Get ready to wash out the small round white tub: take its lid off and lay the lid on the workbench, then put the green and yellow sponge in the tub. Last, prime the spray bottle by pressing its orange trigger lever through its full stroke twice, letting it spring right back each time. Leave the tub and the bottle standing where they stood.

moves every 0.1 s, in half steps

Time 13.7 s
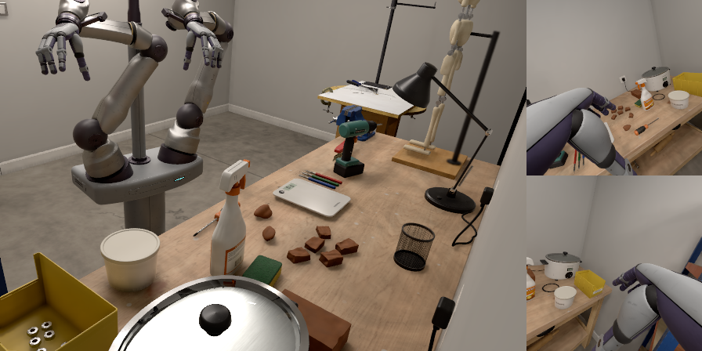C525 R380558520530587462482466408105t516488636i528615637m506616638r482616634 L455557582501592460429528565106t517512636i528385637m506384638r482384634

hold
Rt500498500i500503499m500501500
Rt500491496i501512494m500507496r500503498
Rt498482490i502520487m500513491r499512493
Rt500478485i503522483m500520485r498521486
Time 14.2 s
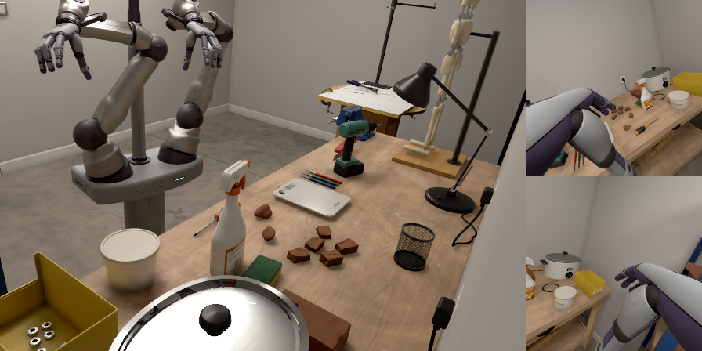C525 R380558520530587462482466408105t515474629i530631628m505626631r482624629 L455557582500592460429528565106t517512636i528385637m505384638r482384634

Rt503481484i502516485m500519484r498521484
Rt501489489i501510489r498518484
Rt498495495m500509492r499510490
Rt499498498
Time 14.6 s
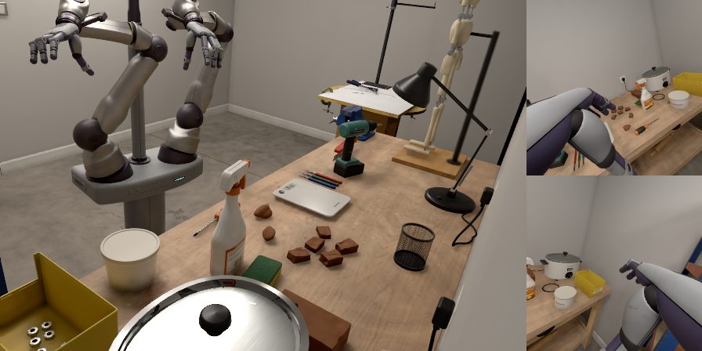C525 R380558520530587462482466408105t516460616i532644615m505644616r479645611 L455557582500592460429528565106t517512636i528385637m506384638r482384634

hold
Lt500502500i500497499m500499500
Lt500509497i501489495m500493497r500497499
Lt499517491i502479487m500488492r499492495
Lt502523485i503477482m500479486r498482488
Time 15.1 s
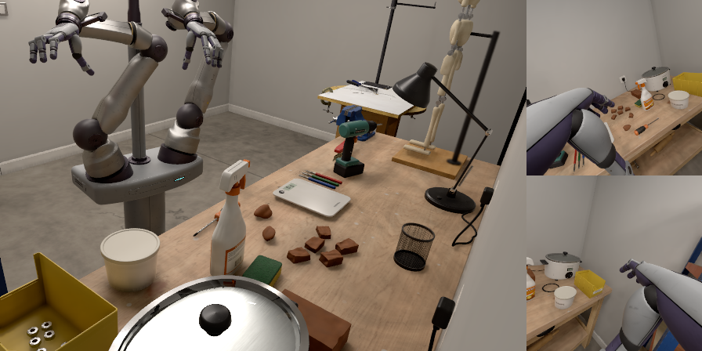C525 R380558520530587462482466408105t517459616i532644614m505645615r479646611 L455557582500592460429528565106t516521632i530373632m506378634r482380632

Lt501520484i502482482m500480484r497476482
Lt502512489m500488489r498483486
Lt499505494m500493492r499493492
Lt498501498m500495495r499495494
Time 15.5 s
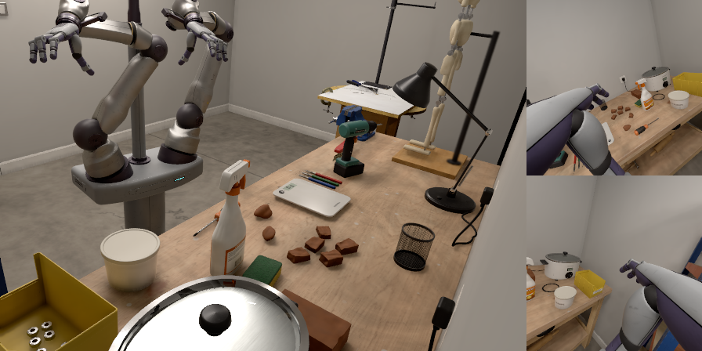C525 R380558520530587462482466408105t517459616i532644614m505645615r479646611 L455557582500592460429528565106t518541616i532356614m505358618r480358615

Rm500500501r500499501 Lt499500499i500501501m500498499r500498498
R500504497502498497500t500504503i499494506m500494506r501494506 Li500503503m500501501r500502503
R498510493506494495500t500508508i499489511m500488511r501488511 Lt500493505i500505503m500504502
R493518490510490490500t500511509i499489510m500488510r501488511 Lt500499500i500502502m500503502r500502502
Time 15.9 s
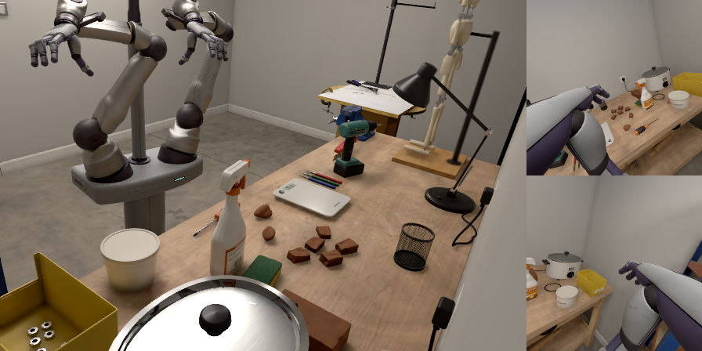C525 R380559519533588464484468407105t517463619i531639620m505639621r480640617 L455557582500592460429528565106t517539617i532358617m505357618r480358615

R491522486513484485500t500506506i500498501m500498501r501494505 Lt500495503i500504503m500503502r500501500
R491524486516480482500t500515508i500491503m500495501r500497502 Lt500486509i500511506m500507503
R490524487514478481500t500499500i500497503m500498502r500499501 Lt500498501i500501500m500499500
R490526490511474478500t500504502i500499501m500499501 Lt500491506i500504503m500503502
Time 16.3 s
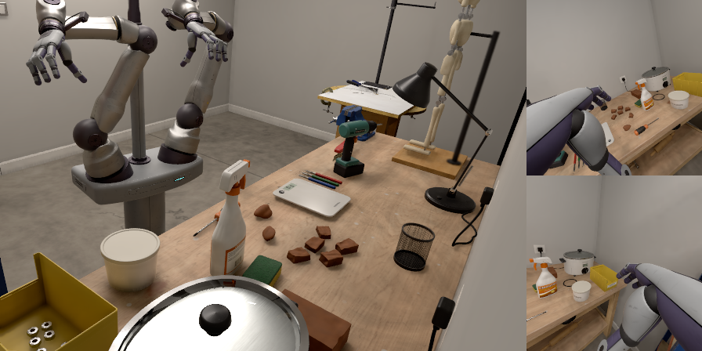C525 R379564517547586479494480402105t517475628i530629626m505632626r481633623 L455557582500592460429528565106t517530623i531366621m505363620r480359615

R494526491509472477500t501515506i500492503m500495502 Lt500508495i501495498m500497500
R500524493505470479500t500499500i500501500m500501500
R509526494501468481500t500507503i500494503m500496502
R521528495496470485500t499489495i500505499m500502501
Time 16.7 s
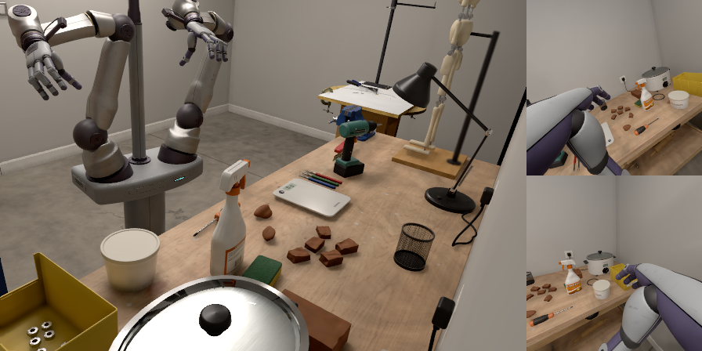C525 R380570516563577496514484402105t517479630i530628628m505631627r481632623 L456557582500592460429528565106t517537619i531361619m505360620r480360615

R529526494491474488500i500503499m500501500
R538522493488478493500 L500504493
R540516493487482498500 L498510479501502498500
R543510489487486498500 L499520462500504497500
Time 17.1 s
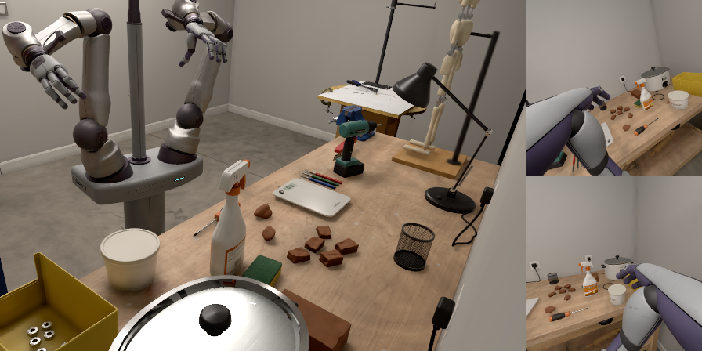C525 R388575515568574503530475408105t516471626i530631627m505632627r481632623 L455558580500592461430528566106t517537618i531361619m506360620r480360615

R542506487485490497500 L497530443500506497500
R545502483484494495500 L496540428499508494500
R543498479485496494500 L496544418499510494500
R543496472490500490500 L495546412499512494500
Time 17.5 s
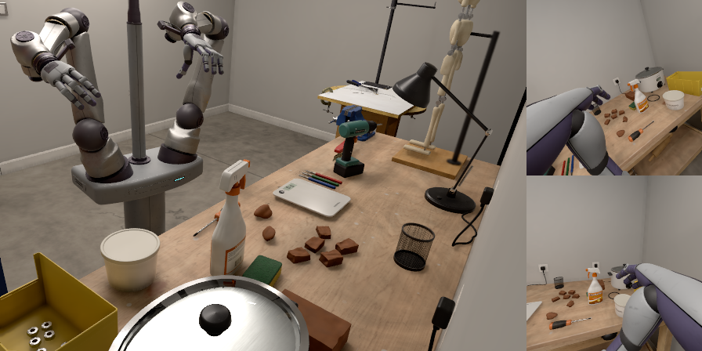C525 R398575511570572499535464413105t516471626i530631627m505632627r481632623 L455566565501592461435530570106t517537618i531361619m505360620r480360615

R543498462497504488500 L496548408499510494500
R542506457503506485500 L497548410499510494500
R541516448511506486500 L497548410499510494500
R538524446515506486500 L495546412498510496500
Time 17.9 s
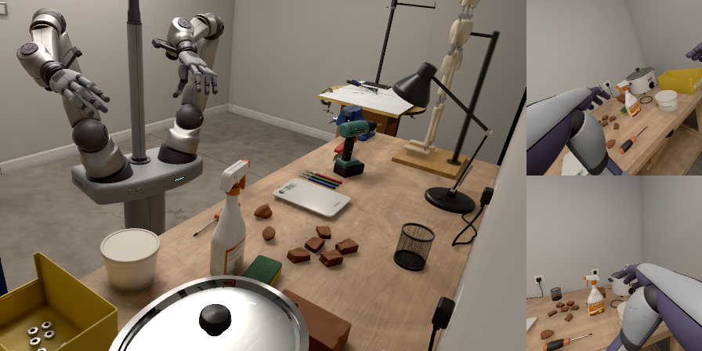C525 R408577501577564499529464412105t516471626i530631627m506632627r481632623 L454577545502592462443532575106t517537618i531361619m505360620r480359615

R536530445518508486500 L495548409498512496500
R534536443522508484500 L495546412499512494500
R534544438525508483500 L495548409499510494500
R530548435523510482500 L497546410498510493500
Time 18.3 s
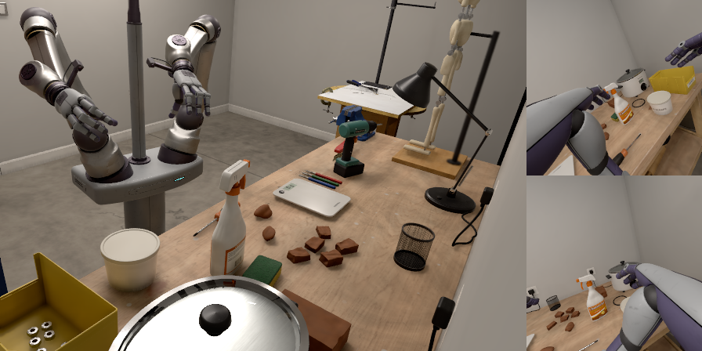C525 R417585489584555505521476405105t516471626i530631627m505632627r481632623 L452587526502592462450534580106t517537618i531361619m505360620r480359615

R528554431521512481500 L497546410498510493500
R525558429520514480500 L495546412498510496500
R523564422520518480500 L495548406498512496500
R515566422517522477500 L495546409499512494500
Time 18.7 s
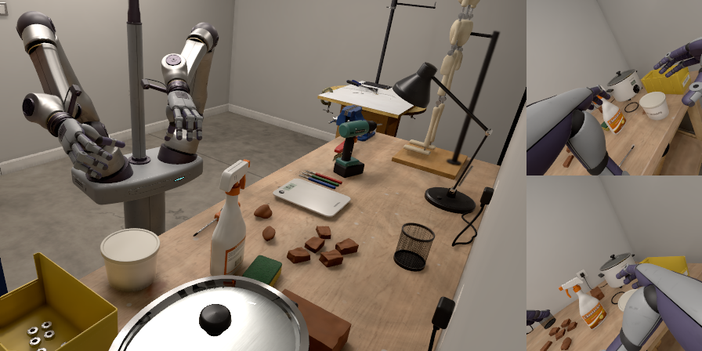C525 R423597473591541504509490401105t516471626i530631627m505632627r481632623 L451598506503592461459536584106t517537618i531361619m505360620r480359615

R509568424514524478500 L495546412499510494500
R502572427510526480500 L494546411499510494500
R496576428507528483500 L495546409498510496500
R493576432505530484500 L497542416498510496500
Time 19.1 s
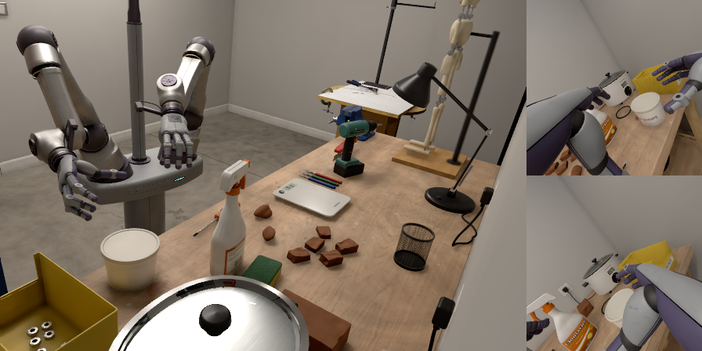C525 R424613457596526489489498401105t516471626i530631627m505632627r481632623 L450608486503592462467537587106t517537618i531361619m506360620r480359615

R489580437503532485500 L496536425498510496500
R486580445500532487500 L495528439498508496500
R487574458497528490500 L498518459498504496500
R490562470496524492500 L501510476
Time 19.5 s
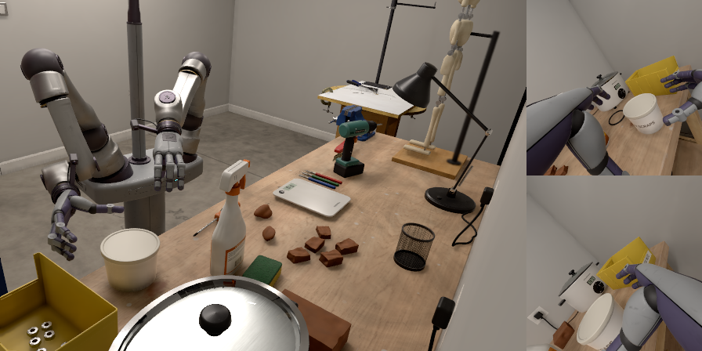C525 R422630444593517468467501406105t516471626i530631627m505632627r481632623 L450615473504592462473538589106t517537618i531361619m506360620r480359615

R493544482496518495500 L500502490
R499524492497510498500 L500498497
R500508497498504499500
hold
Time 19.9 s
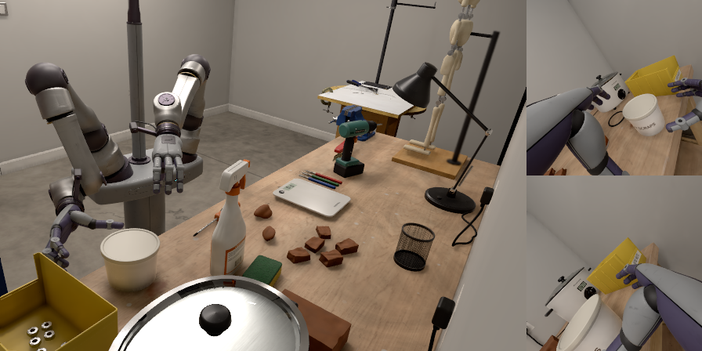C525 R421636441590514459459499409105t516471626i530631627m506632627r481632623 L450616472504592461473538588106t517537618i531361619m506360620r480359615

hold
R503500500
R512502497
R523506492
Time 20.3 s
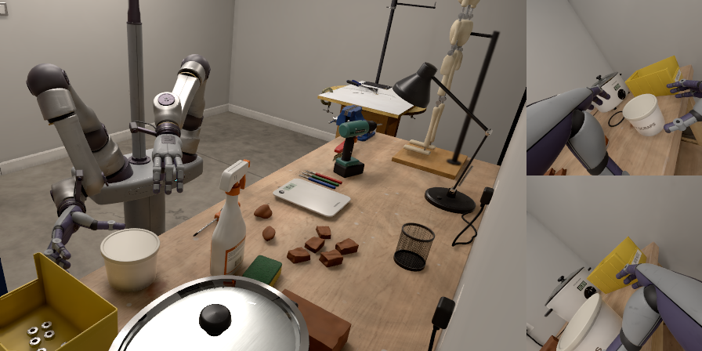C525 R422636440590514459459500409105t516471626i530631627m506632627r481632623 L450616472504592461473539588106t517537618i531361619m505360620r480359615

R538510489
R549514484
R560516480
R558514478
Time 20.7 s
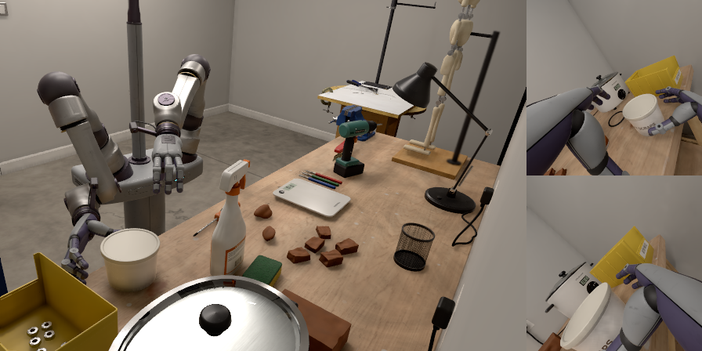C525 R434639437590514459459500409105t516471626i530631627m505632627r481632623 L450615472504592461473539588106t517537618i531361619m506360620r480359615

R551512481
R539510484
R528508489
R519506491
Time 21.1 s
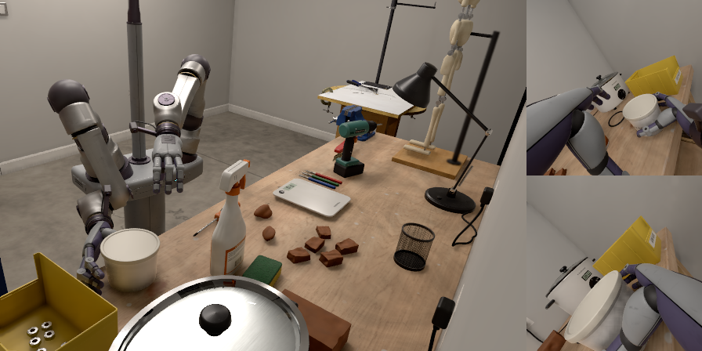C525 R442642433590514459459500409105t516471626i530631627m505632627r481632623 L450615472504592461473539588106t517537618i531361619m506360620r480359615

R511502496
hold
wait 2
Rt500505503i499495504m500495504r501494504
Rt500511507i499490508m500489508r501488508
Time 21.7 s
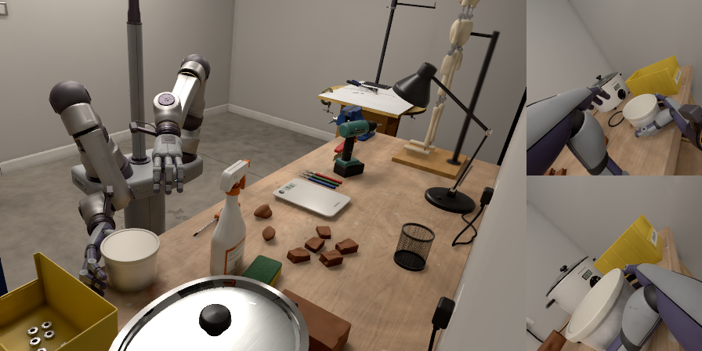C525 R443642433590514459459500409105t516472627i530630628m506631628r481631624 L450615472504592461473539588106t517537618i531361619m506360620r480359615

Rt500511506i499488508m500488508r501488508
Ri499487507m500488506r501488506
Rt501504501i499486504m500488503r501488503
Ri500499500m500489502r501489502
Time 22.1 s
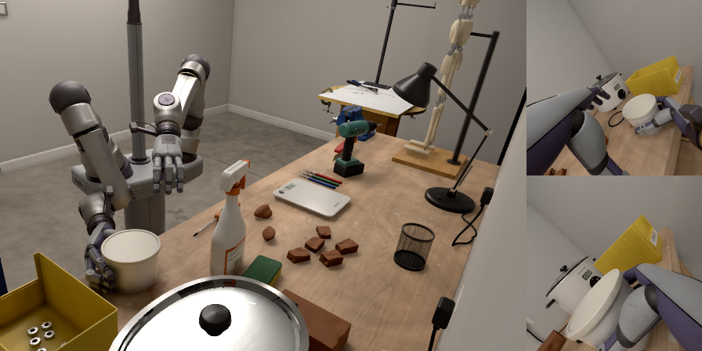C525 R442642433590514459459500409105t516481632i528616637m506615637r482614633 L450615472504592461473539588106t517537618i531361619m506360620r480359615

Rt501501500m500490501r501489501
Rm500488501r501488500
Rt500505502i500498501m500499500r500501500
Rt500520505i499490503m500498500r499505500
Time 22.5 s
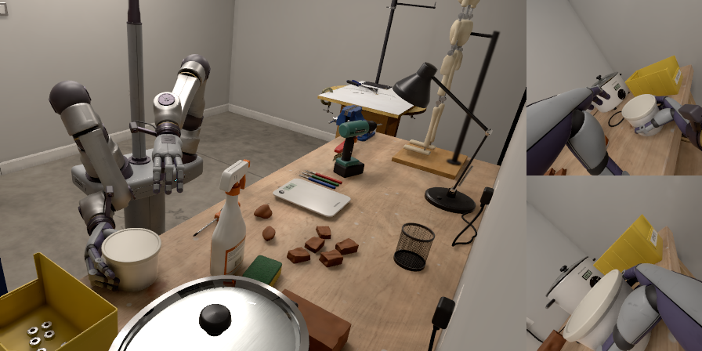C525 R442642433590514459459500409105t517481632i529617636m506605638r484603634 L450615472504592461473539588106t517537618i531361619m506360620r480359615

Rt500534506i499483504m500495500
Rt500533504i499482504m500489500r500498500
Rt501531503i499481504m500486499r500496500
Rt501532504i499479505m500483499r500496500
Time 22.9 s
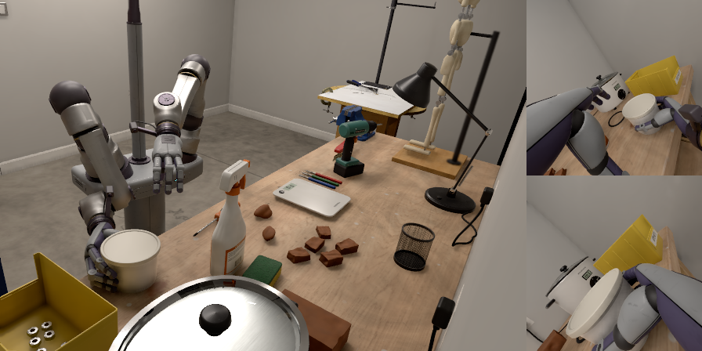C525 R442642433590514459459500409103t516490635i528613637m506607638r483606634 L450615472504592461473539588106t517537618i531361619m506360620r480359615

R500494503r500495500
R501484508i499480504m500485499
R506474522497498500500
R512468541493492500500t503534504i499480504m500487499r500498500
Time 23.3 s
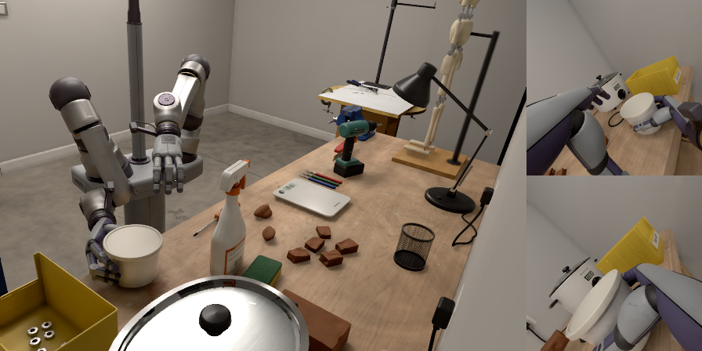C525 R443638436590513460459499409103t515488635i528612638m506605638r483604634 L450616472504592461473539588106t517537618i531361619m506360620r480359615

R517474557487486500500
R520486570479480502500i499482504r500499500
R523496577474476501500
R523498574474476501500
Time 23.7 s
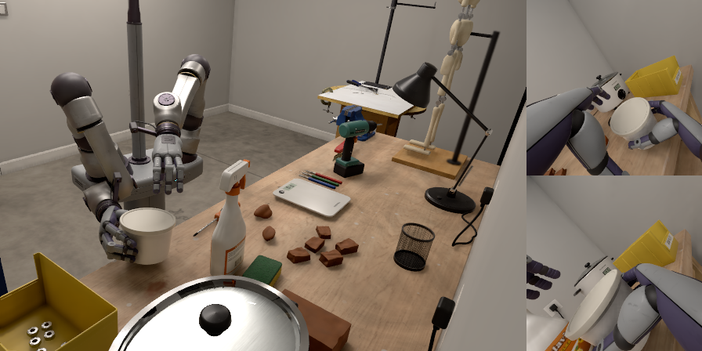C525 R447635451595510471472485405104t516488635i528614638m506605638r483604634 L450616472504592461473539588106t517537618i531361619m505360620r480359615

R519498561480480500500
R514500545486486499500
R507500528490490500500
hold
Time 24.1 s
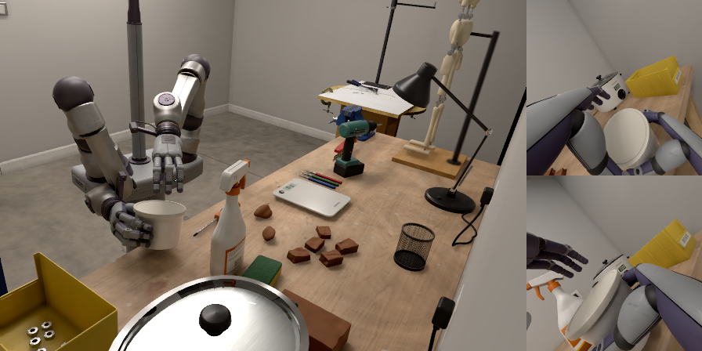C525 R451634462598507480483473405104t516488635i528613638m506604638r483604634 L450616472504592461473539588106t517537618i531361619m506360620r480359615

Rt504534504i499480504m500488499r499500500
hold
hold
Rt503533504i499481504r500498500 L504504495503502502500
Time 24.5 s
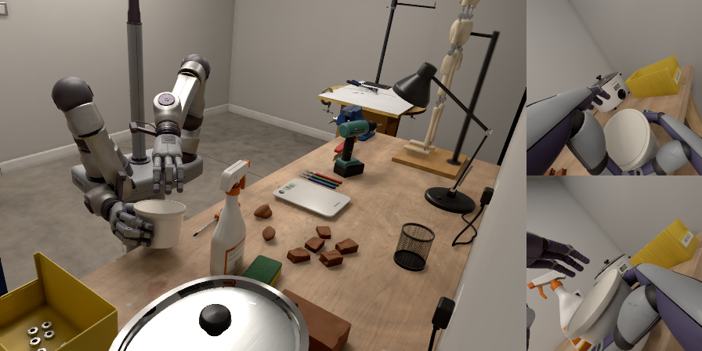C525 R451634462598507481484473405104t517488635i528612638m506605638r483604634 L450615472504592461473539588106t517537618i531361619m506360620r480359615

L504508491509502504500
L504512488514500505500
Ri499480504r500501500 L504516488515500506500
R502500501 L502524487512502507500
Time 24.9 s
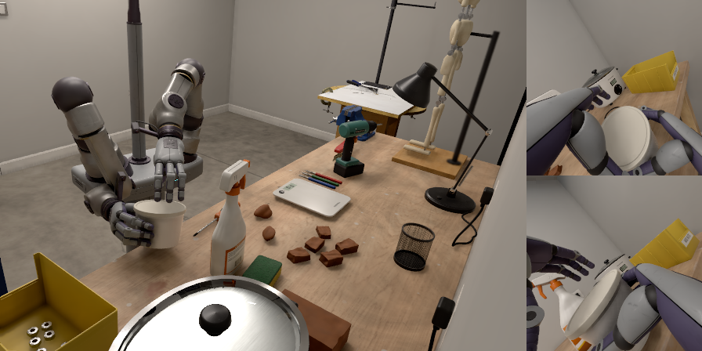C525 R451634462598507481484473405104t517488635i528613638m506605638r483604634 L451618470499595470473529592106t517537618i531361619m506360620r480359615

L500530487509502504500
Ri499482504r500498500 L500528490
L500522493
L501512496500500500500
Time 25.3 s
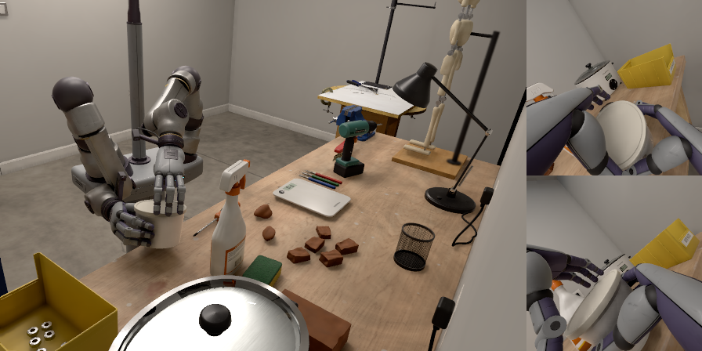C525 R451634462598507481484473405104t517488635i528614638m506605638r483604634 L451624468497596474473525593106t517537618i531361619m505360620r480359615

Ri499480504r500501500 L498506499
L500500500
hold
Rt502532504i499482504m500488500r500498500 Lt500497502i500500501m500502502r500501501
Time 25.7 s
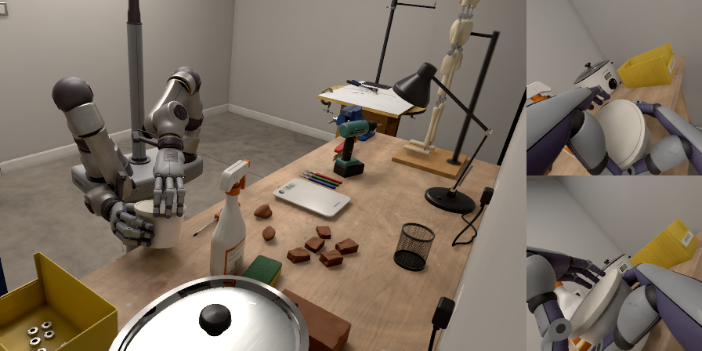C525 R451634462598507481484473405104t517488635i528612638m506605638r483604634 L450625467497596474473525593106t517537618i531361619m505360620r480360615

Lt500493507i499506506m500507507r501506506
Lt500487510i499511510m500512510r501511510
Ri499481504r500501500 Li499513510m500513510r501511509
Lt500491505i498513509m500513508r501512509
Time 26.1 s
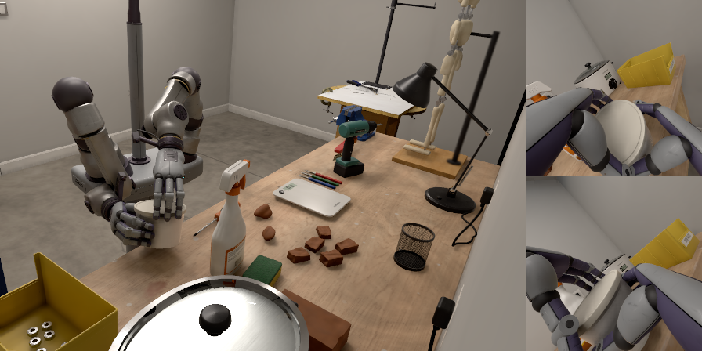C525 R451634462598507481484473405104t516488635i528613638m506605639r483604634 L451624467497596473473525593106t517525628i530371629m505372631r481371626

Lt500495503i499505503m500510506r501512508
Ri499482504r500499500 Lt500497502i500499498m500499498r501512507
R500498497 Lt500498502r501512504
Lt500498501r501512502
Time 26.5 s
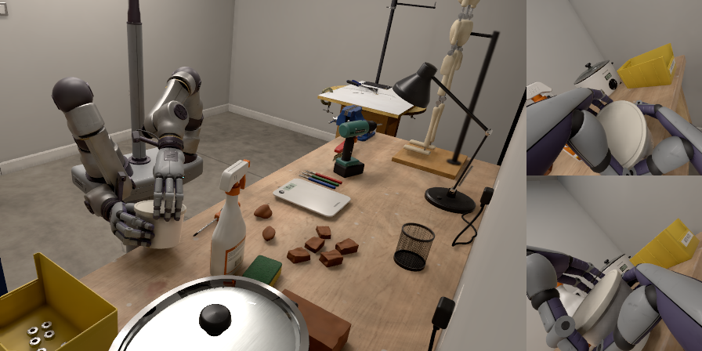C525 R451634462598507481484473405104t516487635i528613638m505604639r483604634 L451624467497596473473525593106t517520632i530372628m505373631r482383633

Lt500495503r500499500
Lt500491504i500499500
Lt500489504
Lt500489503i500499500
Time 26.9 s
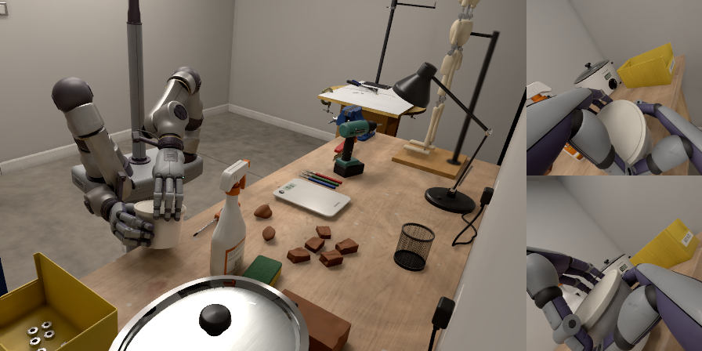C525 R451634462598507481484473405104t516488635i528613638m506604639r483604634 L451625468497596474473525593106t516512635i530370628m506372630r482380632

Lt500494501i500506502m500503501r500497497
Lt500481503i499514505m500509502
Rt504532504i499481504m499489499r500501500 Lt501467503i499521507m500514503r500500499
Lt501466502i499520506r500502500
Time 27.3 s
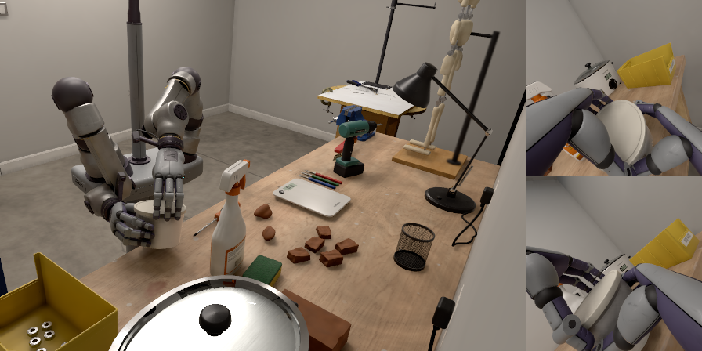C525 R451634462598507481484473405104t516488635i528613638m506604639r483604634 L451624467497596473473525593106t516508635i530373629m506373631r482379630

Li499520506r500504501
Ri499481504m499489499r500498500 Li499520506m500513502
Lt503468502i499520506
Li499520506
Rt503535504i499480504m499487499r500501500
R500500500t503537504i499478504m499487499 L500500500502500501500t502467502i499521506m500513502
R501502498497500500500i499478504m499487499
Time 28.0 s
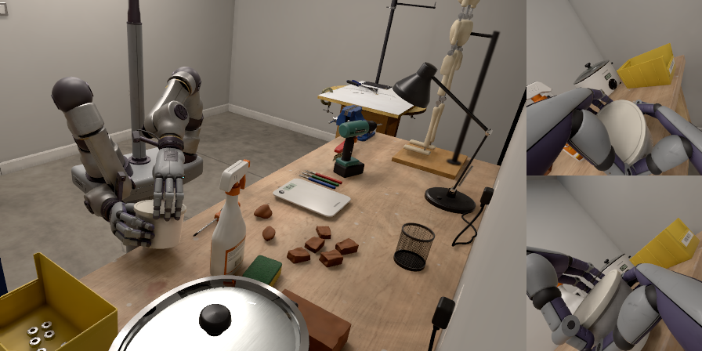C525 R451634462598507481484473405104t517488635i528613638m506604639r483604634 L451624467497596474473524593106t516508635i530373629m505374631r482380631

R501504498496500499500i499479504m499487499r500499500 L500498500503500500500
R500504497494502498500 L500498500504500501500
R501504496494502498500 L499496502
R501506496494500498500t499537503i499479504m499487499r500501500 L500494503504498501500
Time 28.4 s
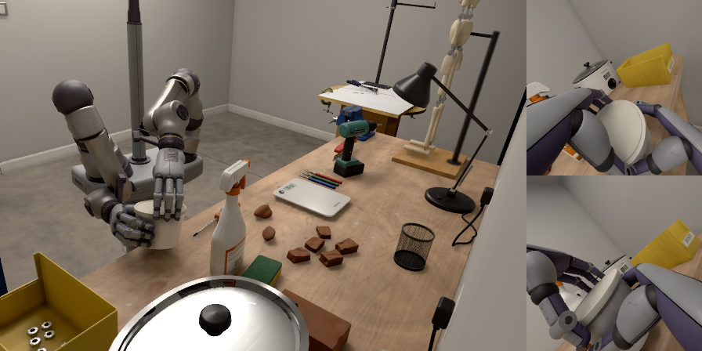C525 R451635461598506481484471406104t521488635i528613638m506604638r483603634 L451624467496597475474523594106t515508635i530373629m505373630r482380630

R501506496491500498500t497537503i499479504 L499494504506498502500t504467502i499521506
R501506496t497537503i499479504 L499494504506500502500
R501504498496500499500i499479504r500499500
R498502499i499479504
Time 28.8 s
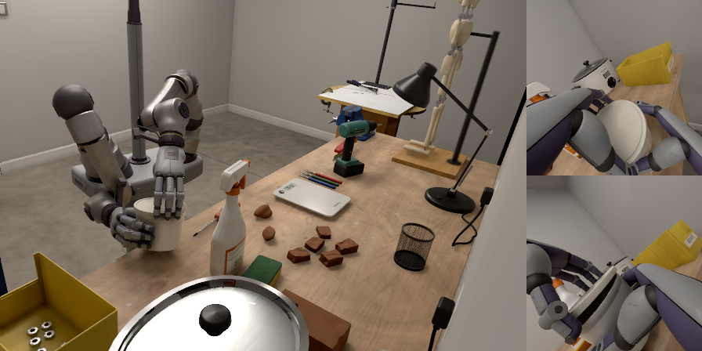C525 R451636461598504481484467407103t516489635i528613638m505605638r483604634 L451623468495597478473520594106t518508636i530373629m506374630r482381631

Ri499479504
Ri499479504r500500501
Rt502534504i500480504 Lt500468502i499520506m500513503
Rt502529504i500483504m499488500r500498500 L500492503t500473503i499517506m500512503
Rt502526504i500484504m499489500r500496500 L500482507t500476502i500515505m500511502r499500500
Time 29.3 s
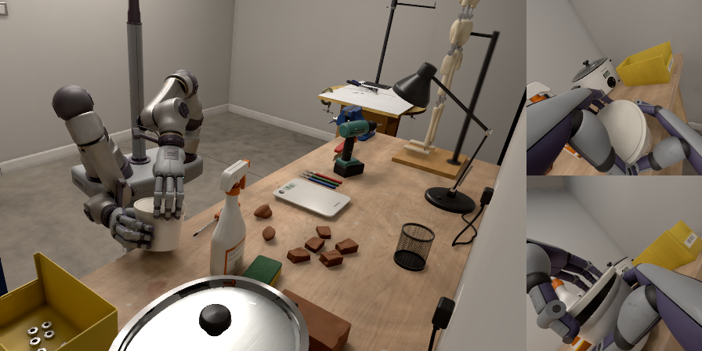C525 R451636461598504481484467407104t516488635i528614638m506605638r483604634 L451623468495597478473520594106t517508636i530373629m506374631r482381631

Rt502524504i500485504m499490500 L502464514t500478503i500514505m500510502
Rt502523504i500486503m499491500r500501500 L509454522503500500500t500479503i500513505m500509502
Rt501522504i500487503m499491500r500502500 L537458535t499480503i500513505
Rt501521504i500487503m499492500r500501500 L567472544501500498500t500481503i500512504m500508502
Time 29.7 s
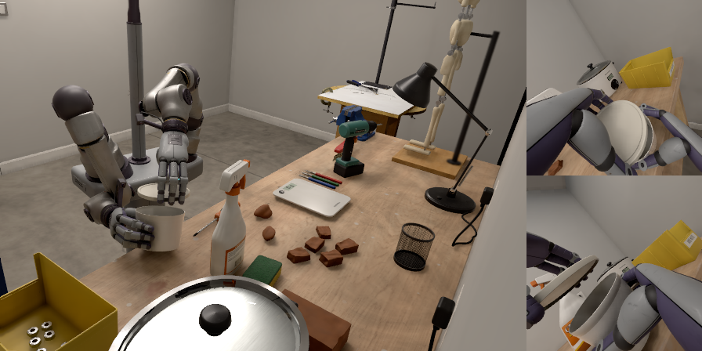C525 R451636461598504481484467407105t516487635i528613638m506604639r483604634 L454614473496598479473519594106t517509635i530373629m506374631r482381631

Ri500487503m499492500r500498500 L589488551501500496500t500481503i500511504
Ri500488503m499492500r500497500 L594500552499500494500t501482503i500511504
R497498490506504499500t501520504i500488503m499492500r500498500 L596510549498498496500i500510504
R492498477511508498500i500488503m499492500r500501500 L592516543498498496500i500510503m500507501
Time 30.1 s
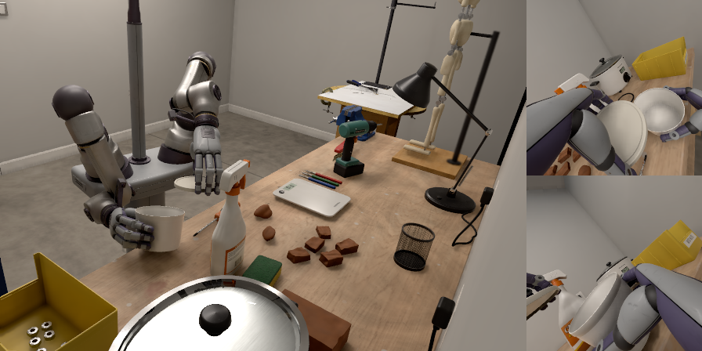C525 R451636460598504480482468407105t516486635i528613638m506605639r484603634 L474614484499598478473521594106t516510635i530373629m506374631r482381631

R487496463516512499500i500488503m499492500 L595522540499500494500i500510504
R481496451520516500500i500488503m499492500 L596528539502500494500i500510504
R479494445523518499500i500488503m499492500r500498500 L597534537504498495500i500510504
R478496442526518499500i500488503m499492500 L594536535505498496500i500510504
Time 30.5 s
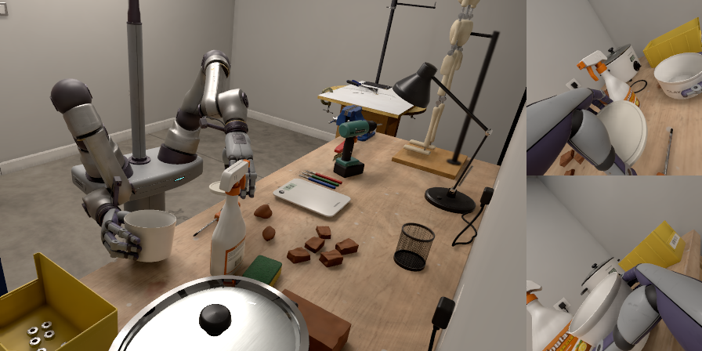C525 R447635449595507471472482406105t516486635i528614638m505605639r483604634 L495620493503598479474521594106t516510635i530373629m505374631r482381631

R478498442526520499500i500488503m499491499 L592538533508500496500i500510504
R479504445524518501500i501488503m499491500r500500501 L593538532508500496500i500510504r500499500
R483514455517514500500i501489503m499491500 L593540532508498499500t500483503i500510504
R488526466510508500500i501489503m499491500r500498500 L593538532510498500500i500510504
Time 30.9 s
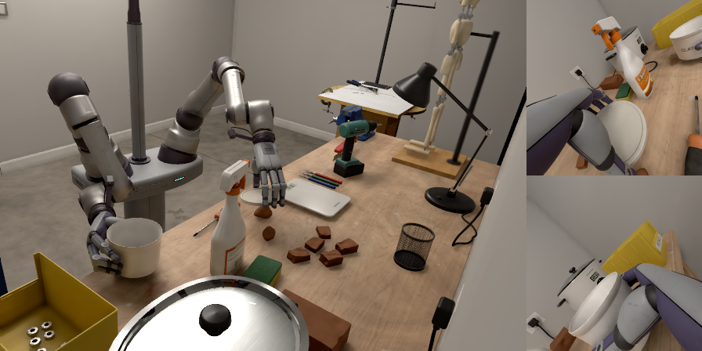C525 R442636437591512461460498408105t516486635i528614638m506605639r483604634 L516628500504599484473516595106t516509635i530373629m506374631r482380631

R493528480504504501500i501488503m499491500r500498500 L593538532512500501500i500510504
R496518489i500487503m499491499 L593538532512500501500i500510503
R499512494i501487503m499491499r500498500 L584544527513500502500i500510503
R500510497i501489503m499491500 L565552516514500505500i500510503
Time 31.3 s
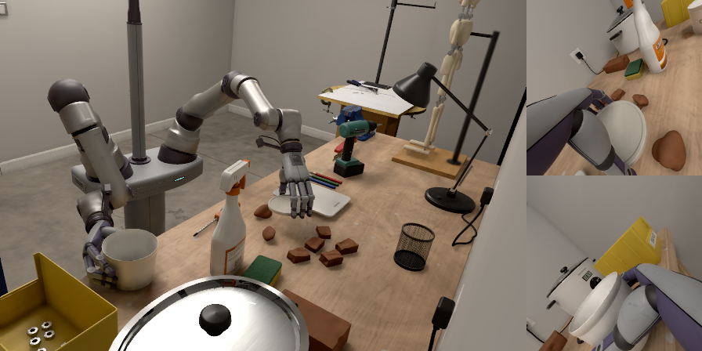C525 R441641434590513459459500409105t517486635i528612638m505605639r483604634 L536637507503600493473507596106t516510635i530373629m505374631r482380631

R498508499i501490503m499491500 L544552505512500507500t501482503i500510504
R500504500i501489503m499491500 L518546496511500506500i500510504
R500504500502500501500i501487503m499492500r500499500 L506534492508500503500i500510504
Ri501488503m499492500 L502526494504500501500i500510504
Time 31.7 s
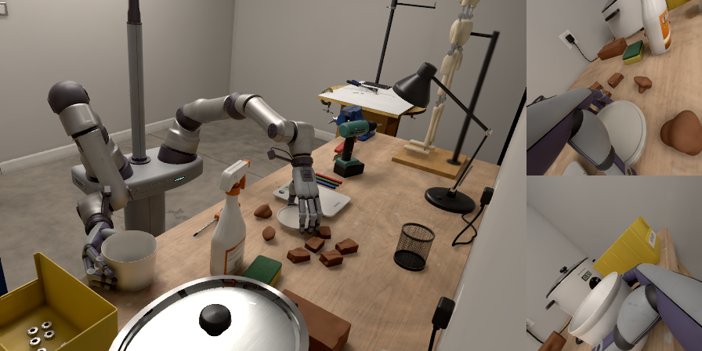C525 R441642433590513459459500409105t517486635i528614638m506605639r484603634 L541647508498600501473498596106t516509635i530373629m505374631r482380631

Ri501488503m499492500 L502514497i500510504
Ri501490503m499491500 Li500509503
R502502501i501490503m499491500 Li500509503
Ri501488503m499491500 Li500509503
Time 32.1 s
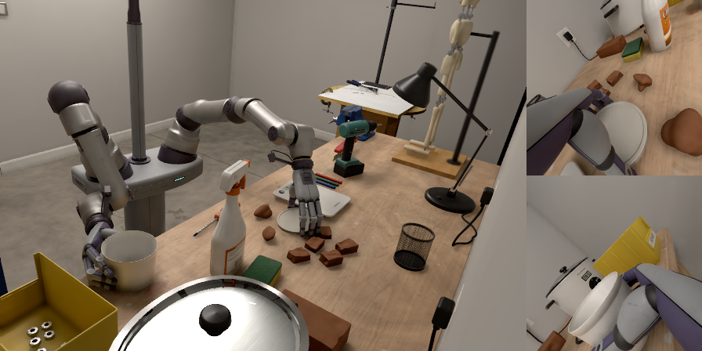C525 R441642433590513459459500409105t517486635i528615637m505605639r483603634 L542649507498600502473497596106t516510635i530373629m505374631r482380631

Rt500517504i501489503m499493500 Lt501485503i500508503m499506502
Rt500507502i500496501m500497500 L500504500499500502500t500494502i500503502m500503501
R500502500t500499500i500501500m500501500r500501500 L500502500t500501500i500499500m500499500
Ri500502499m500501500 Lt500501499i500499499m500499499r500499499
Rt500499500i500502499m500501500r500502500 Lt500501498i500499498m500498498r500497498
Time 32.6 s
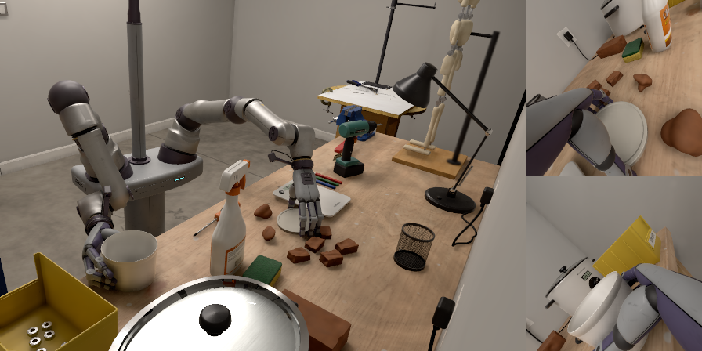C525 R441642434590513459459500409105t517483634i529617636m506607639r483605634 L542649507498600502473498596106t516512635i530371629m506372630r482379630

Ri500501499m500501500r500502500 Lt499502499i500498498m500498498r500496498
Rt500499500i500503498m500504500r500505500 L501500498500500500500t499503498i500496497m500496497r500496497
Rt500494497i501512492m500514496r499516497 Lt500504499m500498499
Rt499491493i502514489m500519491r498516495 Lt498502499i500500499m500501501
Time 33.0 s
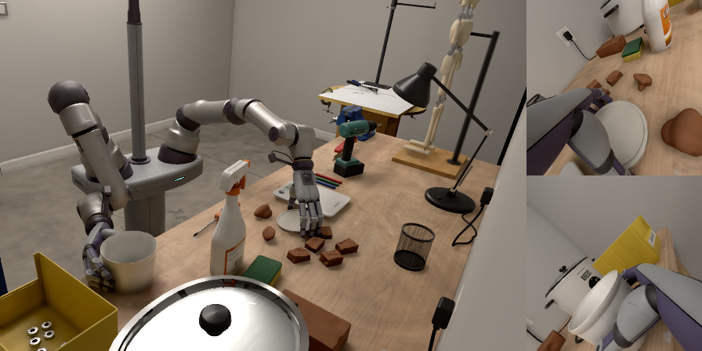C525 R441642434590514459459500409105t517479632i529623633m505614638r483612634 L542649507498600502473497596106t516515633i530368625m506369627r481375627

Rt499491493i501511491m500517490r498517492 Lt501502499i500503502m500502501r500498499
Rt500496496i500504496 Lt501507497i500503503m500501501r500496498
Rt500500499i500499501m500503498r499506496 Lt500507497m500499500r500496498
Rt500501500i500497503 Lt499507497r500497498
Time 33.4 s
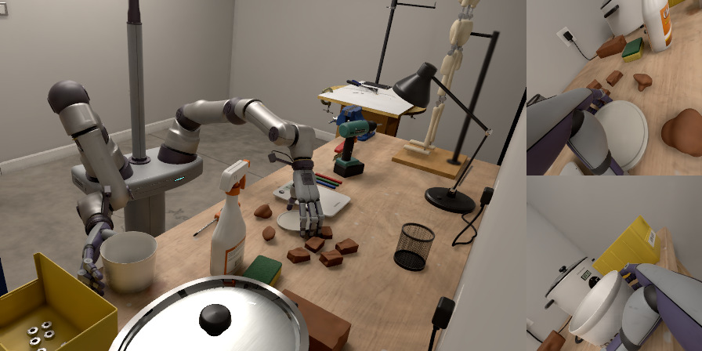C525 R441642434590514459459500409105t517472627i530632625m506631628r481629626 L542649507498600502473497596106t516521630i530371628m506370629r481371625

Rt500501500i500497503 Lt499505497r500498499
Lt499504497i500499499m500499499
Lt501503498r500499500
hold
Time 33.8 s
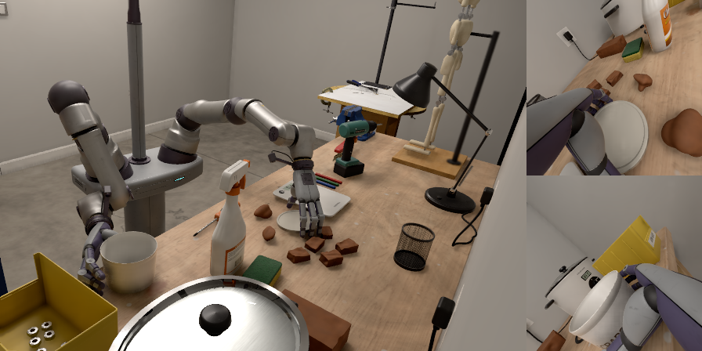C525 R441642434590514459459500409105t517473627i530630628m505631629r481630625 L542649507498600502473497596106t515526627i530370627m505369628r481369624

hold
hold
L498492499
R499498502 L498482499
R491496506 L500470500
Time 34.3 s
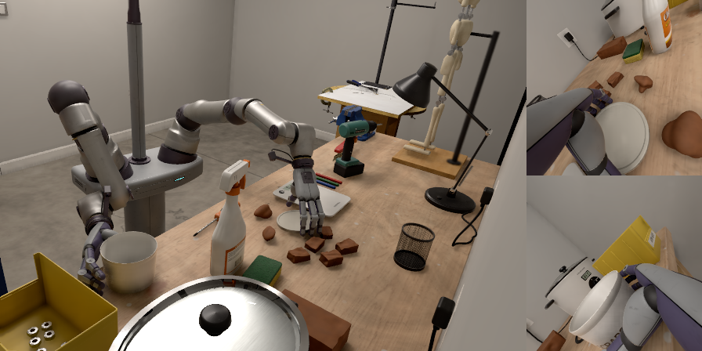C525 R441642434590514459459500409105t517473627i530630628m506631629r481630625 L542647507498600502473498596106t516527627i530370627m505369628r481369624

R477494511 L502460504500502497500
R463490517 L500458513499504494500
R452488522 L498464526499504492500
R444480528499498502500 L498468536498504489500
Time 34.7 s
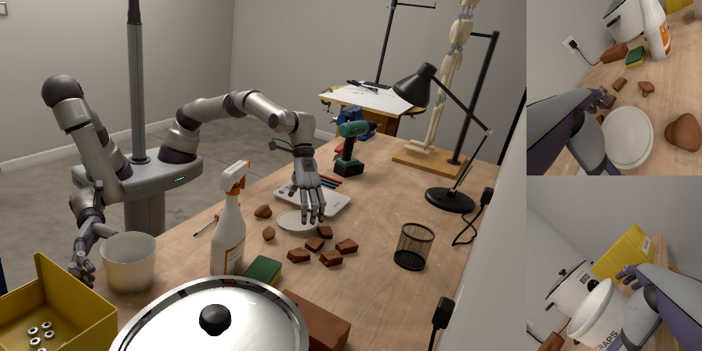C525 R433640437590514459459500409105t517473627i530630628m506631629r481630625 L542639510502600501475499597106t516527627i530370627m505369628r481369624

R446464542500490507500 L498470543500506487500
R455446551500482513500 L498470550498508486500
R478438553499476519500 L497470555498508486500
R500436554496472522500 L497470555499508484500
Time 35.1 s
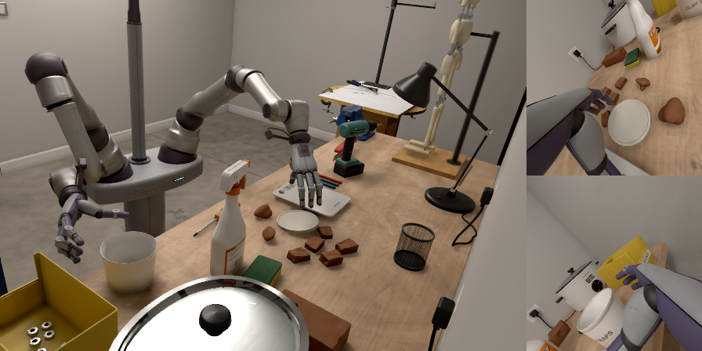C525 R424629448593522470470496405105t517473627i530630628m505631629r481630625 L542632521512599499481503598106t516527627i530370627m506369628r481369624

R512442551493470522500 L496472552499508484500
R516446549492470524500 L497470555498508486500
R520452547491472526500 L498470553498508486500
R524456545489474524500 L498470553499508484500
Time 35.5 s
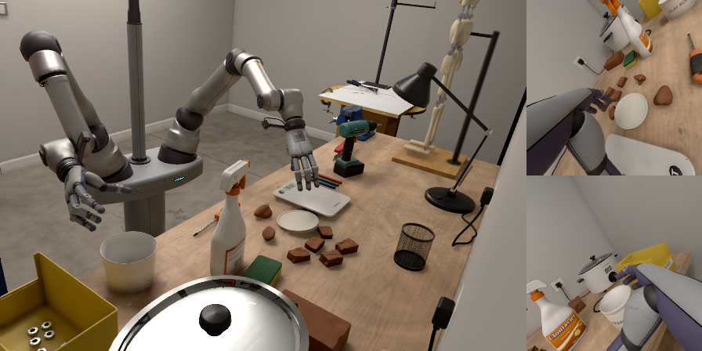C525 R428618460592538488493487401105t517473627i530629628m506631629r481630625 L541625533524597496487507599106t516527627i530370627m506369628r481369624

R526462542488474523500 L496472552499506484500
R531464543488474523500 L498474550500506487500
R533470539488474523500 L497480538500506490500
R537474537485474524500 L498486526500504493500
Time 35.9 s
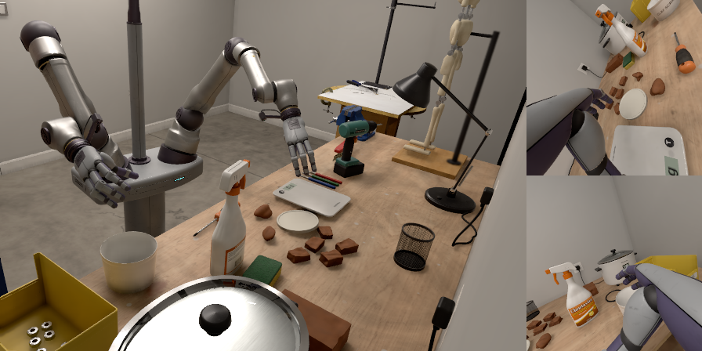C525 R434611470584554502516478404105t517473627i530629628m506631629r481630625 L541620543533594494493509599106t516527627i530370627m505369628r481369624

R537476535483476523500 L500494513500502497500
R541478535483476523500 L502498504
R543482532484476525500 L500500500
R545484530484476525500
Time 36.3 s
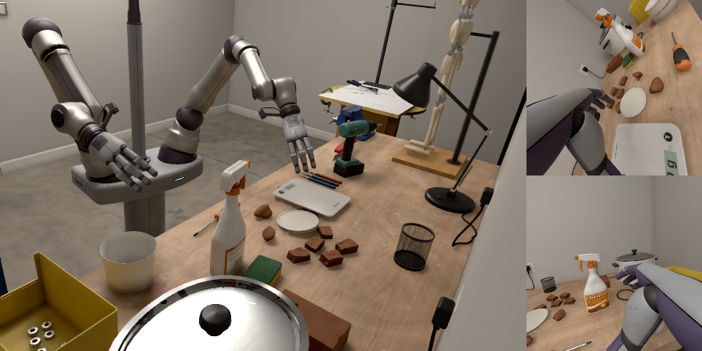C525 R442607477572569508537472412105t517473627i530629628m506631629r481630625 L541619544534594494494509599106t516527627i530370627m505369628r481369624

R547488530482478524500
R548490526482478521500
R551492525481478523500
R552496524481480523500
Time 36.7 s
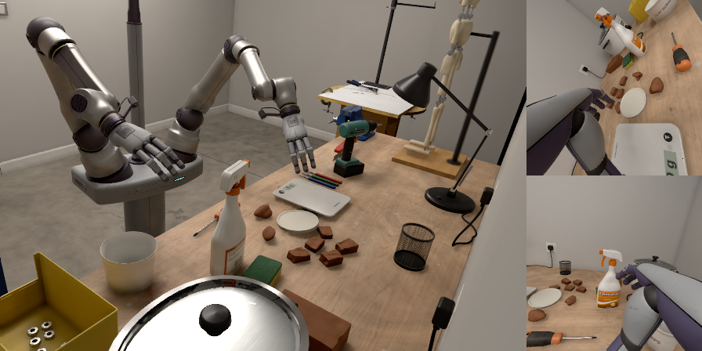C525 R452605483557582509557469424105t517473627i530629628m505631629r481630625 L541619544534594494494509599106t516527627i530370627m505369628r481369624

R556498522479480525500
R556500519479480525500
R553502516481482523500
R553504512482486521500
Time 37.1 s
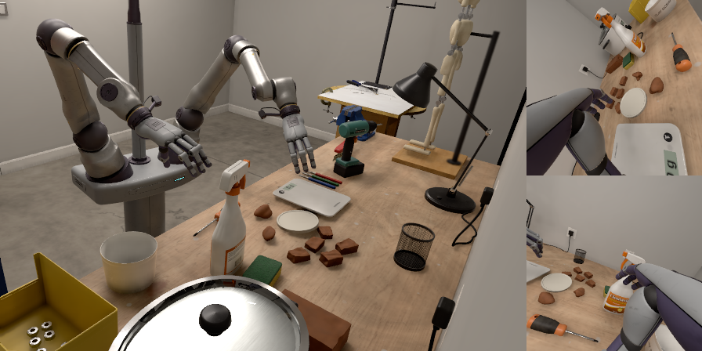C525 R463606487539592502573470439105t517473627i530629628m506631629r481630625 L541619544534594494494509599106t516527627i530370627m506369628r481369624

R557506510479486522500
R562510506476486522500
R565512503476488522500
R569516501475488524500
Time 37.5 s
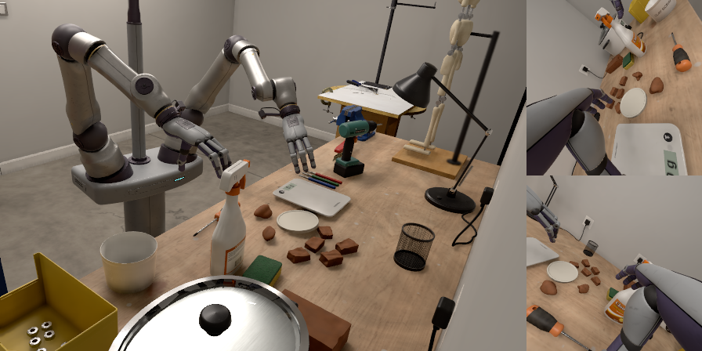C525 R476608489523597489584475451105t517473627i530629628m505631629r481630625 L541619544534594494494509599106t516527627i530370627m506369628r481369624

R570518497473490523500
R574522490472492524500
R576526484472494524500
R580530479471496523500
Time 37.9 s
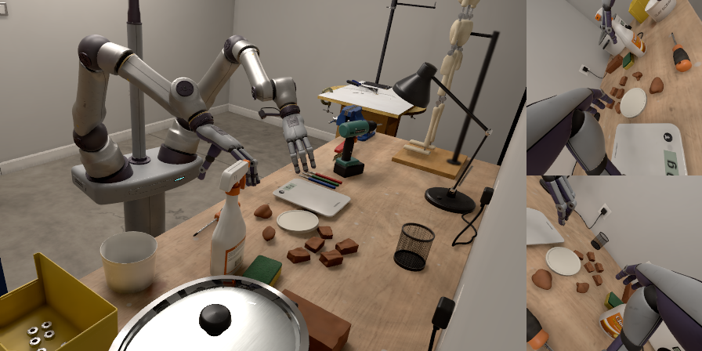C525 R492613486505595470591483462105t517473627i530629628m505631629r481630625 L541619544534594494494509599106t516527627i530370627m505369628r481369624

R579534471469498522500
R585540463467502521500
R583542455468506516500
R584544447466510512500
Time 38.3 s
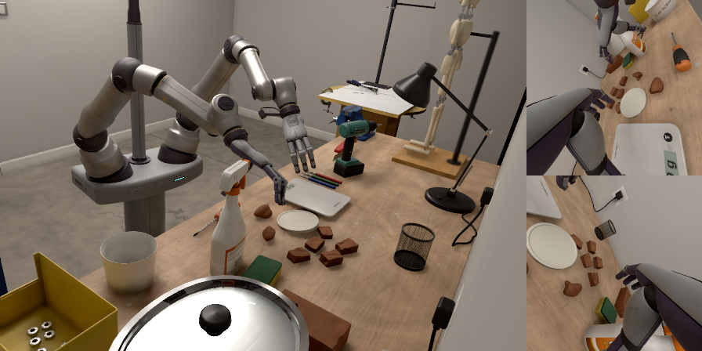C525 R509621478490586449592489463105t517473627i530629628m505631629r481630625 L541619544534594494494509599106t516527627i530370627m506369628r481369624

R572542446468512506500
R565538449472514501500
R550532455477512501500
R533520469484508501500
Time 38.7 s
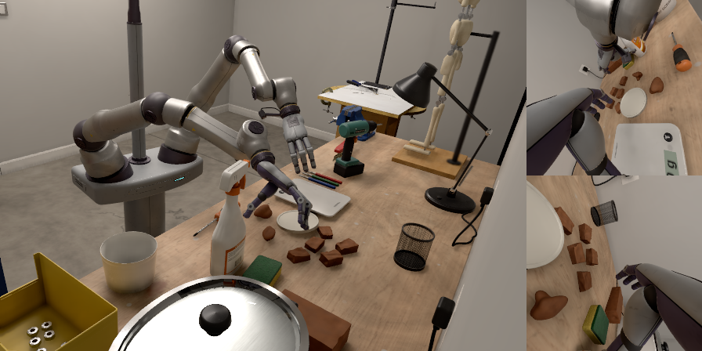C525 R522629467481573435589485457105t517473627i530629628m505631629r481630625 L541619544534594494494509599106t516527627i530370627m506369628r481369624

R516508482
R506504495496500499500
hold
hold
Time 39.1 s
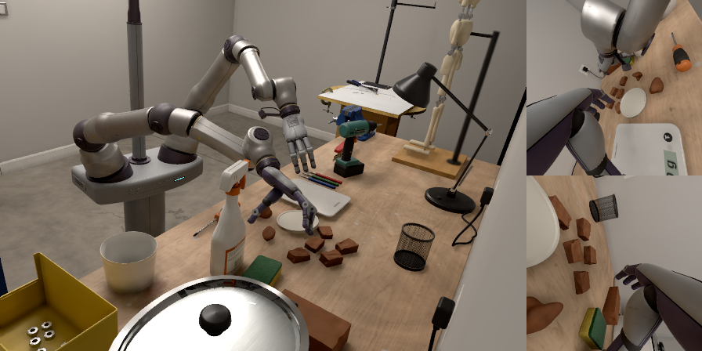C525 R524630465480571432588483457105t517473627i530629628m505631629r481630625 L541619544534594494494509599106t516527627i530370627m505369628r481369624

hold
Rt500502501i500498501m500495501
Rt501505504i499494505m500473505r502482506
Rt501509507i499489508m500438499r505442503
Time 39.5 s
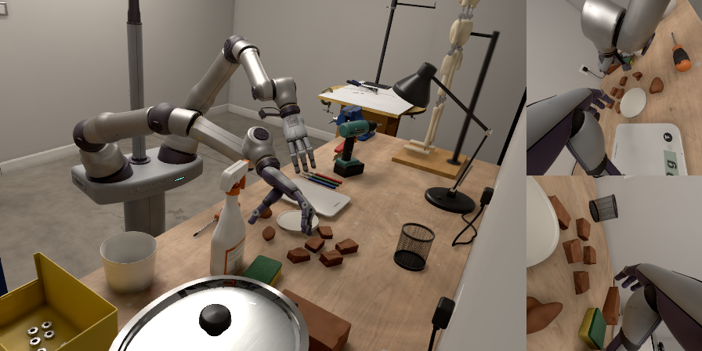C525 R524630465480571432588483457105t517476629i530626632m506612633r482618629 L541619544534594494494509599106t516527627i530370627m505369628r481369624

Rt499512507i499487507m500424479r507416480
Rt501510505m500439466r506426460
Rt500506503r503462468
Rt500503501i500499501m500489488
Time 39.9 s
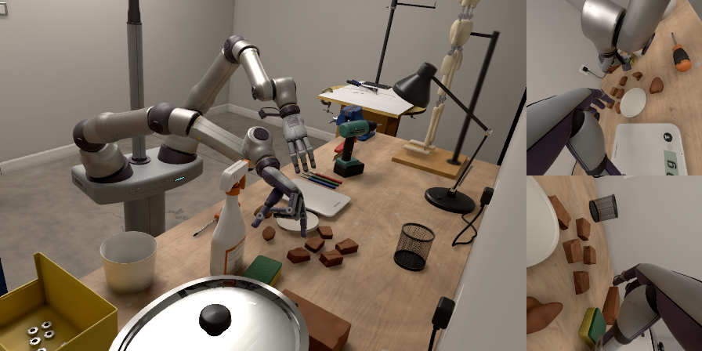C525 R524630465480571432588483457073t517487635i528615637m506539602r489534596 L541619544534594494494509599106t516527627i530370627m506369628r481369624

Rm500496495r500496490
R498502499t499504501i499494501
R496508489t500510501i499488501
R493518475t500513501i499487500
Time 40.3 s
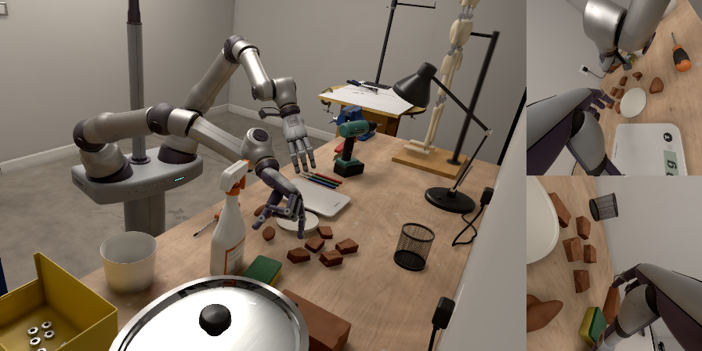C525 R524631463480571432588483457061t517493636i527605638m505537599r489531588 L541619544534594494494509599106t516527627i530370627m506369628r481369624

R490528463502498501500i500496500
R488532456i500496500
R486536452
R487538453500498503500t500493499
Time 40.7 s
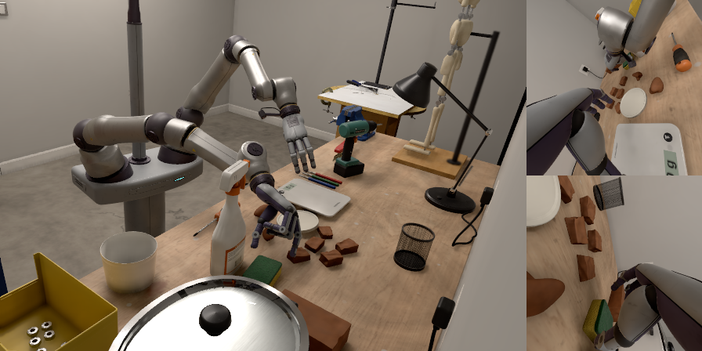C525 R521639453480571432589484457050t517502637i527600638m506537599r489531588 L541619544534594494494509599106t516527627i530370627m505369628r481369624

R488534456t500504501i499489500m500499497r500499497
R490534460t500501500i500499500m500500499r500499500
R493524470t500511500i499492500m500499498r500499498
R495518479t500500499i501506500m500500501r500500502
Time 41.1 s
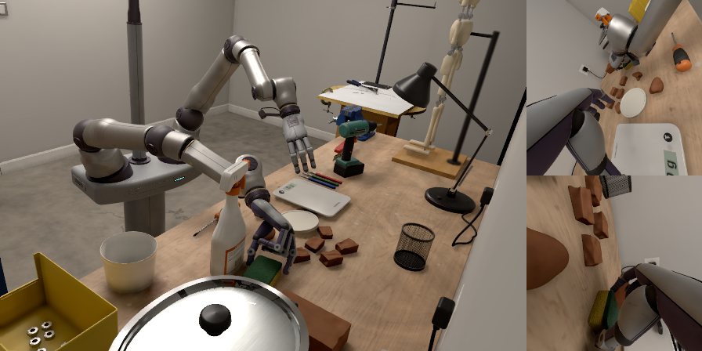C525 R519645446480571433589485458042t517506638i526593639m505536597r489530587 L541619544534594494494509599106t516527627i530370627m505369628r481369624

R495514484
R496512485
R497508490
R500504497
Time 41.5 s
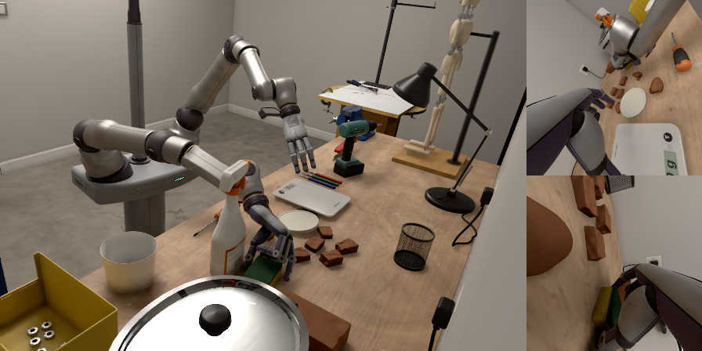C525 R518647443480571433589485458048t516503637i527600638m505536598r489530588 L541619544534594494494509599106t516527627i530370627m506369628r481369624

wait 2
Rt501501500i500499500
Rt501507500i499494500
Rt501511500i499489500
Rt501511500i499490500
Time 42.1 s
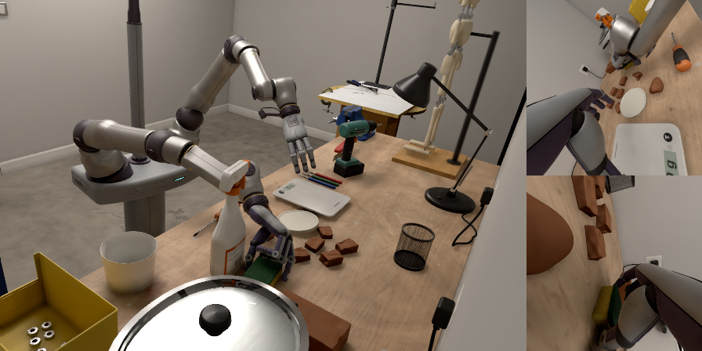C525 R518647443480571433589485458040t516508637i526594639m505536598r489530588 L541619544534594494494509599106t516527627i530370627m505369628r481369624

Rt501510500i499490500
Rt501502500i500498500r500500499
Rt501506499i500493499m500499497r500499496
Rt501511499i499489498m500498495r500498495
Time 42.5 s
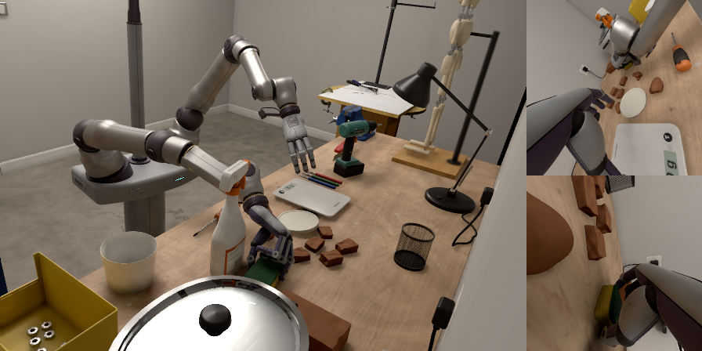C525 R518647443480571433589485458031t516514637i526588638m505536597r489530587 L541619544534594494494509599106t516527627i530370627m506369628r481369624

R500498500m500498495r500499495
R502488504t501511499i499490499m500498495r500499495
R506474509t501510499i499491499m500498495r500499495
R508460516t501510499i499491499m500498495r500499495
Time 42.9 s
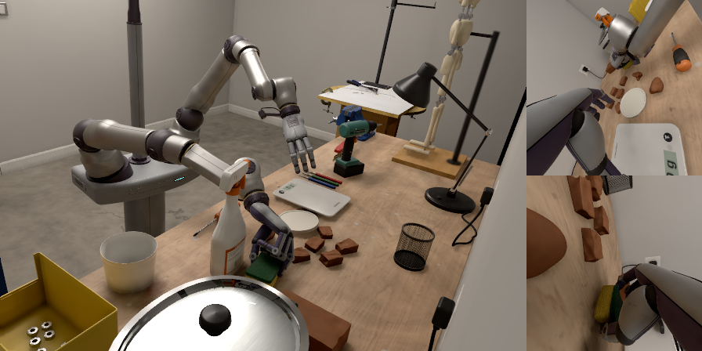C525 R518645444480571432589485458020t516520636i525581638m505533591r489528580 L541619544534594494494509599106t516527627i530370627m505369628r481369624

R510452520i499491499m500499495r500499495
R510454520t501506499i500494499m500499495r500499495
R505468516500500500500t501505500i500496500m500499495r500500496
R501484508t501504500i500497500m500500497r500501498
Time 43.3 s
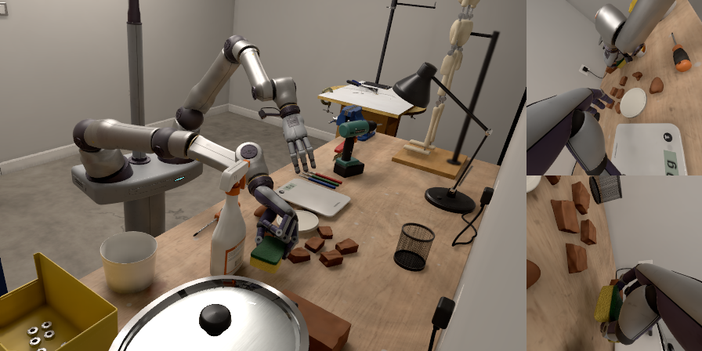C525 R520636448481571432589484458017t516521637i525579638m506532584r489527574 L541619544534594494494509599106t516527627i530370627m506369628r481369624

Rt501503500i500498500m500501501r500501501
Rm500501504r500501504
Rm500501506r500501506
Rt500503500i500497500m500501506r500501506
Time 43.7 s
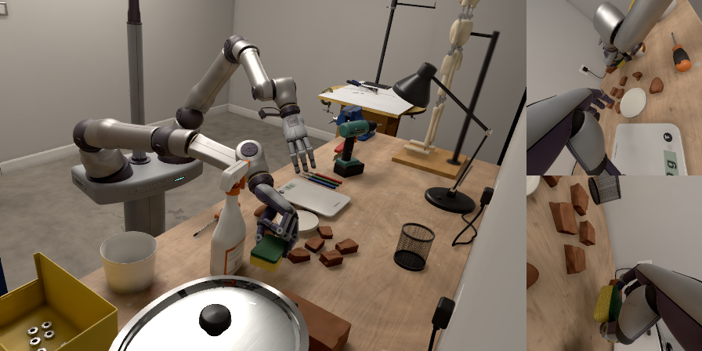C525 R520635448480571433589485458020t516520637i525581638m505533587r489529577 L541619544534594494494509599106t516527627i530370627m506369628r481369624

Rm500502505r500501505
R504496505m500502504r500500504
R510490517i500497499m500501503r500500503
R516482532m500501503
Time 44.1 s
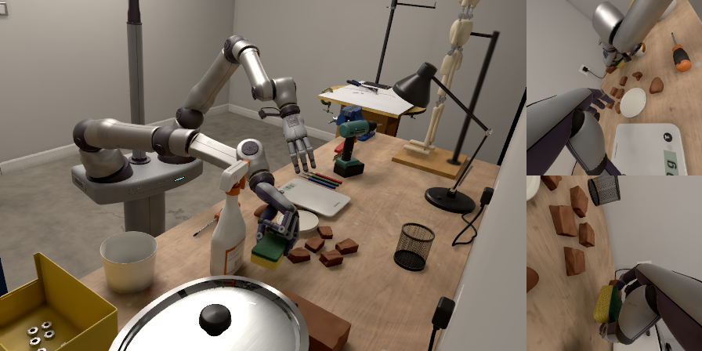C525 R521634450481571432589484458023t516518637i525583639m505535593r489529583 L541619544534594494494509599106t516527627i530370627m506369628r481369624

R523472549r500501502
R525462563501502498500
R522454578503502500500m500500501
R510448584504502498500
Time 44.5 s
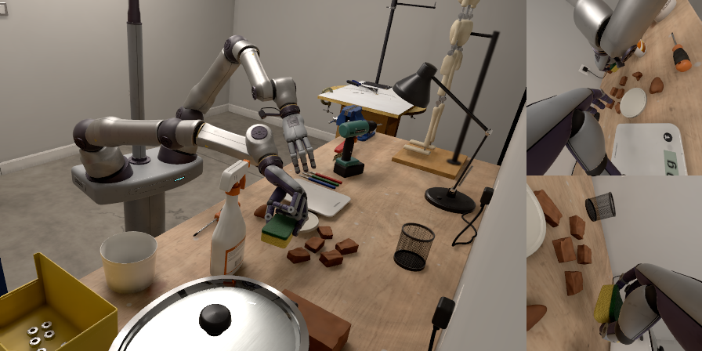C525 R526626463480572433589484457024t516518637i525583638m506535595r489530585 L541619544534594494494509599106t516527627i530370627m505369628r481369624

R491446583505504496500t501504499m500500501r500500501
R467448572508506496500
R445450561512506494500
R423452543513508492500t501507499i500493499 L498500496
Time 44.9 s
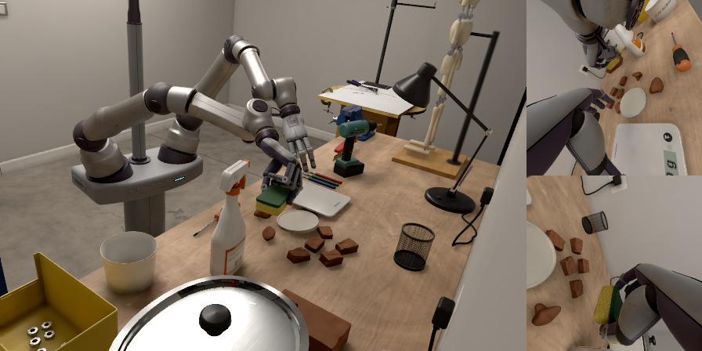C525 R520615479481575437587483453024t516518637i525583638m505535596r489530586 L541619544534594494494509599106t516527627i530370627m506369628r481369624

R409460525516510492500t501511499i499489499m500499496r500499496 L497504483497498500500
R404468509516510492500t501512499i499488499m500498495r500499495 L497510468
R398474494516510492500t501509499i500492499m500498495r500499495 L495516449496498502500
R400480481516510492500t501506499i500495499m500498495r500499495 L495518436493496502500
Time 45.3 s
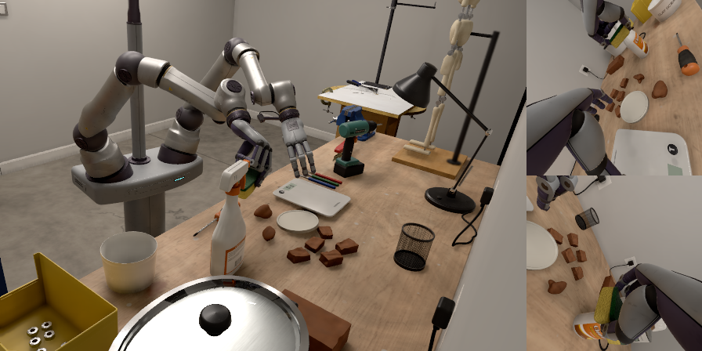C525 R500607483482583446582482446017t516522637i525579638m505533591r489529581 L540621537533594492493511599106t516527627i530370627m505369628r481369624

R401484469517512490500t501505499i500497499m500499495r500499495 L492522427493496502500
R403488463520514490500t501504500m500500497r500500497 L491522421493496502500
R404492454520514490500t501503500i500497500m500501501r500500501 L492524420492494501500
R406492448518512489500i500497500m500501503r500501503 L494522421492494501500
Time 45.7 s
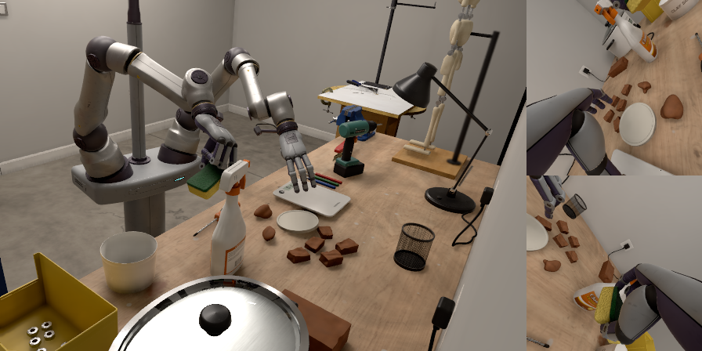C525 R479605475485590460575484436020t516520637i525581638m505533587r489528577 L539626521532594489488516598106t516527627i530370627m506369628r481369624

R411494439520514487500m500501504r500501504 L493524418490496503500
R418498432520514487500m500501504r500501504 L493522418490496503500
R425502427522514487500t501504500m500501504r500500504 L494522421492496501500
R429502418523516485500i500496500m500501503r500500503 L494524421493496502500
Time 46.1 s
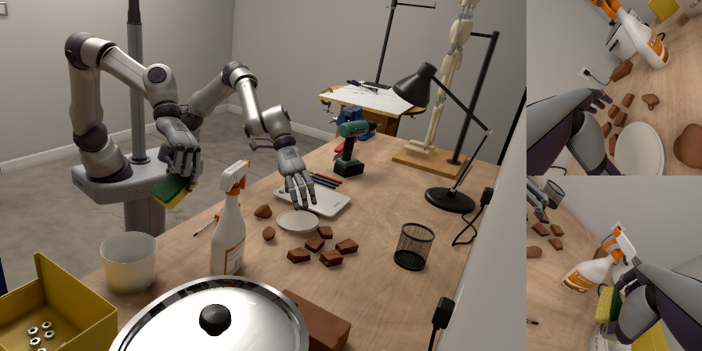C525 R460604461492597476567487426022t516519637i525582639m505534592r489529582 L537631503530594484484521596106t516527627i530370627m506369628r481369624

R444506411523518485500m500501503 L495532426494496501500
R455508407523518485500i500496499r500501502 L496536435494498501500
R467508413521516485500 L498534452
R480508430518514489500 L498524469
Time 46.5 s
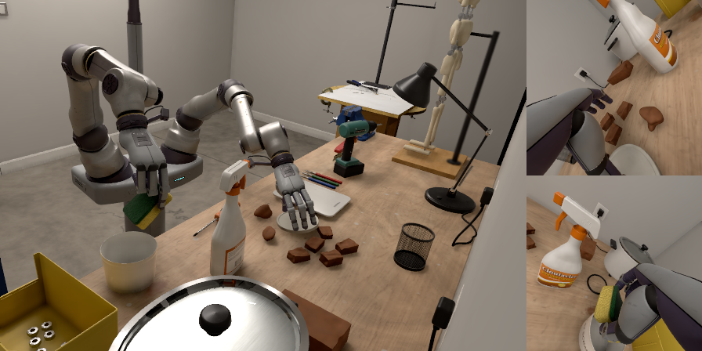C525 R450606443501600494556494417023t516519637i525582638m505535595r489530585 L535638489529594482482524595106t516527627i530370627m506369628r481369624

R489506447513510492500m500500501 L498520479
R495504466506506495500 L500514487
hold
L500500497
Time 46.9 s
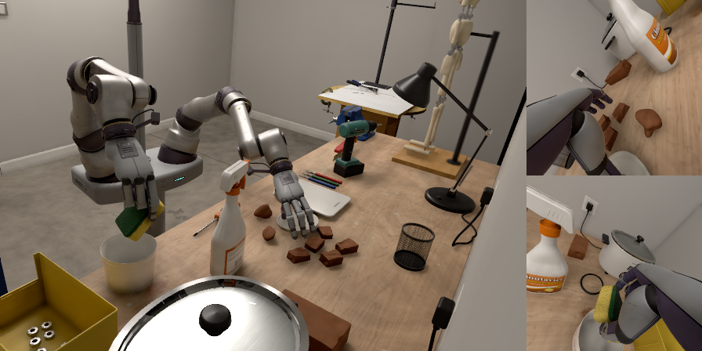C525 R449608436506600501551498414023t516519637i525582638m506535596r489530585 L535641486530594482483524595106t516527627i530370627m505369628r481369624

Rr500500501
R500500500
L502502501
hold
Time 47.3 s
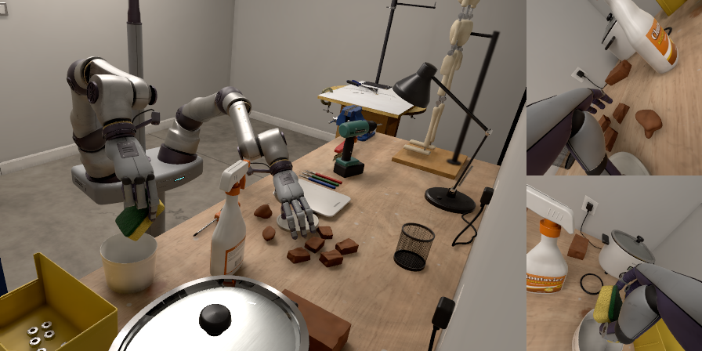C525 R449608436505600501551498414023t516519637i525582638m505535596r489530586 L535641485530594482483524595106t516527627i530370627m506369628r481369624

L500504500
hold
L503502500
L503502500
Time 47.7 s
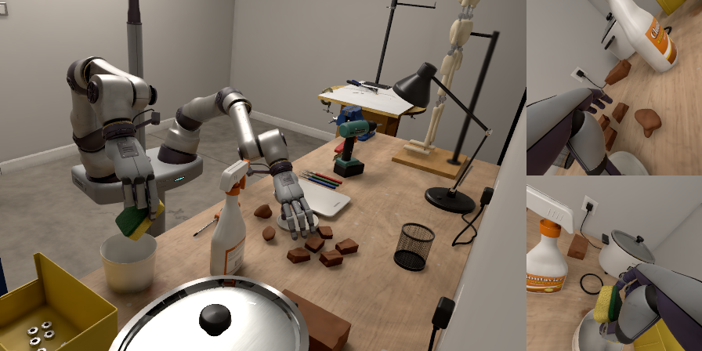C525 R449607436505600500551498414023t516519637i525582638m505535596r489530586 L535642485530594482483524595106t516527627i530370627m506369628r481369624

L500504500
L500504500
L501502498
L498502496
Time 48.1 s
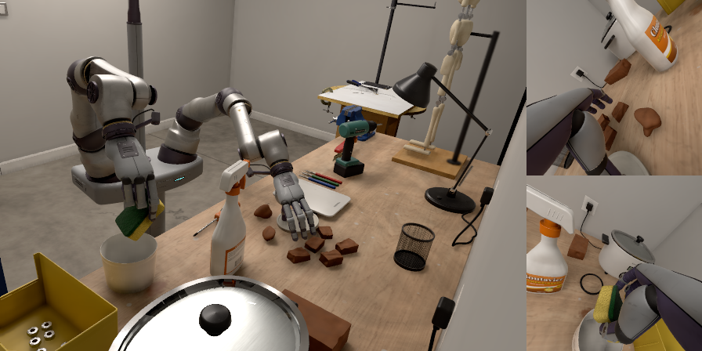C525 R449607436505600500551498414023t516519637i525582638m505535596r489530586 L536642485530594482483524595106t516527627i530370627m505369628r481369624

L495504496
L492504497t501501499
L491504496
L489504492
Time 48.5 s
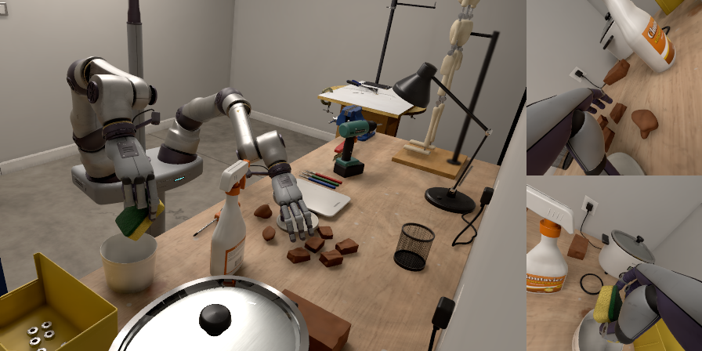C525 R449607436505600500551498414023t516519637i525582638m506535596r489530586 L534643485530594482483524596106t514528626i530370627m505369628r481369624

L489504492
L490502493500498500500t505500500
L494502495t505501500
hold
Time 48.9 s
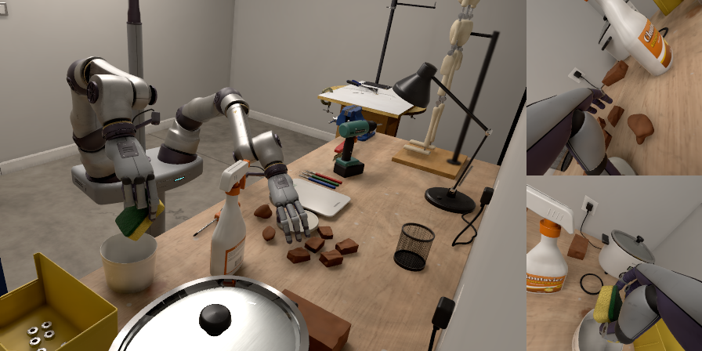C525 R449608436505600500551498414023t516519637i525582638m505535596r489530586 L532643484530594483482523596106t516526627i530370627m505369628r481369624

L500502497t504503499
hold
hold
L510492500497496500500
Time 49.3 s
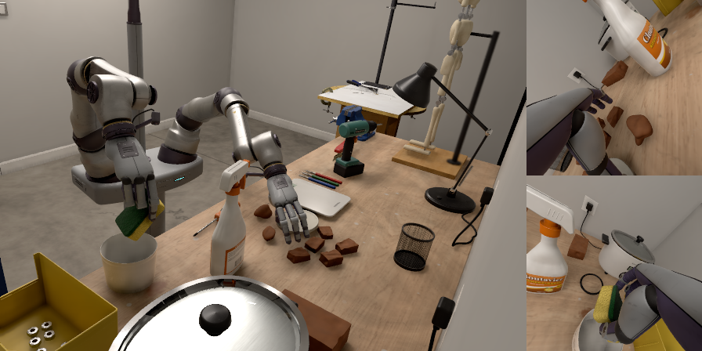C525 R449607436505600500551498414023t516519637i525582638m506535596r489530586 L531643483530594483482523596106t517529626i530370627m506369628r481369624

L519480504496494499500
L534466508492490497500t501500500
L548460513492486494500t498499500
L563470516494484495500t497499500
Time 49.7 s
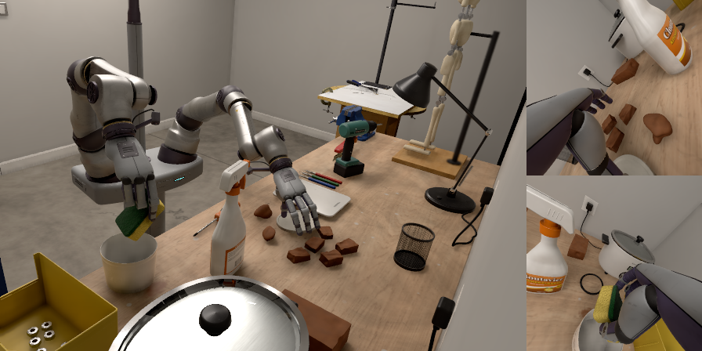C525 R449607436505600500551498414023t516519637i525582638m505535596r489530586 L538637485533592481476528593106t519529626i530370627m506369628r481369624

L570484520492486497500
L576492521492486497500
L577492520494486495500
L576494519494486495500
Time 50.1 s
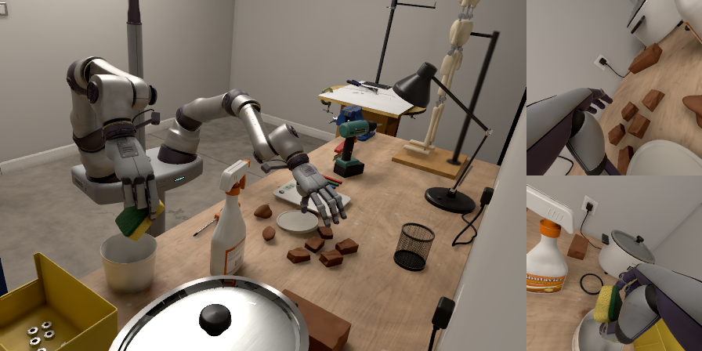C525 R449608436505600500551498414023t516519637i525582638m505535596r489530586 L555634490538590480466533588106t516528626i530370627m506369628r481369624

L575494520494486495500
L571506518494488495500
L558518513495490496500
L535530506497492498500
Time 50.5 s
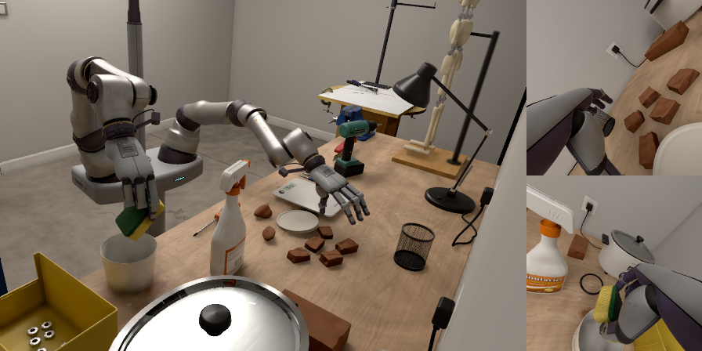C525 R449607436505600500551498414023t516519637i525582638m505535596r489530586 L570636494542589480459538583106t516528626i530370627m505369628r481369624

L510534500
L501530498
L497522498
L492514497
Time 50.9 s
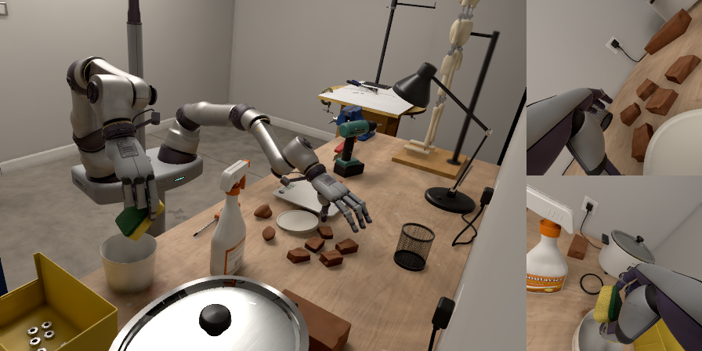C525 R449607436505600500551498414023t516519637i525582638m505535596r489530586 L571642494543588480458539582106t516528626i530370627m506369628r481369624

L486504495
L482500494
L482500494
L485500494
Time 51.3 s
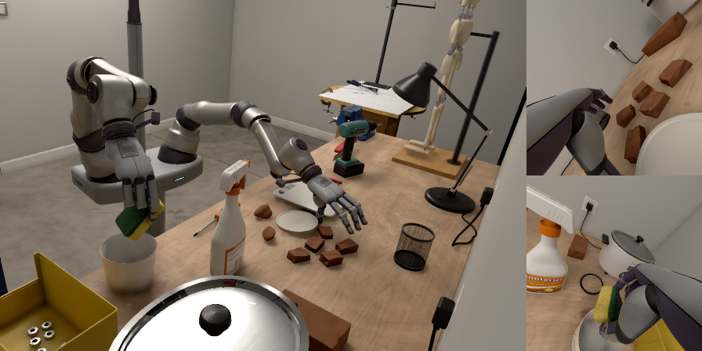C525 R449608436505600500551498414023t516519637i525582638m505535596r489530586 L567642493543588480458539582106t515528626i530370627m505369628r481369624

L486500495
L486500495t502500500
L489500494
hold
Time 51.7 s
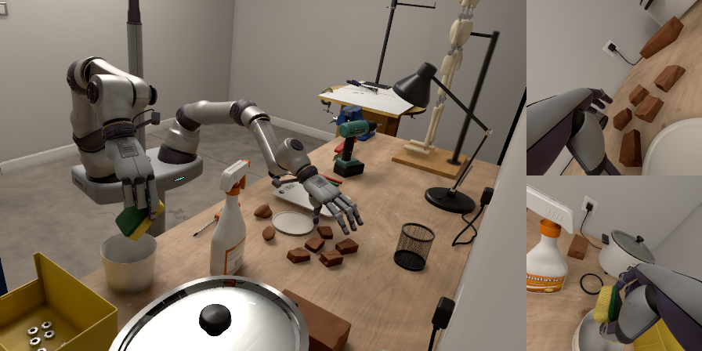C525 R449608436505600500551498414023t516519637i525582638m506535596r489530586 L564642491543588480459539582106t516528626i530370627m505369628r481369624

L500500500
hold
hold
L502488501
L502474501
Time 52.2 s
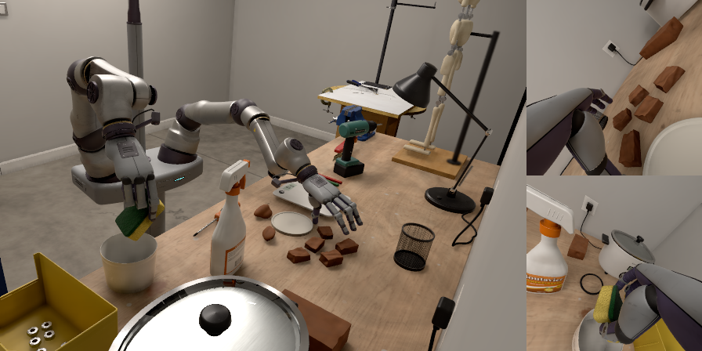C525 R449608436505600500551498414023t516519637i525582638m505535596r489530586 L564642492543588480458539582106t517528626i530370627m506369628r481369624

L497454500501502498500
R498502499 L486442502505504496500t500501500
R492512501 L463428503511510488500t499500500
R488526503 L442426507516516482500t499500500
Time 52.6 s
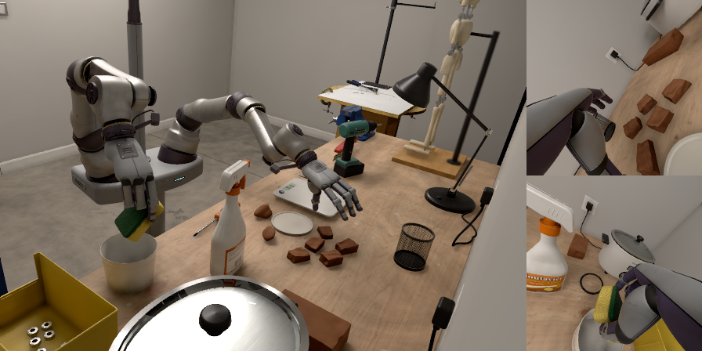C525 R448609436505600500551498414023t516519637i525582638m505535596r489530586 L561629492545587482463537585106t517528626i530370627m505369628r481369624

R489538502 L428428509517520477500
R496546499 L424434509517520477500
R495546496 L423438510515520476500
R495544496 L422442512513522475500
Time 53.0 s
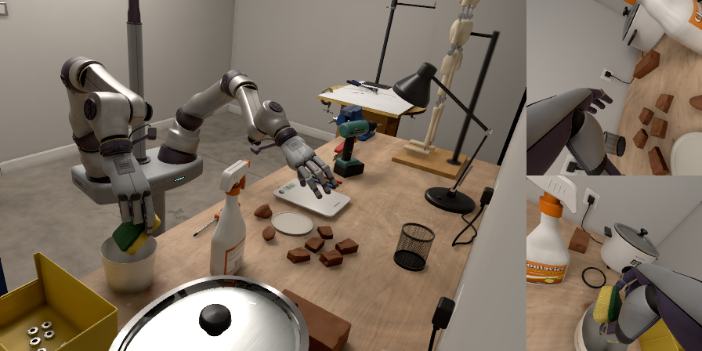C525 R447618436505600501551498414023t516519637i525582638m506535596r489530586 L545614494558580484483531594106t516528626i530370627m506369628r481369624

R495540496 L422446512513522475500
R495536496 L420450511512520477500
R494534495 L421454509511520476500
R495530496 L421460506509520474500
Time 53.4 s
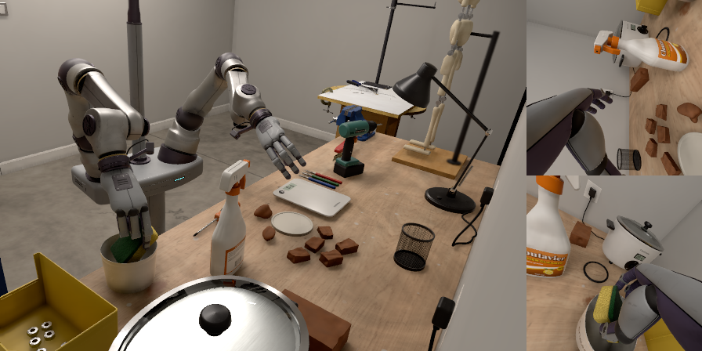C525 R445626435505600500551498414023t516519637i525582638m506535596r489530586 L528602496570569480504524597106t516528626i530370627m506369628r481369624

R497528498 L419464502507522473500
R497526498 L424468499507522473500
R497526500 L425474494507522473500
R500524500 L426480490505520474500
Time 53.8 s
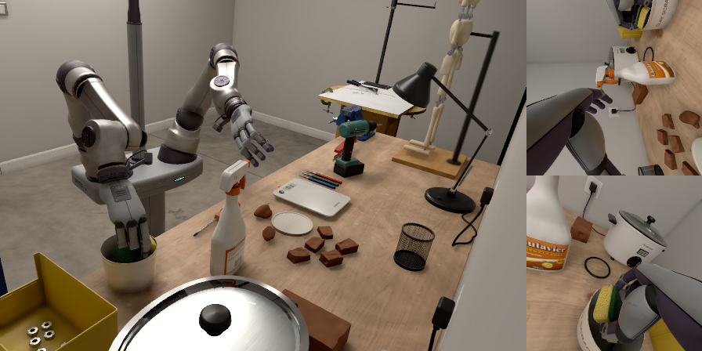C525 R445632434505600500551498414023t516519637i525582638m505535596r489530586 L511594496579554471525516596106t516528626i530370627m506369628r481369624

R500522500 L426488483503520472500
R500520500 L426492475503520472500
R500512500 L432500467503520472500
L435508460501520471500
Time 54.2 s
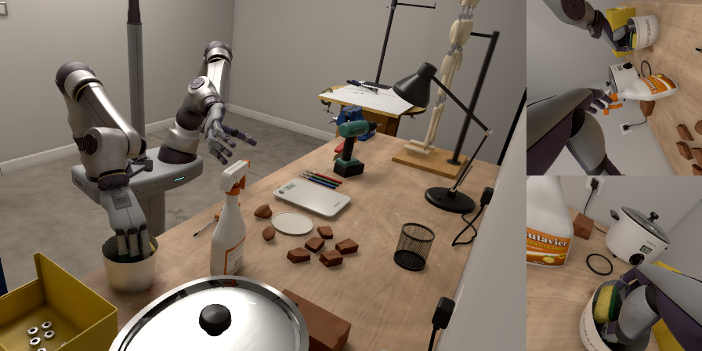C525 R445636434505600500551498414023t516519637i525582638m506535596r489530586 L495591490584537459541506591106t516528626i530370627m506369628r481369624

L444514454501518476500
L451516452499516477500
L467514461497512483500
L477510473498508489500
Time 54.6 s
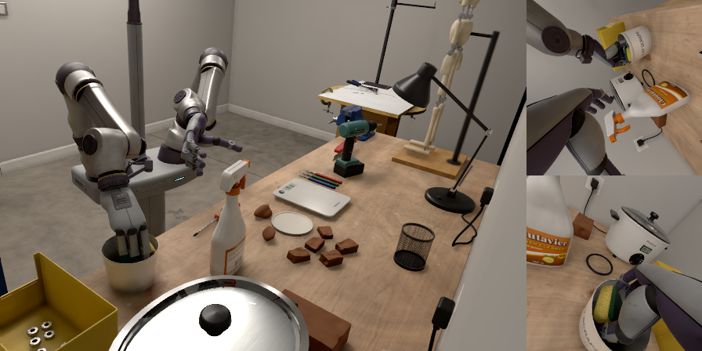C525 R445636434505600500551498414023t516519637i525582638m505535596r489530586 L485594480583522450552499585106t516528626i530370627m505369628r481369624

L491506486499504494500
hold
hold
hold
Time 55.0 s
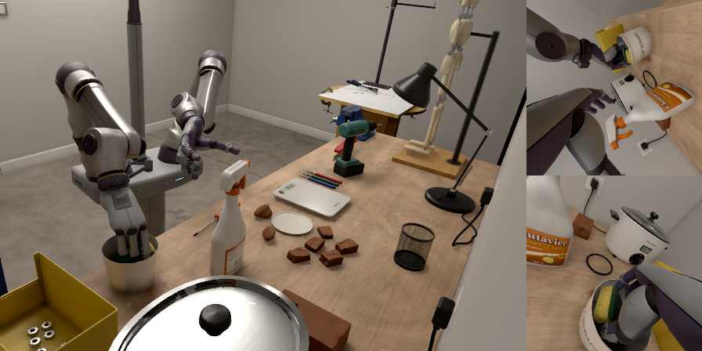C525 R445636434505600500551498414023t516519637i525582638m505535596r489530586 L483594478583520448553498584106t516528626i530370627m506369628r481369624

hold
Lt501498501i500502502m500507503r500501500
Lt502494505i499507506m500532507r501513505
Lt502490507i498512508m500568495r506562502
Lt498487507i498513507m500578475r508588478
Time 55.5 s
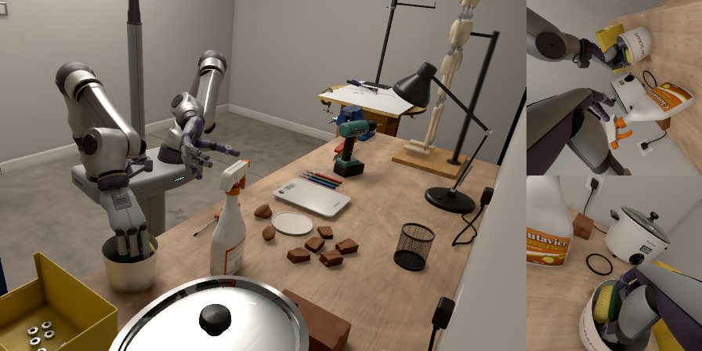C525 R445636434505600500551498414023t516519637i525582638m506535596r489530586 L483594478583520448553498584104t518521632i529379634m505422631r485411631

Lt501490505i499509505m500555470r506574465
Lt500494502m500524479r503539462
Lt500498501m500507490
Lm500505493
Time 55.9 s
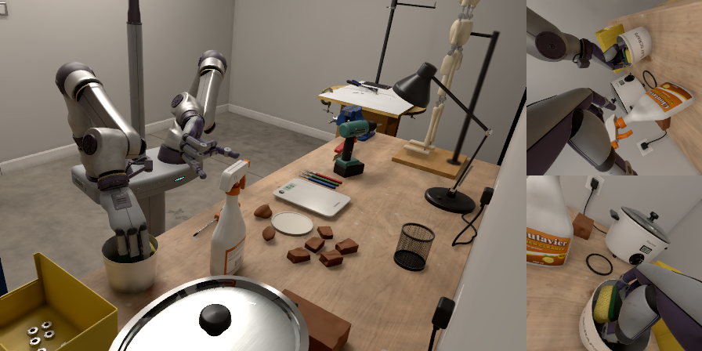C525 R445636434505600500551498414023t516519637i525582638m505535596r489530586 L483594478583520448553498584073t517513635i528386637m505460603r489469590

Rt501504500 Lt499494502i500502501
Rt500502500i500499500m500501501 Lt500490502i499507501
Rt500496499i500505500m500501502r500500501 Lt500489501i499511501
Rt500492499i501510500m500501502r500501502 Lt500496501i500505501m500500499r500500499
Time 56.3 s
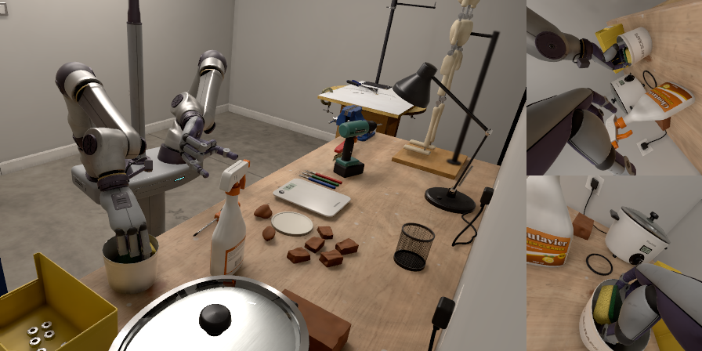C525 R445636434505600500551498414029t516515637i526587638m505536597r489530586 L483594478583520448553498584056t517502637i527395639m506464599r489469589

Rt501492500i501509500m500501502 Lt500503499i500499499
Rt501493500i501508500 Lt500499499i500502499
Rt500492500i501508500r500500501 Lt500498499i500502499
Rt500491499i501509499 Lt500498500i500502500
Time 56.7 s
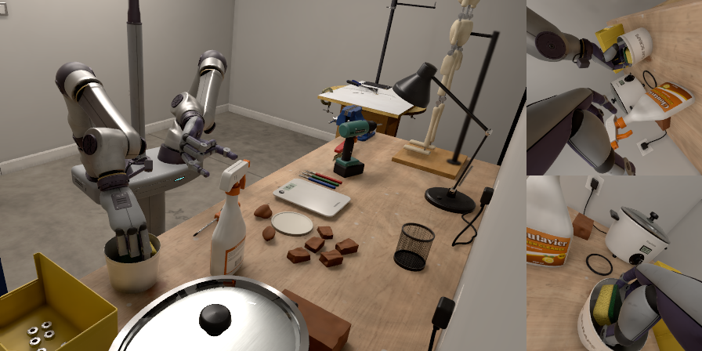C525 R445636434505600500551497414032t517513637i526589639m505536598r489531588 L483594478583520448553498584055t517502637i527396638m505464598r489469588

Rt499490499i501510499 Lt500490501i499511501m500501498r500501498
Rt499489499 Lt500499500i500502500m500500501r500500501
Rt498488499i501511499 Lm500500501r500500501
Rt498487498i501512499
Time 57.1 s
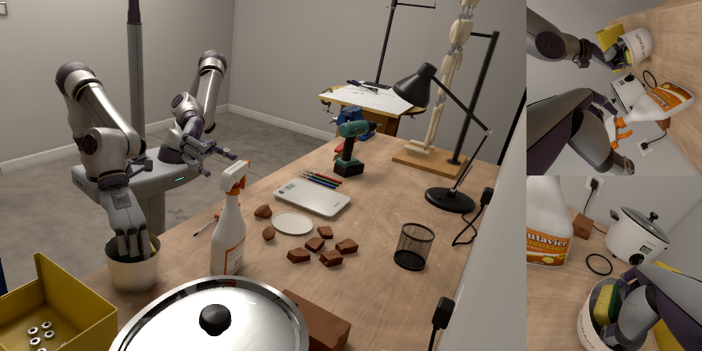C525 R445636434506600500551497414032t518513637i526589638m506537598r489531588 L483594478583520448553498584052t517500637i527399638m505464599r489470588

Rt498486498i501513499
Ri501514499
Rt498484499i502515499
R502502501502500501500i502516498
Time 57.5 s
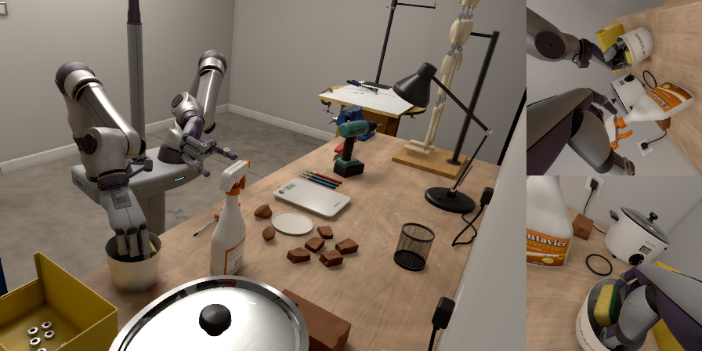C525 R445636434506600500551497414033t517512637i526589638m506537598r489531588 L483594478583520448553498584053t517500637i527398638m505464599r489470588

Rt497483498i501517498
Rt497483497i502518498
R500502500t497482497i502519498
R500494500t497480497i502520498
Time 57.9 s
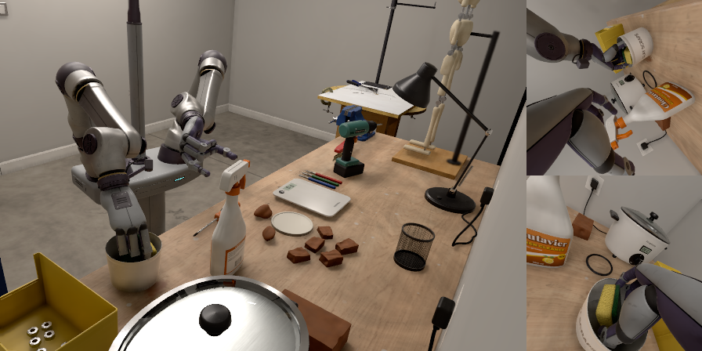C525 R445636434505600501551498414032t517514637i526589638m505537598r489531588 L483594478583520448553498584053t517500637i527398638m505464599r489470588

R499482502t498479497i502521498
R500462500t498478497i502522498
R500446500t498479496i502523498
R492432501498500499500 L498500489
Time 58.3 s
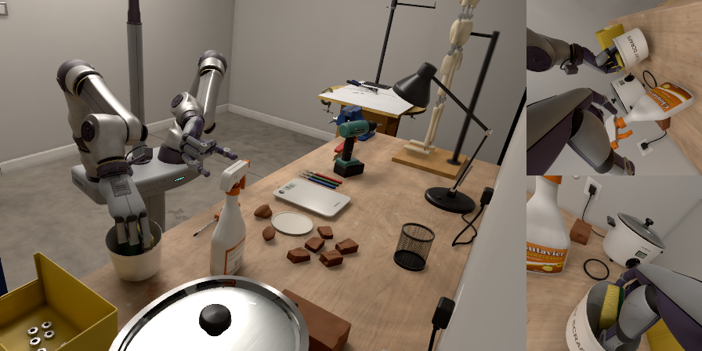C525 R445627435505600501551498414036t517510637i526589638m505537599r489531588 L483594478583520448553498585053t517500637i527398638m506464599r489470588

R479422505494498498500t498487499i500505500 L496500475
R460424510488494496500t499497501i500496500m500499497r500499497 L493500455
R443438517482492494500t500504501i499490499m500498495r500498495 L493500442
R431446519479490492500t500508500i499490499m500498495r500498495 L496502435
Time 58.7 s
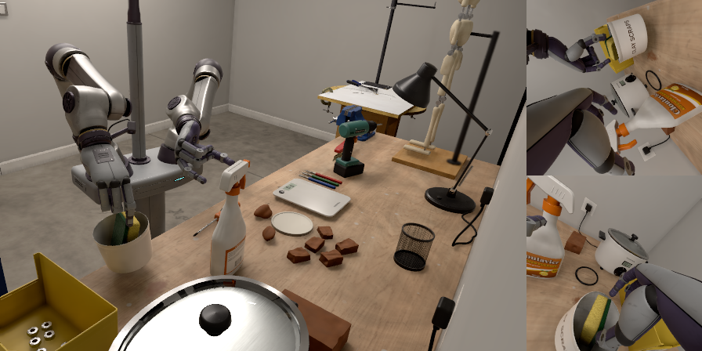C525 R435611437509599490555487417033t517509638i525582638m506535595r489529585 L482594467583521448553497585053t517500637i527398638m505464599r489470588

R434454518479490492500t500501499i501509500m500501503r500501503 L508504436
R445464514482492494500t500498499 L526508442
R460474510488494496500 L543512452
R481486506t500499500 L543510465
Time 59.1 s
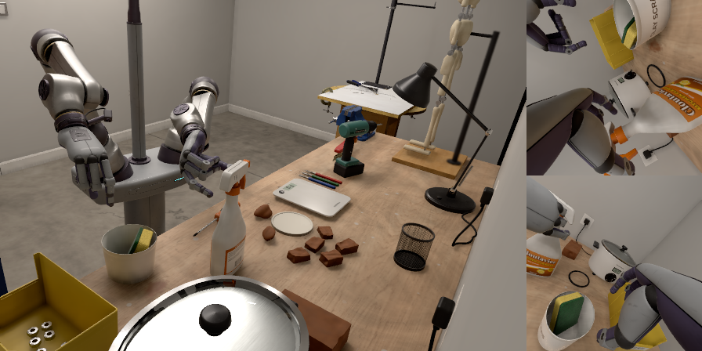C525 R424604439515597479558475423039t517509637i526593638m506536599r489531588 L489597456583521449553497585053t517500637i527398638m506464599r489470588

L535508476
R500500500500500500500 L527506483
L521504488
L510502493
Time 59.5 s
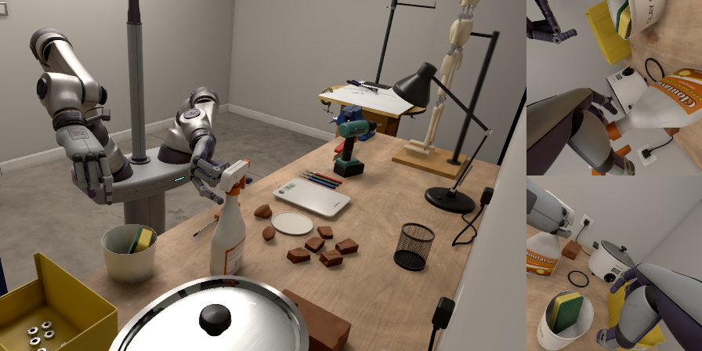C525 R424604439515597479558474423039t517508637i526593638m505536599r489531589 L494598452583520448553497585053t517500637i527398638m505464599r489470588

hold
hold
hold
R495506514498496499500
R490514530500492497500
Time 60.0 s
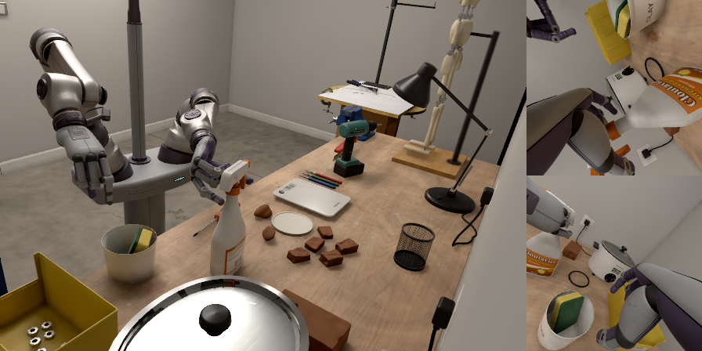C525 R424604440515597479559474424039t517508637i526593638m505536599r489531589 L495598452583520448553497585053t517500637i527398638m506464599r489470588

R486526547498490496500
R485538561496486495500
R483550570495484494500
R487562568498486493500
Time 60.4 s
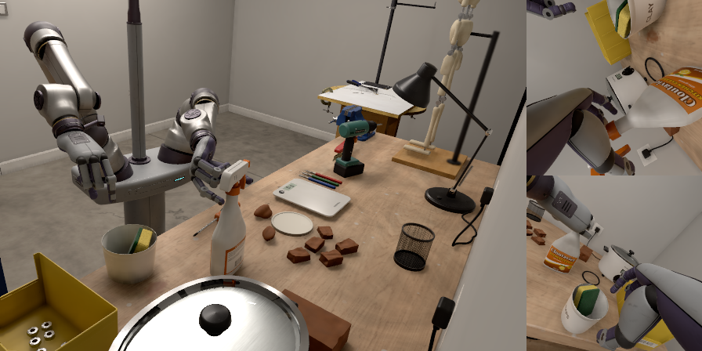C525 R421612452521595478565469431039t517508637i526593638m506536599r489531589 L495598452583520448553497585053t517500637i527398638m506464599r489470588

R492572564498488493500
R497578558496490495500
R502578541496492495500
R505576526496494495500
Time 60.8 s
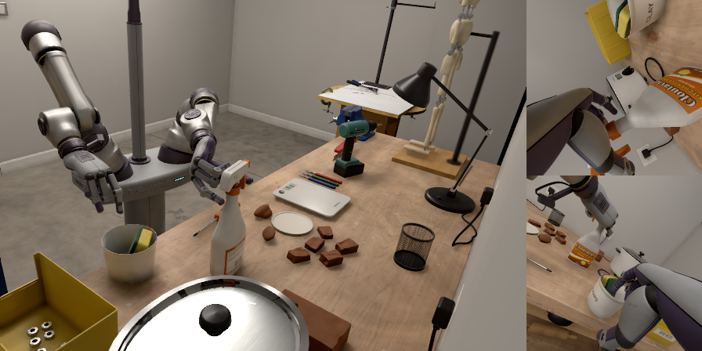C525 R420628464527593477569464437039t517508637i526593638m506536599r489531589 L495598452583520448553497585053t517500637i527398638m505464599r489470588

R506568512495496496500
R507558500495500496500
R508544493497500498500
R507534488496500499500
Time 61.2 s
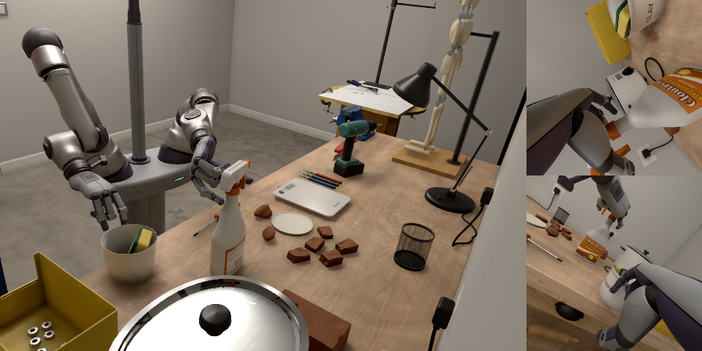C525 R421641465530592474569460439039t517508637i526593638m506536599r489531589 L495598452583520448553497585053t517500637i527398638m506464599r489470588

R509520482
R512508477
R512502477
R510502480
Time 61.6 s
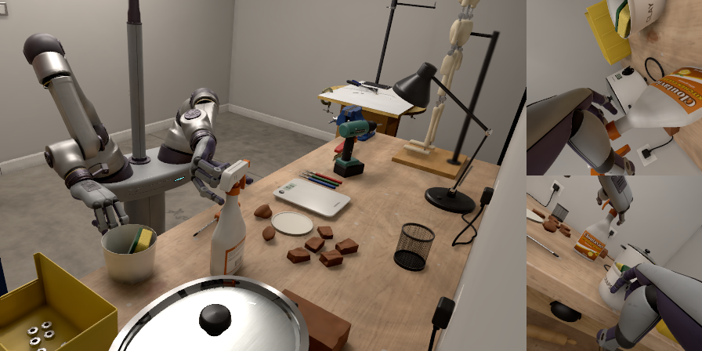C525 R424644460530591473569459440039t517508637i526593638m505536599r489531589 L495598452583520448553497585053t517500637i527398638m506464599r489470588

R507500483
R507500483
R507500483
R507500483
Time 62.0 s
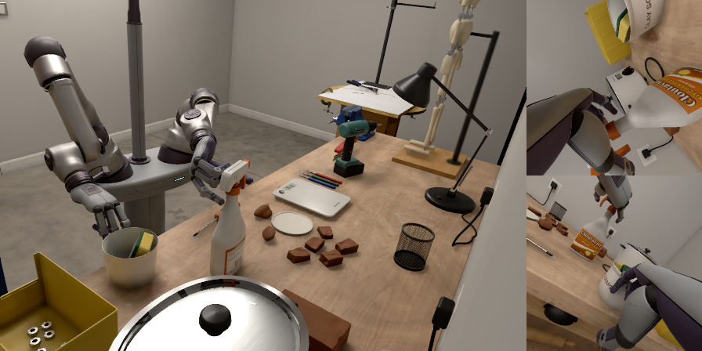C525 R425644456530591473569459440039t517508637i526593638m506536599r489531589 L495598452583520448553497585053t517500637i527398638m506464599r489470588

R507498483
R506500485
R504500488
R504500491
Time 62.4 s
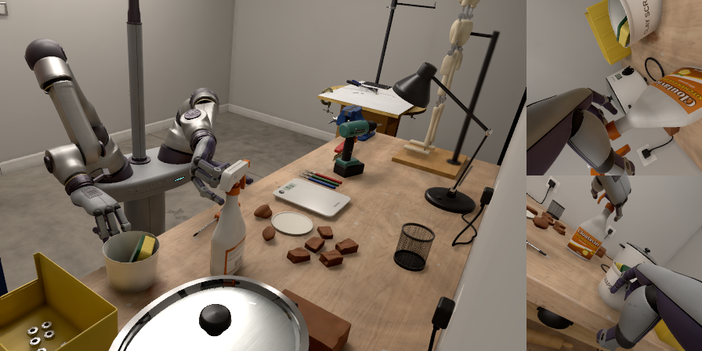C525 R427644453530591473569459440039t517508637i526593638m506536599r489531589 L495598452583520448553497585053t517500637i527398638m506464599r489470588

hold
R501500498
hold
hold
R496498509 Lt500494500i499506500
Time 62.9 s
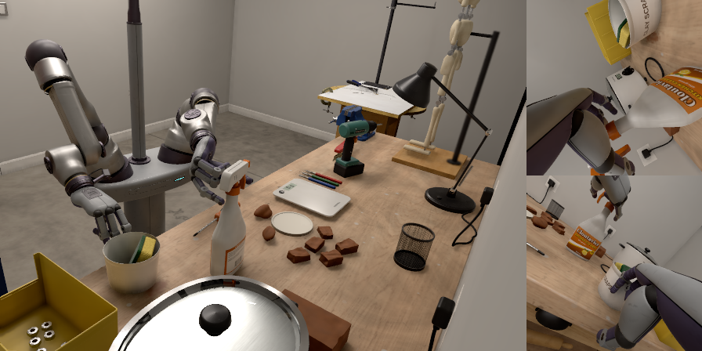C525 R427644452530591473569459440039t517508637i526593638m506536599r489531589 L495598452583520448553497585053t517500637i527398638m506464599r489470588

R490494520 L500500497t500489500i499512500
R485488531 L500500497499500502500t500488500i499513500
R478478536500500497500 L498500499t500489500i499512500
R470458537 L498498499496500502500t500502500i499512500
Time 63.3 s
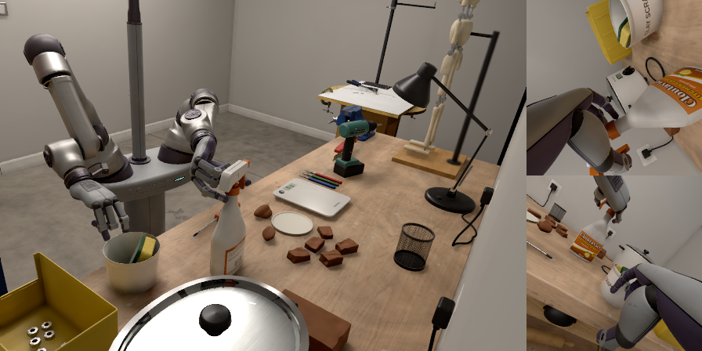C525 R424641458531591472568458440039t517508637i526593638m506536599r489531589 L495598452583521448553498585036t516490637i526412638m506464599r489470588

R466442532498500496500 L496500495495500504500i499512500
R468438526495500496500 L496500495495500504500t501492500i500505499m500500499
R471444519498500496500 L495498494493500502500t502469497i499515496m500501496r500501496
R478456513 L496498495492500504500t504453491i498529490m500502495r500502495
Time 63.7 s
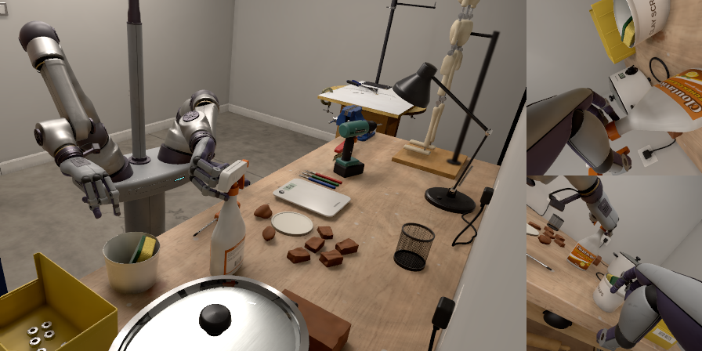C525 R417628464533589470567455441039t517508637i526593638m505536599r489531589 L494598451583520448553503585031t515489637i525419638m506464597r489470587

R484472508498500499500 L498498493492500504500t505455489i497537486m500502495r500501495
R493486502 L499494494495500504500t504459487i496540482m500502495r500501495
L498492496496500502500i497541482m500502495r500501495
Lt506459486m500502495r500501495
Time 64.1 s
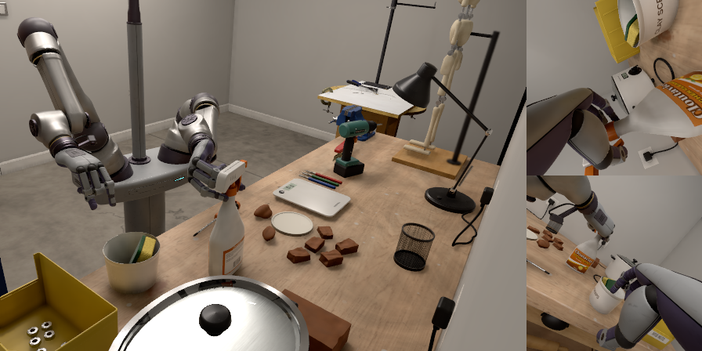C525 R415624465534589469567454441039t517508637i526593638m505536599r489531589 L493598449582521447553508584017t515479637i525424637m506467590r489472580

Lm500501495r500501495
Lm500501495r500501495
Lm500501495r500501495
L500500500m500501495r500500496
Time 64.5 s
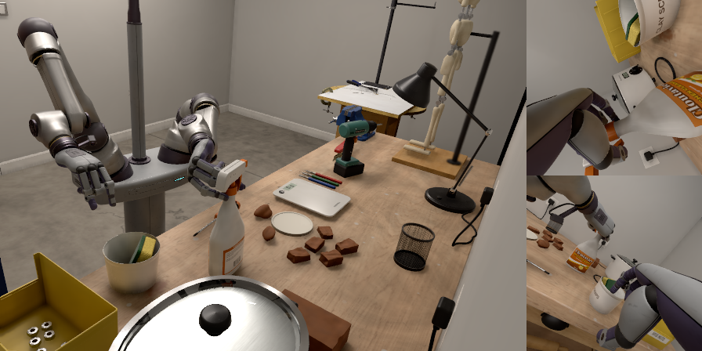C525 R415624465534589469567454441039t517508637i526593638m505536599r489531589 L493598449582520447553508585016t515479637i525424638m506468584r489473574

hold
Lm500500497r500499498
hold
Lm500499498
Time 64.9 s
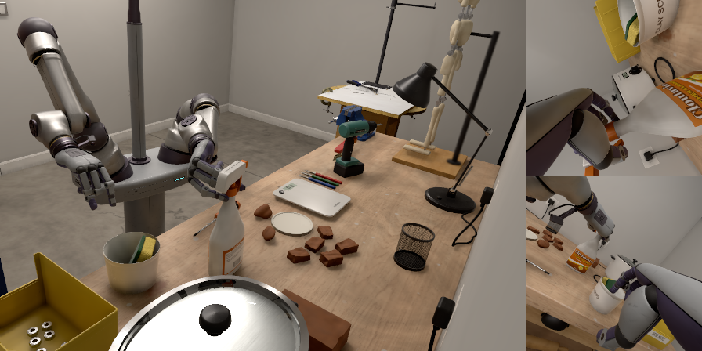C525 R415624465534589469567454441039t517508637i526593638m505536599r489531589 L493598449582520447553508585016t515479637i525424638m506469580r489472571

Lt506461487i497539483
L499496502t502480496i498520494
L500494503t500501500i500500499m500501501
L502494504501500498500i500499500
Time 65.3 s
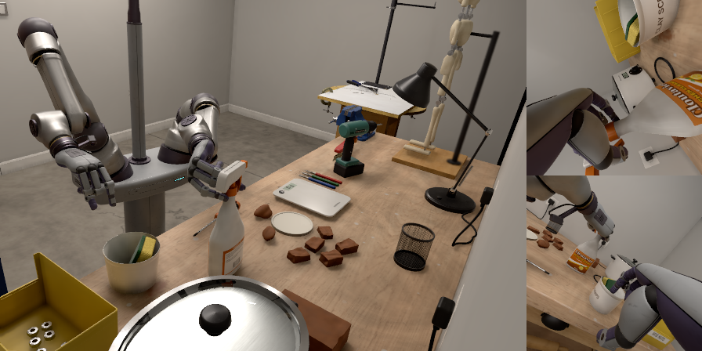C525 R415624465534589469567454441039t517508637i526593638m505536599r489531589 L493598449582520447553508585020t515482637i525422638m506468579r489472571

L502496507504500498500t499500500i500499500
L502496507505500496500t500495499i500504499
L502498507506500495500t499496499i499504499
L502500507509500494500t499501499i500498499m500498508r500500508
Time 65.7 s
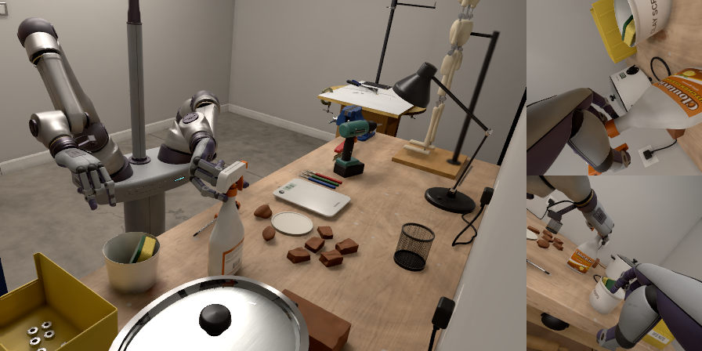C525 R415624465534589469567454441039t517508637i526593638m505536599r489531589 L494598451583520447553503585029t516488637i526415638m506469580r489472571

L502500507509500494500t500505500i501490500m500498510r500499510
L504502505t500511500i502483500m500497510r500498510
L500504503503500500500t501509500i502484499m500497510r500498509
L500504500t501504500i501494500m500497508r500499507
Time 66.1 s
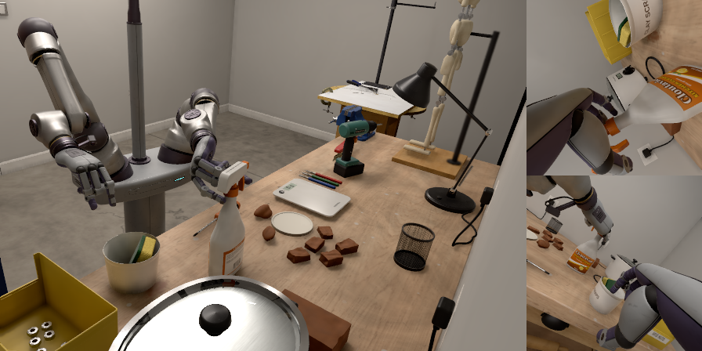C525 R415624465534589469567454441039t517508637i526593638m505536599r489531589 L495597452583520448553498585048t516497637i527399638m506466592r489470583

Li500502500m500498506r500499505
hold
Li500503500
hold
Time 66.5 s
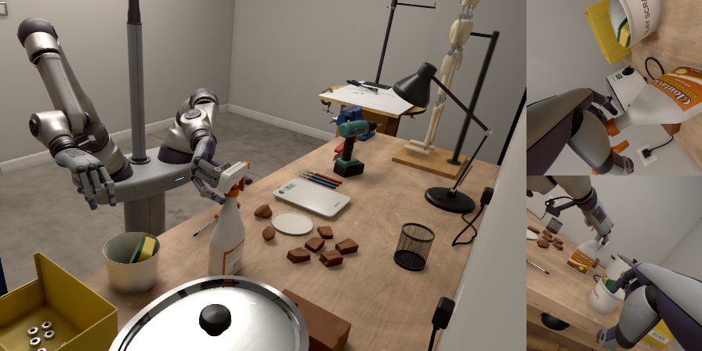C525 R415624465534589469567454441039t517508637i526593638m505536599r489531589 L495598452583520448553497585048t517497637i527401638m505464598r489469588

hold
L500500500499500502500t500494500i499506500r500500501
L498500499t500489500i499512500
L498500496496500502500t500488500i499513500
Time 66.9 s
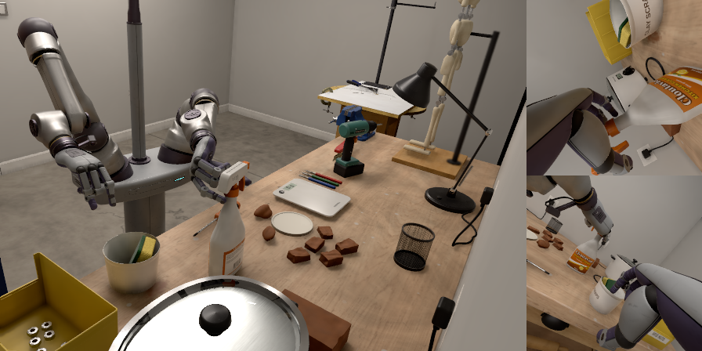C525 R415624465534589469567454441039t517508637i526593638m506536599r489531589 L495598452583521448553498585039t517492637i526407638m505464598r489470588

L496500495493500502500t500489500i499512500
L499498494492500504500t500489500i500500501
L498498493494500505500t501486499i499513498m500500498r500500498
L496498495495500504500t503471494i498530492m500502495r500502495
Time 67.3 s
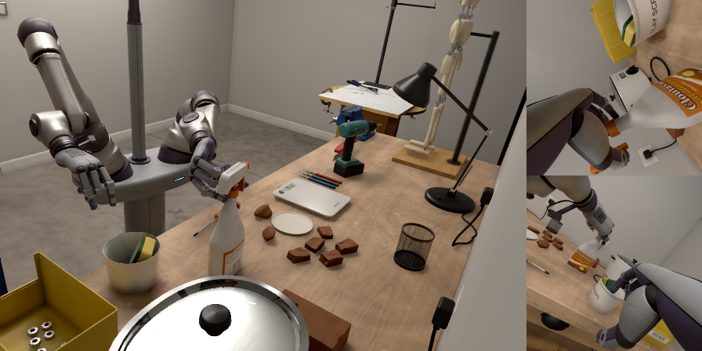C525 R415624465534589469567454441039t517508637i526593638m506536599r489531589 L494598450583521447553504585029t515484637i526412639m505464598r489470588

L496496495493500502500t505460489i496545484m500502495
L500494497493500502500i497539486m500502495r500501495
L500492497496500502500t504460486i497539483m500502495r500501495
Lt505459485i497539483m500502495r500501495
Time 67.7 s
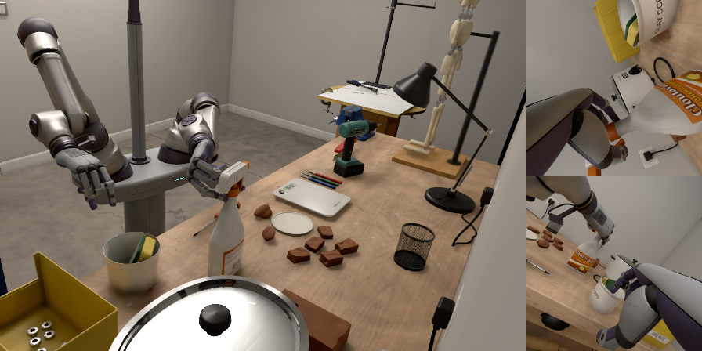C525 R415624465534589469567454441039t517508637i526593638m506536599r489531589 L493598449582520447553508584017t516478636i525422637m506467591r489471581

Lt505459485i497540483m500502495r500501495
Lm500501495r500501495
L499496502m500501495r500501495
Lm500501495r500500495
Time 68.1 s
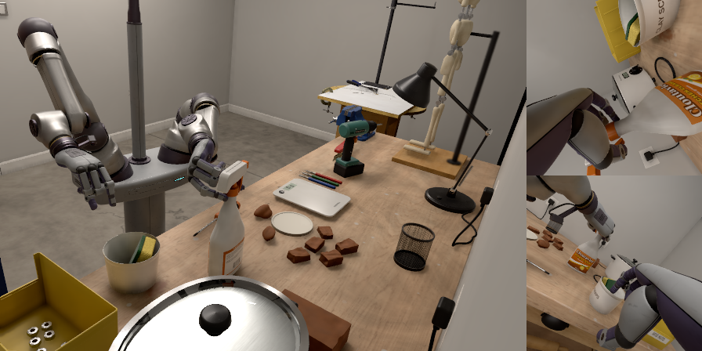C525 R415624465534589469567454441039t517508637i526593638m505536599r489531589 L493598449582520447553508584015t516477636i525421638m506469585r489473575

hold
Lt504469491i498532488m500500498
Lt501489498i499511497m500500501r500500501
L502496501t500501500i500499500m500500502r500500502
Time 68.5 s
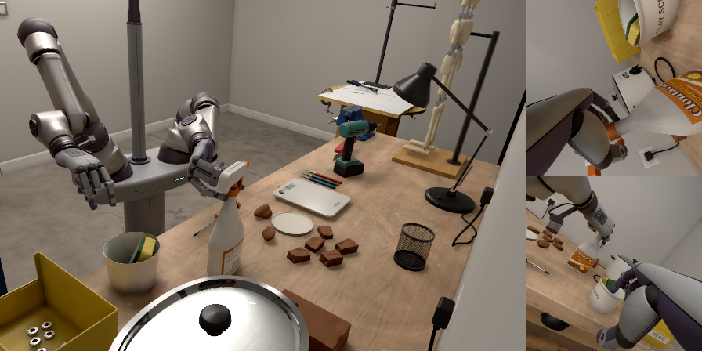C525 R415624465534589469567454441039t517508637i526593638m505536599r489531589 L493598449582520447553508584016t516477636i525421638m506469581r489472572

L502496504501500498500t500501500i500499500
L502498507505500496500t500498500i500501500
L502498507508500496500t500496499i500504499
L504500505508500496500t499500499i500501499m500499503r500500503
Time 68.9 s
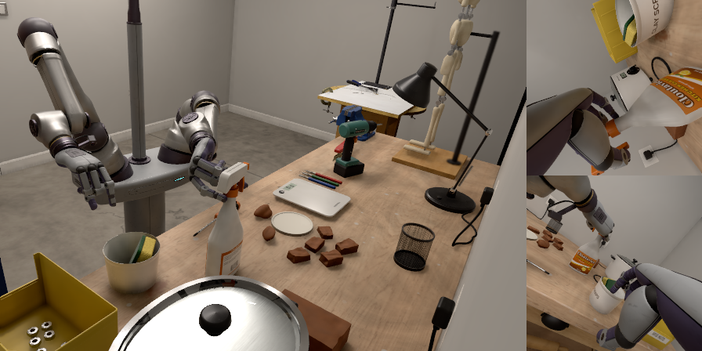C525 R415624465534589469567454441039t517508637i526593638m506536599r489531589 L494597451583520447553503585027t517485637i526412638m506469583r489472574

L502502507506500495500t498506499i500495499m500497509r500499508
L504502508506500495500t498512500i501488500m500497510r500498510
L502504504507500498500t500516500i502482500m500496510r500498509
L502504501503500500500i502482499m500497507r500498506
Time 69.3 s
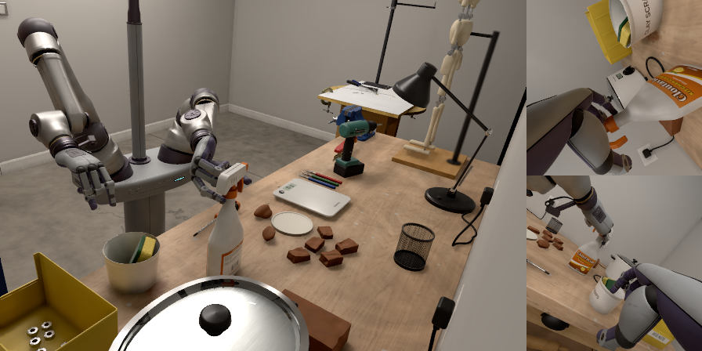C525 R415624465534589469567454441039t517508637i526593638m506536599r489531589 L495597452583520448553498585047t516496637i527399638m505466594r489471584

Lt501506500i501490499r500499504
L500502500i500502500
Li499507501
hold
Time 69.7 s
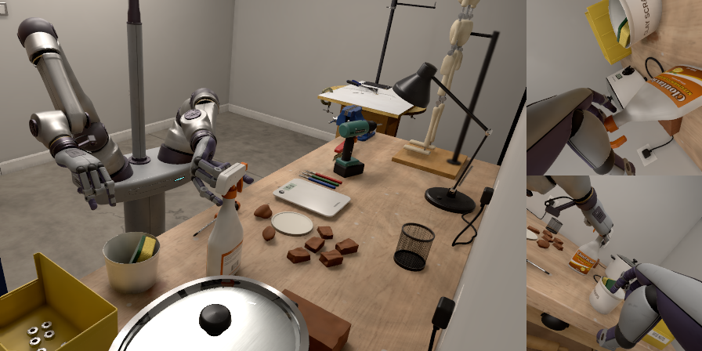C525 R415624465534589469567454441039t517508637i526593638m506536599r489531589 L495598452583520448553498585057t517502636i528394638m505464598r489470588

L493500502m500500501
L485496507
L473492513
L460492520
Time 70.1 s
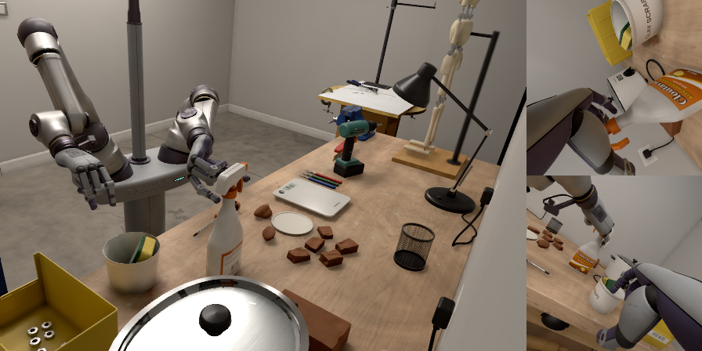C525 R415624465534589469567454441039t517508637i526593638m505536599r489531589 L491597453583520448553498585056t517502637i527396638m506464599r489470588

L447484531
L437480541
L434476546
L442476544
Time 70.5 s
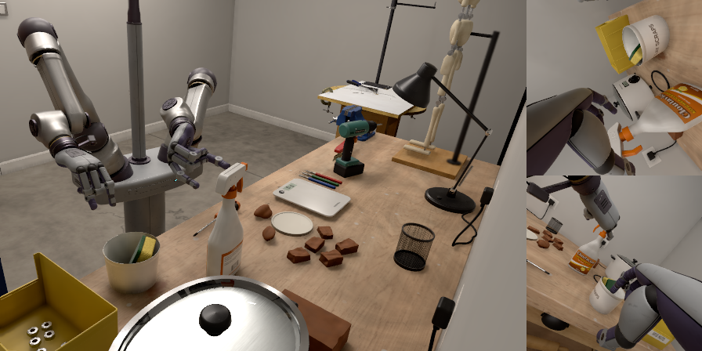C525 R415624465534589469567454441039t517508637i526593638m506536599r489531589 L478593462583520448554498584056t517502637i527396638m506464599r489470588

L453478540
L466486529
L481492516
hold
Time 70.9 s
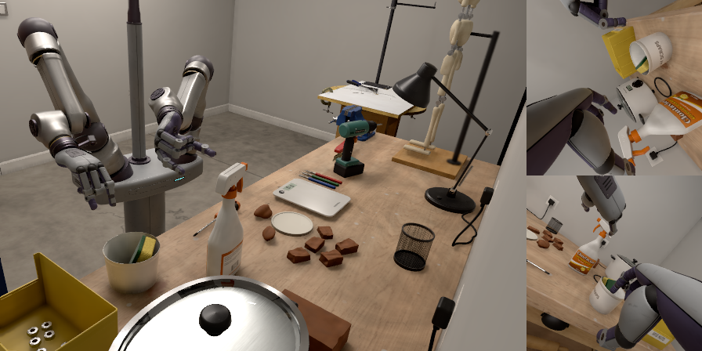C525 R415624465534589469567454441039t517508637i526593638m505536599r489531589 L470589468583520448553498584056t517502637i527396638m506464599r489470588

hold
L500500500
hold
hold
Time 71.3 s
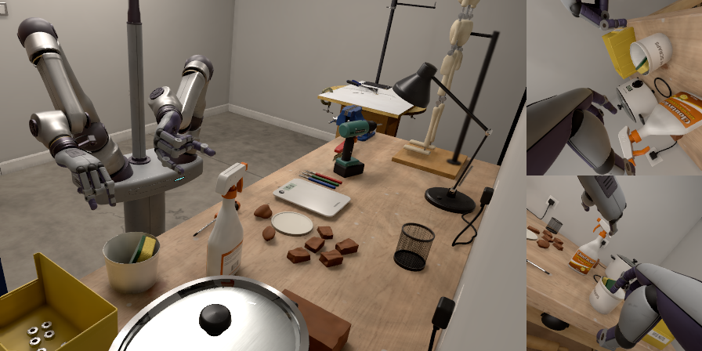C525 R415624465534589469567454441039t517508637i526593638m505536599r489531589 L470589468583520448553498585056t517502637i527396638m505464599r489470588

hold
hold
hold
hold
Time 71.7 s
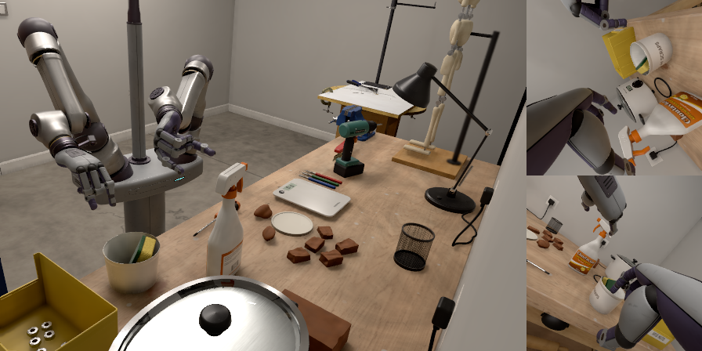C525 R415624465534589469567454441039t517508637i526593638m505536599r489531589 L470589468583520448553498585056t517502637i527396638m505464599r489470588

done
